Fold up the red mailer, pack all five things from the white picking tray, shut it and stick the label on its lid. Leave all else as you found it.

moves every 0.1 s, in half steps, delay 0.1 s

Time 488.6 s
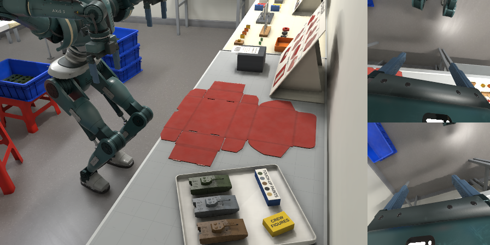C534 R425622516500600499545500589110e350560524 L465603601500600500545500590110e478576670

hold
B501499500
B502497501
B504493501
B507489502
B510485503
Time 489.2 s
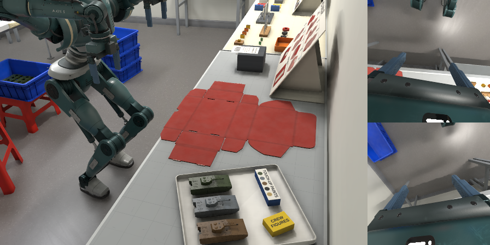C534 R425621514500600499545501589110e351560521 L466602599500600500544500590110e478576667

B512482504
B514480504
B516477504
B517474505
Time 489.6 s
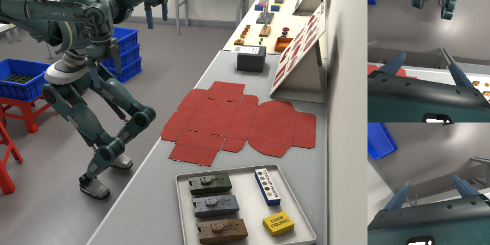C534 R428621505500600499544500590110e354560510 L467602591501600500543500590110e479576658

B519471505
B521469506
B522466506
B523465507
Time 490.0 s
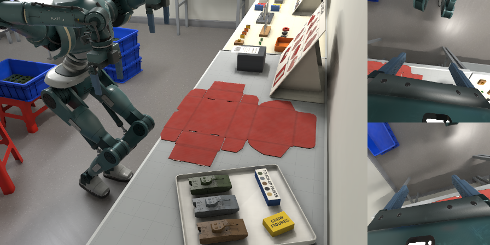C534 R433622491500600499543500590110e358560494 L470602577500600500542500591110e481576644

B525463507
B526462507
B526461507
B526461508
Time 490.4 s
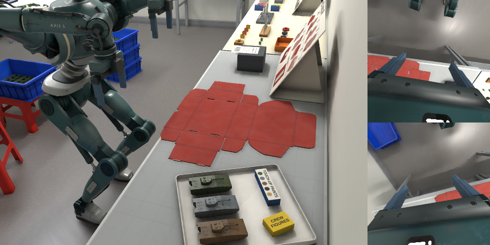C534 R438622473500600499541500591110e364560475 L474603560500600500540500592110e483576627

B526461508
B526461508
B526461507
B526461507
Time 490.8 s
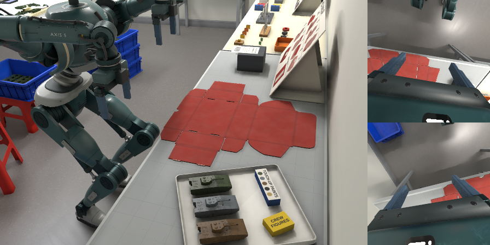C534 R445622454500600499539500592110e371560455 L479602543500600500538500593110e486576610

B525462507
B524464507
B523466507
B522468506
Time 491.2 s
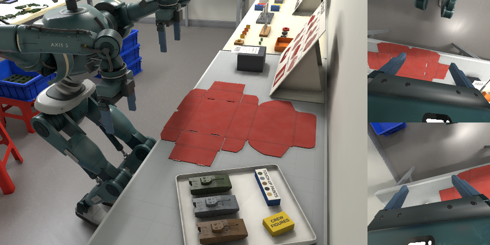C534 R451621437500600499537500593110e377560436 L483602526501600500536500593110e490576593

B520470506
B518473505
B517475505
B515478504
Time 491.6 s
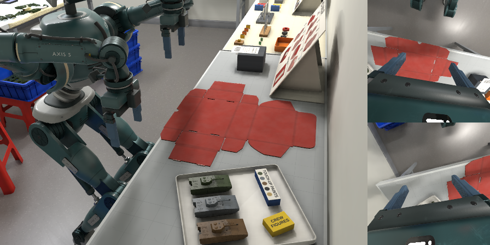C534 R457622423500600500535500594110e382560422 L487602513500600500534500594110e492576581

B513481504
B510484503
B508487502
B506491502
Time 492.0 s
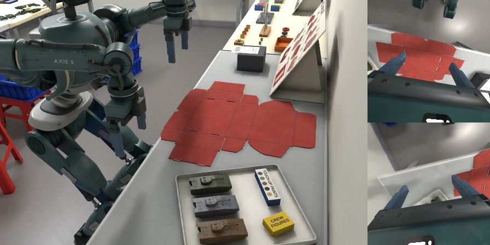C534 R460622415500600500534500594110e386560413 L490603505500600500533500594110e494576574

B504495501
hold
hold
hold
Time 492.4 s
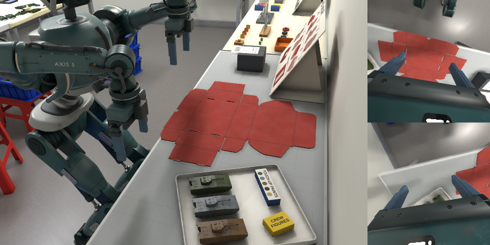C534 R461622413500600499534500594110e386560412 L491603503500600500533500594110e494576572

R500494500 L500494500
R500482500e500482500 L500482500e500482500
R500470500e500468500 L500470500e500468500
R500468500e501464498 L500468500e502466501
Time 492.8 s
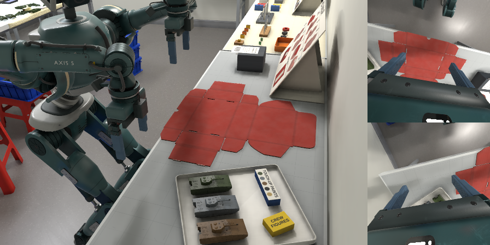C534 R461619413500600499534500594110e386557412 L491600503500600500533500594110e494572572

R500482500e501478498 L500482500e499480502
hold
hold
hold
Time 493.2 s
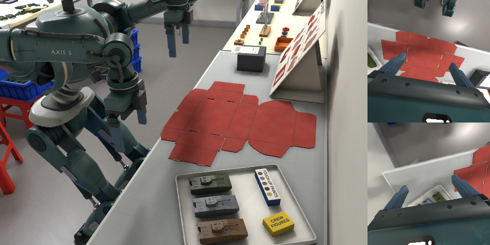C534 R461616413500600499534500594110e386554412 L491596503500600500533500594110e494570572

hold
hold
R500498500
R504494500499498497500
R511486502497494493500
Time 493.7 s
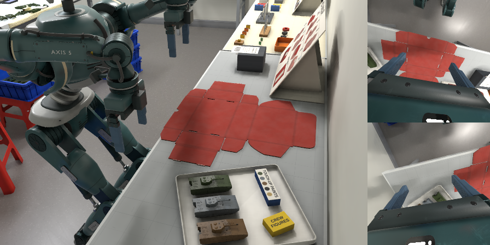C534 R462615413501600499533500594110e386554412 L491596503500600500533500594110e494570572

R517474506494492487500
R525462509493488481500
R531450511490484475500
R535438516488480471500e481500500
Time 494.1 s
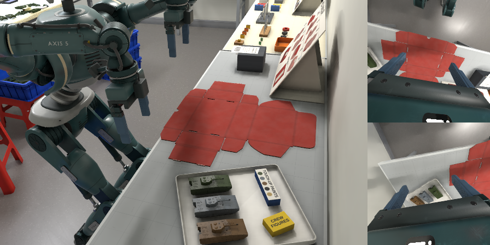C534 R467607414514599494525502597110e384553413 L491596503500600500533500594110e494570572

R539422520484476466500e478500500
R541406524480474461500e476496504
R538390529476470456500e471496505
R531382529471464453500
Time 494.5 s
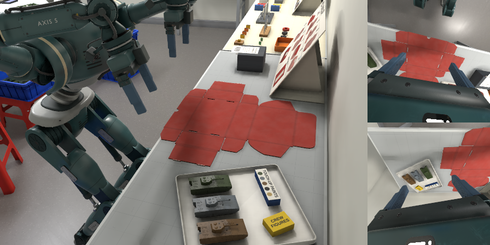C534 R475587420543589486507512599110e379552413 L491596503500600500533500594110e494570572

R517408511467462462500
R506454487467466477500e466518494
R498498466470470490500e470522490
R495522456471470498500e473526490
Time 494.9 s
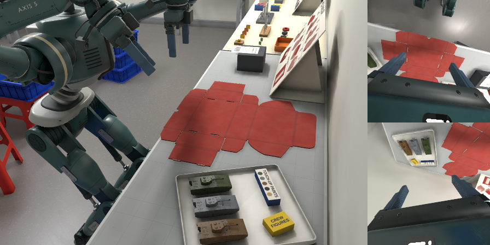C534 R477576418563575481486535593110e372555412 L491596503500600500533500594110e494570572

R493532455468470501500e476528489
R494536458466468502500e477534488
R493538460465466503500e477534488
R493542462463464505500e479536489
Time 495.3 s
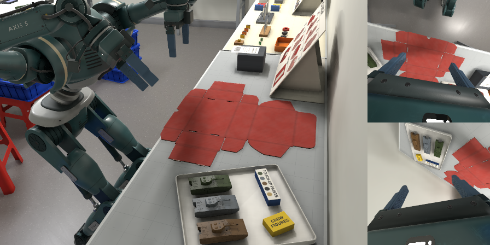C534 R475583409567571479465556575110e366562410 L491596503500600500533500594110e494570572

R496546469461460506500e482538488
R497550475459458505500e483542489
R500552481456456505500e483544489
R503554488456454505500e486546489
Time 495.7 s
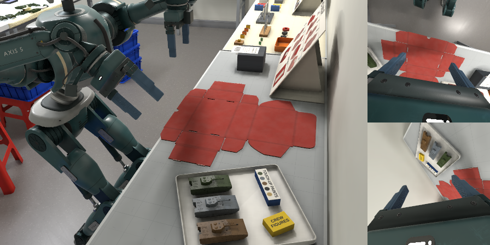C534 R475593403571567479444572542110e362571407 L491596503500600500533500594110e494570572

R505558496455450504500e490548489
R509558504453448503500e495550490
R515556514451446502500e499552490
R525552523448444495500
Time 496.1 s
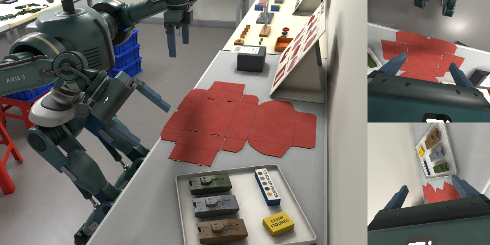C534 R477606404576563485436576492110e361582405 L491596503500600500533500594110e494570572

R544538535445440479500e505566489
R564510544448444459500
R573472545458454444500
R566442542470466436500e525556495
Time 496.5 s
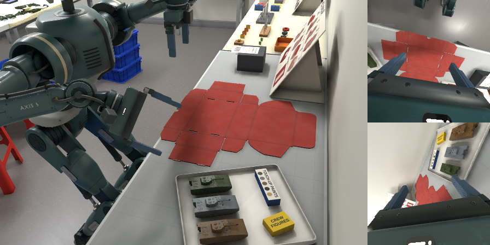C534 R489609412593537499469576442110e364598403 L491596503501600500533500594110e494570572

R552414541473470431500e525542497
R536394547463470428500e530538498
R521388556448472429500e531528496
R506390573440472430500e538516496
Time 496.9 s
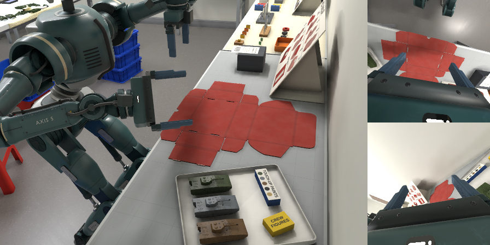C534 R498588423598490518520558421110e371606402 L491596503501600500533500594110e494570572

R493404588439470437500
R481426604436468440500
R471448612434466443500
R464472619432462447500
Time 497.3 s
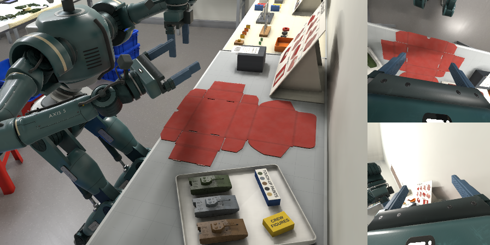C534 R495572444579465551554500416110e380607401 L491596503501600500533500594110e494570572

R458494616430460450500e547488497
R456518609429460454500e543478497
R453538598429460459500e542476498
R454556582428462463500e540472500
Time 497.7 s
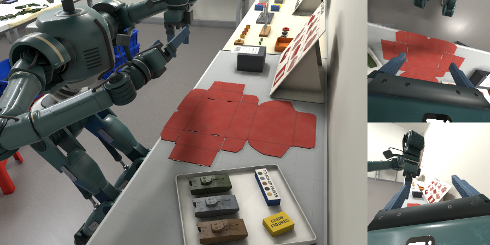C534 R486574468548480585564442450110e389604401 L491596503501600500533500594110e494570572

R458570566428462468500e538468501
R464578545427464472500e537468502
R468584524427466477500e534464503
R473586504428468482500e531464503
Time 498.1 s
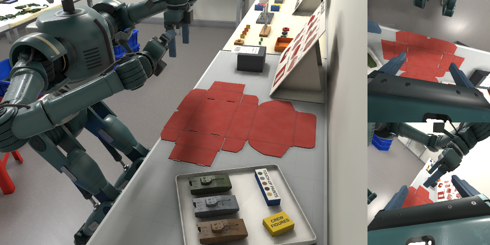C534 R478590479523523595555417506110e397597401 L491596503501600500533500594110e494570572

R479580484430470486500e529460507
R485574469431474489500e525460506
R489564455433478493500e523462508
R492552442437480495500e515456507
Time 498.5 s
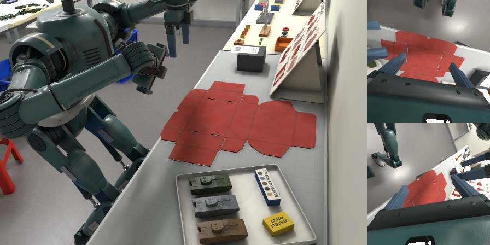C534 R474606473509566575542429556110e402589403 L491596503500600500533500594110e494570572

R493542436440484497500e512458508
R496532433443488499500e513464509
R498522432450490501500e511466509
R498510432454492501500e506466509
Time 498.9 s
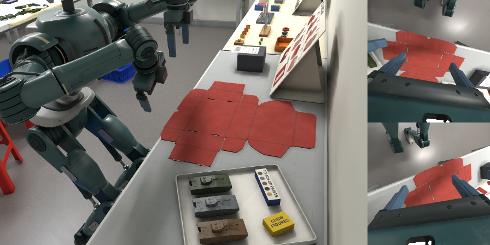C534 R473614459504590543535458584110e404581404 L491596503500600500533500594110e494570572

R497504434457494501500e505470508
R497498441461496501500e505474508
R497496446466498502500e503478507
R498492456472500503500e503480507
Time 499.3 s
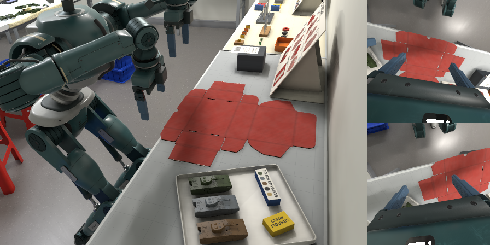C534 R472614446502599515532485593110e405575406 L491596503500600500533500594110e494570572

R498490463477500502500e503482507
R497492472482500502500e500484504
R497494479487500501500
R499496487492500502500
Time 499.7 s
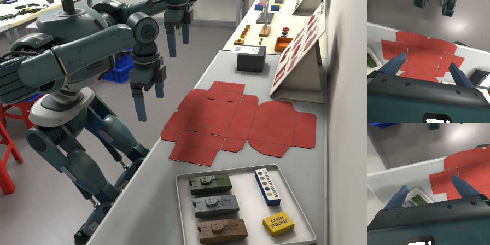C534 R472612439500600502533498595110e405572407 L491596503501600500533500594110e494570572

hold
hold
hold
R495522537497500491460 L531534496500508500490e502500508
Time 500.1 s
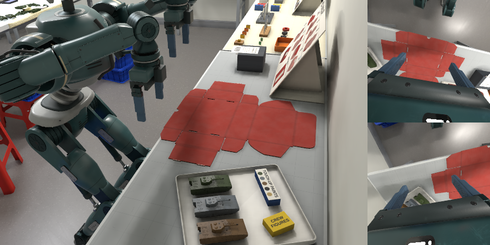C534 R472612438500600500533500595110e405571407 L491596503500600500533500594110e494570572

R491542573493500481460 L562570492500516500500e503500514
R491552587492500478460 L576586492499518502500e503502514
R493552588494500480460 L575586491499518502500e507520504
R492550586494500480460 L575586491500518500500e510536492
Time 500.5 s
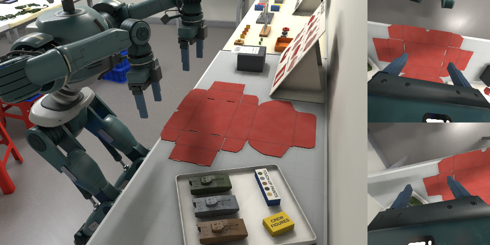C534 R470622455514599494533501594079e408572408 L505613501500600500544500590100e495571574

R492550586495500478460 L575588491500518500500
R491550587495500478460 L575586491498518499500
R491550587494498480460 L576588489498520499500
R492550586494498480460 L574586488498520499500
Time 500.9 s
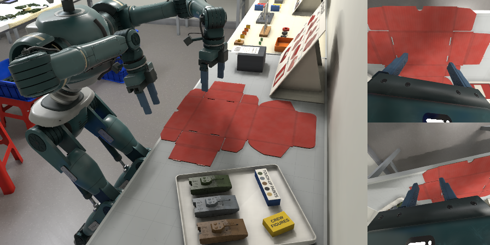C534 R468632474529595489533501595043e420571413 L521631500499600500556500583100e497582570

R491550587495500478460 L570582491501518498500
R491550584494500480466 L542550494
R492546578496500481500e591504587 L516518498
R494528551499500487500 L503500499498500499500
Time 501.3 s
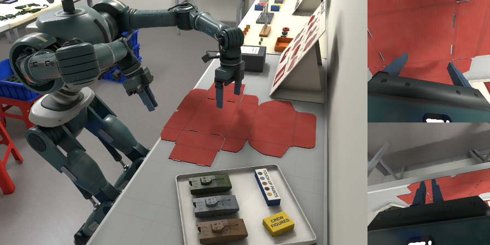C534 R467643492543589485532500595007e440571429 L531642499500600501563500578100e497588565

R498508518
R500500500
R500500500500500500500
R500500500 L500500500
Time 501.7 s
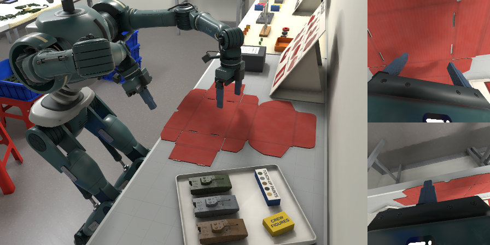C534 R466644494545588485533500595000e442571432 L531642499500600500563500578100e497588565

L500506500
L499536502
L500566504
L498566506
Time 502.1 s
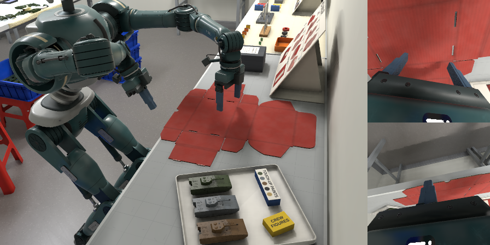C534 R467644494545588485533500595000e442571432 L531649499500600500563500578100e497592566

L500544504
L501522503
L498520503
L483520508
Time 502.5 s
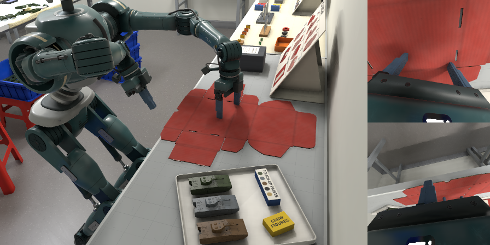C534 R466644494545588485533500595000e442571432 L531653499501600500563499578100e497593566

L464520515
L449520520
L452520519
hold
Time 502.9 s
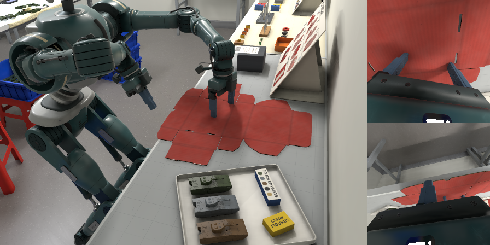C534 R466644494545588485532500595000e442572432 L524653502502600500563499578100e499593573

L489520502
L496520502
hold
hold
R508524498
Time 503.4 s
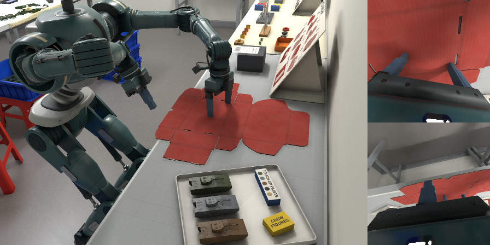C534 R466644494545588485533500595000e442571432 L523653502501600500563499578100e499593573

R517548496
R519560496
R522554495500498500500
R526534493
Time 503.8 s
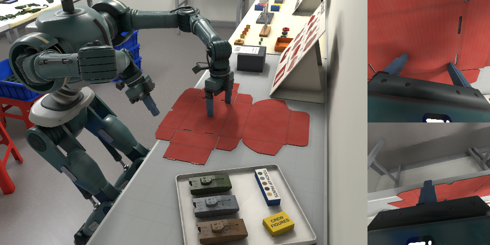C534 R470654494545588484532500595000e445579432 L523653502501600500563499578100e499593573

R530508491
R527484491
R522466492
R522456492
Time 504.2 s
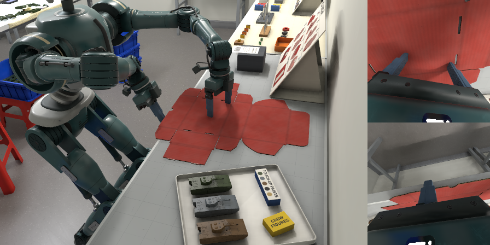C534 R474655492544588485532500595000e443578431 L523653502501600500563500578100e499593573

R523454494 L494520501501502503500
R529456492
R534462491
R540468490
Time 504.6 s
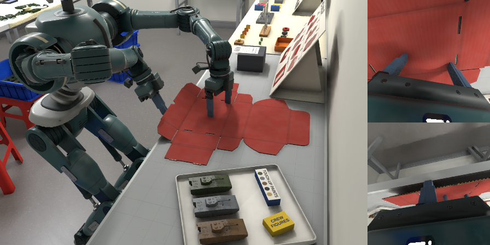C534 R478646491544588485532500595000e440573429 L523653502501600500562499578100e499593573

R544474488
R545480486
R546486484
R549494484
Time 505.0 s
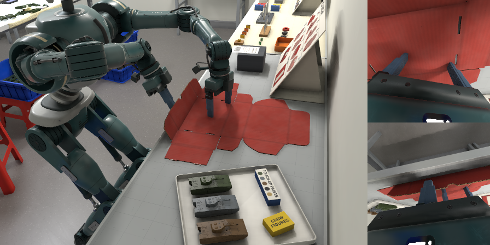C534 R486641488544588485532500595000e439572428 L523653502501600500562499578100e499593573

R549502484
R545512486
R544518488
R541528488
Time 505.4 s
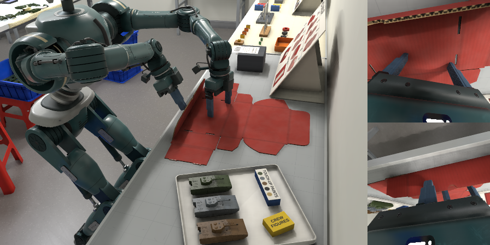C534 R495642485545588485532500595000e440574428 L523653502501600500562499578100e499593573

R535532489500500500500
R520522494e507506507
hold
hold
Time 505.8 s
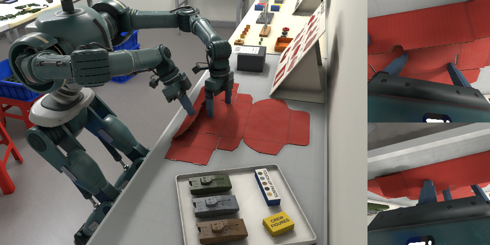C534 R499645483545588485532500595000e441575429 L523653502502600499562499578100e499593573

hold
hold
hold
hold
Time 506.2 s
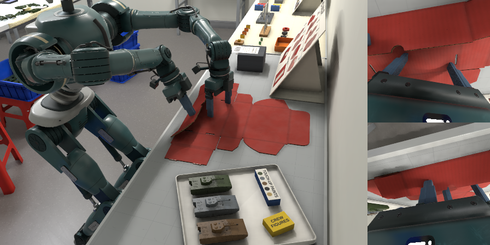C534 R500645483545588485532500595000e441575429 L523653502502600500563499578100e499593573

hold
R479490503
R451476506
R431476501503500507500
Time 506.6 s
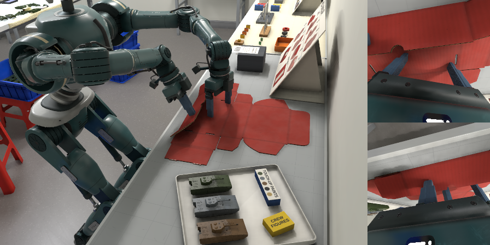C534 R497644484545588485532500595000e439574427 L523653502501600500563499578100e499593573

R427486491504500512500
R430498479504500517500
R433508467505500518500
R444514454505500518500
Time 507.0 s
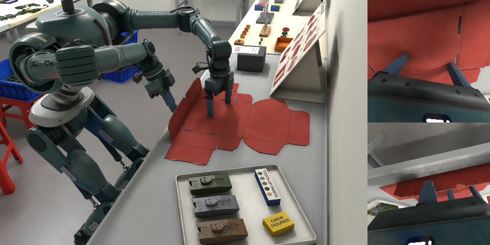C534 R482641481538592488531500595000e431573420 L523653502501600500563499578100e499593573

R456520443505502515500
R470526436505502515500
R485528435505500515500e446520463
R517518451505500508500e470510480
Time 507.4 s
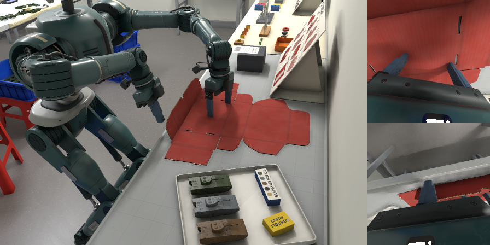C534 R473646469527596491532499595000e419577411 L523653502501600500563499578100e499593573

R545506472504500500500
R559502483506500499500
R560500489508500498500
R559500500509500497500
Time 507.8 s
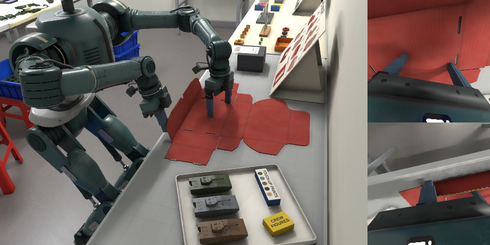C534 R482647463526596495532496595000e419579410 L523653502501600500563499578100e499593573

R559500512510500495500
R553502529512500496500
R542502542512500496500
R529500552510500495500
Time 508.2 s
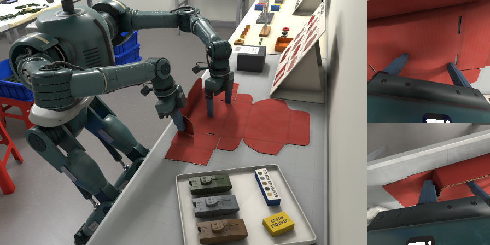C534 R493647466528596503532487594000e426581414 L523653502501600500563499578100e499593573

R515500557e533494523
R497502560503500499500e530490524
R485502552e523492520
R488500533
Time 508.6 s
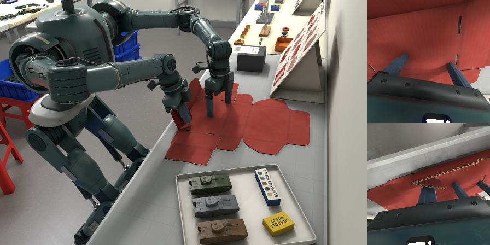C534 R495647478530595507531483593000e432580418 L523653502501600500563499578100e499593573

hold
R500502500
hold
hold
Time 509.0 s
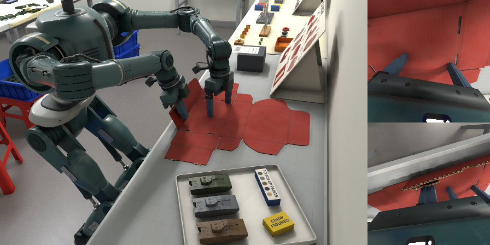C534 R494647481530595507531483593000e432579419 L523653502501600500563499578100e499593573

hold
hold
R501504498
hold
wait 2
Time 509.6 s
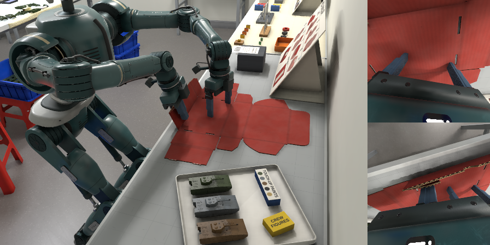C534 R494647481530595507531483593000e432580419 L523653502501600500563499578100e499593573

R503458492498500506500
R505416482495500511500
R515406462493500515500
R528428442494498517500
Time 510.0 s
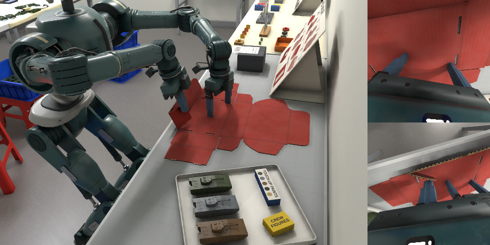C534 R495634477524597505532488594000e431574420 L523653502501600500563499578100e499593573

R543458423495498516500
R549482413493500515500
R553514415493500515500
R556536420493500515500e532518521
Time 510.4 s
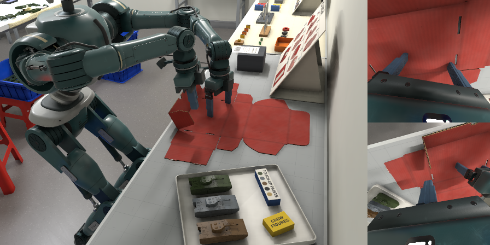C534 R504629459512599501533495594000e433574421 L523653502501600500563499578100e499593573

R558554425494500513500e540528526
R559564431494500513500e545534534
R558568433494498513500
R555562438492498512500
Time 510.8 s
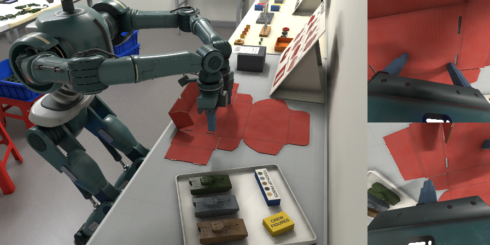C534 R516640444502600497532502595000e442581428 L523653502501600500563499578100e499593573

R535542461
R513518487
hold
hold
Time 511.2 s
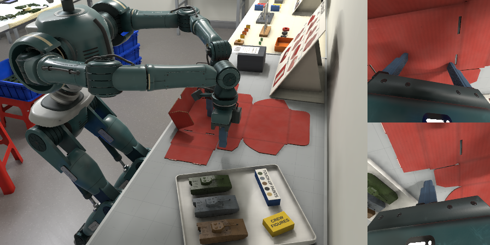C534 R520646439499600495532505595000e446585433 L523653502501600500563499578100e499593573

hold
hold
R503500499
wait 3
R504524498
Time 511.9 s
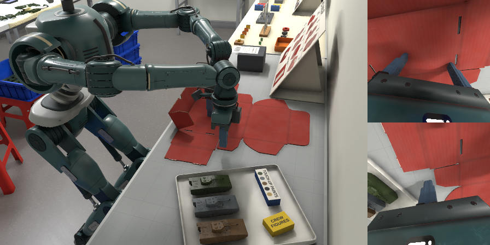C534 R520646439499600495532505595000e446585433 L523653502501600500563499578100e499593573

R506544499501498503500
R504544498
R504528498500498500500
R502514497
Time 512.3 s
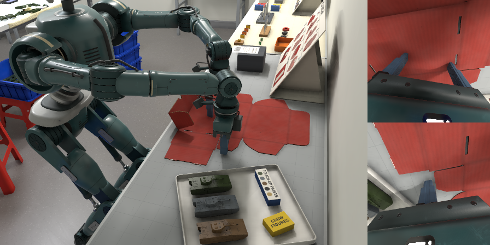C534 R521653439499600495530505595000e448589434 L523653502501600500563499578100e499593573

hold
hold
R503506507
R506506513
R509504520
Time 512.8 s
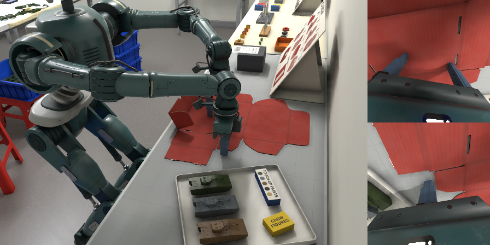C534 R521653439499600494531506595000e448589434 L523653502501600500563499578100e499593573

R508502522
R505498515508500498500
R504490512518500495500
R505482515527498491500
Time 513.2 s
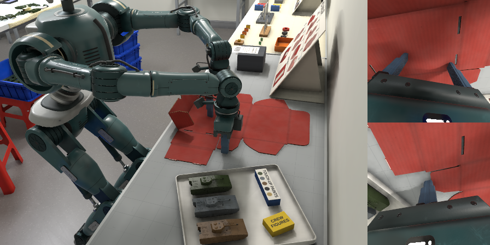C534 R522652441500600499531501595000e448589433 L523653502501600500563499578100e499593573

R507476519535498489500
R508474524538498489500
R510470533538498489500
R512468544530498491500
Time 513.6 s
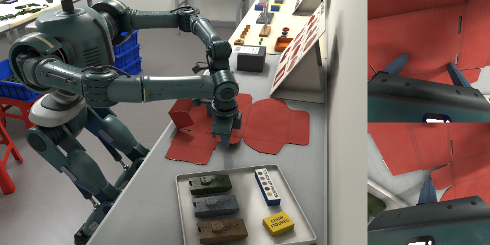C534 R522646443508597523530475592000e443590428 L523653502501600500563499578100e499593573

R516470553520498494500
R519482562511498498500
R520496565
R519502555500500500500
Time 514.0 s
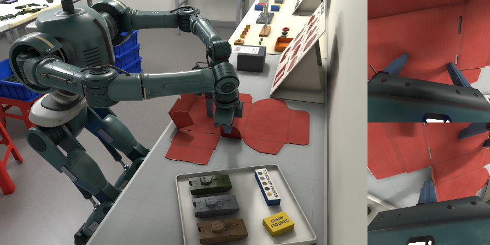C534 R526641454510594532529467590000e446590431 L523653502501600500563499578100e499593573

R517510551
R516526546499500502500
R514536540
R511546531500500500500
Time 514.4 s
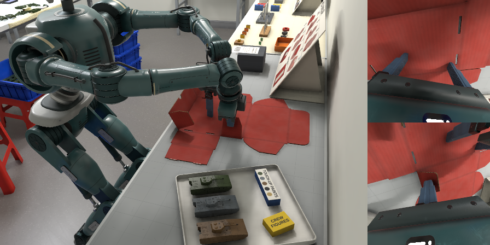C534 R529645464510595531529468590000e450592436 L523653502501600500563499578100e499593573

R507544519
R501506498493500503500
R495460475485500505500
R490440460481500504500
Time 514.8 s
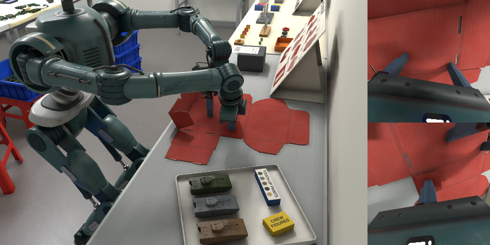C534 R529646465509596526529473592000e451591438 L523653502501600500563499578100e499593573

R485442453480500506500e496448500
R486444451477500509500e499452509
R489446457477500509500
R495468475485500505500
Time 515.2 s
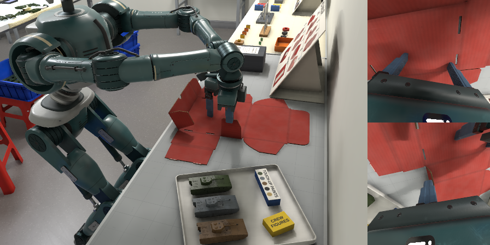C534 R526634455504599511530489595000e450582439 L523653502501600500563499578100e499593573

R499490490
hold
hold
hold
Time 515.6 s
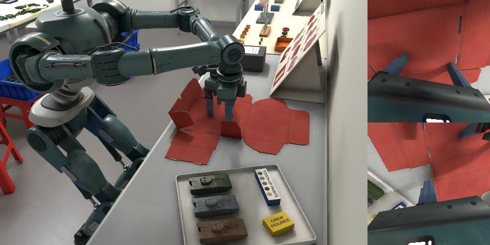C534 R526632454503600508530491595000e450581439 L523653502501600500563499578100e499593573

L499474513498494499460
R498500506500500500540 L499432528496488495460
R487488539497500501540 L497406546495484490460
R475478572494500501540 L485412564495484490460
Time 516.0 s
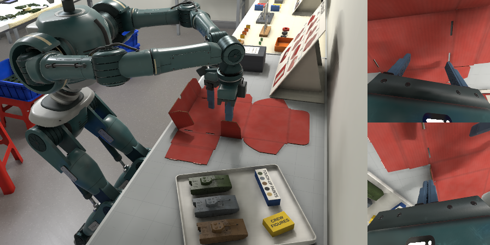C534 R525631457503600507531492595010e450580439 L522642508505600498557499582079e499586581

R469482589493500503540 L478432581495484490460
R463494590493500503540 L470452590495484490460e486468603
R457516582493500503540 L454470587494484491460
R454542568493500503540 L435482582494484491460
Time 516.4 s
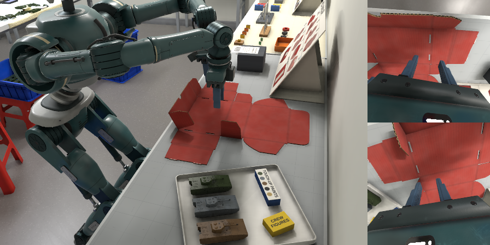C534 R517630476502600502531497595046e450576441 L515630525513599494547499589043e497580603

R464570545496500502540 L422498573497484491460
R479582525499500502540e506526499 L417514563497482491466
R489558510499500502532 L432544547497482491500
L453564532495484492500
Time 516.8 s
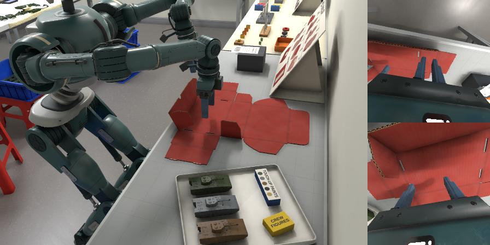C534 R512644483500600499531500595082e451580441 L500633538522597493535499594007e492581618

L475550517496490495500
hold
L497502501
hold
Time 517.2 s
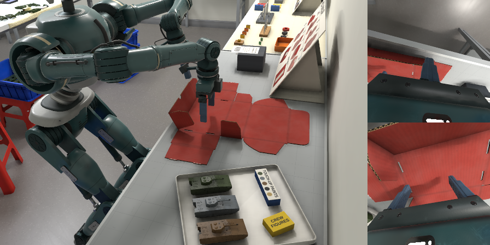C534 R512644483500600499531500595096e451580441 L496640541525597492531500595000e491584620

L500500500
hold
L503502499
R498500499
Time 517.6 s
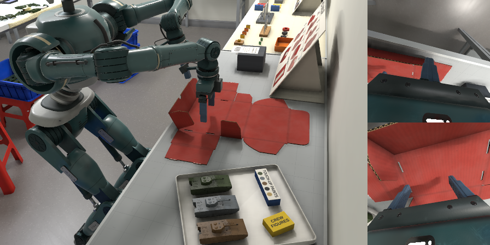C534 R512644483500600499531500595096e451580441 L496640541525597492531500595000e491584620

hold
L501500498
hold
L500500500
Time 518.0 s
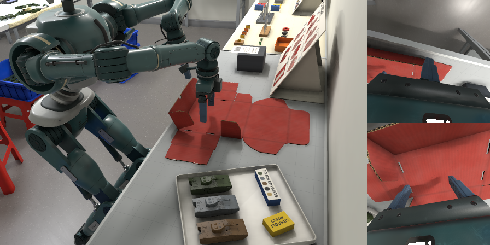C534 R512644483500600499531500595096e450580441 L497640540525597492531500595000e491584620

R502516501 L500516500
R502546504 L500542500500498500500e503512495
R501562506500498500500 L501548498
R500550504 L500524500
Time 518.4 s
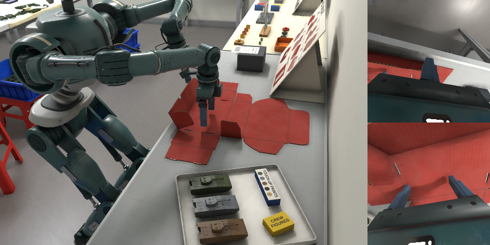C534 R512652483500600499530500595096e452584441 L497646540524597492530500595000e492586619

R501530503
hold
R499528502501500503500
hold
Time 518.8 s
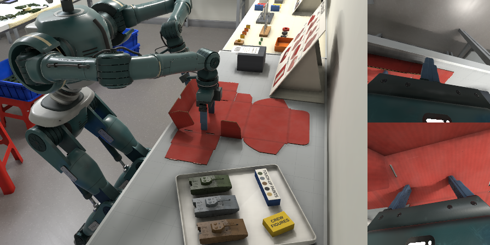C534 R512652483501600500530500595095e452584441 L496647540525597492530500595000e492587619

L503502499
hold
hold
L504502498
hold
hold
L504502500
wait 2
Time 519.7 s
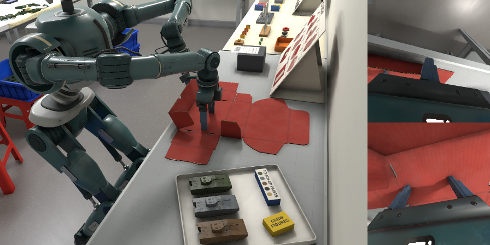C534 R512652483501600500530500595095e452584441 L497647540525597492530500595000e492587619

hold
L507502497
L527502491499500502500
L549502484496500502500
L556502479493500503500
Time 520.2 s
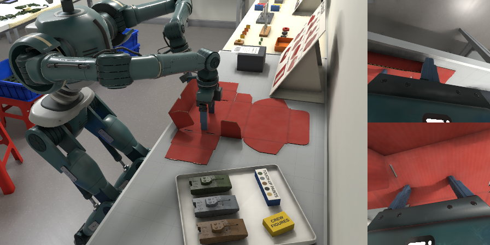C534 R512652483501600500530500595095e452584441 L501647539524597491530501595000e492587618

L557500475491500503500
L552500464489500502500
L544502454489500502500
L527502446488500504500
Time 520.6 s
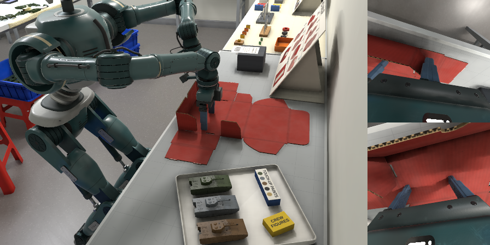C534 R512652483501600500530500595095e452584441 L512647532522596484530509595000e494589615

L512502441486500503500
L493502441489500502500
L478502445493500503500e512498463
L464502456e511494462
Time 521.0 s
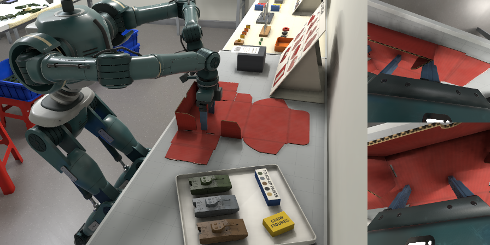C534 R512652483501600500530500595095e452584441 L511647520520595477530517594000e497590607

L460502467e508494469
L474502481e504496486
hold
L501502498
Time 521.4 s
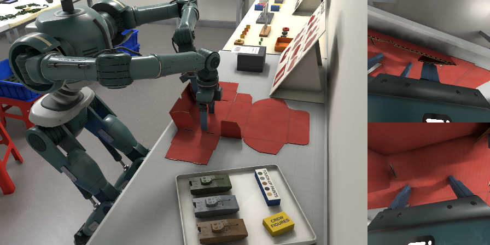C534 R512652483501600500530500595095e452584441 L505647515520595477530517594000e498589603

hold
L503496499
L508460505505500503500
L516422513510500507500
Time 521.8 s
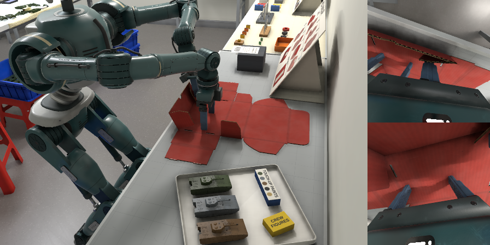C534 R512652483501600500530500595095e452584441 L505643516519596478530516594000e498587603

L535414523513500509500
L558428532515502510500
L579456539514502511500
L593484541513500509500
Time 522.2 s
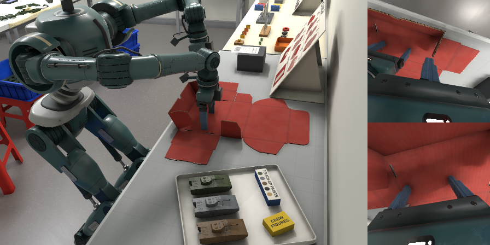C534 R512652483501600500530500595095e452584441 L516628522512598487530509595000e497581603

L599514538513500509500
L594538532513500509500
L591556525515500507500
L589566521513500506500
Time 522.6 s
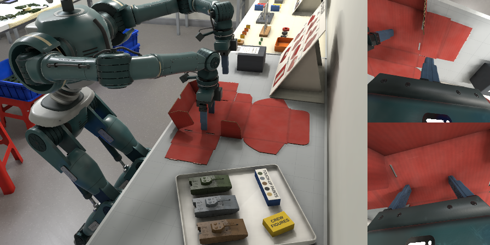C534 R512652483501600500530500595095e452584441 L535633530506600497529501596000e498584598

L587570520513502506500
L582568520513502506500
L550544511
L519520503
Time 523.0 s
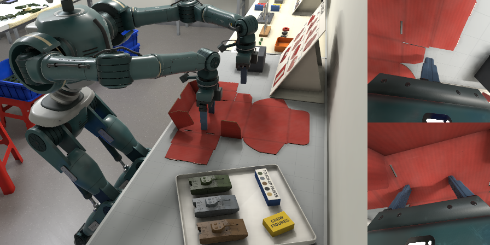C534 R512652483501600500530500595095e452584441 L550645534501600505530495595000e500590587

L506506499501500498500
hold
hold
L503504499
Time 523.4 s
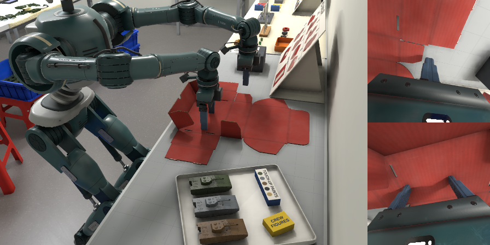C534 R512652483501600500530500595095e452584441 L550645534502600505530494595000e500590586

hold
hold
L503504499
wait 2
L504528500
L504550500
L503550502
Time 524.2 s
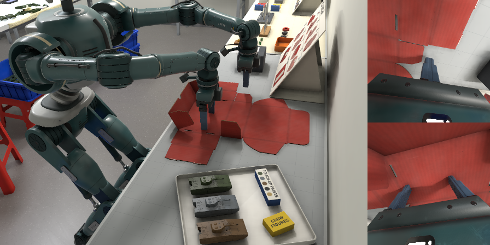C534 R512652483501600500530500595095e452584441 L551651534502600505530494595000e500592586

L503530499
L503516499
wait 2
L500508493
L498508484
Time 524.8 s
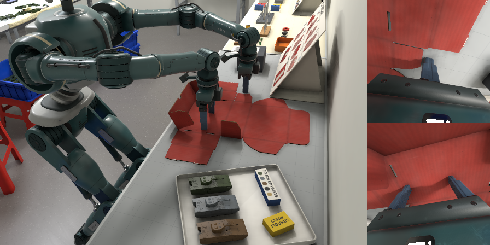C534 R512652483501600500530500595095e452584441 L551653534502600505530494595000e500594586

L495506478
L495506475498500503500
L496500483492500505500
L499492487482500505500
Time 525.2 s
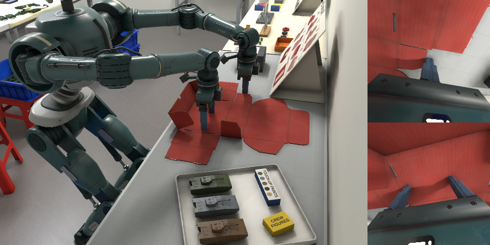C534 R512652483501600500530500595095e452584441 L550653532501600505529494595000e500594585

L498484484473500509500
L496478481465502511500
L495474475461502513500
L493470467461502513500
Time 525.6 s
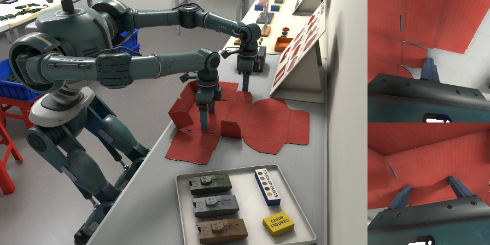C534 R512652483501600500530500595095e452584441 L550650531496599486529514595000e500595592

L487468454470500509500
L483472446480500506500
L481484438490502505500
Re503514502 L480500435e502492463
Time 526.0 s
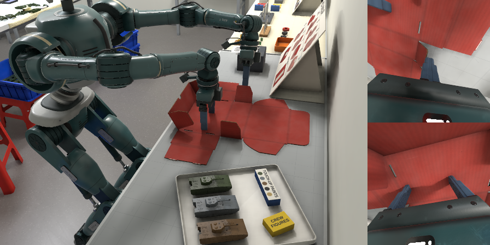C534 R512652483501600500530500595096e452584441 L548641524491594468528533590000e500595592

L484506440502500501500
L486510448
L487526454
L489538457500500500500
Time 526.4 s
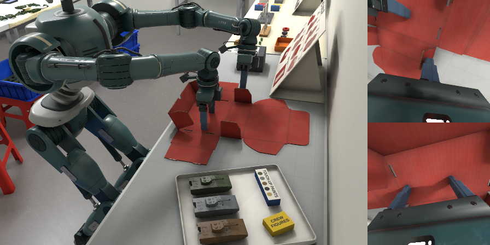C534 R512652483501600500530500595096e452584441 L544643511490595469528533590000e500594584

L493548467
L497546479
L503506502506500499500
L511462524514500497500
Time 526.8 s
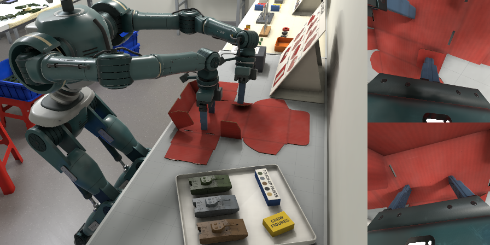C534 R512652483501600500530500595096e452584441 L542651506490595469528532590000e500597580

L516440539519500493500
L516444546522500492500
L517446547523500494500
L516448541523500494500
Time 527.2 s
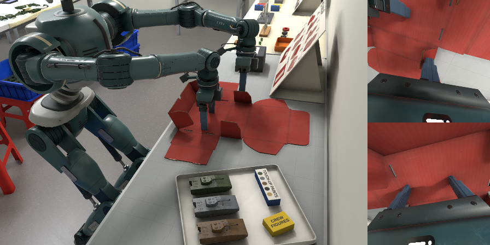C534 R512652483501600500530500595096e452584441 L544639514495598483529518594000e499588581

L509468523517500496500
hold
L504504500
hold
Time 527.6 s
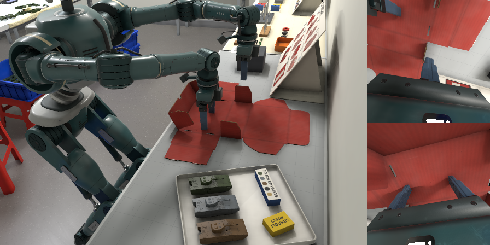C534 R512652483501600500530500595096e452584441 L546633519498600492529508595000e499585580

hold
L515520481497502501530
L523540467496502502500
L518556471
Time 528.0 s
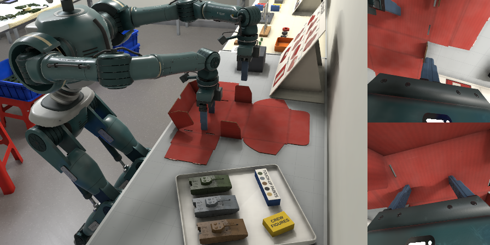C534 R512652483501600500530500595096e452584441 L548635516497600491530509595005e499587574

L508558484500500500490
L503540495
hold
hold
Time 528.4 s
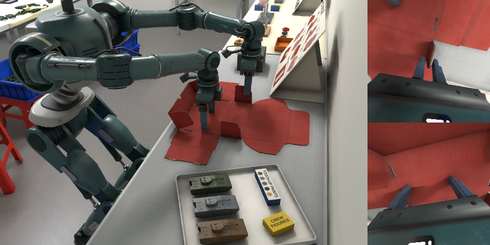C534 R512652483501600500530500595096e452584441 L549644513497600491530510595009e498591572

hold
hold
L503502499498500499500
L497496501495500485500
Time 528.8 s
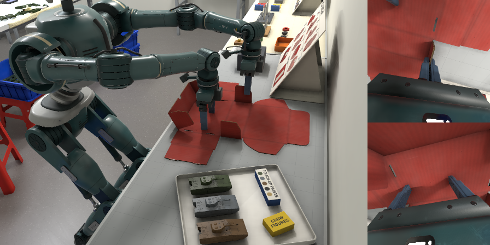C534 R512652483501600500530500595096e452584441 L549644514497600491530510595002e499591573

L493492503493500470500
L490488505490500460500
L487488506488500459500
L484490506487500458500
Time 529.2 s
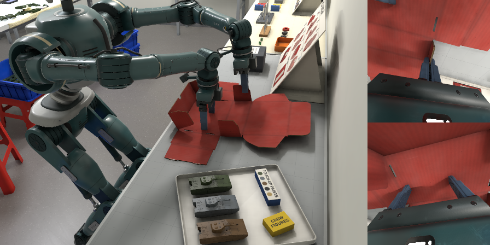C534 R512652483501600500530500595096e452584441 L547642514521597485532508594002e499588590

L483492508487500458500
L480494509487500458500
L480496509487500458500
L484498506491500470500
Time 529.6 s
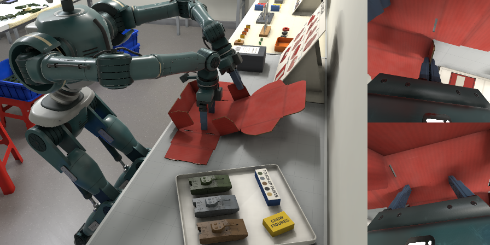C534 R512652483501600500530500595096e452584441 L542639515551582475535507593002e497587603

L493502503496500488500
hold
hold
L478508508506502506507
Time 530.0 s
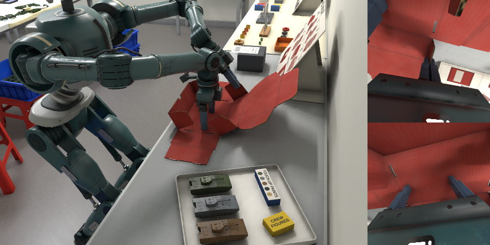C534 R512652483501600500530500595096e452584441 L541639516559576472536507593002e497587605

L460512514510504511500e497486505
L446520517513506513507
L453518515513504513527
L478482512507494514500
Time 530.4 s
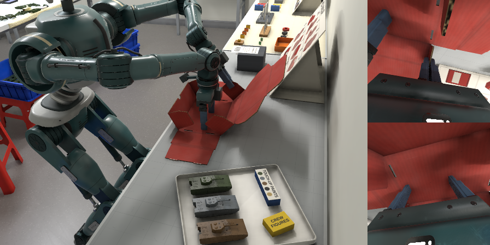C534 R512652484501600500530500596096e452584441 L533640519554580474538504592007e496585606

L512438508502480516500
L530438505497462527500
L533464504493446536540
L533484504491436540540
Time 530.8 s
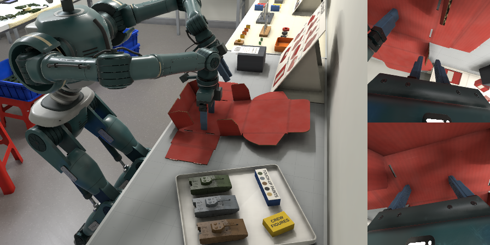C534 R512652484501600500530500596096e452584441 L535630520546588484518509598034e497580602

L529494502492434538540
L524500499493434536540
L521504497494434534540
L516508494497432534540
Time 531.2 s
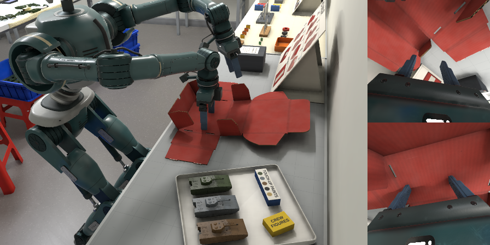C534 R512652484501600500530500596096e452584441 L540628521524597496466513593070e498580591

L509512489499432531536
L501518487503430528500
L495522485506430528500
L494522484507430526500
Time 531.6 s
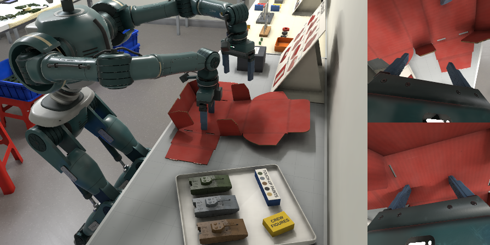C534 R512652484501600500530500596096e452584441 L541630519502600503423500564106e498583578

L494522484508434524500
L498516489505460515500
hold
L503504499
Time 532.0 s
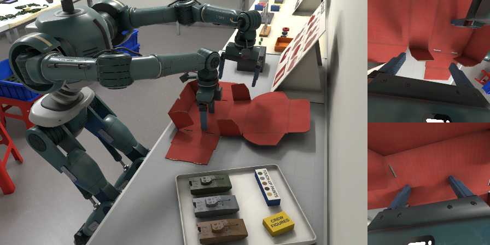C534 R512652484501600500530500596096e452584441 L539634516487599504406486530110e498585570

hold
L503508499500500500500
L509538501500498500500
L509564504
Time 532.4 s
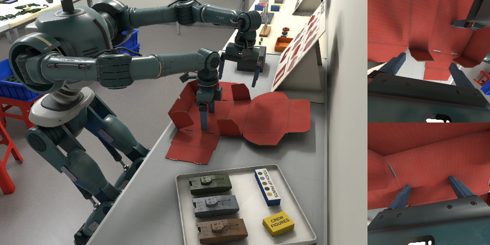C534 R512652484501600500530500596096e452584441 L539635516487599504406486530110e498586570

L494546506500498500500
L475506510
L466482512
L464480512
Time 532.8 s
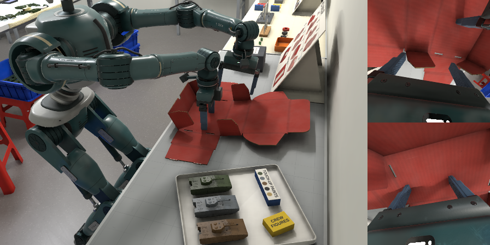C534 R512652484501600500530500596096e452584441 L537640518488599504405487529110e499588577

L460486510
L456492512e501486532
L454498513
L453506515
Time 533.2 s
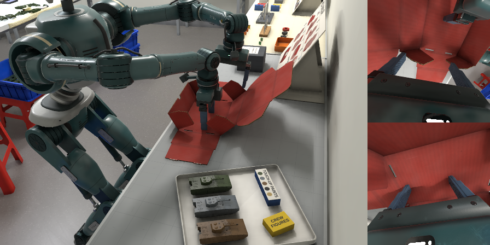C534 R512652484501600500530500596096e452584441 L529636520490599503405490529110e499584585

L453514515
L457520515
L470524509504500505500
L488524504503500502495
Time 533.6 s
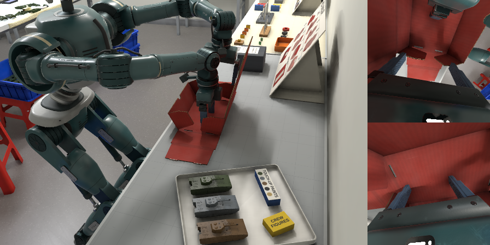C534 R512652484501600500530500596096e452584441 L520635523491600502405491529110e499584592

L499522502503502507500
L503520499502502511481
L508520498503500507500
L512522496502500501480
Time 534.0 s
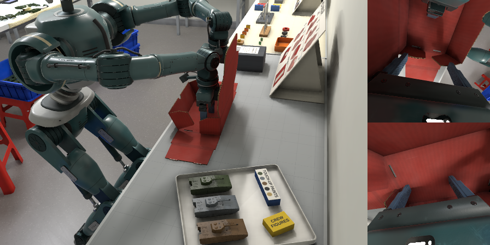C534 R512652484501600500530500596096e452584441 L520636523492600502405492529092e499584592

L515524495500500493500
L512526496497502486500
L506528494
L499528494
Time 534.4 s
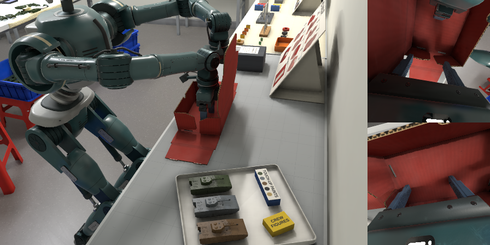C534 R512652484501600500530500596096e452584441 L523637522501600499404501529076e499584593

L496528495
hold
hold
hold
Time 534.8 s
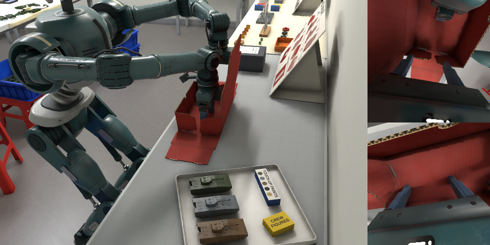C534 R512652484501600500530500596096e452584441 L524637521502600499404502529075e499584592

R495484492501500503460
R492438483499500502460
R488404466500500500460
R481404452500500500460
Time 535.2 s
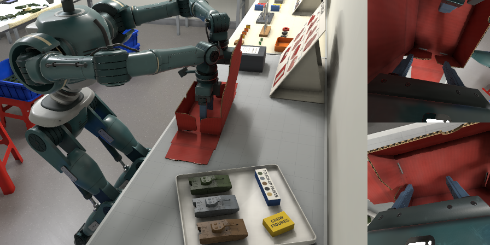C534 R510641480501600500529500596074e449579438 L524637521502600499404502529076e499584592

R472426429500500500460e453458451
R466448412500500500460e445470441
R464474401501500503460e442488439
R465490396501500503460
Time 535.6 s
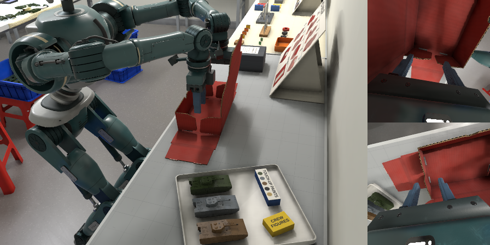C534 R503629463501600500529500596038e438573426 L524637521502600499404502529076e499584592

R465504396500500500462
R466516397500500500500
R471540405
R476564415
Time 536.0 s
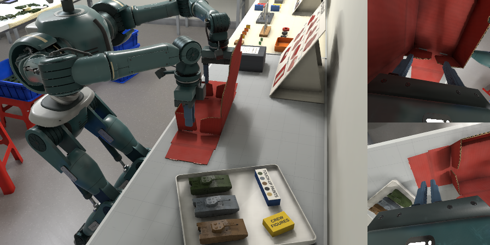C534 R496632441501600500529499596002e425576415 L524637521502600499404502529076e499584592

R478576419e460530470
R479572425 L496528500502500504500
R487544454
hold
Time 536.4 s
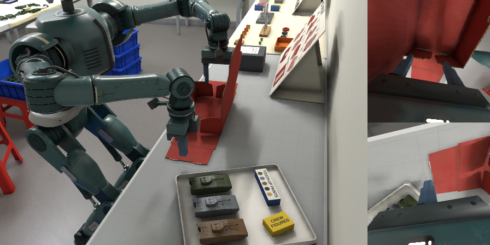C534 R491646426500600500529500596000e418582409 L524637521502600499404502529076e499584592

R503502499
hold
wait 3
R504502500
hold
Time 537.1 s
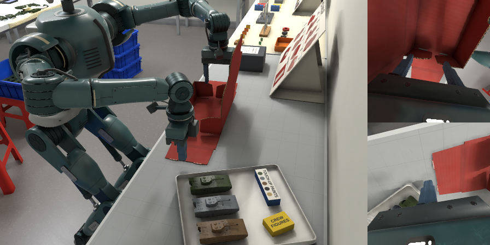C534 R491646426501600500529500596000e419582409 L524637521502600499404502529076e499584592

hold
L494528501
hold
R502514501497500501500
R502534501494500501500
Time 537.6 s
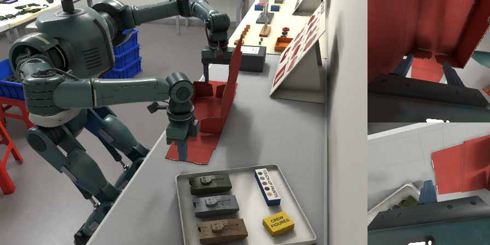C534 R491647426501600499529501596000e419583410 L524637521502600499404502529076e499584592

R503544502493498503500
R503536502493498503500
R502522501
hold
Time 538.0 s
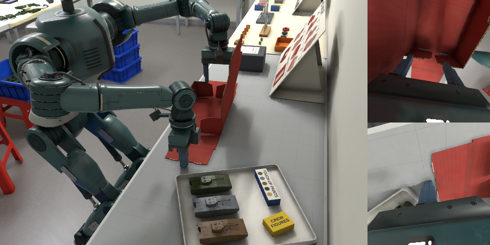C534 R492653427499600495529505596000e421585410 L524637521502600499404502529076e499584592

hold
R503506507
R506506516
R508506524
R508504524503500499500
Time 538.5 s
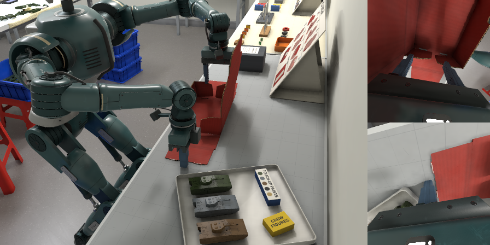C534 R492653428499600494529506596000e422585411 L524637521502600499404502529076e499584592

R505498518508500498500
R504492512517500496500
R505482515529498492500
R506478516537498491500
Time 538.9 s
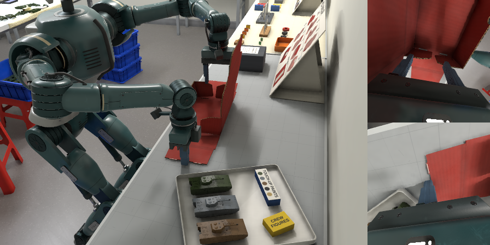C534 R492652429501600501530499596000e420586409 L524637521502600499404502529075e499584592

R507476519538498489500
R509474520538500489500
R510474525539500487500
R510478528541498488500
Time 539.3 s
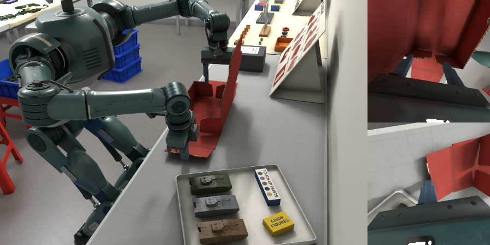C534 R493647431509596527529472592000e414589406 L524637521502600499404502529076e499584592

R511484531538498489500e487512494
R512490536533498490500e495510497
R517500551520498494500e506512502
R520514565506498499500
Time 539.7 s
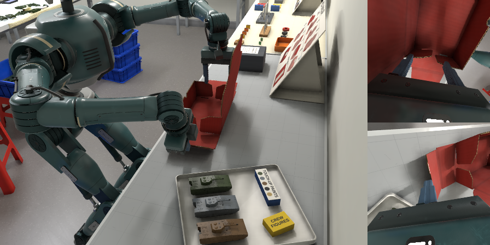C534 R494642436516586549525449582000e412591405 L523637521502600499404502529076e499584592

R515544557490500505500
R512556529480500506500
R503502499500500500514 L503502499500500500500
R503504499499500502505
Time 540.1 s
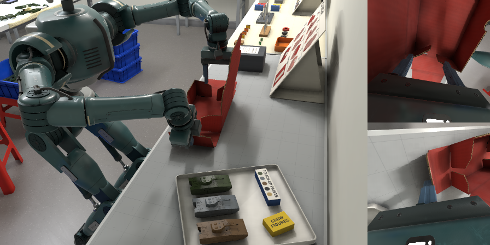C534 R496645444515587547525451583000e415591407 L523637521503600499404503529076e499583593

R502502501
hold
R500500500
hold
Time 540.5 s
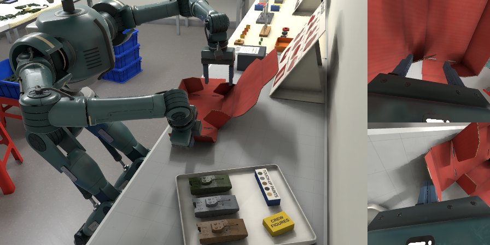C534 R497646444514587547525451584000e415591407 L524637521503600499404503529076e499583593

hold
hold
hold
hold
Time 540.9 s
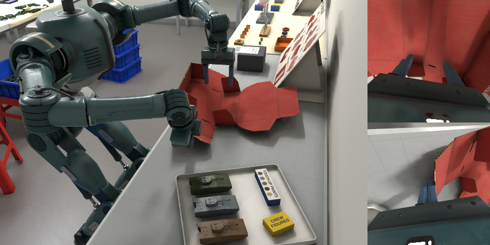C534 R497646444514587547525451584000e415591407 L524637521503600499404503529076e499583592

hold
hold
R500500500500500500540 L460516510502496504483
R499498494498500499540 L426530519503492507500
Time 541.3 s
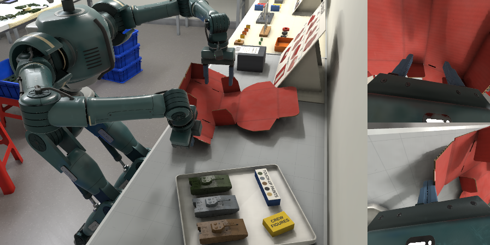C534 R497646444514587547525451584000e415591407 L523637521502600499404503528075e499584594

R489484469489500502540 L440542516
R480468446480500506536 L477548506501496503500
R485452457473500509500 L496554500499496502500
R495442485469500511500 L500552500500496500500
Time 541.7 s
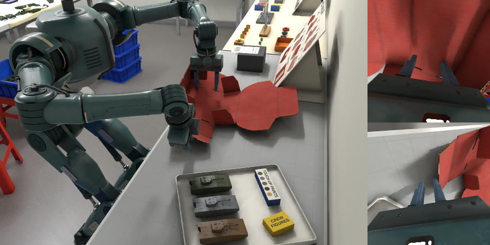C534 R494641436512592538527461588031e413587406 L513647523499600500403499524059e499588597

R506438513467500510500 L499546502500496500500
R509442530467500510500 L500538500
R516458553471498508500e552452538 L500524500
R523476572476498508500e558458547
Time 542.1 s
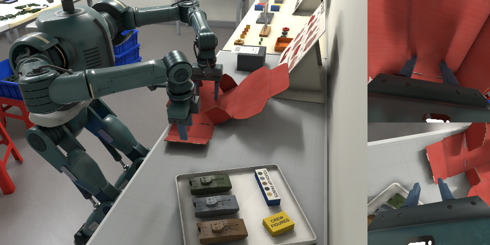C534 R495628440505599516528483594044e422577412 L513653523500600500402501522059e499591597

R528484582478500508500e562464555
R527486577481500507500
R517492547489500502500
R508500517
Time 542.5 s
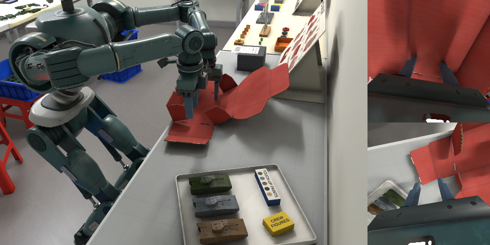C534 R500624457500600501528499596044e433571423 L513653523500600500402500522059e499591597

R503502499500500500500
hold
L499524497
L507524478501504503500
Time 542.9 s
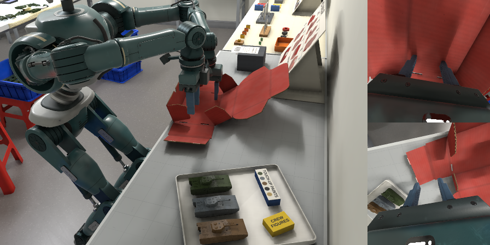C534 R500624457501600500529500596044e434571423 L513653523500600500402500522059e499591596

R503502499 L515524458501508503500
L519524445501510503500
L503502499500500500500
hold
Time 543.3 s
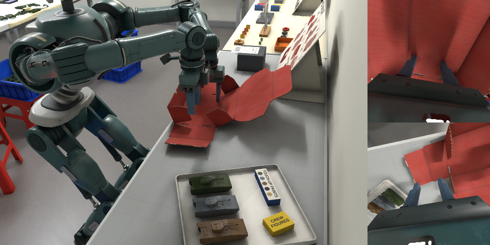C534 R500624457500600500529500596044e433571423 L514653520501600500403501524059e499591593

hold
hold
hold
L500508500501498503500
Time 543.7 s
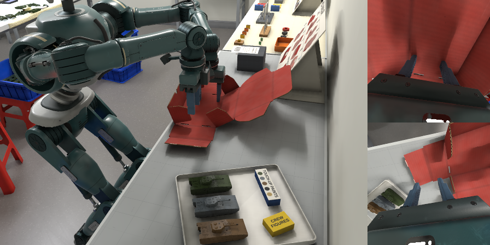C534 R500624457500600500529500596044e433571423 L515653519501600500403501524059e499591593

L501512498
L505514484501500503500
L510514470499504502500
L513514461501508503500
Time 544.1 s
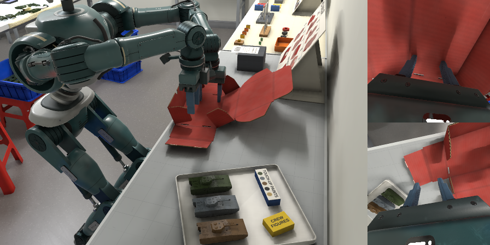C534 R500624457501600500528500596044e434571423 L516653517501600500403501523059e500591590

L514514459501510503500
L513514458499510502500
L513514458498510503500
L514514457500508504500
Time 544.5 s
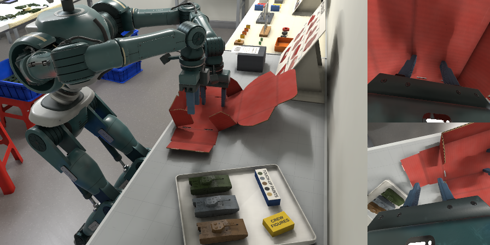C534 R500624457501600500528500596044e434571423 L519653509500600500404500529059e500592581

L512514460501508503500
L506514473
L500516488499504502500
hold
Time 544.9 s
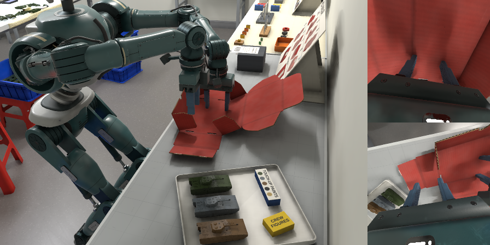C534 R500624457501600500529500596044e434571423 L521653504501600500405501532059e499592575

hold
L499476509
R506502506500500500540 L500438519
R519502541500498500540 L505408525
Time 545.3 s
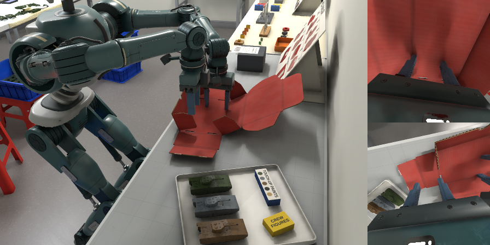C534 R501625457500600500529500596050e434571423 L521647506500600500405500532059e499589577

R534508579500496500540 L506408528501500503540
R544524595500494500537 L524422537502496508540
R541540591500494500500 L540442545505490515540
R531562574500496500500 L552476548505488518540
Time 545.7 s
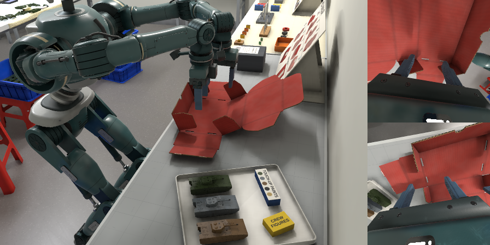C534 R509629475500600500525500597086e445573435 L526631513494600501404494529078e499582581

R521584556500496500500e534534539 L552504541505488518532
R513598532 L534512524
R506600513 L512504508502498504500
R500578504501500498500
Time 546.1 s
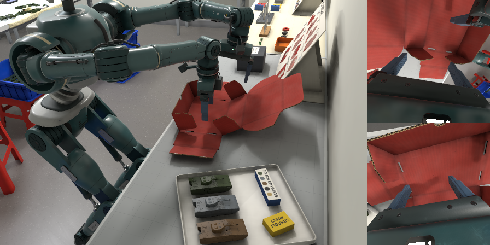C534 R512648483500600499523501597096e451582441 L533631519485599503404485523110e499584579

R499550502 L498500499
R500524500
hold
hold
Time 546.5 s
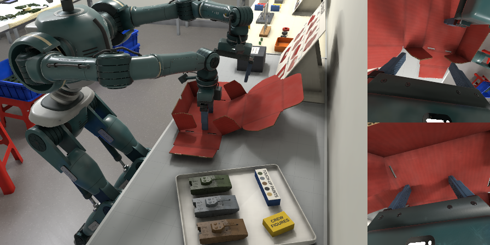C534 R512652484501600500523500597095e452584441 L533631519486599503404485523110e499584579

hold
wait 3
L503500499
hold
hold
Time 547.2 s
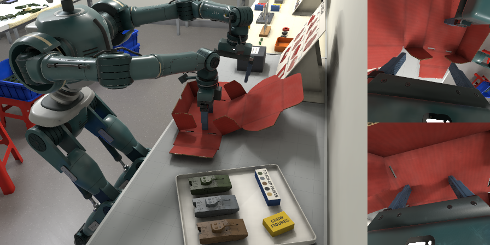C534 R512652484501600500523500597095e452584441 L533631519486599503404485523110e499584579

hold
L507528500
L508548498
L493540503
L472514506
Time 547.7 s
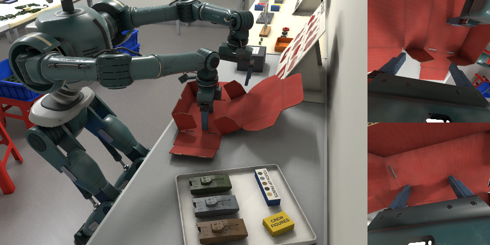C534 R512652484501600500523500597095e452584441 L533637519486599504404485524110e499587580

L462500511
L457500511
L456506512
L455510511
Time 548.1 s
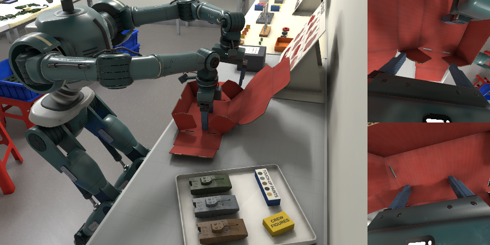C534 R512652484501600500523500597095e452584441 L526635521489599502403488523110e499585588

L455518511503500507500
L459522512
L473526509502500501500
L488526504500500496492e498502518
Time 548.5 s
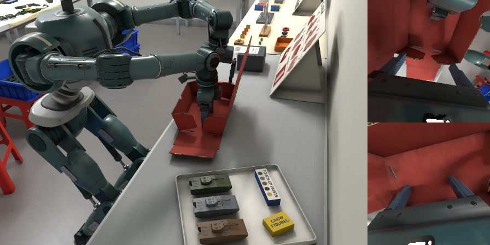C534 R512652484501600500523500597095e452584441 L517635523490599502403490523110e499585593

L501524503e500500504
L507520500501500506484
L508518498
L510518499501500503493
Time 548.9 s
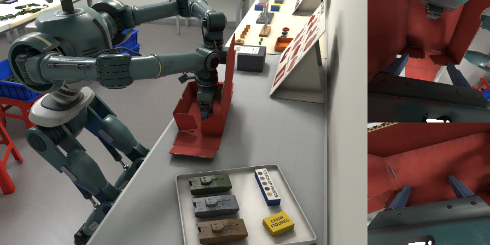C534 R512652484501600500523500597095e452584441 L518636523495600501403495524093e499585594

L510520499501500498500
L508522498500500496500
L505524496500500496500
L499526494
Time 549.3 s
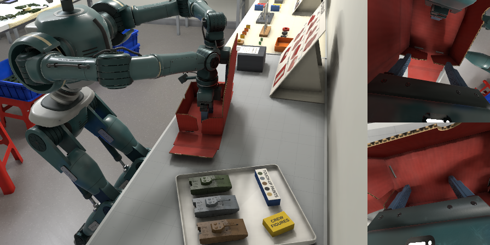C534 R512652484501600500523500597095e452584441 L519637522500600499403500523086e499584594

L496526495
hold
hold
hold
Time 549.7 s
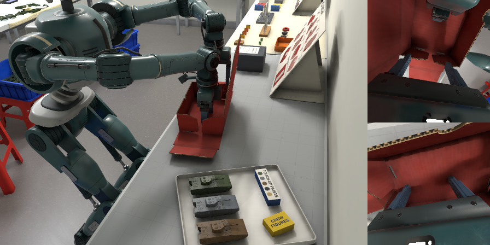C534 R512652484501600500523500597095e452584441 L520637522500600500403501523086e499584594

R499480490504500500460
R497438479507500500460
R494406465508500498460
R487406454510500499460 L496526500501500503500
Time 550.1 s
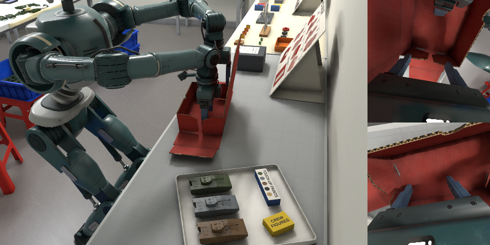C534 R511644481502600503523497597078e448580436 L520637522501600500403501523086e499584594

R480426432510500499460e451466447
R473450416510500499460
R472472406508500498460
R473490402508500498460
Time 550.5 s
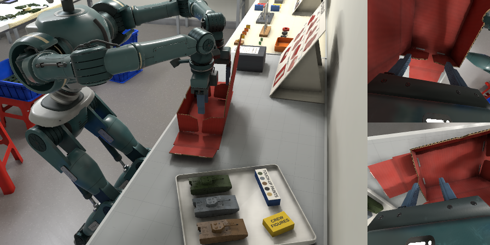C534 R506629466503599510523489597042e437575424 L520637522501600499403501523086e499584594

R472498399510500499463
R474506400510500499500
R478524405508500498500
R479542408508500498500e453526465
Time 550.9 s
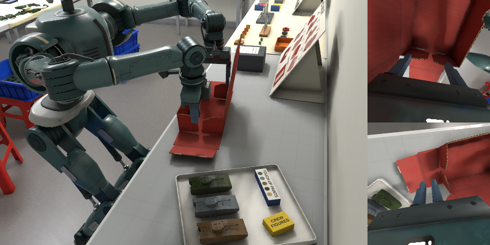C534 R500629444505598517523482596006e424580413 L520637522501600499403501523086e499584594

R481556414510500499500e461528472
R485564424513500499500
R492574454519500496500
R498576482528500494500
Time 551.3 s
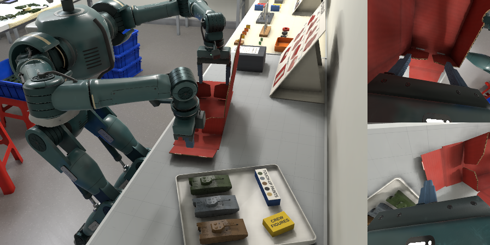C534 R496642427506596526522474594000e417588408 L520637522501600499403501523086e499584594

R501552498519500496500
R503520499507500497500
R502502501
hold
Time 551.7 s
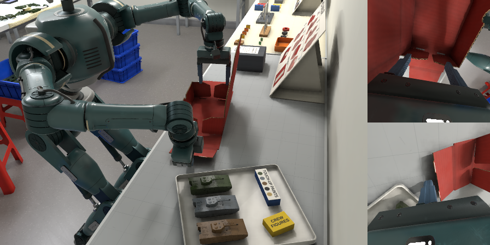C534 R496650426509593536521462590000e416592407 L520637521501600499403501523086e499584594

R502500501502500501500
R503504514511500498500
R504504527519500496500
R505492525519500496500
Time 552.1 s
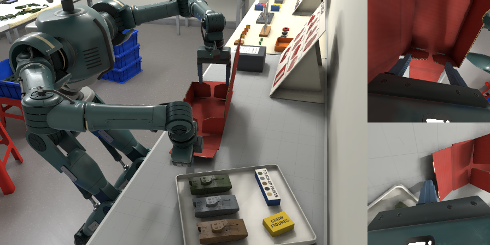C534 R496650428510591541520458588000e416594407 L520637521501600499403501523086e499584594

R506478520514500497500
R506470523511500498500
R508470529510500499500
R508472531507500500500
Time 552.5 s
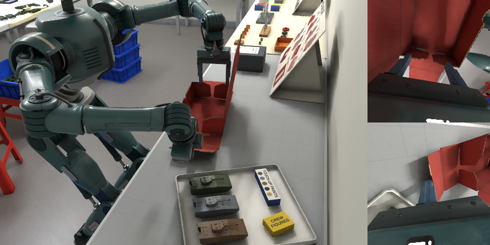C534 R497645433513586550520448583000e415594407 L520637521501600499403501523086e499584594

R509476534506500499500
R511486538506500499500
R509494537
R507500526503498499500e505494503
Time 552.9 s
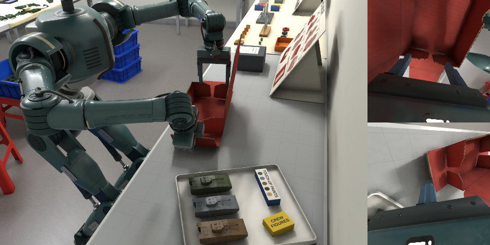C534 R498641440513583554519445581000e417593407 L520637521501600499403501523086e499584594

hold
R501504503502500501500
hold
hold
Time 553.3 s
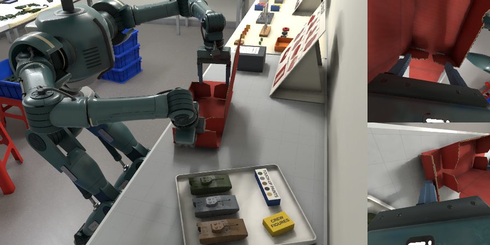C534 R499640442513583554519444581000e417592407 L520637521501600499403501523086e499584594

R504510505497498501500
R506518509494498501500
R505530510491500503500
R505538508485500505500
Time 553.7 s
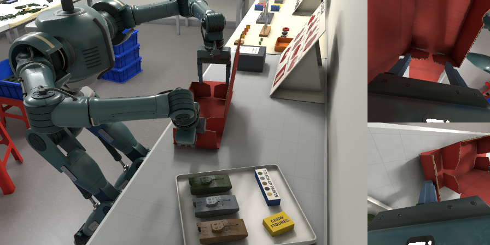C534 R499642444513584552519446582000e418592408 L520637521501600499403501523086e499584594

R502542504482500505500
R502536504483500504500
R502524504492500502500
R503508507503500499514
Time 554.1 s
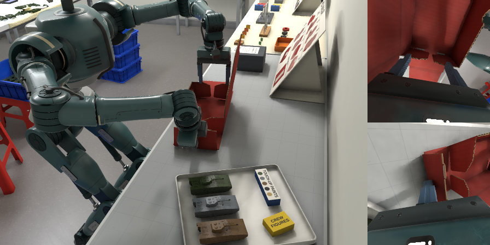C534 R500649444511590543520456588000e420592409 L520637521501600499403501523086e499584594

R502492508513500499511
R504474512517500496521
R503468514514498497500
R503472514510498499521
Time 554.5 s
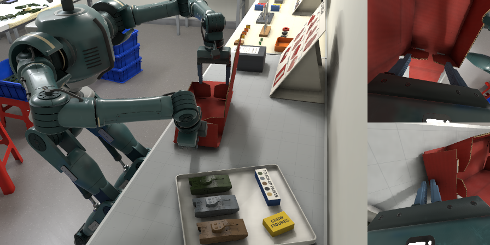C534 R500646446513586549519449584018e419593409 L520637521501600499403501523086e499584594

R504476519507500500500
R505480525508500498514
R509482534511500498500
R511484545510498499500
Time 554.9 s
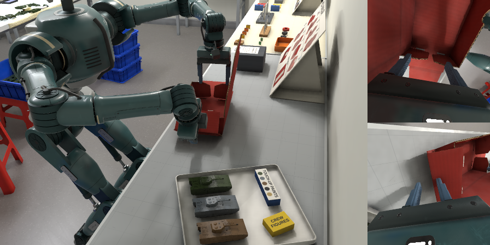C534 R501640450514583555519444580045e420593409 L520637521501600499403501523086e499584594

R514488556508498498500e520496510
R514492564e523492512
R513494561499500502500e524486515
R512492555492500505500e529484518
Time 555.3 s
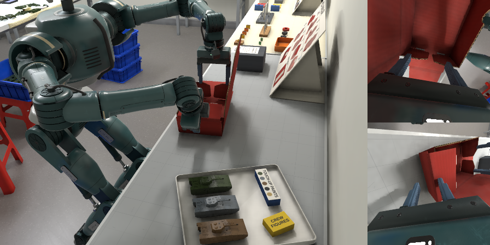C534 R504637461515580559517439578045e424591411 L520637521501600499403501523086e499585594

R507494533e520488513
hold
hold
hold
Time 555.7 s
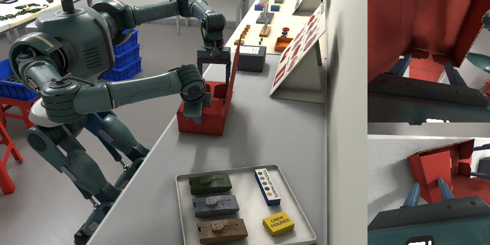C534 R505636467514582556519442580045e426589413 L520637521501600499403501523086e499584594

R511504505486502496505
R518506509471506493510
R520508513465508492500
R520510510463510491500
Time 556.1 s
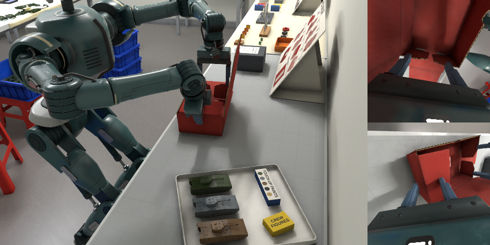C534 R507636469518588544519453586055e429585415 L520637521501600499403501523086e499584594

R521510509465508487500
R518512505466508486500
R516516501466508486500
R516518498468506484500
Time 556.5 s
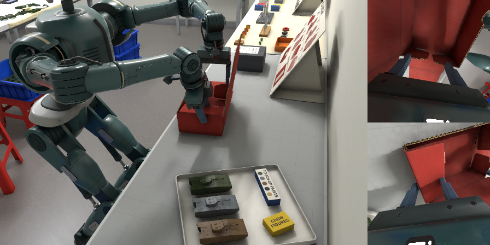C534 R510638470528594520521474594055e433578420 L519637521501600499403501523086e499584594

R517520496469504482500
R516520494471504479490
R515522491473504475500e509482515
R515522488477502476482
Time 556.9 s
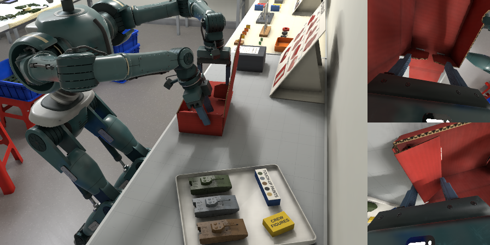C534 R513641469542591497523493597049e435574423 L519637521501600499403501523086e499584594

R512522489484500480500
R510520492494500484490
R505518492498500489490
R504516493500498493490
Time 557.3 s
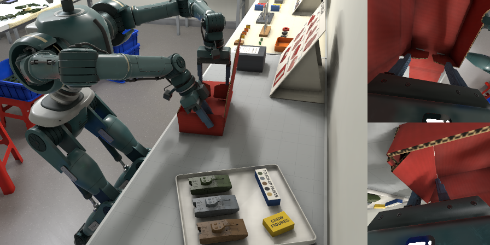C534 R515644466554583487523500597029e435574423 L519637521501600499403501523086e499584594

R503514488499498497490
R501512484500500500490
R503508485501500503490
R502504489501500503491
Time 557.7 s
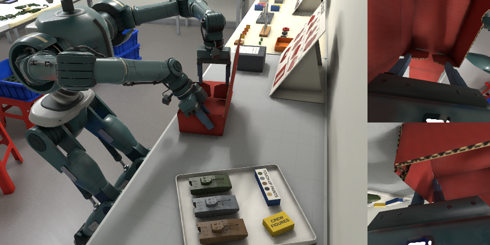C534 R514645465557581487523500597017e434575422 L519637521501600499403501523086e499584594

R503502492500500500492
R503502492500500500493
hold
hold
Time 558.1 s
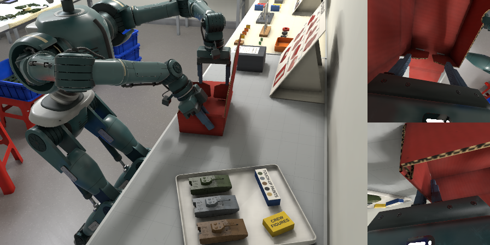C534 R514645464557581488522499597011e434575421 L519637521501600499403501523085e499584594

hold
R503502495499500502496
hold
R502500497499500502495
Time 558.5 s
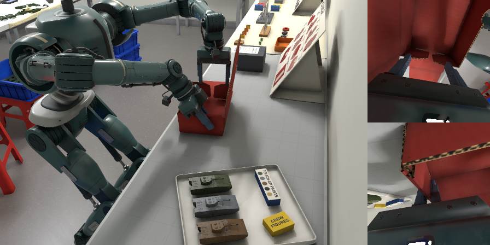C534 R514645464557581487522499597010e434575421 L519637521501600499403501523085e499584594

R502496497
R502494497
R503496492
R502498489 L497526501
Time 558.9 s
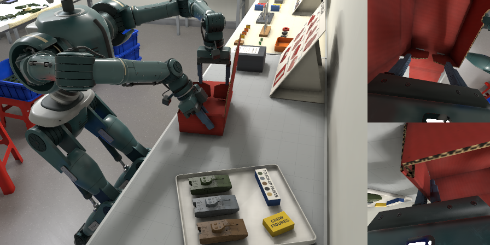C534 R514645464556581486523501597008e434575422 L519637522501600499403501523085e499584594

R502502494
R501504498502500501504
hold
hold
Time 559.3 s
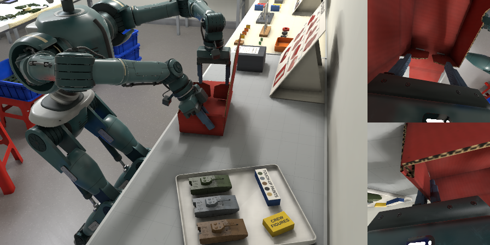C534 R515645463556581487523500597008e434575421 L519637521501600499403501523085e499584594

hold
hold
hold
R502520501502500501508
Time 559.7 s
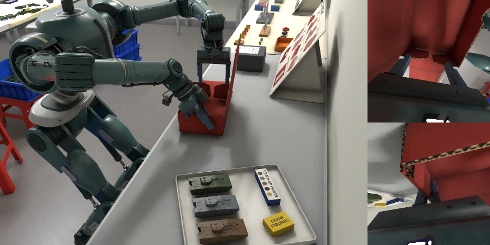C534 R515645463556581486523501597008e434575421 L519637521501600499403501523085e499584594

R502540501
R500552500
R500556500501500503514
R499550502502500504503
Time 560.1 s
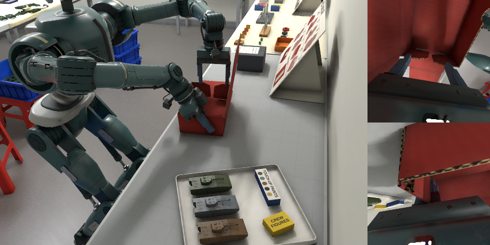C534 R515649464557581487522500597013e435578421 L519637521501600499403501523086e499584594

hold
R501538498
R502532497
R502524497
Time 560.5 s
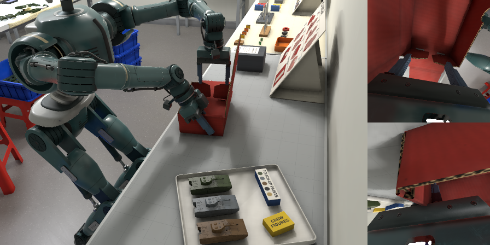C534 R514650464555583488523499597013e435578421 L519637521501600499403501523086e499585594

R502518497
R504516498
hold
hold
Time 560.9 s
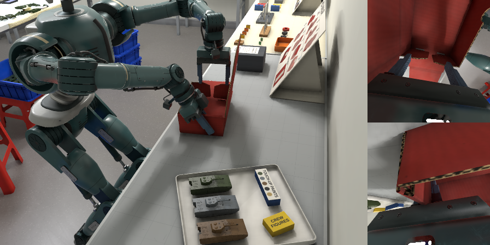C534 R514649464555583488523499597012e435578421 L519637521501600499403501523086e499585594

hold
L490496530503516502500
L483470556503534502460
L489466572500554500460
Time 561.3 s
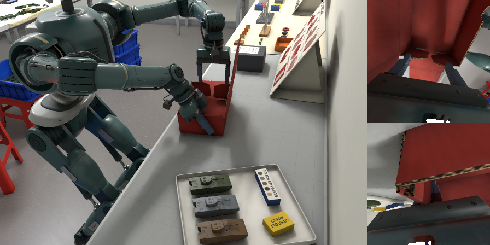C534 R515649464555583488523499597012e434578421 L518635525500600500405499531086e498583599

L499480575499568502460
L508496576499576502460
L513506572500578500460
L519520567500578500460
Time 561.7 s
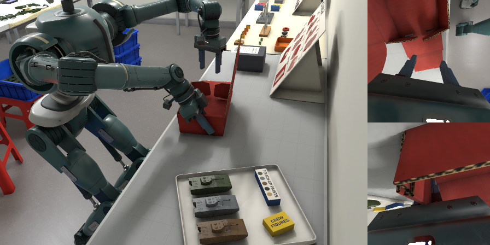C534 R515649464555583488523499597012e434578421 L517631541500600499432500573050e494585614

L526532560500576500460e481514547
L530542557500576500463
L534546555500578500500
L535548553500578500500
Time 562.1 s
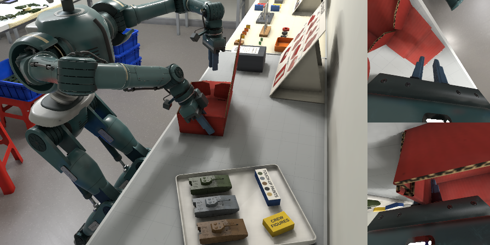C534 R515649464555582488523499597012e435578421 L523638554500600500481500598014e490589623

L532544549500572500500
L522528533500546500500
L509512513500518500500
L503502499
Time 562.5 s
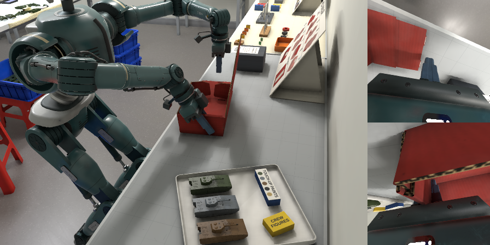C534 R515649464555582488523499597012e435578421 L528645563499600499523501597000e488592627

hold
hold
hold
L498526496506498499500
L493550496508496498500
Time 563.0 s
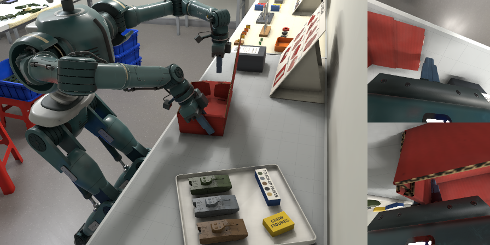C534 R515649464555582488523499597012e435578421 L528646563500600500523500597000e488593626

L492550495507498500500
L495534497504498500500
L499516497503498499500
hold
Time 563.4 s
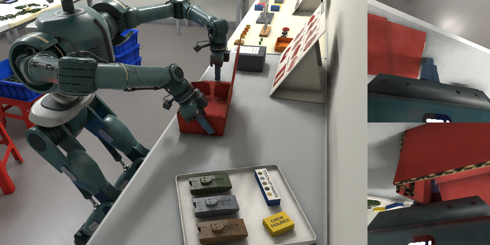C534 R515649464555582488523499597012e435578421 L526654562501600505521495598000e489595625

hold
L498506492
L498506484
L496504476
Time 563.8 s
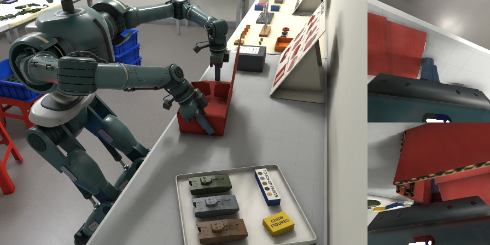C534 R515649464555582488523499597012e435578421 L526654562501600505521495598000e490595624

L496502476
L498498484492502505500
L499490487482502505500
L499482487472500506500
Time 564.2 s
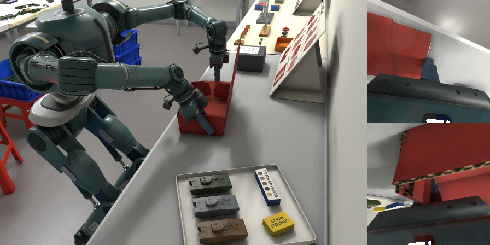C534 R515649464555582488523500597013e434578421 L526653559500600503521497598000e490595624

L496478483464500508500e478498538
L496476483461500508500
L496474481459500509500
L495476478459500509500
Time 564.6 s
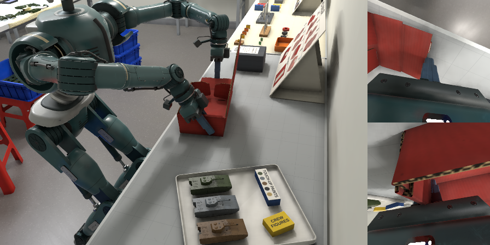C534 R515649463555582487523500597012e435578421 L525649558495598479520521596000e485595632

L496478473461500508500
L495480471464500508500
L495484468470500507500
L495486468478500505500
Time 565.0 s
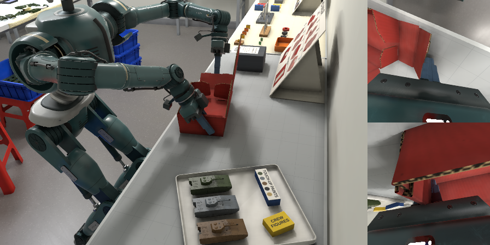C534 R515649463555582488523500597012e435578421 L524644554490588455518547587000e481598636

L494488465486500503500
L494492465491500503500
L494498465493500503500
L498500477
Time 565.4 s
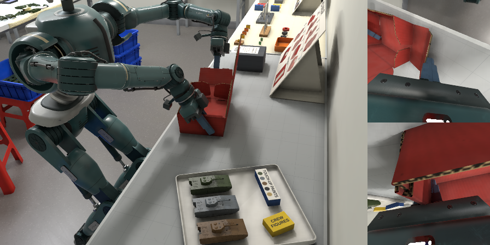C534 R515649463555582487523500597012e435578421 L523641547488583446517555582000e483599634

hold
hold
hold
hold
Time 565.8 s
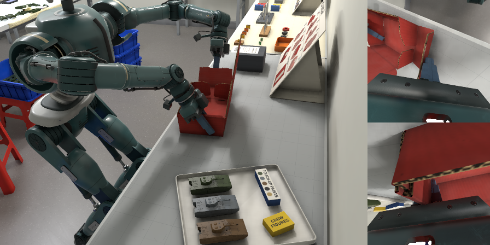C534 R515649463555582487523500597012e435578421 L522641545488583446517556581000e483599634

hold
L497504486501500498500
L495508478504500498500
L496522481511500498500
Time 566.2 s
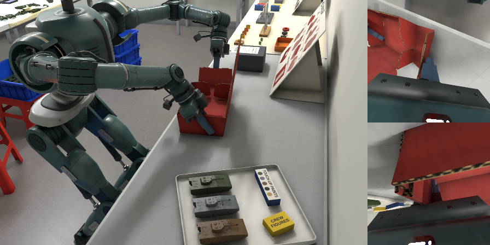C534 R515649463555582487523500597012e435578421 L522641544489583446517555582000e484599633

L498536489516500498500
L499540494518500498500
L500536500518500498500
L501522498508502498500
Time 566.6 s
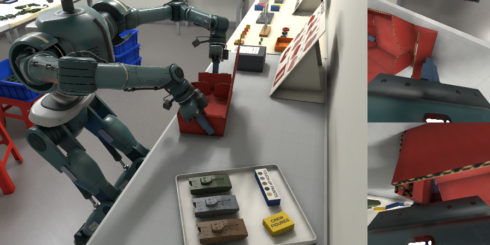C534 R515649463555582487523500597012e435578421 L522647542490589455518546587000e487599629

L500510496497500501514
L500496493488500504511
L499482490482500505523e492496512
L499476490486500503500
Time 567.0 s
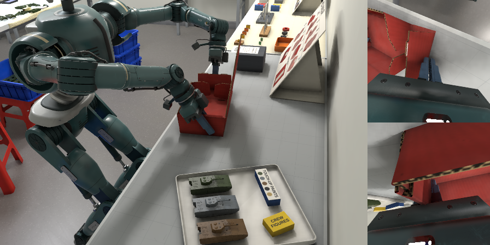C534 R515649463555583487523500597012e435578421 L521648541489587452518549585011e486599630

L499474487492500502521
L498476482492500502500
L496478476492500502514
L494482465492500502500
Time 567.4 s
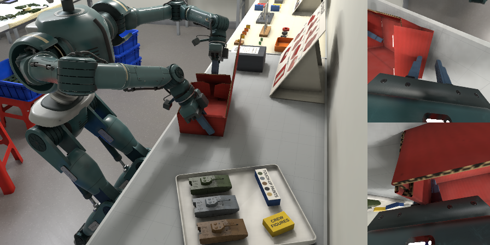C534 R515649463555583487523500597012e435578421 L521642539488583446517555582038e486598630

L493482452491500503500
L491486444491500503500
L490490441494500501500
L489490440503500499500
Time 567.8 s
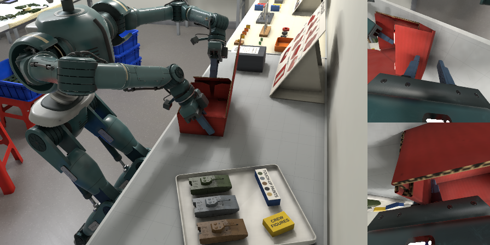C534 R515649463555583487523500597012e435578421 L519638529487580441516561578045e489599625

L490488446508500498500
L496494466
L500500488503500499500
hold
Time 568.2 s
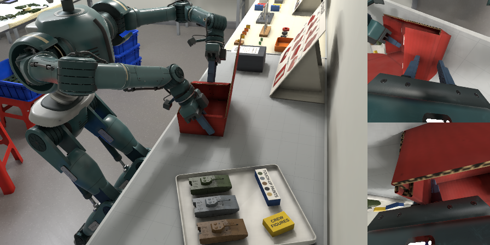C534 R515649463555583487523500597012e435578421 L517636519488582444517558580045e493597618

hold
hold
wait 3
L504508493513496491505
L509510487524494482510
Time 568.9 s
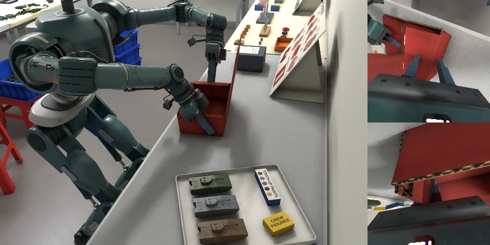C534 R515649463555583487523500597012e435578421 L517636520488582445517557581045e493596617

L510508480527492477500
L511508483527492477500e516464453
L511510486528492475500e514466452
L513512487526492474500e511472457
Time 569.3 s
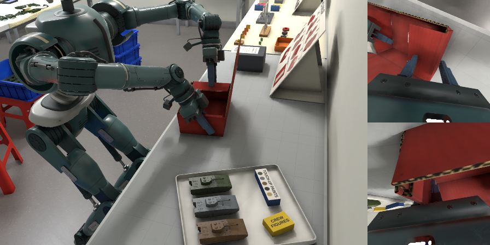C534 R515649463555583487523500597012e435578421 L519638516506592462520536591055e496589608

L513516491523492472500e508476462
L515518495521494471500e506476461
L517522496520496470500e506484466
L518522498518496469490
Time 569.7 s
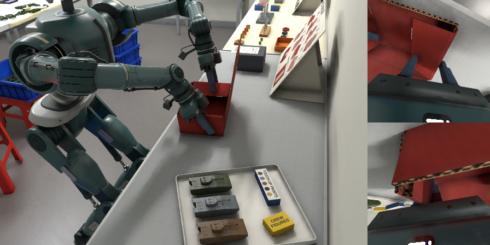C534 R515649463555583487523500597013e435578421 L521640515527594478521516596055e498585600

L518524502514496466500
L518524505511498469483
L517524504506500475500
L512522503501500484490
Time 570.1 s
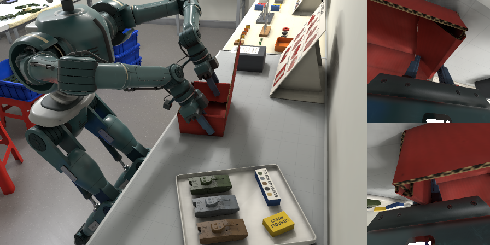C534 R515649463555582487523500597013e435578421 L524644516549587489521501598038e498584596

L510518507498500489490
L507516504497500493490
L505514510499500497490
L504510512500500500490
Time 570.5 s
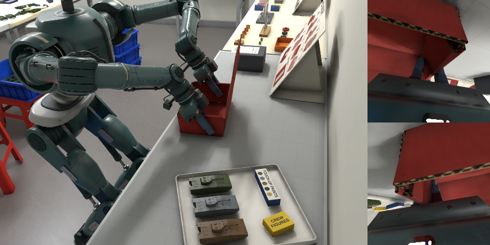C534 R515649463555582487523500597013e435578421 L526646518556582488521500598020e498585598

L505508510502500501490
L505506508502498501492
L502506504502498501494
hold
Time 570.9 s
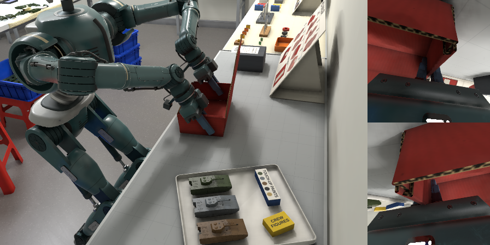C534 R515649463555582487523500597013e435578421 L526646519556582487521501598009e498585599

hold
L502524501
L502542501
L502560501
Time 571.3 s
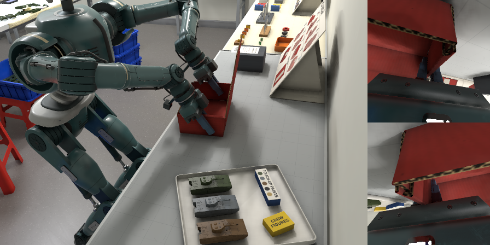C534 R515649463555582487523500597013e435578422 L526647519557581487521500598010e498586599

L502566501501498506515
L501554503501498506503
hold
L502538504
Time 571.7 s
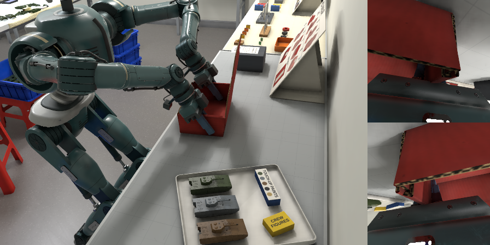C534 R515649463555582487523500597013e435578421 L526651519554583488521501598013e498588599

L503532502
L505524503
L505516503
hold
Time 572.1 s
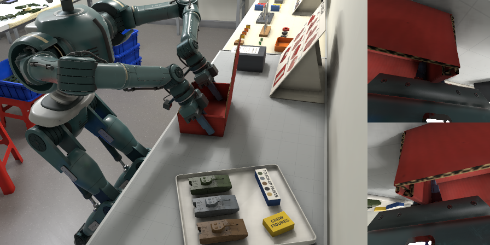C534 R515649463555582487523500597013e435578421 L526651519553584488521501598013e498588599

L504516500
L504516500500500496500
hold
R502518501499498497515 L503516502500500496515
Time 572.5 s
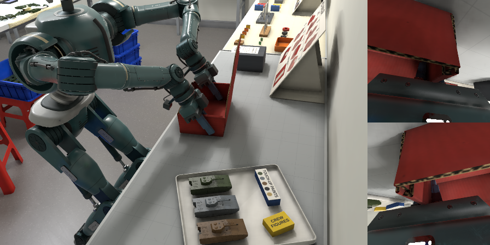C534 R515649463555582487523500597013e435578421 L526650519554583488521501598013e498588599

R504514498499496497500 L503512502
R505502496498494499531 L501500503501500498526
R496472500500496504500 L489468502503500507500
R482436505502498511500e481456500 L477432502504500512500
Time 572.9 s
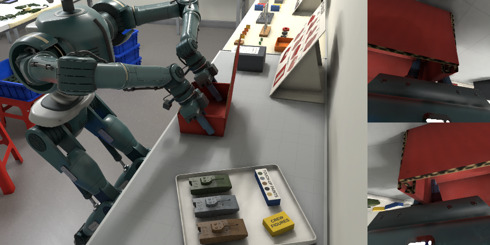C534 R514648463553584488521500598013e434576421 L525648520553584489521500598044e498586599

R470410509503498514500 L470410502503500514500
R469410504504500517540 L467412510504500517484
R471432467506512513540 L466434535500494514500
R470452428508524510540 L463458564495486511500e480478561
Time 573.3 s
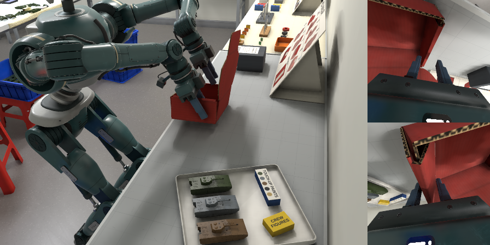C534 R508630462544589490524499597046e428567420 L518631523544589491519501598029e496577603

R466462409509528508540 L461468579495482508500e475484576
R463462410509530508540 L460470584495482508500
R449466417507532507540 L463474583495482508500
R431472429507532507537 L469476585495482508500
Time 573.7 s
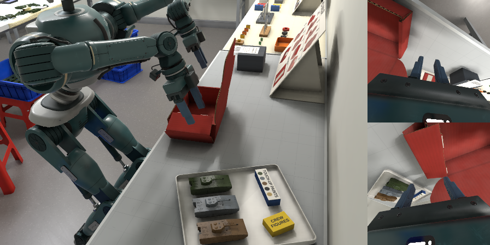C534 R499622443537592487545495589082e415566412 L510624540540591492506506600028e490575619

R415476443509530508500 L476478589495482508500
R406480454509530508500e419504474 L484482595493482510500
R405482460507530507500 L491488594495482511500
R403484462507530507500 L496490590496484509500
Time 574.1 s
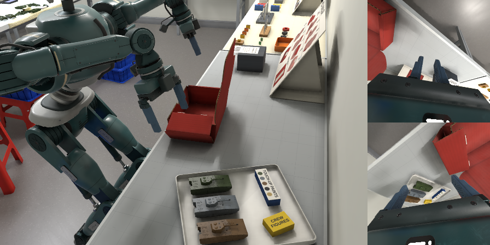C534 R480617432529595486563492577110e397568406 L506620559534594492493511599028e479579637

R403484459509530508500 L499494557497490505500
R403482459508530510500 L499500521
R403482459506530509500
R405484460506530509500
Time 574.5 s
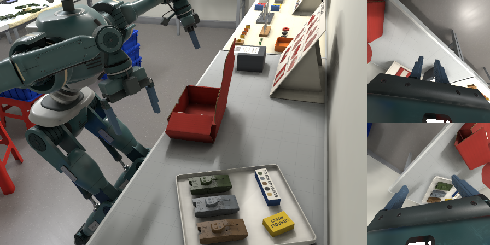C534 R459613423521597487579491561110e380576403 L506619567533594492488512599028e473582643

R402482460509530508500
R408484462507528507500
R444490476504518505500
hold
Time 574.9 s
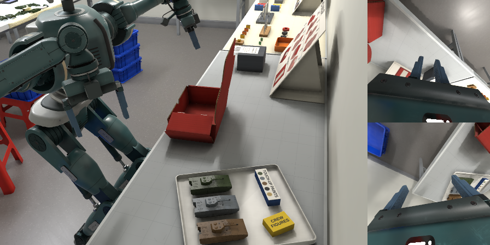C534 R442610416515598489589491545110e368586402 L506619566533594493488512599028e473582643

R498500499
hold
hold
hold
L500498500
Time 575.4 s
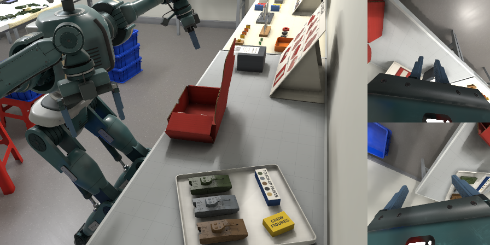C534 R441610416514598489589492544110e368586402 L506619567533594493488512599028e473582643

R500498500 L498498499
L498498499
hold
hold
R535508520508484498460 L504504457504506505532e533476460
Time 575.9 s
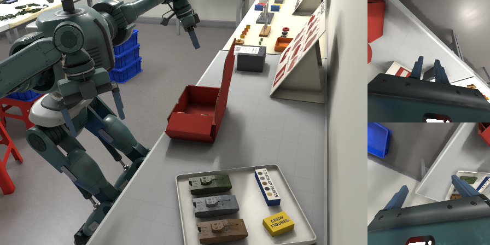C534 R441610416514598489589492544110e368586402 L506619566533594493488512599028e473582643

R569516540518468495460 L508510414505514510500
R585522545522460492460e548462500 L510512392507518514500
R584520547522460492460e549464501 L509512394506518516500
R583518549522460492466e557470501 L508510396505518515500
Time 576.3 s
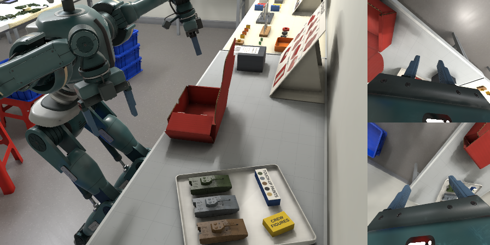C534 R455613424519598504577483561088e377579402 L507620549524597494497507600054e487575624

R585520550523460491500e564474503 L508512396505518515500
R586520548523460491500 L508512396504518512500
R584522547523460491500 L507512397504518512500
R587526546523458491500 L505514396506518513500
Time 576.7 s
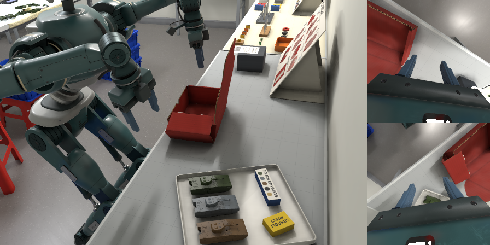C534 R473617434520595525555468577066e392574403 L509623527514599496510503599060e495574601

R584530543521460490500 L502520397506518513500
R583532541521460490500 L500526400504516512500
R578530538520464491500 L497536408504516512500
R550520525513478494500 L498562432502512508500
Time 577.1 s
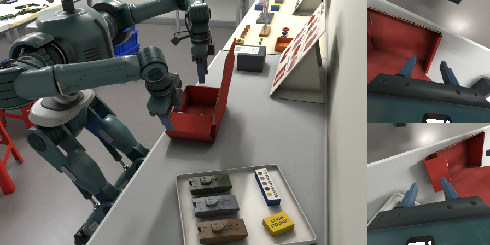C534 R491623443515589544529454584058e411577407 L509628505503600499522500598060e497577577

L500586460501506506500
R502498501501498498500 L499598483
L500596493e504542491
L500578500
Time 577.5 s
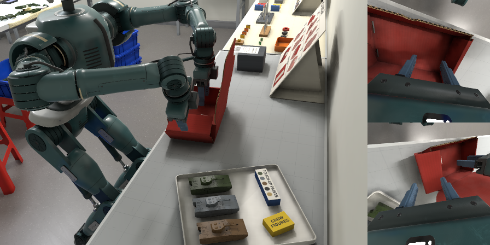C534 R495625445514586548522450584058e414578408 L509646497499600501526500597060e498587571

L500548500
L500522500
hold
hold
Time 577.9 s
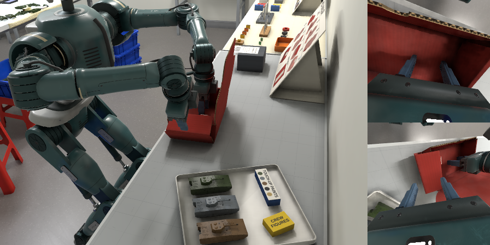C534 R495624445514586548522450584058e414578408 L509653497500600500526500597060e498589570

hold
hold
hold
R503524509503500499500e500502500
R506546520506500499500
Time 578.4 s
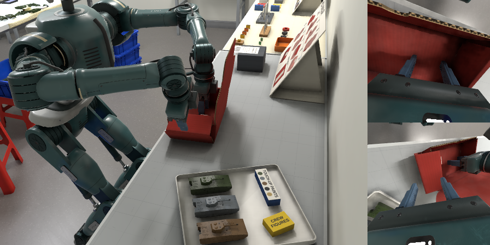C534 R495626446514586549522449583058e414578408 L509653497500600500526500597060e498589571

R506556528507500500500
R507550530
R510532540497502501500
R515512547488502500500
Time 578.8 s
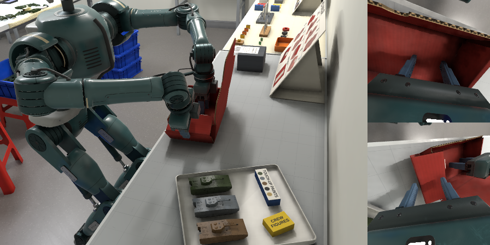C534 R497636452514585551522447582058e416581408 L509653497500600500526500597060e498589571

R521502552481504497500
R525502547473506494500e534458529
R523504527472508489500
R521506509471508486500
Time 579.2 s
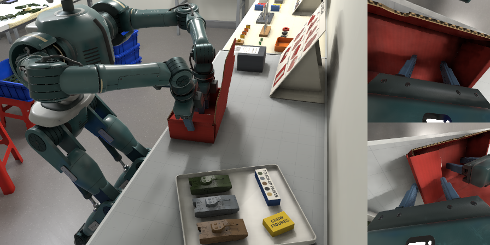C534 R501636462520592534524462589058e422574414 L509653497500600500526500597060e498589570

R517510499472508484500
R516512498470506483500
R514514497470506483500
R515516495470506483495
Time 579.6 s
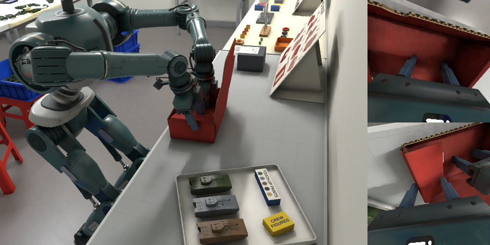C534 R504638461532594512525480595058e425568417 L509653497500600500526500597060e498589571

R513518494470504483500
R513520491473502483487
R514520490478502479500e511506505
R515520491482502476490e509524494
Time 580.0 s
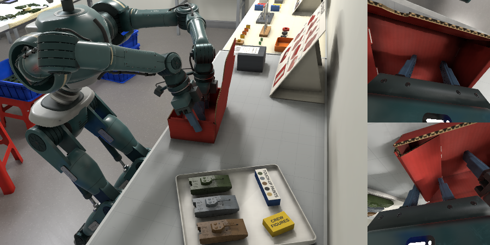C534 R506642460545589492526496596045e428564421 L509653497500600500526500597060e498589570

R512520489486502481500e505524492
R510518492494500487490e502516494
R505516492498498492500
R503514492500498493490
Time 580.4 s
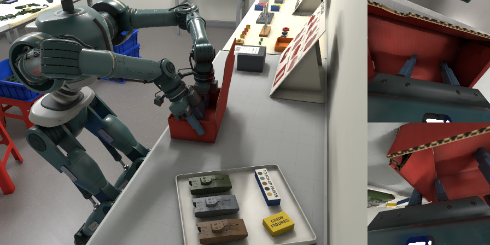C534 R508644457554583485526500596028e428568420 L509653497500600500526500597060e498589571

R500510488500500496490
R499508487501500498490e488516485
R498504489502500501491e488516485
R500502496502498501494e494506494
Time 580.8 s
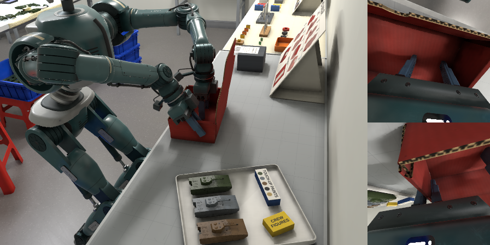C534 R507645455556581485526500596010e426570417 L509653497500600500526500597060e498589571

R501500498501500503495e498500499
R501500498
hold
hold
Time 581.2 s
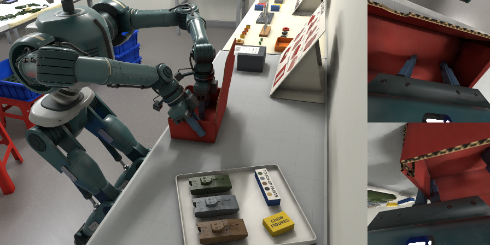C534 R507645455556581484527500596008e426570417 L509653497500600500526500597060e498590571

hold
R503518499502498501505
R504536498
R504554498
R501564498
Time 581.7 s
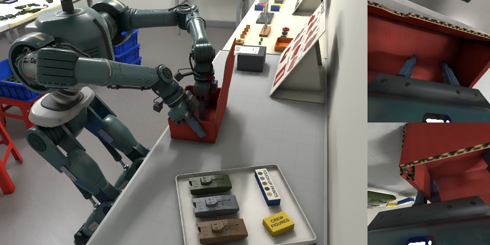C534 R508648455557581485526500597009e427572417 L509653497500600500526500597059e498590570

R498550499
hold
R499540497 L500514500501502503500
hold
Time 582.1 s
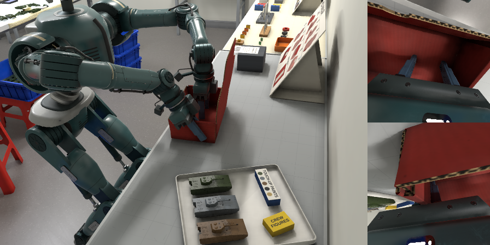C534 R508649455556582485526500597009e428573417 L509653497500600500526500597060e498590570

R499538497
hold
R499538497500498500515
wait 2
R500534496499500497490
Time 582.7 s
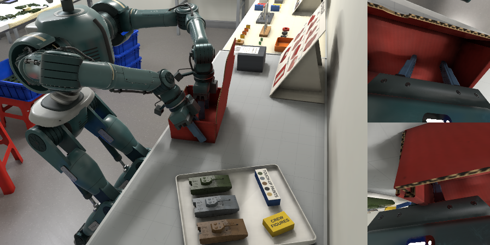C534 R508650455555583486526499597024e428573417 L509653497500600500526500597060e498590570

R500532496498500496500
hold
hold
hold
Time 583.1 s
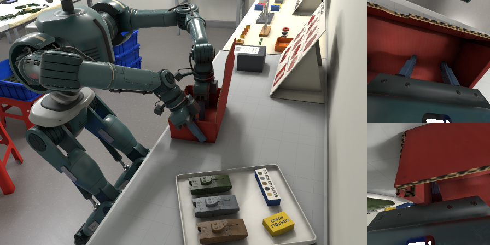C534 R508650455554583486526499597014e428573417 L509653497500600500526500597060e498590570

hold
R502514494498500496504
R502498494498500496510
R502484494
R502476497
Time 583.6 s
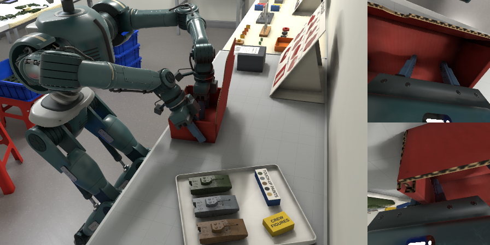C534 R508648455554583486526499597024e427572417 L509653497500600500526500597060e498590571

R503482499498500496500
hold
hold
hold
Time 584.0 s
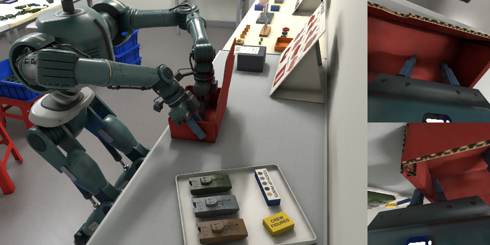C534 R508646455556582485526500597024e426571417 L509653497500600500526500597060e498590570

hold
hold
R501504498
hold
R501504498
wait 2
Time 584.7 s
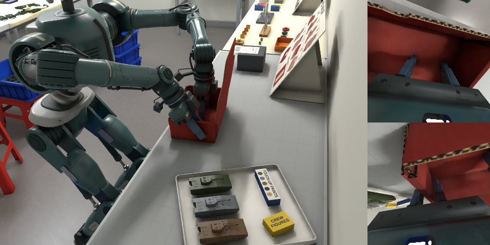C534 R508646455556582485526500597024e426572417 L509653497500600500526500597060e498590570

R484464506503500509516e486468503
R467426507506502520500
R460412488508508522500
R459422460509516520540 L499508502
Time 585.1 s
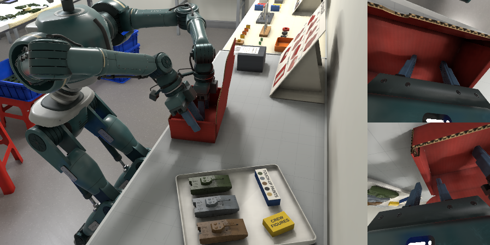C534 R502634455547587487528499596040e421564417 L509653497500600500526500597060e498589570

R463440431510524514540 L499472502
R463454417511532512540 L497428505
R453458415511536509540 L497396508498500499500
R440462423511536509540e433500476 L495396518498498499474
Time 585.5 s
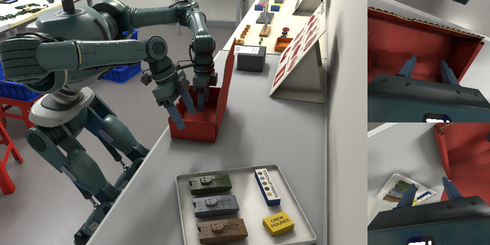C534 R493623439536592486548495588076e408563411 L509640498500600500526500596060e498583572

R423468438511536509534 L493416543499494494500
R409472456509534508500 L492440571497490491474
R403476466509534508500 L489462591494486487500
R402476468511534509500 L488474599494484487500
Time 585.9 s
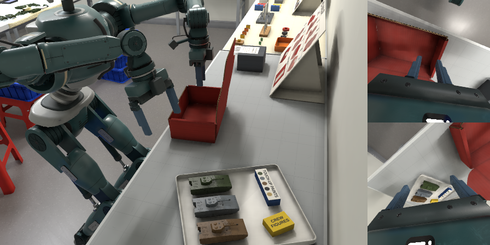C534 R475616428527595486569491572110e391566406 L507626511507600497520502598028e497575588

R402478468510534511500 L487480601494484487500
R399478468508534510500 L489480602494484487500e474488610
R399476468509534508500 L490482603494484487500e466492611
R405478470509532508500 L494484605494484487500e459502607
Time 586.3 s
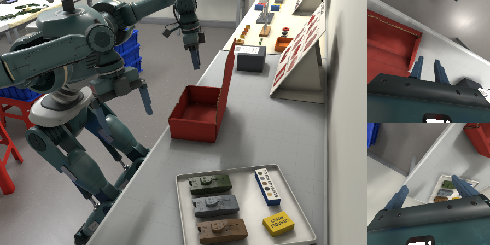C534 R453611421518598488585491552110e375576403 L504622533517598493508505599028e492573611

R443486482506520506500 L499488604494484487500e453512606
R478496493 L505490606494482487500
L508490605495482485500
R500502500499502502500 L506492597494484487500
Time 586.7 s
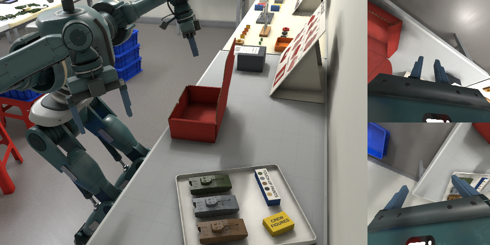C534 R446610419515598489589491544110e370580403 L505619555528595491497510599028e481577634

L503494562497490491500
L500500522
hold
R501500498
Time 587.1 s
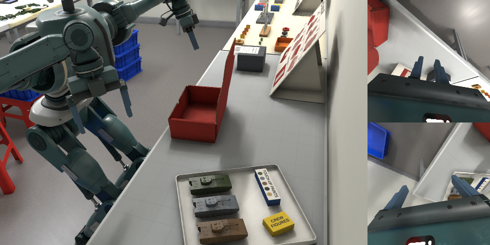C534 R446610419514598489590492544110e371580403 L505618563533594491493512599028e475580641

hold
B501497504
B502492510
L501500498 B504486518
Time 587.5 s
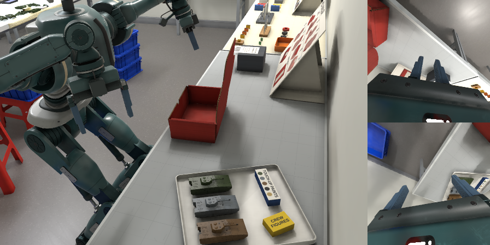C534 R447610418514598489589492545110e372580401 L505618563533594492492512599028e474580640

B505481525
B507476532
B509472537
B510469541
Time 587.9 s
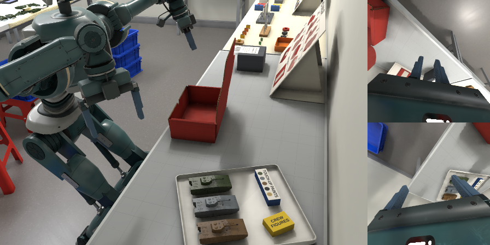C534 R457610414515598490585492552110e384580390 L501618563533594495483512598028e464580637

B511466544
B511465546
B511464548
B511464547
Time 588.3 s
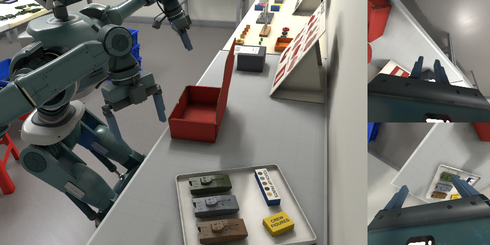C534 R473610408516598493577492564110e404580375 L497618562534594499470512595028e449580631

B511466545
B510468543
B509471539
B508474534
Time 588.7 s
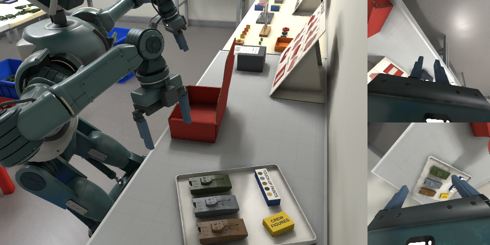C534 R489610405517598495568492573110e425580363 L492618561534594504458512590028e436580623

B506478528
B505483521
B503489515
B502495507
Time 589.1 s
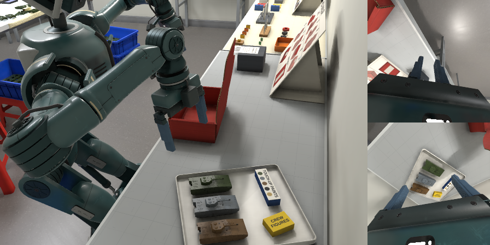C534 R497610404517598496563492577110e436580358 L490618559533594506452512587028e430580617

hold
hold
hold
hold
R537518498502518504460
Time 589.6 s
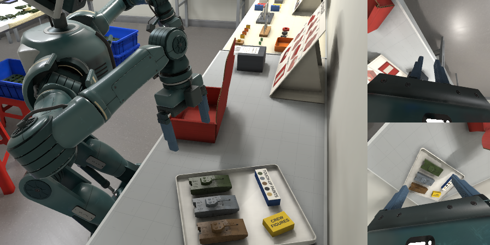C534 R498610404517598496563492578110e436580358 L490618560533594506452512587028e430580617

R574534496505534508460
R590544496506542509460
R589542495506542506460
R589544495506542506460
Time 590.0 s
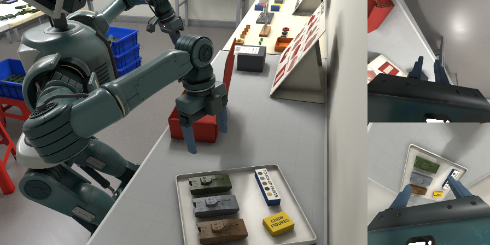C534 R512617403511599496580494560082e448573363 L490618560533594506452512587028e430580617

R589548495506542506500
R586552496506544506500
R586554496506544506500
R583554497505542508500
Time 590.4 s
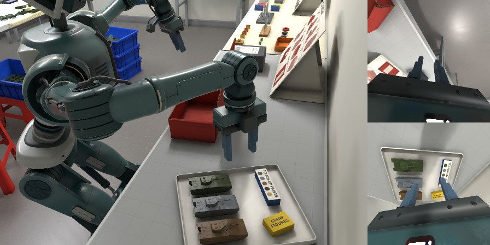C534 R531627402504600497595497532047e463571373 L490618560533594506452512587028e430580617

R579550496506538506500
R550532499505526503500
R519512500
R503500499
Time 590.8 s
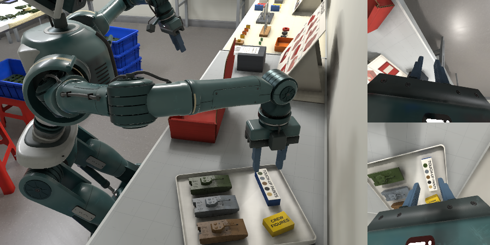C534 R544635401499600500600501510046e472574381 L490618560533594506452512587028e430580617

hold
hold
hold
R500498500
R500496500
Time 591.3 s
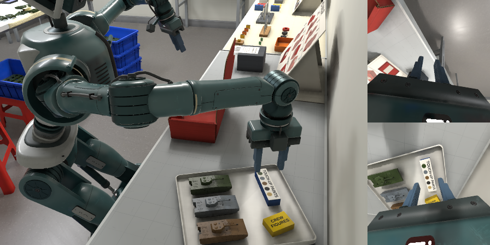C534 R544635401500600500600500510046e472574381 L490618560533594506452512587028e430580617

hold
hold
hold
R500526496
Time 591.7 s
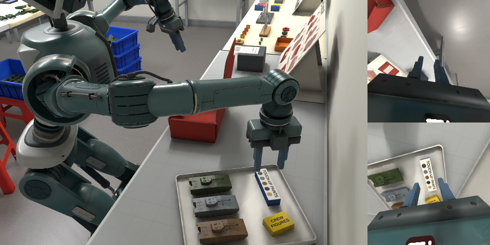C534 R544635401500600500600500510046e472573381 L490618560533594506452512587028e430580617

R502552494
R502562497
R500556500
R499544502
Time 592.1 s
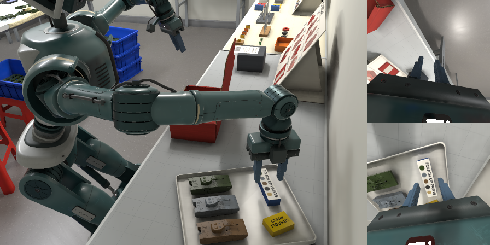C534 R544646401500600500600500510046e473578380 L490618560533594506452512587028e430580617

R500532500
R500516500
R500506500
hold
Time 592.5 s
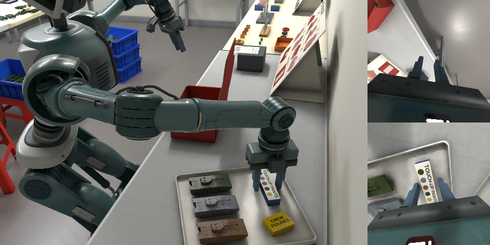C534 R544651401500600500600500510046e474580380 L490618560533594506452512587028e430580617

R500500500500500500497
hold
R500498500500500500497
hold
R500500500500500500497
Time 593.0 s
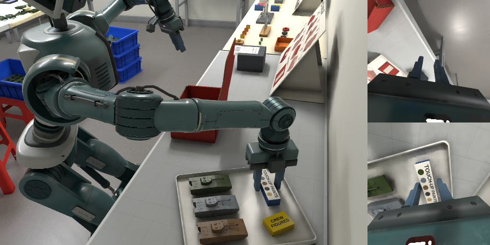C534 R544650401500600500600500510041e474580380 L490618560533594506452512587028e430580617

hold
R500500500500500500497
hold
R500500500500500500497
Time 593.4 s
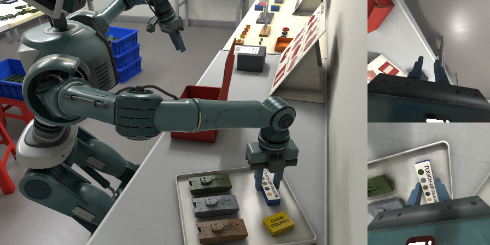C534 R544650401500600500600500510035e474580380 L490618560533594506452512587028e430580617

hold
R500500500500500500497
hold
R500500500500500500497
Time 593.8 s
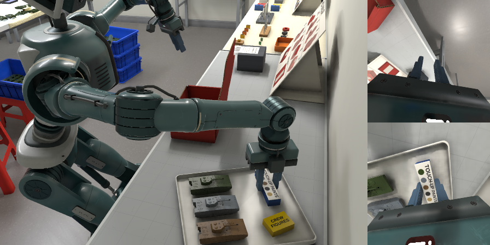C534 R544650401500600500600500510029e474580380 L490618560533594506452512587028e430580617

hold
hold
R500500500500500500497
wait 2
R500454500
R494412501500496500500e487460499
R466406509500482500500
R431434518500466500500
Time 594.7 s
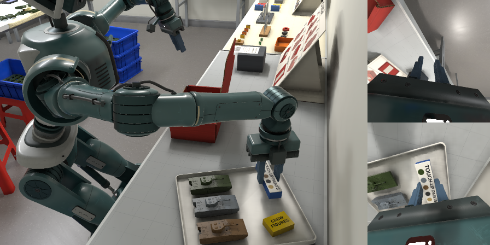C534 R543639401500600500599500512029e470574379 L490618560533594506452512587028e430580617

R408462524500454500500
R398478529500448500500
R394486532499446502500
R394488532499444502500
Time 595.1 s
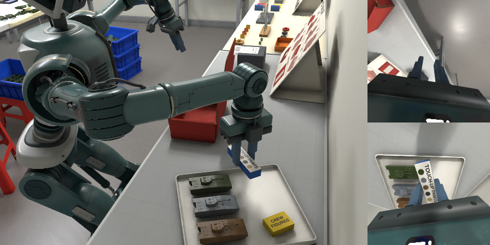C534 R524631406501600500590499545029e457574368 L490618560533594506452512587028e430580617

R397488541501442503500e453510470
R406490554501442503500e469502482
R430496576501442503500e501490503
R451500595501444503500e531474525
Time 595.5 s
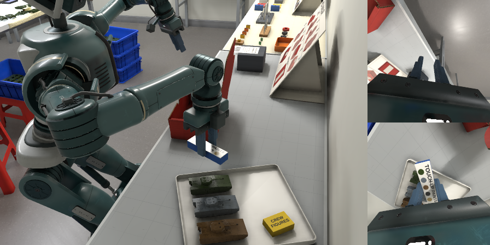C534 R503629416501600500564500577029e451575364 L490618560533594506452512587028e430580617

R464500608501444503500e551462542
R472500610502450501500e560460555
R489504609502464501500e568462568
R509504611502480501500e574466581
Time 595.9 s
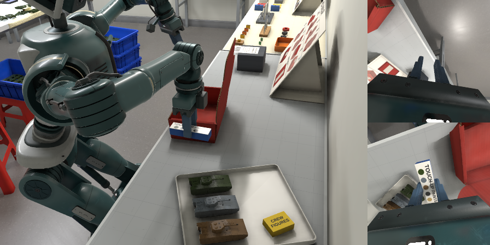C534 R496628439500600499530500595029e463566376 L490618560533594506452512587028e430580617

R524504611502492501500e574472593
R531504610e568478598
R532506609e559484597
R532506609e554492601
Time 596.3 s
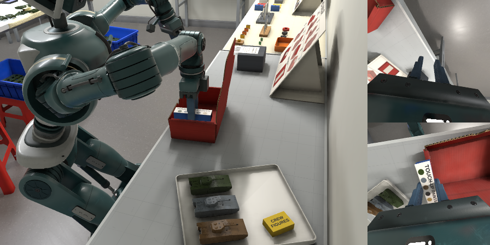C534 R502629462500600499524501597029e477561396 L490618560533594506452511587028e430580617

R532504609e545498603
R531504603e537504598
R520504565
R508502524
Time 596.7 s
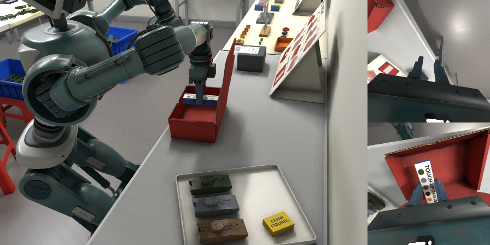C534 R508630483500600499524501597029e485561415 L490618560533594506452512587028e430580617

R502500504
hold
hold
hold
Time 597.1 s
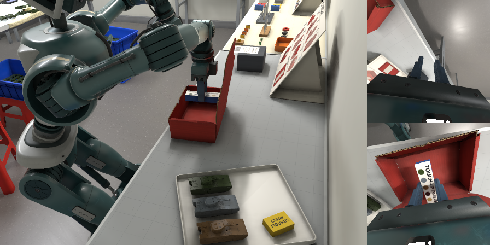C534 R508630485500600500525500597029e485561415 L490618560533594506452512587028e430580617

R501530503
R500560504
R501576503
R500570500
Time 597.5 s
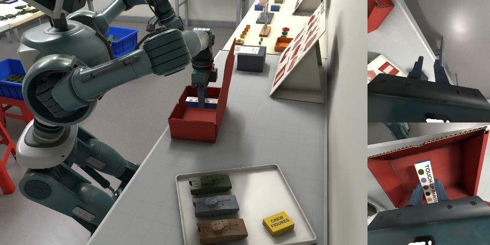C534 R509641485500600500525500597029e487566416 L490618560533594506452512587028e430580617

R500556500e509520508
R500544500500500500505
R499524502
hold
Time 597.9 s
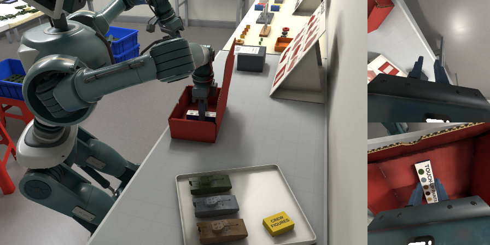C534 R508650485500600500525500597034e489570418 L490618560533594506452512587028e430580617

hold
hold
hold
R500454496
R499412487
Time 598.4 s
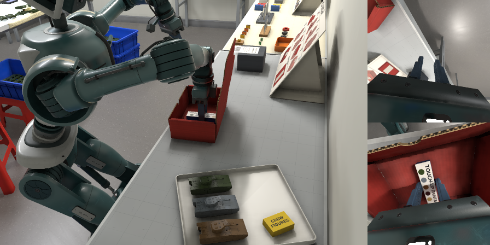C534 R508649485500600500525500597034e488568417 L490618560533594506452512587028e430580617

R487408461
R476430434
R470460417e459478416
R470488417e461492420
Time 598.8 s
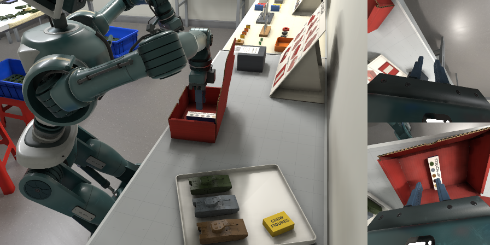C534 R505632475500600500525499597034e481561403 L490618560533594506452512587028e430580617

R479522444e479508448
R490542475
R499534494
hold
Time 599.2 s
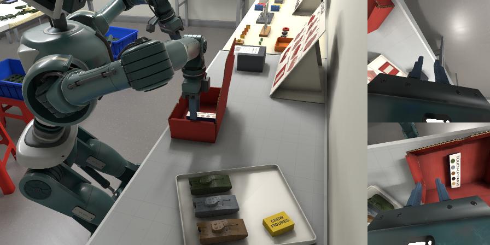C534 R501635466500600500525500597034e479563396 L490618560533594506452512587028e430580617

hold
R498512499
R498506496
R497472491
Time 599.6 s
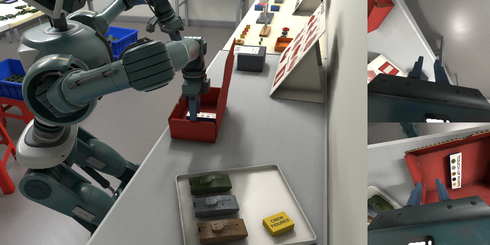C534 R501636465500600499525500597034e479563396 L490619560533594506452512587028e430580617

R492438478
R486442448
R478476417500502500500e446504425
R476498401500506500500e437518414
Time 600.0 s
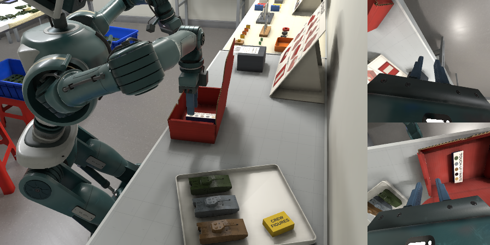C534 R498626455500600500525500597034e470562386 L490618560533594506452512587028e430580617

R480502399500512500521e433528419
R498504404500534500500
R517506407498558499500
R530506410497570501500
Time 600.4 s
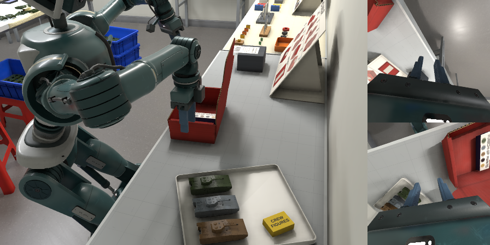C534 R497627434501600501548499588053e457569370 L490618560533594506452512587028e430580617

R535506416499574502500
R541506422500574500500e474518478
R546506425498576499500e481512485
R554504428498576499500e494512494
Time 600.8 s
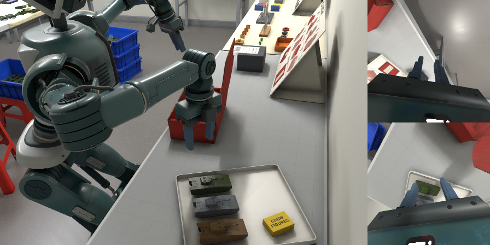C534 R506628416500600501587500550055e451574365 L490618560533594506452512587028e430580617

R559504431497574501500e506516499
R561504432498574499500
R562506433498574499500
R561506435498572499500
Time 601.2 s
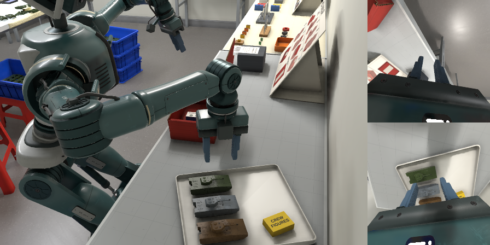C534 R518629401500600500600500496055e453576365 L490618560533594506452512587028e430580617

R561506435498574499500
R561506435498574499500
R561504435498574499500
R563504436498574499500
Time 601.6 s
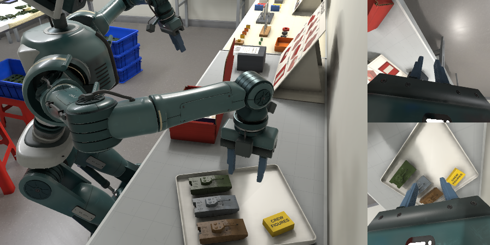C534 R531630387499600500583501444055e459576369 L490618560533594506452512587028e430580617

R563508436498574499500
R559518438498568499500
R551526447498560499500
R529518469499536497500
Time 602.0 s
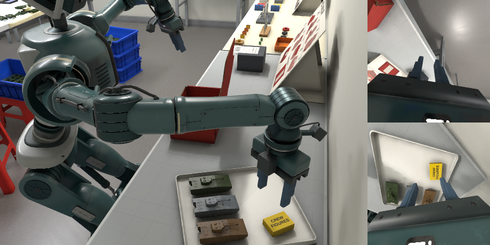C534 R543634374499600500545500411055e468577376 L490618560533594506452512587028e430580617

R512506489
hold
hold
hold
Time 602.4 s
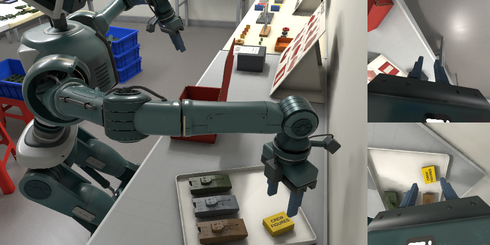C534 R544634372500600500540500408055e469578377 L490618560533594506452512587028e430580617

hold
R502526497500506500500
R503552492500510500500
R502564494500508500500
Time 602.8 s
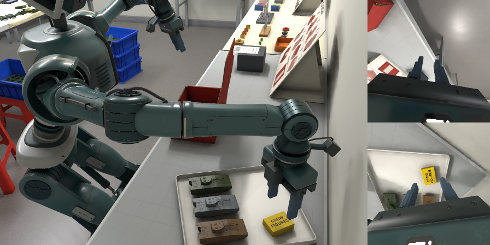C534 R545640371500600500537500407055e470580376 L490618560533594506452512587028e430580617

R501556498
R499544502
R499532502
R500518500
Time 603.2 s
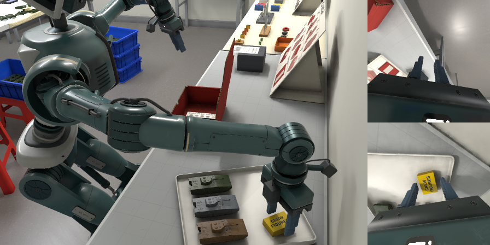C534 R545650371500600500536500407055e470584376 L490618560533594506452512587028e430580617

hold
hold
R500498500500500500497
hold
R500500500500500500497
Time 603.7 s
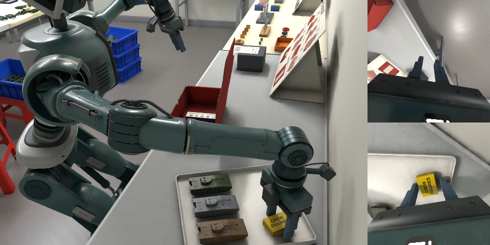C534 R545650371500600500536500407052e470584376 L490618560533594506452512587028e430580617

hold
R500500500500500500497
hold
R500500500500500500497
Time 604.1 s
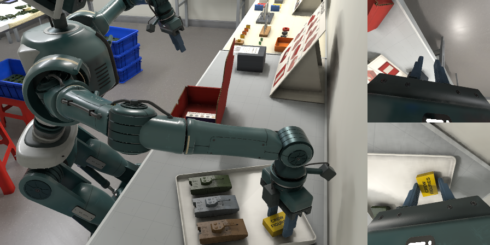C534 R545650371500600500536500407046e470584376 L490618560533594506452512587028e430580617

hold
R500500500500500500497
hold
R500500500500500500497
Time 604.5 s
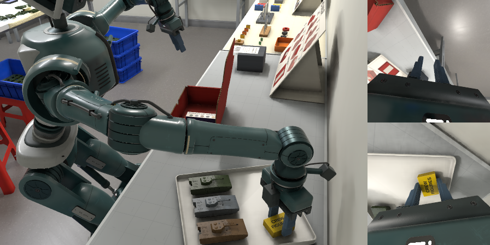C534 R545650371500600500536500407040e470584376 L490618560533594506452512587028e430580617

hold
R500500500500500500497
hold
R500500500500500500497
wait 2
R500454500
R497412505500496500500
R478408524500474500500
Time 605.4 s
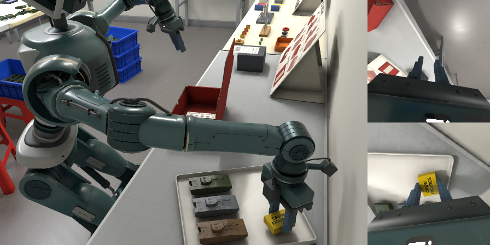C534 R545641371501600500537500407039e469581376 L490618560533594506452512587028e430580617

R453438543499448502500
R440466556499432502500
R433484564502424501500e449492465
R432492565502422501500
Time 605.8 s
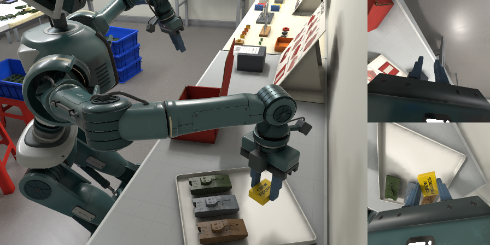C534 R533632383501600500574499433039e459577369 L490618560533594506452512587028e430580617

R431492567502422501500
R431492567502422501500
R431494567501422503500
R431494567501422503500
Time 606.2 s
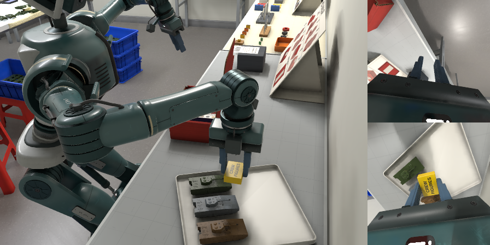C534 R518630397501600500599499484039e451579363 L490618560533594506452512587028e430580617

R432494568502422501500e479502489
R434494569502422501500e487496494
R437496571501420503500e499492502
R448496576501422503500
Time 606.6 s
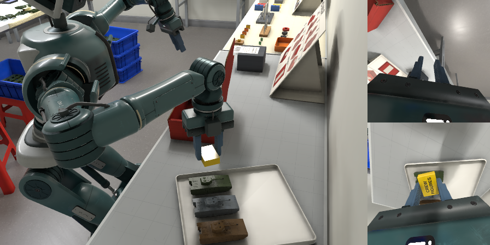C534 R505629412501600500591499541039e449579362 L490618560533594506452512587028e430580617

R460498584501422503500
R468500591502422501500
R472502591502424501500
R478502597502428501500e557466549
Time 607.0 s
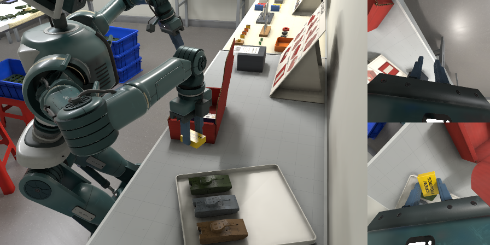C534 R497628431501600500554500584039e457574368 L490618560533594506452512587028e430580617

R489502602501438503500e565462561
R507502604502462501500e570466576
R523502605502486501500e571472586
R530502605e567478591
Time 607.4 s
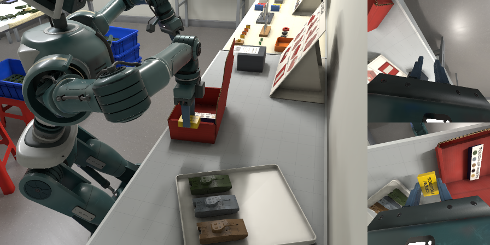C534 R498629453500600500526500597039e471567384 L490618560533594506452511587028e430580617

R533502607500500500500e561482597
R534504605e553490598
R534504605e546496599
R533502604e537500598
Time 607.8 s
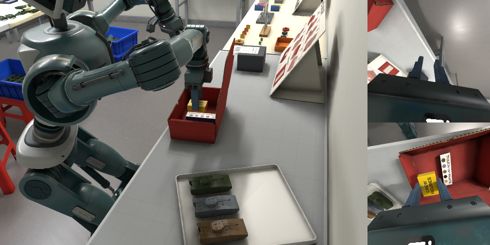C534 R505630476499600499525501597039e483564405 L490618560533594506452511587028e430580617

R534502605e530504601
R534502605e524510603
R534502598e516512596
R520502561e507508559
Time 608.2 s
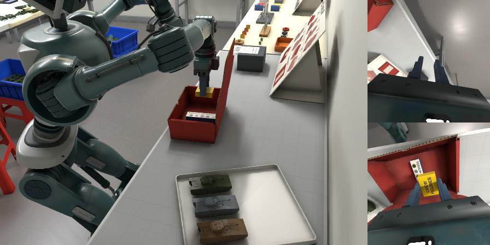C534 R512630498499600499525501597039e489566428 L490618560533594506452511587028e430580617

R509500523
hold
hold
hold
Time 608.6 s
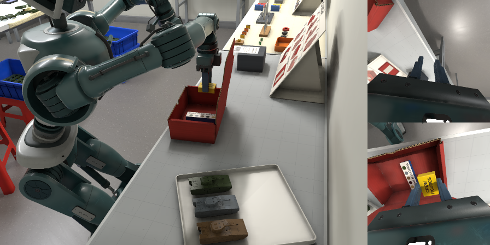C534 R513630501500600500526500597039e489566431 L490618560533594506452512587028e430580617

hold
R502500497
hold
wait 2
R498530496
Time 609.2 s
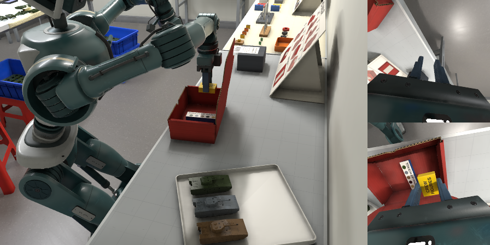C534 R513630500500600500526500597039e489566430 L490618560533594506452512587028e430580617

R494560494
R496576495
R499572497
R500562500
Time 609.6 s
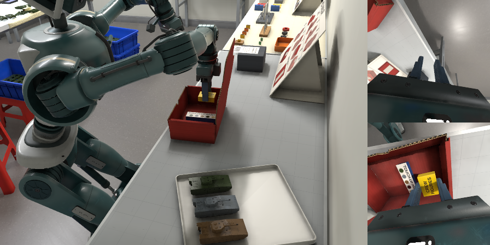C534 R513642499500600499526501597039e491573430 L490618560533594506452512587028e430580617

R500546500502500501506
R499524502
hold
R500500500
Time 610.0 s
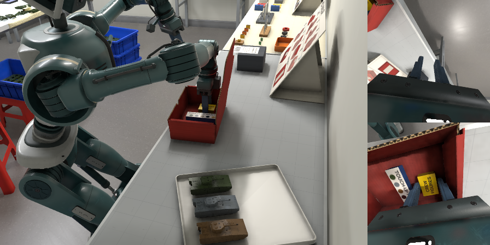C534 R512651500499600500526500597045e492576430 L490618560533594506452512587028e430580617

hold
hold
R500454500
R501410498e485450493
R499390494
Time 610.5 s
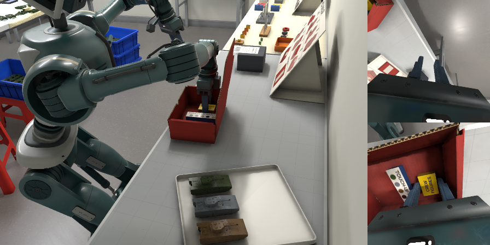C534 R513644500499600500526500597045e491571429 L490618560533594506452512587028e430580617

R495402485498500499500
R485434453
R475470417
R470492399
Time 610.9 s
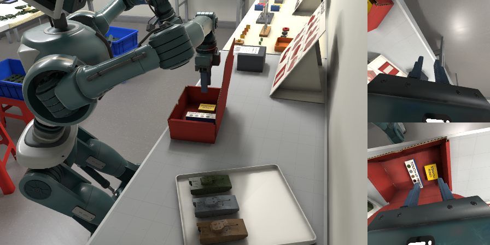C534 R510627493500600500526500597045e487564419 L490618560533594506452512587028e430580617

R469500397e469494397
R467502396e462498400
R468502394e455504400
R467504396e450510404
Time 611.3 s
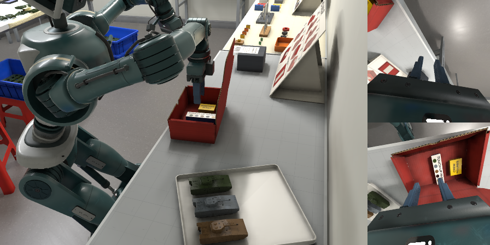C534 R503626471500600500526499597045e479564397 L490618560533594506452512587028e430580617

R469502397
R468502394
R473504394499498502514
R491504396499490502500
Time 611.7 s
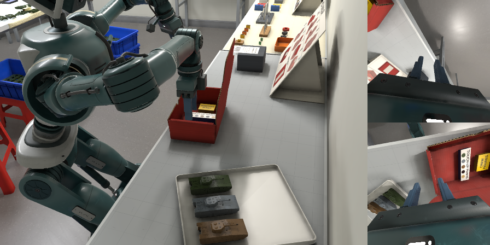C534 R497627448500600500526500597045e466569377 L490618560533594506452512587028e430580617

R511504398499482502500e437534438
R527506399500478500500
R538508401500474500500
R542512401498472499500
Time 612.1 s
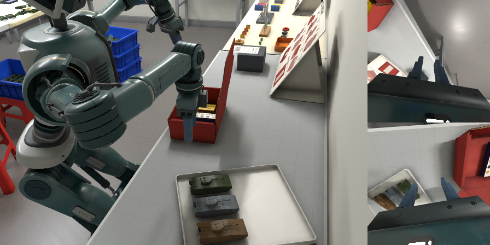C534 R499628426500600501513499599059e454577365 L490618560533594506452512587028e430580617

R545518401497472501500
R544530409497474501500
R539538425500478500500
R522528455500486500500
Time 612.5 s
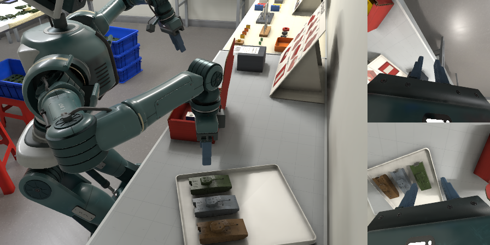C534 R508633406500600500493500600059e448583361 L490618560533594506452512587028e430580617

R508510484
hold
R502500501498500499500
hold
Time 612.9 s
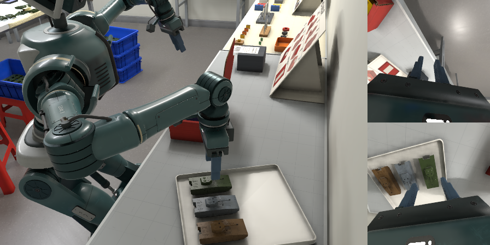C534 R510635403500600500489500599059e448584361 L490618560533594506452512587028e430580617

R500504500
R496524502
R492548502e495508497
R492560502e495508497
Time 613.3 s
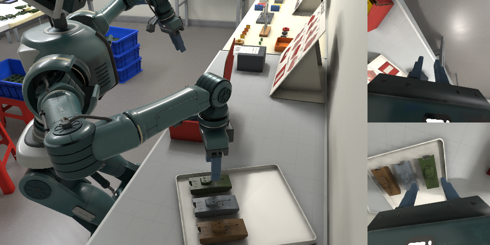C534 R510638403500600500489500599059e448585361 L490618560533594506452512587028e430580617

R497556501e498506499
R500544500
R500532500
hold
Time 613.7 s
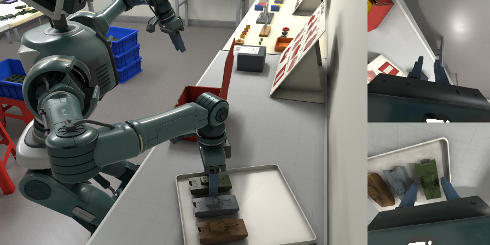C534 R509649403500600500489500599059e448586361 L490618560533594506452512587028e430581617

R500506500
hold
R500500500500500500497
hold
R500500500500500500497
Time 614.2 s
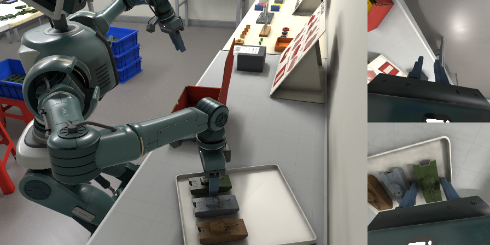C534 R509651403500600500489500599056e448586361 L490618560533594506452512587028e430581617

R500500500500500500497
hold
R500500500500500500497
hold
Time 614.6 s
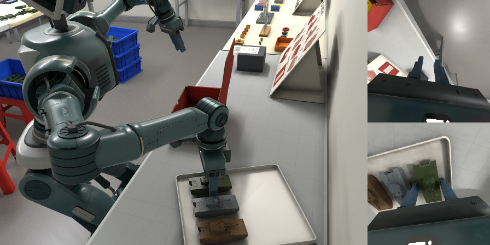C534 R509651403500600500489500599050e448586361 L490618560533594506452512587028e430581617

R500500500500500500497
hold
R500500500500500500497
hold
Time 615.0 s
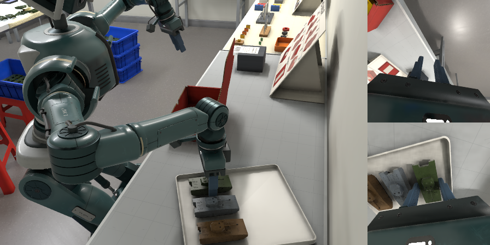C534 R509651403500600500489500599044e448586361 L490618560533594506452512587028e430581617

R500500500500500500497
hold
R500500500500500500497
hold
hold
hold
R500500500500500500497
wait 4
R499500502
hold
hold
hold
R500458500
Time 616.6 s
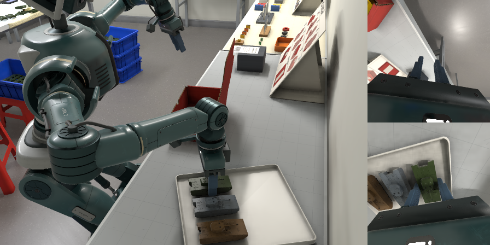C534 R509651403500600500489500599042e448586361 L490618560533594506452512587028e430581617

R498420503500502500500
R491408521500506500500
R483422541500512500500
R475446565500520500500
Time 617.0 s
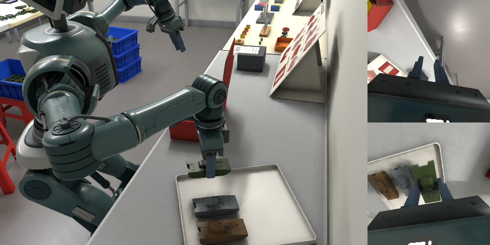C534 R507634408500600500493500600042e448583361 L490618560533594506452512587028e430581617

R467468581500524500500
R461484589500526500500e533468523
R463492590500526500500
R465498592500526500500
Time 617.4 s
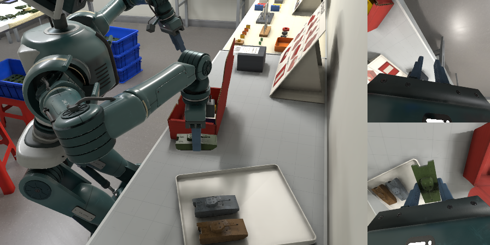C534 R500629426501600500512500599042e455576366 L490618560533594506452512587028e430580617

R469502592502524501500
R486502596502518501500e559464557
R506504597502510501500e566462571
R523504598
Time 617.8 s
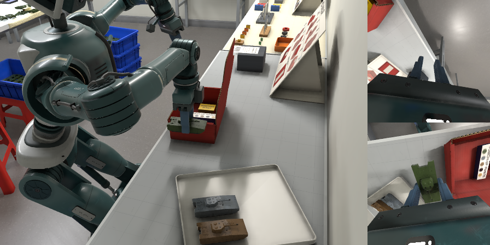C534 R497629446500600500525500597042e467569378 L490618560533594506452512587028e430580617

R531506596
R533506593
R532504587
R521502556
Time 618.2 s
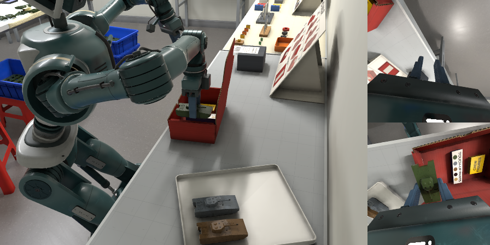C534 R503630466500600500525500597042e480566396 L490618560533594506452511587028e430580617

hold
R502500501
hold
R500504500
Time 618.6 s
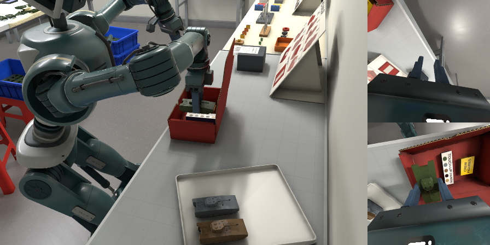C534 R504630469500600500525500597042e481566398 L490618560533594506452512587028e430580617

R501528498e502504501
R501556498
R501570498
R500570500
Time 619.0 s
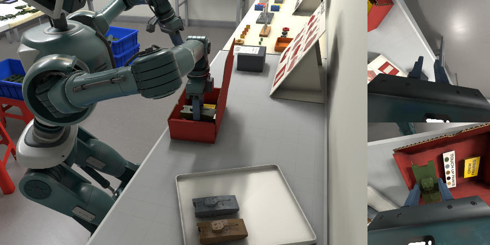C534 R504640469500600500525500597042e483570398 L490618560533594506452512587028e430580617

R500556500
R500542500500502500506
R500522500
hold
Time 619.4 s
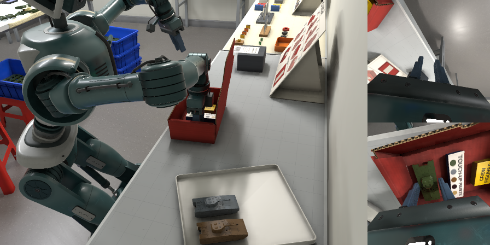C534 R504650469500600500526500597048e485574399 L490618560533594506452512587028e430580617

hold
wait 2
R501458498
R501414498e483458494
R499394497e478450493
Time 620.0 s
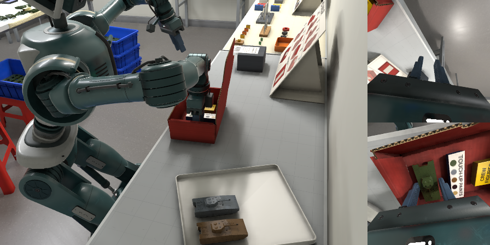C534 R504644469500600500526500597048e483570398 L490618560533594506452512587028e430580617

R497404491e475458487
R487434458
R474466426
R467490407
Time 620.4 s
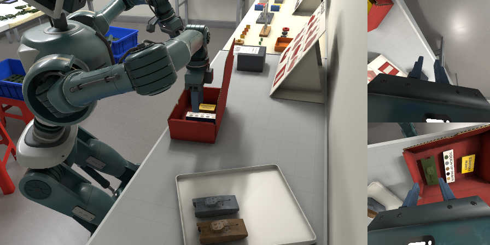C534 R502626463500600500526500597048e476565390 L490619560533594506452512587028e430580617

R467500403
R474504400497496501500e435526420
R486506400497492501511e434530429
R508506403496488500500e443532444
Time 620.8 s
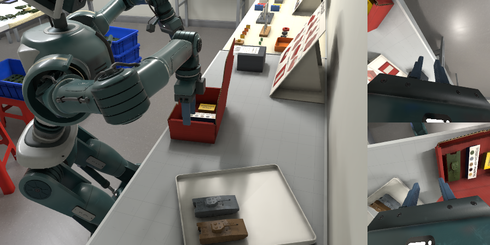C534 R496626442500600500524500597048e462571372 L490618560533594506452512587028e430580617

R528506401494484501500e455532459
R538506403493482503500e464530467
R538508403493480500500e467526474
R532510402493480500500e466524476
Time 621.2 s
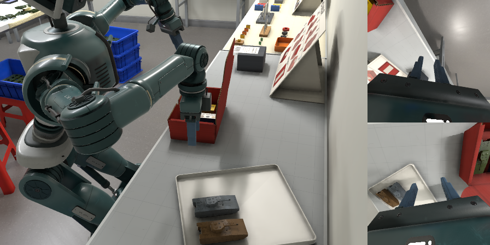C534 R502627421500600497513503599059e453578365 L490618560533594506452512587028e430580617

R528510401493480500500e465524477
R526512400493480500500e467522481
R525514402493480500500
R521522409494484501500
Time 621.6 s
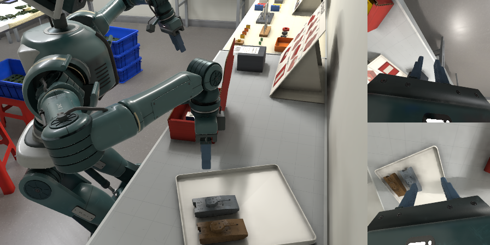C534 R507630400500600493498507600059e446583360 L490619560533594506452512587028e430581617

R518530421496486500500
R511520453497490498500
R505506484
hold
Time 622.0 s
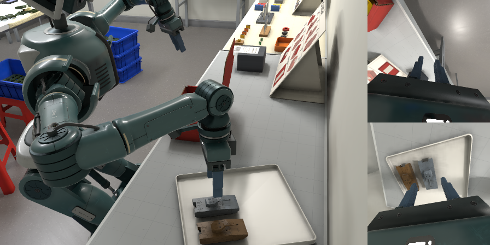C534 R510634386501600490488510599059e442586358 L490618560533594506452512587028e430581617

hold
hold
hold
R506538499
R508574498
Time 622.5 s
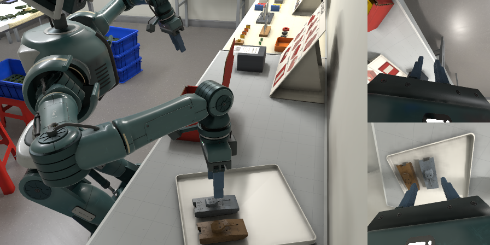C534 R511635386502599490489510599059e443586359 L490618560533594506452512587028e430581617

R505578496
R502558497
R499532497
hold
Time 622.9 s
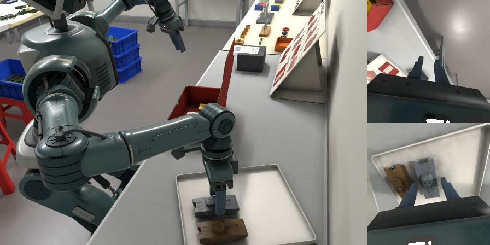C534 R511649385501599489489511599059e443589359 L490618560533594506452512587028e430581617

hold
R500498500500500500497
hold
R500500500500500500497
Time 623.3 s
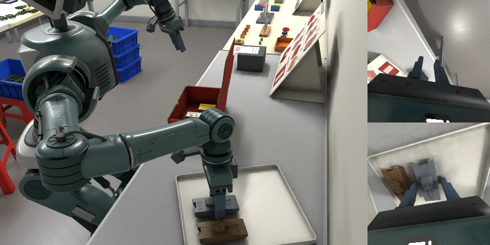C534 R511650385501599489489511599056e443589358 L490618560533594506452512587028e430581617

hold
R500500500500500500497
hold
R500500500500500500497
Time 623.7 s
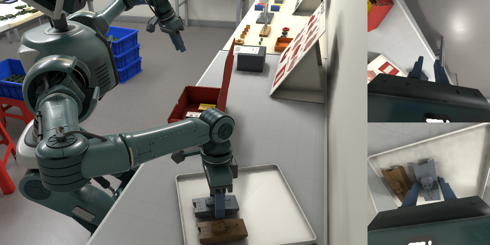C534 R511650385501599489489511599051e443589358 L490618560533594506452512587028e430581617

hold
R500500500500500500497
hold
R500500500500500500497
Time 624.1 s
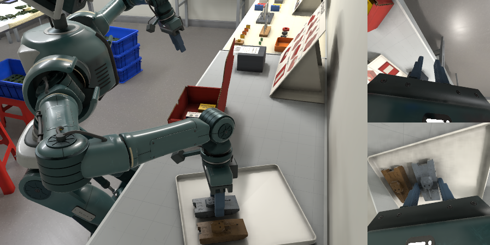C534 R511650385501599489489511599044e443589358 L490618560533594506452512587028e430581617

hold
R500500500500500500497
hold
R500500500500500500497
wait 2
R502454501
R500412507500502500500e499476502
R493408533502506501500
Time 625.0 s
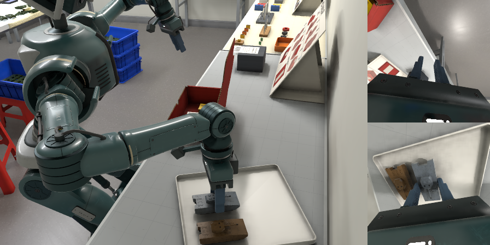C534 R511641386502599490489510599044e443587359 L490618560533594506452512587028e430580617

R482432565504512500500
R477460587504518500500
R474476600504520500500
R472484603504520500500
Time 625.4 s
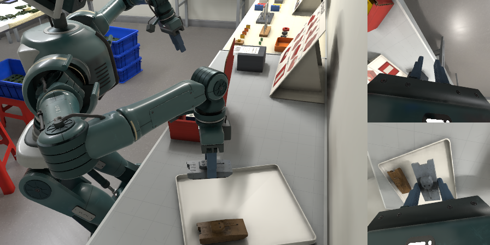C534 R507630403501600493501507600044e448582361 L490618560533594506452512587028e430580617

R471486605506520499500e535472523
R465490606507520500500e536470526
R463496602507520500500e536470528
R463500602507520500500e541468536
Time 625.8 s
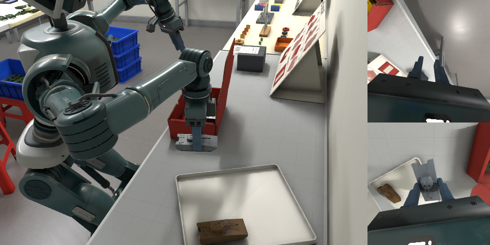C534 R500628425500600497516503599044e456576367 L490618560533594506452512587028e430580617

R467500603507518500500
R487502606504512500500
R509504608504508500500
R523504608
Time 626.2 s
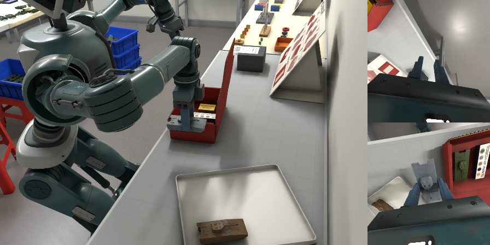C534 R497628448500600499526501597044e468569379 L490618560533594506452511587028e430580617

R533504607e567476596
R536504607e559478600
R536504607
R536504607
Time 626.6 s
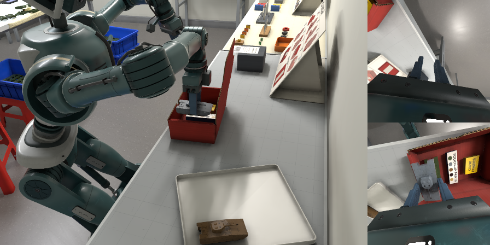C534 R504629470500600500526500597044e481565400 L490618560533594506452511587028e430580617

R533504600
R522502562
R509502523
R503500502
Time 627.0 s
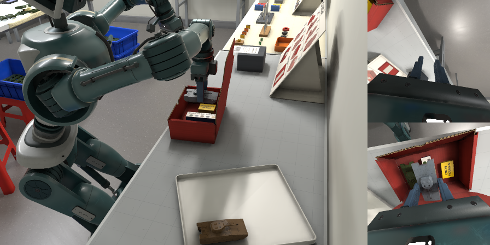C534 R508630484500600500526500597044e486566413 L490618560533594506452512587028e430580617

hold
hold
hold
R500524500
R502546501
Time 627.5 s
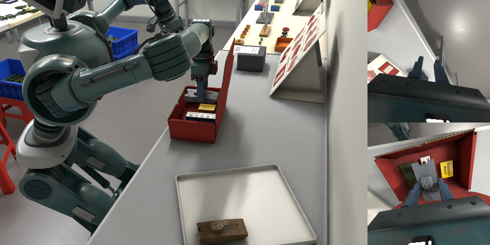C534 R508630484500600501526499597044e487566413 L490618560533594506452512587028e430580617

R500556500e509518508
R500552500
R499542502
R500532500500500500505
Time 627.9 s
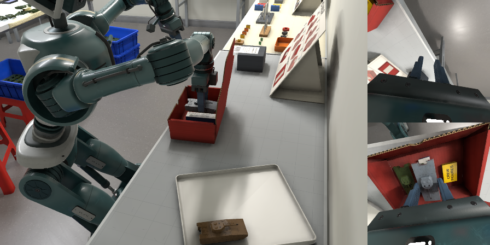C534 R508641484500600500526500597044e489571414 L490618560533594506452512587028e430580617

R500516500
hold
hold
hold
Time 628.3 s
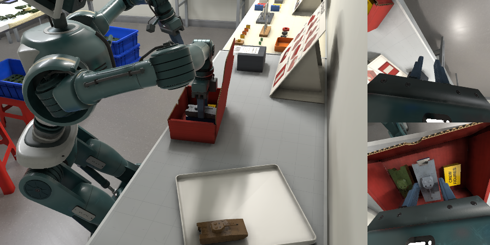C534 R508644484500600500526500597049e489572414 L490618560533594506452512587028e430580617

hold
R500456500
R500414496
R494406477
R485430450
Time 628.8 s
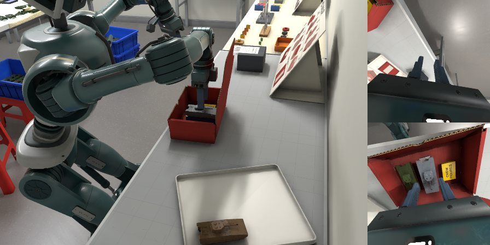C534 R508631482500600501526499597049e486566411 L490618560533594506452512587028e430580617

R476462423e465480430
R470490407
R468502398
R468504398
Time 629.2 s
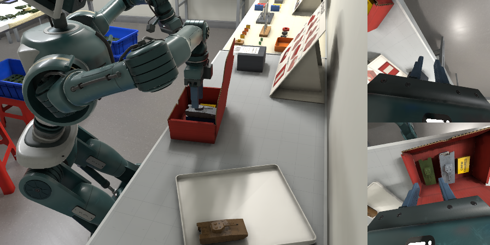C534 R502626464501600501526499597049e477565393 L490618560533594506452512587028e430580617

R466504397
R469502397497498501508e434522414
R485504395497496501500e432524425
R502506397496492502500
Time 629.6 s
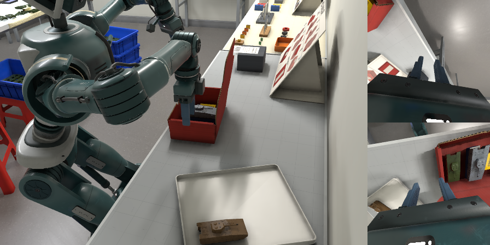C534 R496626442501600500524500597057e464570374 L490618560533594506452512587028e430580617

R523506398496488502500
R536506400494486501500
R539508399494486501500
R535508399494484501500
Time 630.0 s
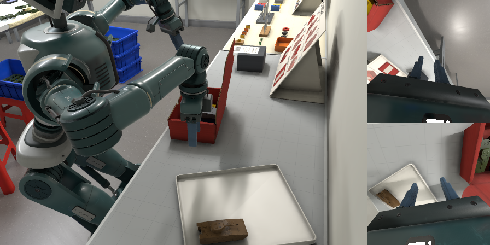C534 R502628420500600498515502599057e453578365 L490618560533594506452512587028e430580617

R529508395494484498500
R525506395494484498500e462522478
R523508394494484501500e464516482
R524508396494484501500
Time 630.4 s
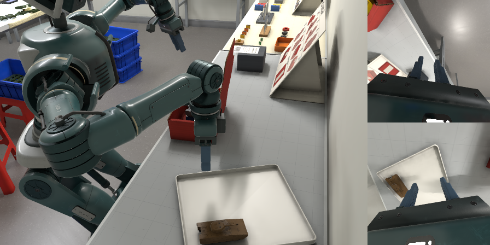C534 R507630398500600494503506600057e445583360 L490618560533594506452512587028e430580617

R525508395494486498500
R522508395494486498500
R521518401496486500500
R518526417496488500500
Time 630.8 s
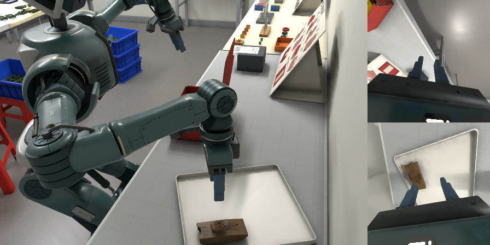C534 R512632376501600491492509599057e440587358 L490618560533594506452512587028e430580617

R512520448496492500500
R505508482
hold
hold
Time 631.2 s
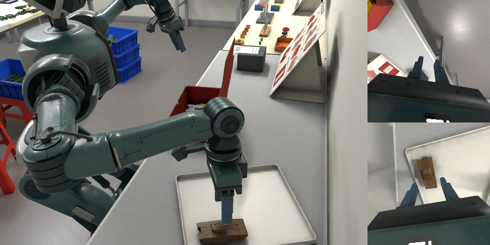C534 R513635369501599490489510599057e440588357 L490618560533594506452512587028e430580617

hold
hold
R498538496500502500500
R497572491
R498578489502502501500
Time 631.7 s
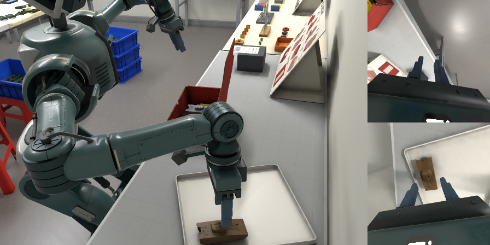C534 R513642368501599489490511599057e439589357 L490618560533594506452512587028e430580617

R500558493
R499530497
R498512499
R500500500
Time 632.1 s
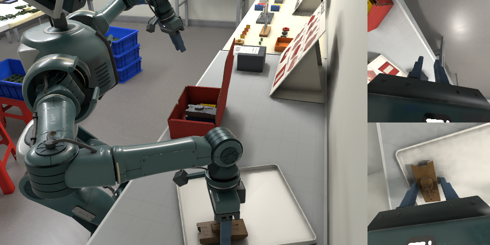C534 R512650367501599490490510599057e439591357 L490618560533594506452512587028e430580617

R500500500500500500497
hold
R500500500500500500497
hold
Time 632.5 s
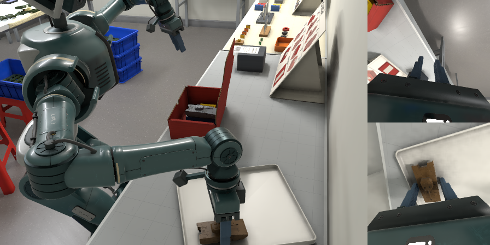C534 R512650367501599490490510599050e439591357 L490618560533594506452512587028e430580617

R500500500500500500497
hold
R500500500500500500497
hold
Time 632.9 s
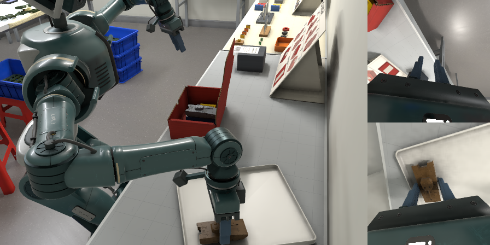C534 R512650367501599490490510599045e439591357 L490618560533594506452512587028e430580617

R500500500500500500497
hold
R500500500500500500497
hold
R500500500500500500497
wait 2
R502454501
R500412507
R494410534500504500500
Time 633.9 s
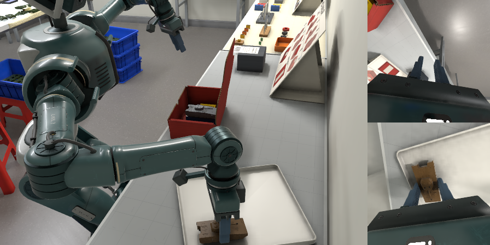C534 R513644367501599490490510599044e439590357 L490618560533594506452512587028e430580617

R487436565502510501500e508478505
R483464589503514499500
R482480602503514499500
R479490606504514500500
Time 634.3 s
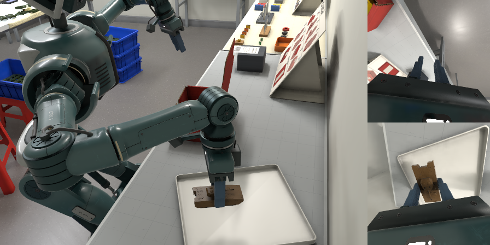C534 R510632382501600491498509600044e442586358 L490618560533594506452512587028e430580617

R479490606506514502500
R478490607506516502500
R478490607506516499500e538470522
R476492608506514499500e539466525
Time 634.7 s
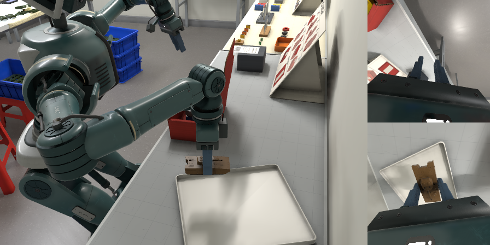C534 R506630405500600494509506599044e449581362 L490618560533594506452512587028e430580617

R472494606504514500500e543466530
R467498603504516500500
R463500602506516499500
R469500604507512500500
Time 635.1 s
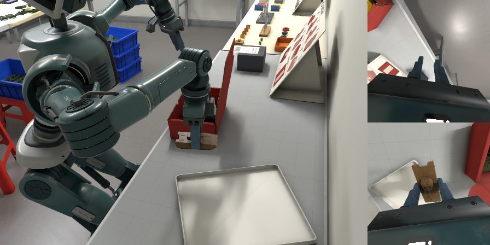C534 R499628427500600497520503598044e458575368 L490618560533594506452511587028e430580617

R481502604504510500500e559466557
R503504606e566462571
R520502606e569468585
R532502606e567478591
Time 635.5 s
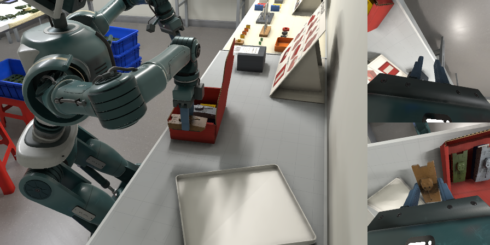C534 R497629450500600499526501597044e472567383 L490618560533594506452512587028e430580617

R534504605503500499500e559484593
R534504605e552490596
R534502605e546496599
R533502607e539500601
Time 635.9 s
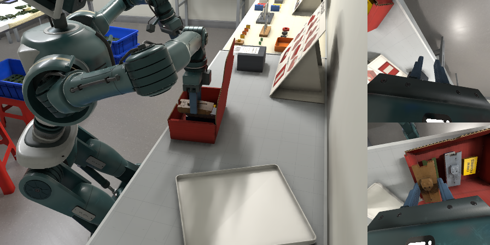C534 R504629472500600499526501597044e483565404 L490618560533594506452511587028e430580617

R534504605e532504602
R534504605e525508604
R531502599e518510597
R521500563
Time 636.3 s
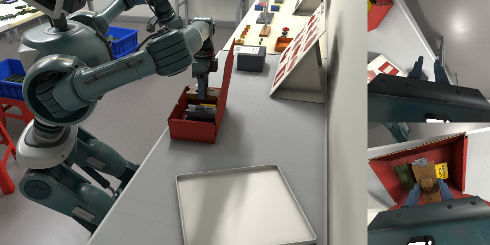C534 R511630494500600499526501597044e489566426 L490618560533594506452511587028e430580617

R509500523
R504500500
hold
hold
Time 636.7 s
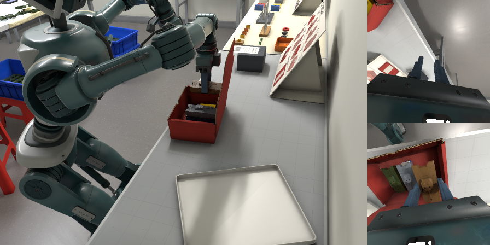C534 R512630500500600500526500597044e489567429 L490618560533594506452512587028e430580617

hold
R503500499
hold
hold
hold
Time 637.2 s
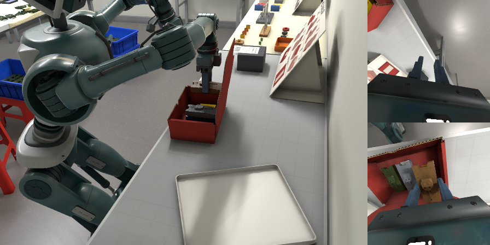C534 R513630500500600500525500597044e489567429 L490618560533594506452512587028e430580617

R498526499
R498550499
R500560500
R500554500
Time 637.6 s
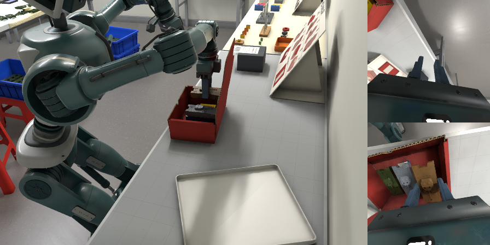C534 R513638500500600500525500597044e491571429 L490618560533594506452512587028e430580617

R498544499
R500534500502500501505
R500518500
hold
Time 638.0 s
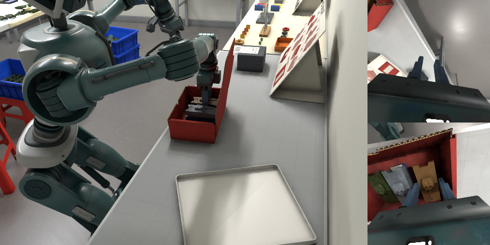C534 R513646500500600500525500597049e492575429 L490618560533594506452512587028e430580617

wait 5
R499500502
hold
hold
hold
R500454500
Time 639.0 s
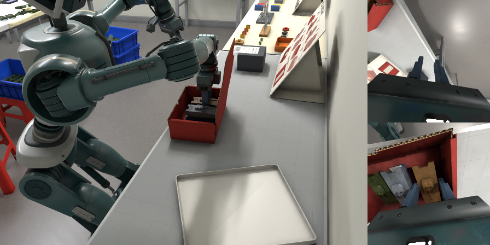C534 R512646500500600500525500597049e492575429 L490618560533594506452512587028e430580617

R499410494498502499500e485454493
R492402476498508499500e479444474
R481424452500516500500e478452450
R471456424500524500500
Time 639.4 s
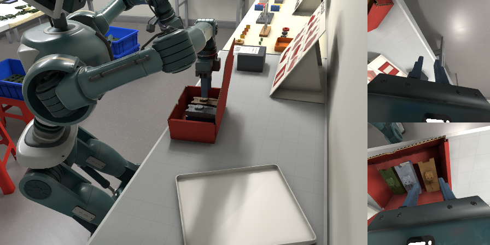C534 R511630496500600500529500596049e488565424 L490619560533594506452512587028e430580617

R461482406499530502500
R457496396499532502500
R458494395500534500500
R457494394500534500500e448492400
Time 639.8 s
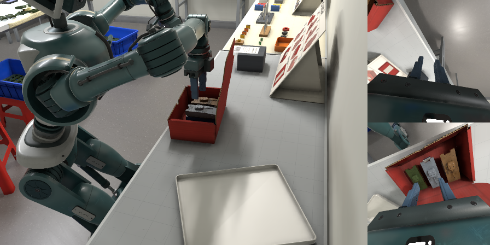C534 R503625477500600500549499587049e481562402 L490618560533594506452512587028e430580617

R459496402499532502500
R474498440499520502500
hold
R499502497
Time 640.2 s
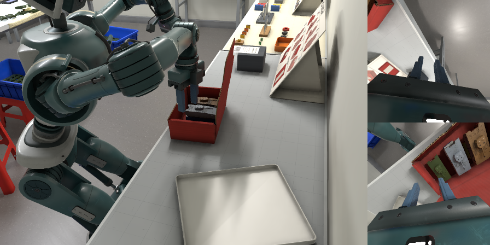C534 R496624460500600501564499576049e473562389 L490618560533594506452512587028e430580617

R500502500
B500501499
B497504493
B493510482
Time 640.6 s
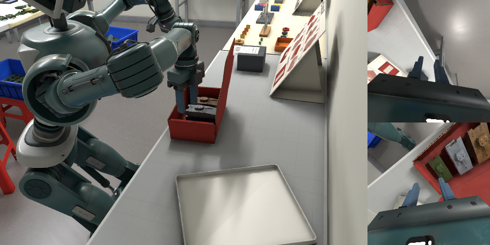C534 R496624460500600500565500576049e472562389 L490618560533594506452512587028e431580618

B488518470
B484525459
B481530450
B480534444
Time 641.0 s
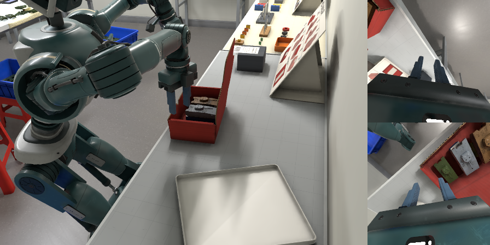C534 R487625459500600500572500570049e454562391 L491618558534594503461511591028e438580622

B479535442
B480533444
B481530449
B484526456
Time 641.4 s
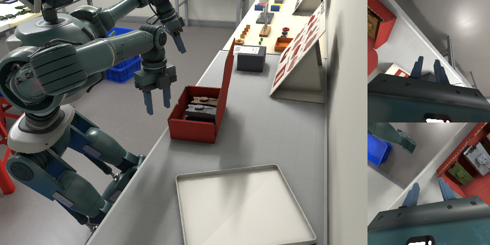C534 R471624458500600500582500557049e427562396 L492618556534594497476512596028e451580627

B487520467
B492513479
B497505491
hold
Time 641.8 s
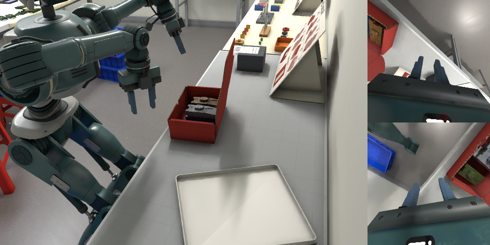C534 R463624459500600500587500549049e416562401 L492618554533594494485512598028e456580629

hold
hold
hold
hold
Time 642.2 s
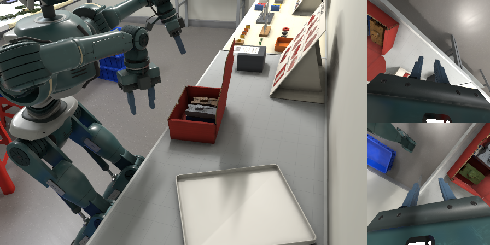C534 R463624459500600500587500549049e417562400 L492618554533594494485512598028e456580629

R543506497515528503511 L525476480488486518500
R587512494533556504500 L548452462473472538500
R606518490542568505500 L562444452468466546500
R605516492540568504500e520536499 L559444452469466544500
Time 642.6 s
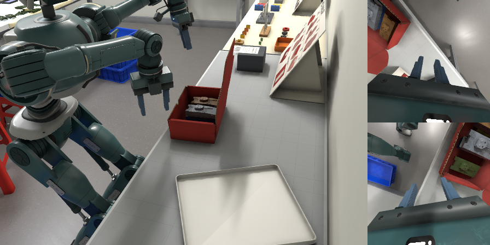C534 R477627458500598519598496518060e420568399 L500611548514598483466520592028e462577622

R605514492540570504500e522532502 L560440451468464546500
R601514491537564505500 L563440450468464546500
R564510493524542504500 L564442449468464546500
R523504498 L562444447465462547500
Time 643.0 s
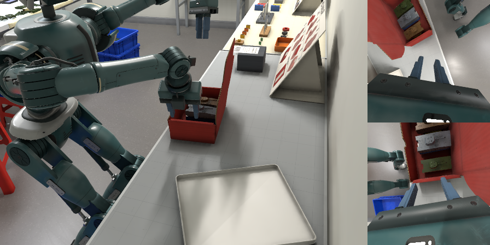C534 R496629455509591541597501476060e424574400 L514598537488591461436522573028e472574609

L560456441465462547500
L558470433467462548500
L557484423467462548500
L554490416467462548500
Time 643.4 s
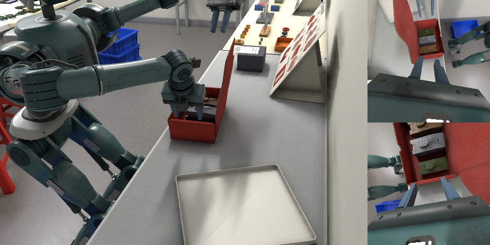C534 R497629456510591541597500475060e424574400 L526591523473571435412510547028e479577594

L553494415468462546500
L548496422470466543500
L531498451481478526500
L514500483492490509500
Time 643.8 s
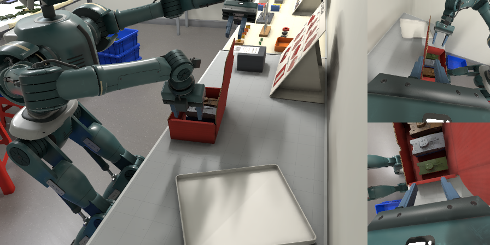C534 R497629455510591541597500475060e424574400 L535590507472548417404490526028e483583582

L503498499
hold
R500504500 L499502497
R500522500 L494514477
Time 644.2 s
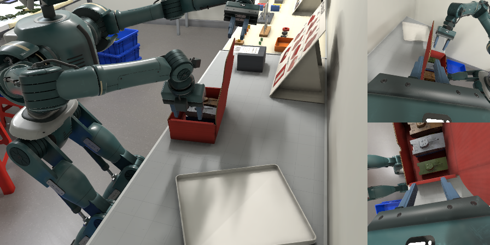C534 R496629456510591541597500475060e424574400 L535590507473547416404490525028e483583582

R498542499 L489528455502500501500
R498544499 L486536444501500503500e504510486
R498530499 L489534447501500503487
R498520499500498500500 L492520469
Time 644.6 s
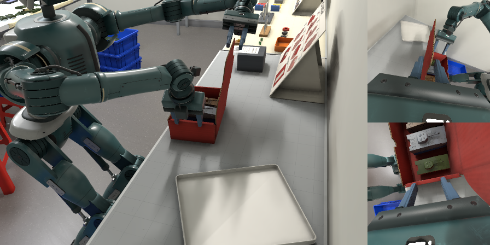C534 R496636456512590541597499475059e424577399 L533596497473547416404489525028e484585580

hold
L503502499
L503500499500500500485
R498520499498500503500
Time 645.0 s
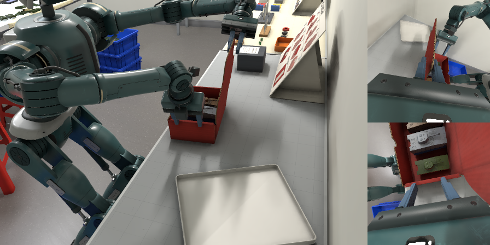C534 R496636456512590542597499475059e424577399 L532597495473547416404489525006e484586579

hold
hold
L502502501498500496500
L497502501493500474500
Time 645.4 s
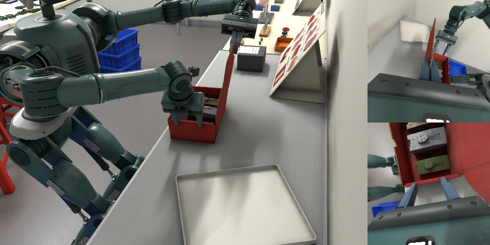C534 R496636456512590542597499475059e424577399 L532597495474547416404490525002e484586580

L492502502486500451500
L489504502484500440500
L491506503482500436500
L493508503483500434500
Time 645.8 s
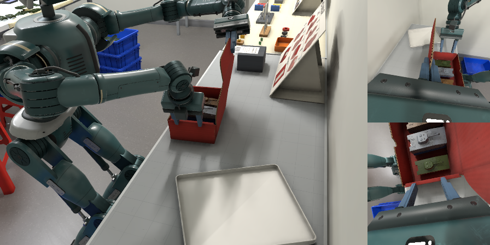C534 R496636456512590542597498475059e424577399 L530597496492545411408531523002e481589595

L493510503483500434500
L493512503482500436500
L494512501484500437500
L496514502483500434500e478540538
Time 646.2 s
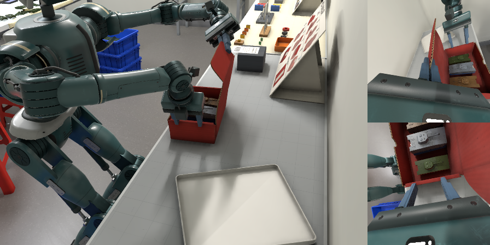C534 R496636456512590542597498475059e424577399 L527599497511533406433572517002e476596606

L499514502483500434500e482542529
L500516500484500437500
L502516501484500437500
L502514501482500436500
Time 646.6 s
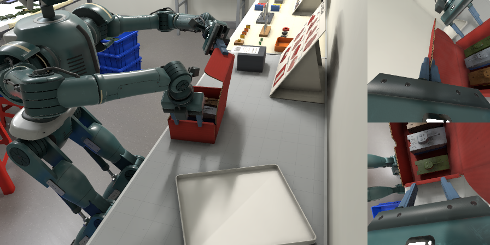C534 R496636456512590542597499475059e424578399 L526601497522513403474596507002e472608611

L504512500485500445514
L504502500497500493500
L505498503511500545520
L507486512519500577500
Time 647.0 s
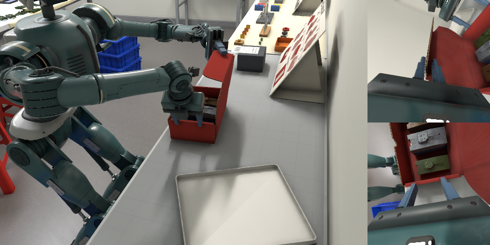C534 R496636456512590542597498475059e424578399 L526601497522509403482598505026e471611611

L507482519523500582500
L505486515516498556500
hold
hold
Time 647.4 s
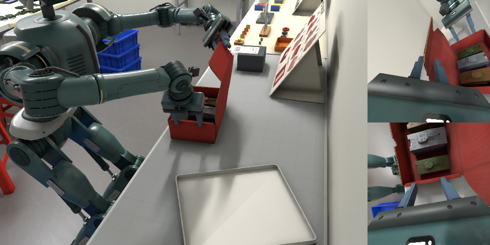C534 R496636456512590542597498475059e424578399 L526598500516527405445582514028e473599611

L503502499
hold
hold
L504502498
L506504499
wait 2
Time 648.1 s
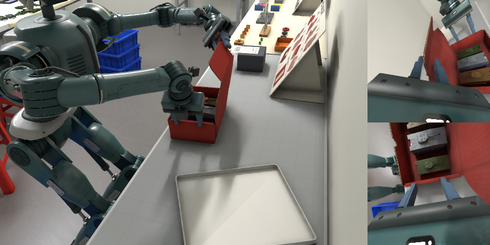C534 R496636456512590542597498475059e424578399 L527599500516527405445583514028e473599611

hold
R496478488 L508482536510500533500
R495436478497500505497e496488500 L513466572522498562500e496440509
R506402473e488460504 L521474582540490564500
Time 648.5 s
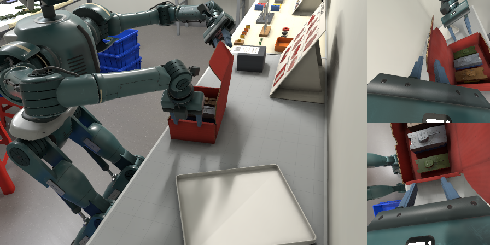C534 R496630453511590541597500475058e423576398 L528595508510537407428567519028e473593612

R512404467498500499470e493454510 L524504566556484550500
R523408460e502462516 L533524552566480542500
R533416457 L536536540568480539500
R546426458499500497500 L534550522569480540500
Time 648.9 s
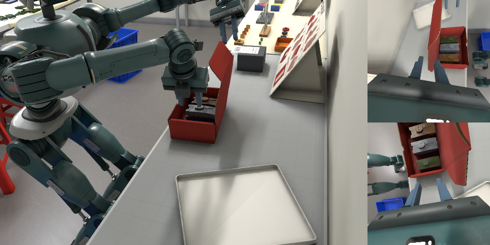C534 R500610445511591541597499475030e423568401 L534598520502574432408528528028e477578601

R559442460 L530556505567482536500
R574482467 L517538496543488523500
R582516477
R556522491498500499500
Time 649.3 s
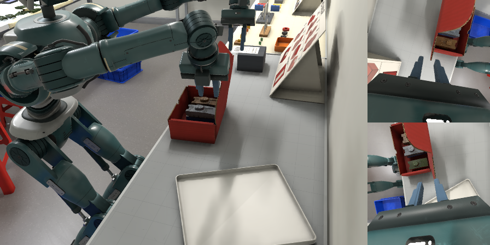C534 R515604438512590541597498476028e435569413 L538606520491590458403502524028e481573583

hold
L499500497
R501502498
hold
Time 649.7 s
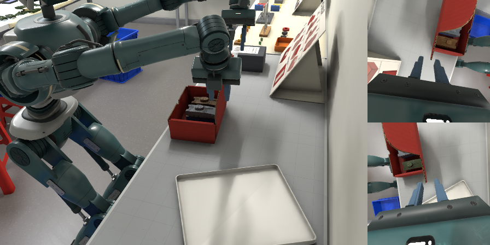C534 R517605437512591540597498476028e437570415 L538606520492590458403502524028e481573582

hold
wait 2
L498500499
L497498501
hold
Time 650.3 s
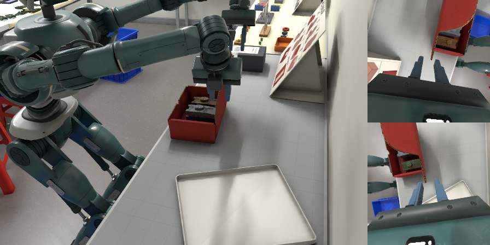C534 R517605438512591540597498475028e437570415 L538606520492590458403502524028e481573583

hold
hold
R498520511501500506500 L494520491503502507500
R499540521504502512500 L489540484504502512500
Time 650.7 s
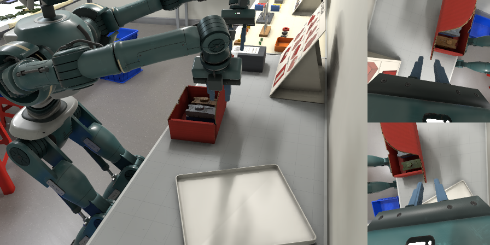C534 R517606438511591541597499475028e437571415 L537607520490591459403501525028e481574582

R500550526505502515500 L490550479505502515500
R499546523505502515486 L490546482503502514486
R497526515 L493526488502500508500
R500508504501500503500
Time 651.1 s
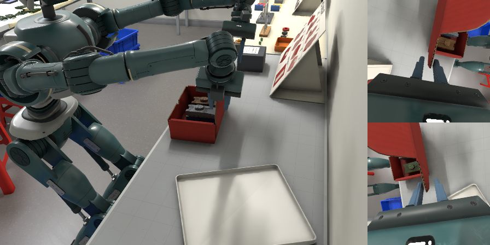C534 R517615443503590543596509474019e441575418 L536616516481590461404491526014e483578577

L499500502
R500500500499500502486 L499502502500500500486
R500502500
hold
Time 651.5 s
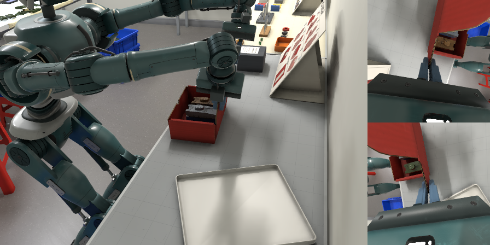C534 R517615443502590543596509474003e441575418 L535616516481590461404491525003e483578577

L501500498
R500502500500504500500 L500500500500498500500
R493500503498524499500 L493498500503478499500
R486500507496544500500e453472451 L483498501506456499500
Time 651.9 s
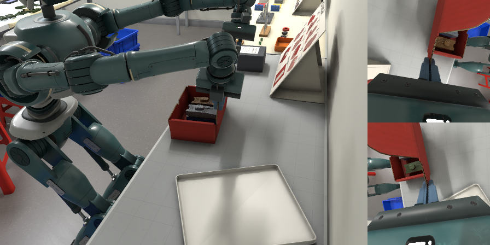C534 R516615443505591542594509468002e439574416 L535616516484591461402491519002e483578580

R481500511496554500500e448466452 L477498499506446499500
R480500513494556501500 L477498499506446499500
R480502516494556501500 L477500495504444498500
R482502517496554500500 L477500495504444498500e480468535
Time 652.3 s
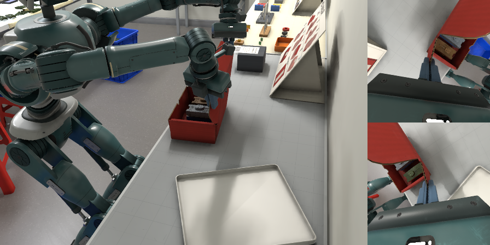C534 R512615445522592533574507433002e428567407 L530615516502592460403493479002e479574593

R484502518496554500500 L478500490504444498500
R487502520494554501500 L480500490506446499500
R489504521494554501500 L479500489506446499500
R489504521496554500500 L480502487504446498500
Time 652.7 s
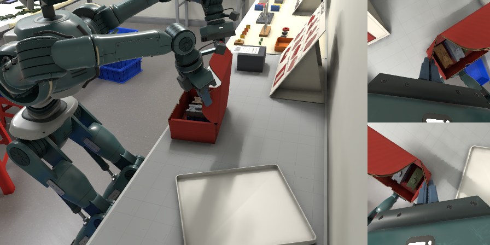C534 R509614449534592519540504409002e423559407 L526615515520592467419497441002e475567596

R490506522496554500500e497452534 L481502485504446498500
R492506523496554500500e503452543 L484502485501444498500
R492506523497554498500e511468538 L485504483502446497500
R495508523495554497500e516478539 L486504481500446496500
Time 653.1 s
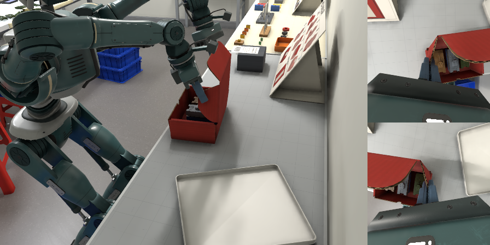C534 R508614454541591501500501400002e423550414 L522615511535591479449500414002e473559592

R495508523496552495500e518480542 L486506481499446494500
R495510523497550491500e518486538 L485508483497448491500
R487518520495538478500e510488525 L480514490492460478500
R479526515491524466500e502494508 L475522498489474465500
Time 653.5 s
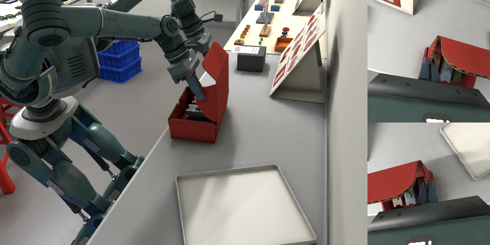C534 R506616458549586483466501406002e425545421 L518617508550586491483499401002e471552584

R474532511488512456500e504510491 L472530506488488456500
R471538508487504454500e516532482 L473534509485496453500
R474542507486500451500e532546487 L475538510486498451500
R478542505486500451500 L478538508486498451500
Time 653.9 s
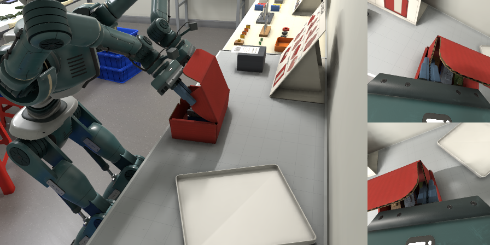C534 R500622461575561474463506407002e428550419 L512623509578561485486494401002e471551581

R482544502485500450500 L483540508488500449500
R486542503487498454500 L487538506490500453500
R492528502492500471500 L492524502492500471500
L497508498497500491500
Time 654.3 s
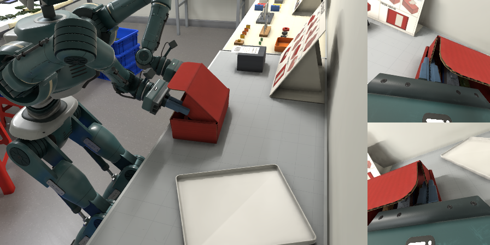C534 R497629462591531471467509406002e439561424 L509631510593531481483491402002e477561571

R498504499500500500500
hold
R500504500
R502504501501500503515
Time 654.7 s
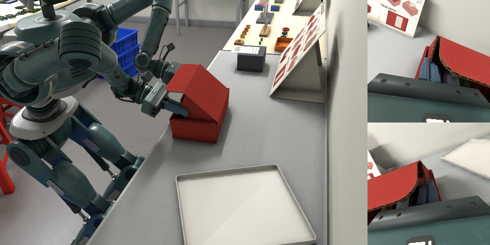C534 R497630461591530471467509406002e439561424 L509631510593531481482491402002e478561570

R504502498498498503511
R500496496497496505500 L500498500
R466484504497496508500e482472498
R434476510499496513500e472460496 L500500500
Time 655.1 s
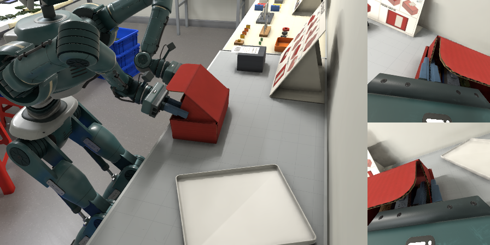C534 R494629461590534472468506405013e437558423 L509630510593532481482491402002e477561571

R439480477501494536500
R462490440504490560500
R479482444503474562500
R489470469500458552500e373456449
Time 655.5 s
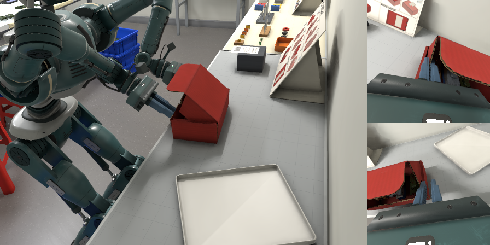C534 R484625453575563481477498403013e415548409 L509630510593532481483491402002e477561571

R494464487497452541500e403454485
R497462493497454531500e435480487
R499464494494456527500e462518466
R499466494493454529500e485550453
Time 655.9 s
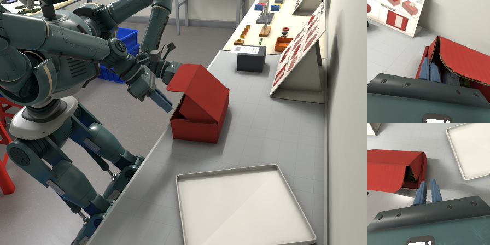C534 R484617451560580502512494401013e399545403 L509630510593532481482491402002e477561571

R496464495492450531500e507562457
R495464497493446533500e522548474
R501464503492440538500
R508468510493436541540
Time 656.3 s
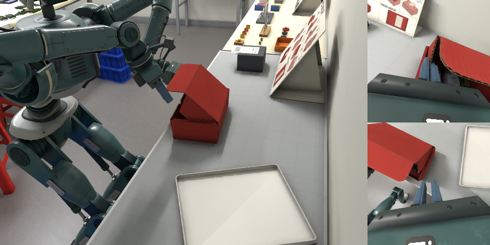C534 R483609450535592516549496413013e403554398 L509630510593532481483491402002e477561571

R515478524492434542540
R522488536490434541540
R528494542491434540540
R530496546492436538540
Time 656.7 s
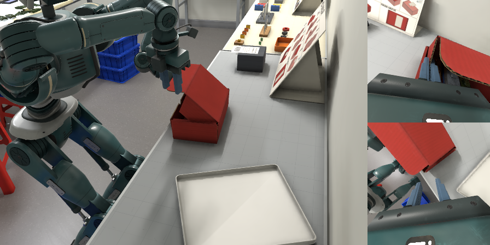C534 R488606457497598517583512446043e424555411 L509630510593532481483492402002e477561571

R534502555493442536533
R535508570493454529500
R536520585496474517500
R531524582e541518584
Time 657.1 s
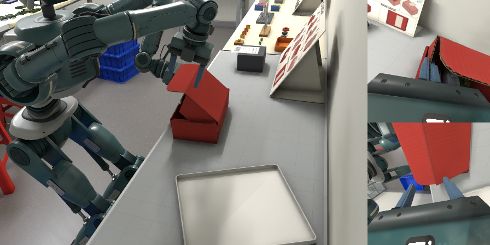C534 R495608472471595508592530475076e443560434 L509631510593532481482492402002e477561571

R517516547
hold
hold
hold
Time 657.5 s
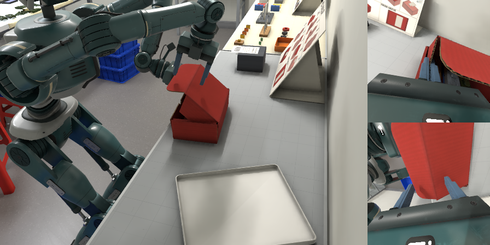C534 R497610478471595508592530475076e446561440 L509630510593532481483491402002e477561571

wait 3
R501500498
hold
hold
R499514502
R497526505498498499500
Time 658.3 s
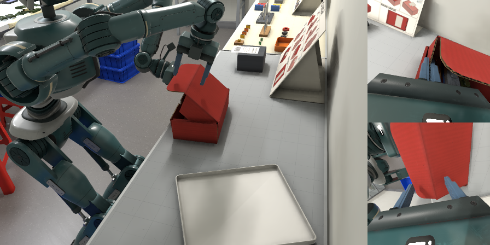C534 R497610477472596508592529475076e446562440 L509630510593532481483491402002e477561571

R497530505
R497526505 L500500500500500500514
R496518502 L502500501503502499511
L497496505504504500500
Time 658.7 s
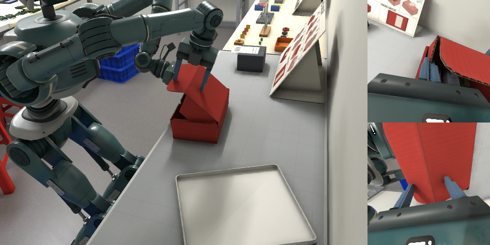C534 R497616478472596507593529475076e446563439 L509631510593532481482492402006e477561571

R500502500 L464486512507506504500e487476509
L434478524507504512500e480462520
L457484548514504533500e463450583
L498494565522508555540e447464652
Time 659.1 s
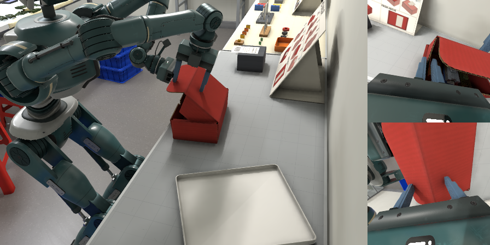C534 R496616478472596507593529475076e446563439 L500628514590539479479496402013e473553579

R500502500500500500500 L521494556524528551540e444502678
L526490533522550536540e445518648
L529490518521560523535e448508600
L526490507517562514500e456494557
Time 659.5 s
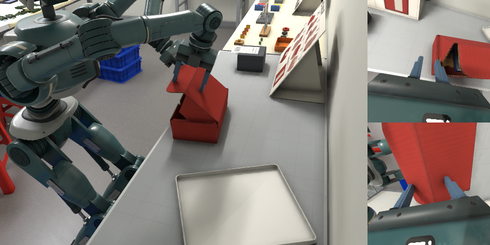C534 R496616478472596507593529475076e446563438 L505626525566569471457503410038e461554609

L523492501515560510500
L518494495515554507500e487496513
L514498493513550506500e506524516
L512504489513554506500e525556521
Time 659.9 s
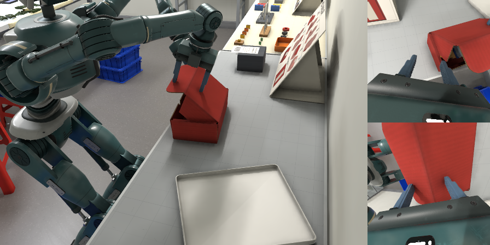C534 R496616478472596507593529475076e446563438 L509625525546577455424508436059e458555614

L509508482513560509500e540576512
L506512475515564510500e548574493
L506514473518570509500e551554466
L505516470518574509500e553534444
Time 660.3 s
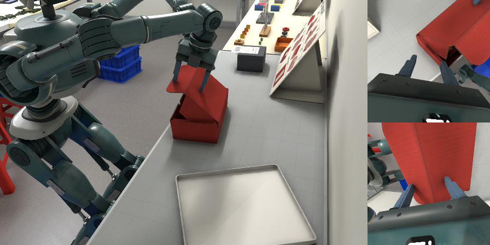C534 R496616478472596507593529475076e446563438 L511626521519584450404507475059e467569612

L506516468518574509500
L506514473516566508500
L503508485508538505500
L500502496
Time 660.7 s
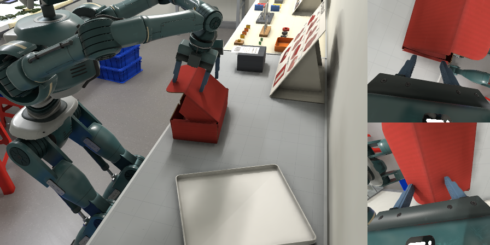C534 R496616478472596507593529476076e446563438 L513630515490591459403500524059e476573599

hold
hold
hold
hold
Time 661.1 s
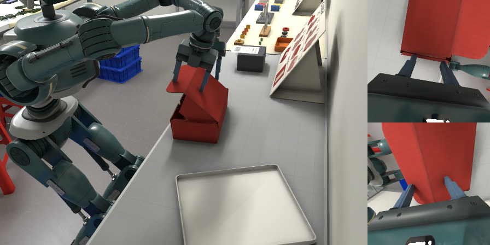C534 R496616478472596507593529475076e446563438 L513630515489591459403500525059e476573599

L502500501
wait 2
L499524502
R499502502499500497500 L497546501
R499506502496500488500 L497546501500498500500
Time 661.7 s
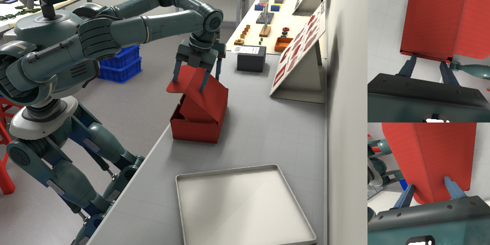C534 R496616478473596507593528475076e446563438 L513634515489591459403500525059e477575599

R497510501495498478495 L497530501
R496512500495498471500 L497516501
R498514499493498470494 L497516501
R501516498489498465500
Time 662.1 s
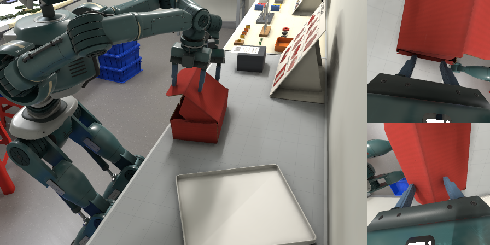C534 R496618479492600502597508476066e441557432 L513636515491590458403501524059e477576600

R504518498490500460495
R507516497491500459500
R510514495489500457492e469466492
R513516494487500454500e469460504
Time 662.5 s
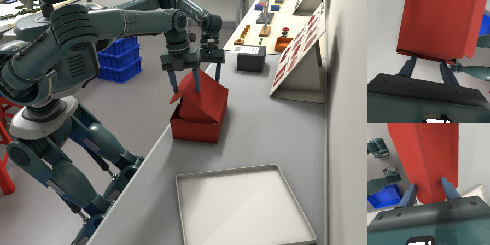C534 R497621478523597495594477476055e435551428 L513636515491590458403501524059e477576600

R510518495486500451500
R505524496489500455500
R499526497490500460500
R497526498493500474500
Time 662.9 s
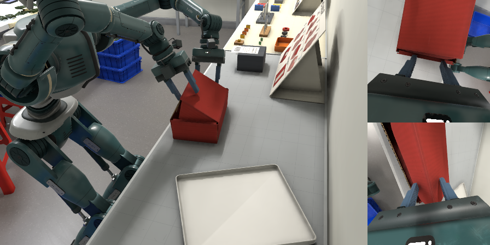C534 R497625478553584487581446480054e430544431 L513636515491590458403501524059e477576600

R496522500
R497520501500500500500
R497516501501502513506
R493510500507502540500e521542468
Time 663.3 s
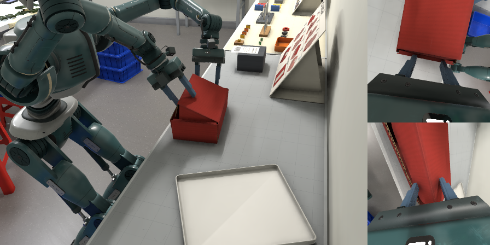C534 R495629479554583487581445480056e431544432 L513636515491590458403501524059e477576600

R487506501515502569514e533564460
R481508504518500578500
R478510508518498571506
R481520507514498552500
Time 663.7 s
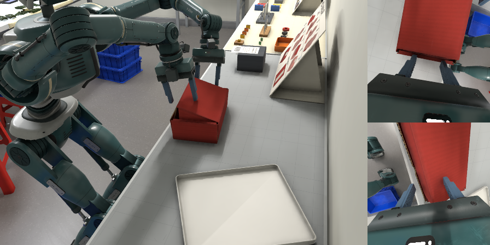C534 R492630479508600498597492476075e438557427 L513636515491590458403501524059e477576600

R487526506508500529500 L497512501
R491528503 L499484502
R496526502 L497456501e493472496
R497518501 L498456499
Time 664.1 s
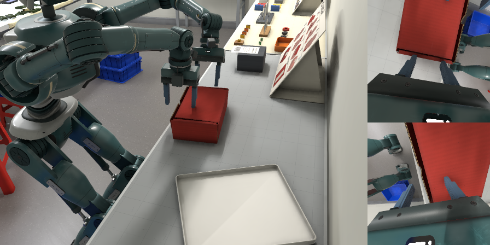C534 R490635480496600501597504475075e441562428 L512632515490590458403500524059e476574600

hold
L502498501
hold
R499498502501502503500 L501496506501500498464
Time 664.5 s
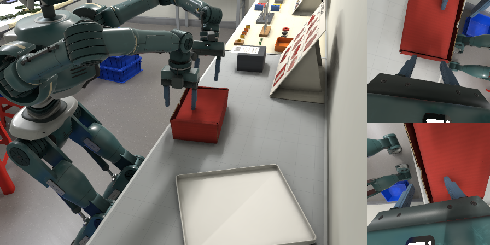C534 R490635480497600501597504475075e441562428 L512630515490591459403500524059e476572600

R507466500501512503500 L503480535503498488500
R518432498500524500500 L506462573507496478500
R532438495499542497500 L509456594508496472500
R542468494500558496500 L512464596508498472500
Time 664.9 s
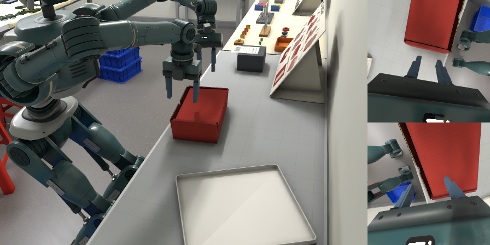C534 R494625479497600502591503459075e440558429 L513623528504593462403513522028e469569610

R549486491500564496500e505490525 L516476596508496472500
R550488492499566494500 L519484600508496472500e444508569
R550486492499566494500 L521490604508496472500
R549488491500564493500 L522494602508496472500
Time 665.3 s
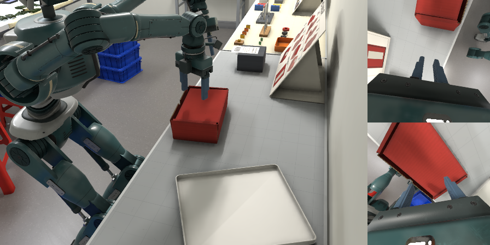C534 R504622477502600502561501421075e442557435 L517619549524592468407531521023e457571625

R550490489500566493500 L522496602508496472500
R549488491500566493500 L522496602507496474500
R549490491499564494500 L523496601507496474500
R549490491499564494500 L523496601508496472500
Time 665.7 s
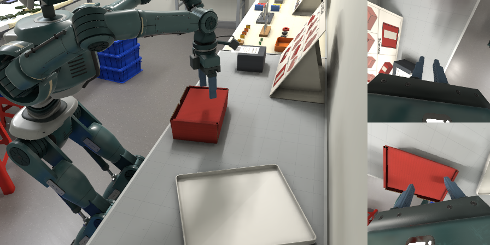C534 R515619475507600501517499401075e444558441 L522618571543587474415548521023e445581637

R550490489499566494500 L525500602508496469500
R546488492500562493500 L529508599506496468500
R529494495500538496500 L537522590502496461500
R510498499 L546538577495496452500
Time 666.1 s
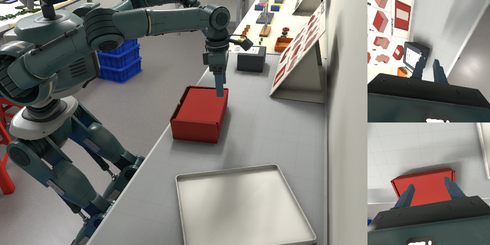C534 R523617473510599498477500403075e447561448 L528620592564574478429567521023e431594644

L554554561489498447500
L553560546486498448500
R501500498500500500500 L533540523490500467500
L510516507
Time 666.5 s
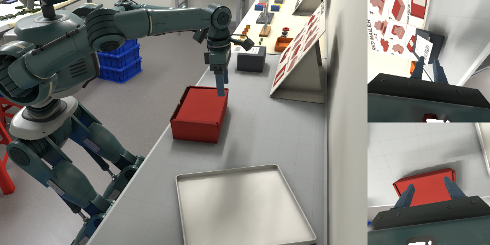C534 R524617473510599497476500403075e448561449 L537630602584548474454588514023e422600646

R500500500
hold
hold
hold
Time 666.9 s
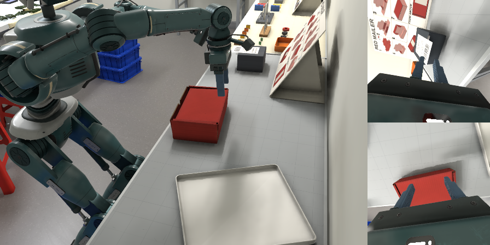C534 R524617473510599498476500403075e448561449 L538631602584547474455588514023e422600646

L499500497
hold
hold
L498500499498500499500
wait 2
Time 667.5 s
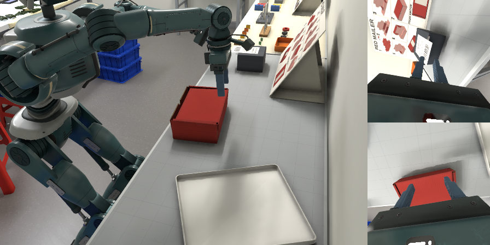C534 R524617473510599498476500403075e448561449 L537631602584547474455588514023e422601646

L522512492499498497500
L542520487499496494500
L547516483499498494500
L540506486499500497486
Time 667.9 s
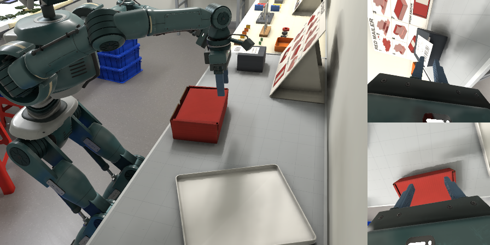C534 R524617473510599498476500403075e448561449 L543633600586545475457590513023e429597645

L524494492
L508488498
L500488500
hold
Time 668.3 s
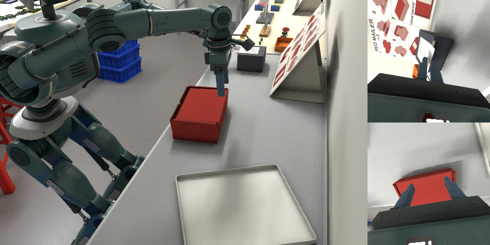C534 R524617473510599498476500403075e448561449 L547632599586544475458590512009e433595644

hold
L500500500500500500491
hold
hold
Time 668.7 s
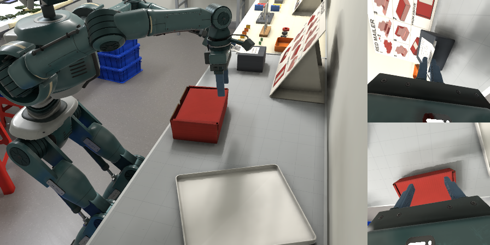C534 R524617473510599498476500403075e448561449 L547632598586544475458590513001e433595644

hold
hold
hold
L492456505501500503500
L481412504501500506500
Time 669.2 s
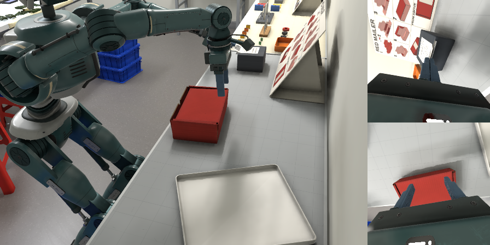C534 R524617473510599498476500403075e448561449 L547631598586544475458590513000e432595644

L463400488502500511500
L456416465505500515500
L457446434505500518500
L456472410505500518500
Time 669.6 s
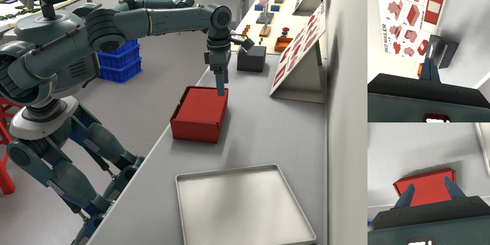C534 R524617473510599498476500403075e448561449 L540612594582552476450586514000e431594644

L457486396506498516500
L457492396505498515500
L457494396505498515500
L457494396505500515500
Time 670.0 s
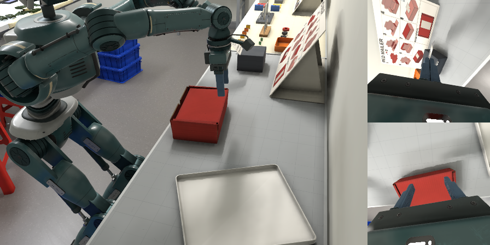C534 R524617473510599498476500403075e448561449 L530609573576562479440579516000e442586639

L458494395505500515500
L458494395504500512500
L460498396e559444438
L460502396499498502500
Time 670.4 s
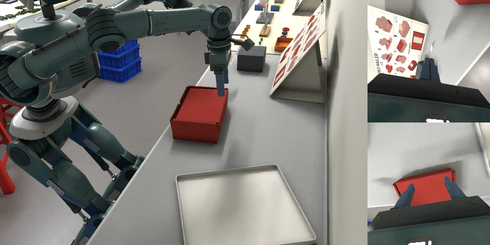C534 R524617473510599497476500403075e448561449 L522608550570569481433572519000e456574627

L463506395497498493500
L467512393496500488500
L468516394497500486500
L467514396497500486500e551472395
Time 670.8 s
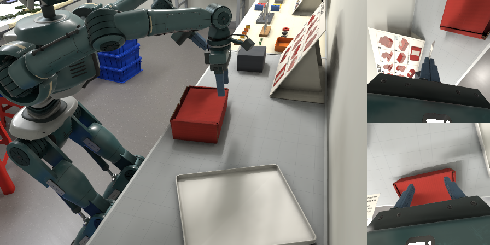C534 R524617473510599497476500403075e448561449 L514609527574565481437576517000e468567609

L467514393495500485500e546474384
L467512396494500487500e538484382
L467512396494500487500e531492375
L467514393495500485500
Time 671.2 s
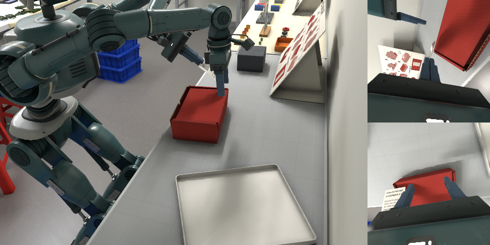C534 R524617473510599497476500403075e448561449 L507612505580557480445582514000e477563584

L465514392495498485500
L469514401497498486500
L480508439498500492500
L492502478
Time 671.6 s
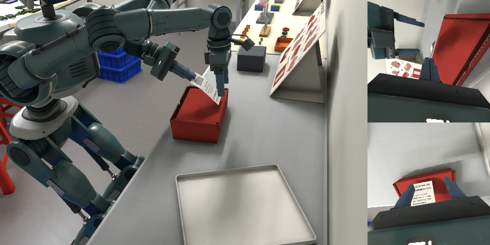C534 R524617473510599498476500403075e448561449 L500615483586547479454588512000e478564560

hold
hold
hold
hold
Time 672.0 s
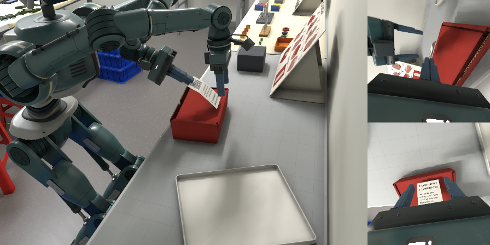C534 R524617473510599498476500403075e448561449 L500615482586547479454588511000e478564560

L502500501
L502500501
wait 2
L493518500499500497500
L487534499497500493500
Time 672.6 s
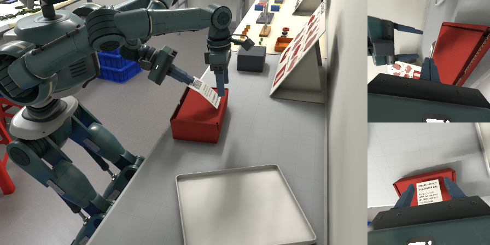C534 R524617473510599498476500403075e448561449 L500616482586546479455589511000e479565559

L482542498497500493500
R499508502500500500461 L480542501499500494500
R494544506 L481542504500500496500
R489578510 L485542505499500497500
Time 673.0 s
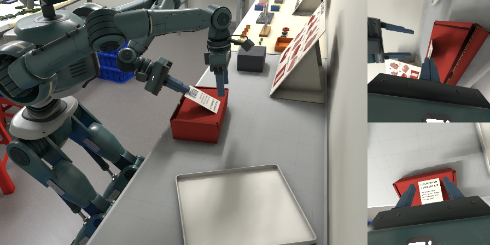C534 R523621474510599497476500403062e448562448 L496625483588542478459591510000e480570554

R490562508 L489542502499500497500
R496524502 L492540502499500497500
R500500500 L497522501
hold
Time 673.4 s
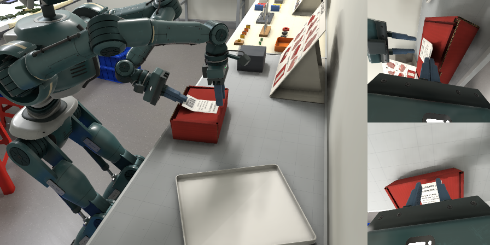C534 R522629475510599497476500403036e448564446 L494633483589541478461591510000e480575551

L500500500
hold
R500504500
R500518500e504514493
R500532500e506524487 Le497494498
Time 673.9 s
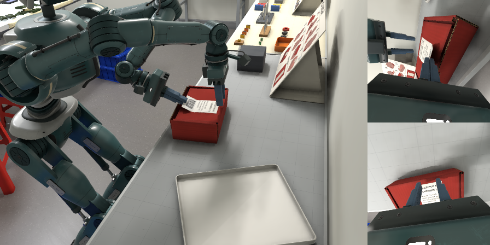C534 R522630475510599498476500403036e449565446 L494633483589541478460591510000e480575551

R500534500e507522490
R500526500 L500500500500500500514
R500514500 L500498500500500500509
L494494501
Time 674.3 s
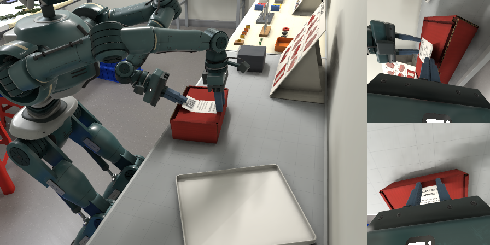C534 R522634475511599498476500403036e450568445 L494633483589541478461591510009e480574551

L473492509e494486494
L446494517501502503500e484470480
L446512517501500506500e486480474
L462536511502500508500e488494471
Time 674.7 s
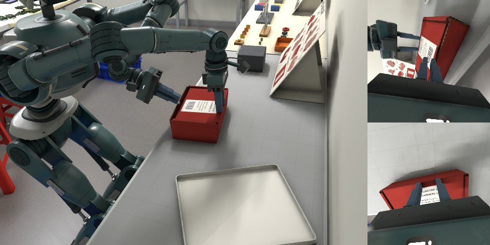C534 R522634475511599498476500403036e450568445 L486632486588542478459591510008e478570548

L492552502503500509500e492502476
R497512501 L515550495503500507500e499510487
R478512505 L517534496e502512494
R453512510 Le501506498
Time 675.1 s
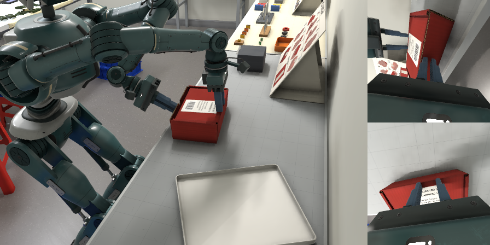C534 R521634475511599498476500403036e449566444 L486642486586546478455589512008e477572544

R439514513 L504502500
R436514514
R435514515
R434514514
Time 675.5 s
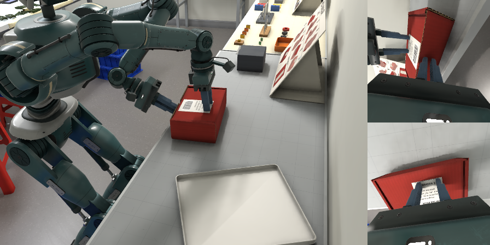C534 R510635478512599497476501403036e444559438 L486642486586547478455588512008e477572544

R433516516500500504500
R435512515
R457502511
R478492505
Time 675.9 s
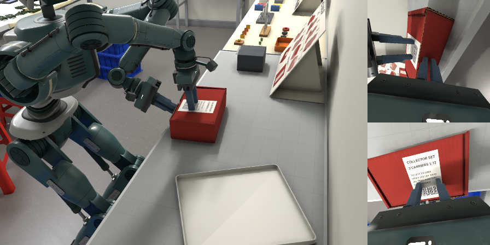C534 R499635481512599497475500403036e440554435 L485642486586547478455588512008e477572544

R494488501
hold
hold
hold
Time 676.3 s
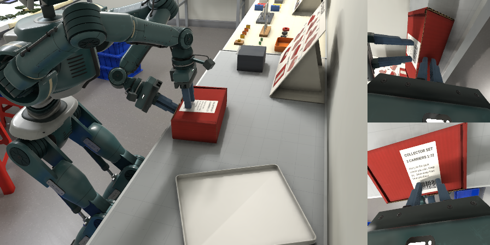C534 R498634481510599497476500403036e440554435 L486642486586547478455588512008e477572544

hold
hold
L498500499
L499500497
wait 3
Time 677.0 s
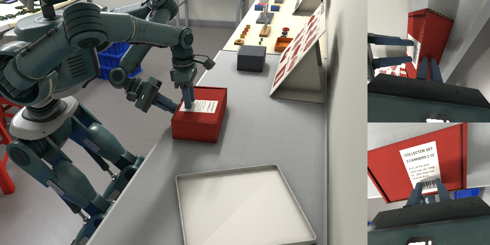C534 R498634481510599497476500403036e440554435 L486642485586547478455589512008e477572544

R497460486500498500500 L493466522502500504500
R492422471498494499540 L489434547505504508540
R483418449496484495540 L500430567514510516540
R476444427494474494540e445470445 L518448576521516526540
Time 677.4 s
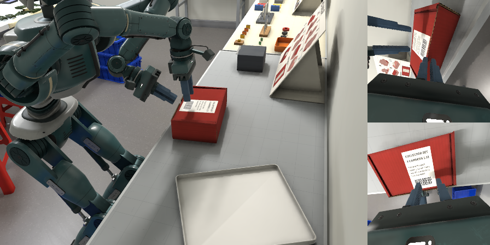C534 R496621475512599497481499402046e434549430 L485632494582553478450585517017e477563557

R473462413493468493540e440480435 L530458583525520531540
R473468413491466492540 L531462584527520532540
R471470412491466492536 L531462584528520535540
R471472412491466492500 L531462584528522535540
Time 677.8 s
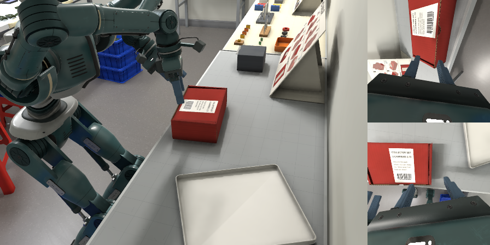C534 R490614457519598495505494400082e421547415 L491623512564574480436566540053e471555591

R471472412491466492500 L533462585528524535540
R472474418492468495500 L535462587528522535538
R481484448495480497500 L535462587529522536500e469508556
R495496482 L529466581526522533500
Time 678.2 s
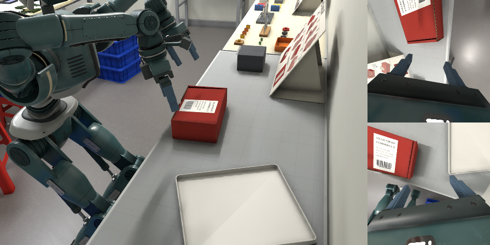C534 R484609441525597494526488404100e408550403 L499615530540591487431539561089e463558610

L519478552518514521500
L507494519507506507500
L500500500
hold
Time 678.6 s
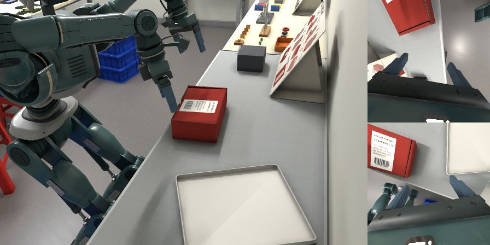C534 R484609440525597494526487404100e408550403 L501612537530595492432527568100e462559613

hold
hold
hold
hold
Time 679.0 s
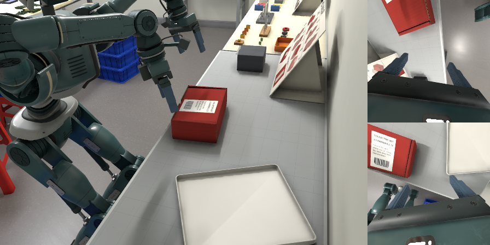C534 R485609440525597494526487404100e408550403 L501612537530595492432527568100e462559613

hold
hold
hold
hold
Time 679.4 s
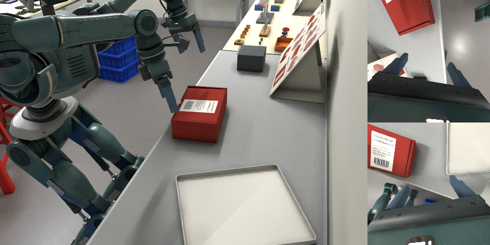C534 R485609440525597494526487404100e408550403 L501612537530595492432527568100e462559613

done
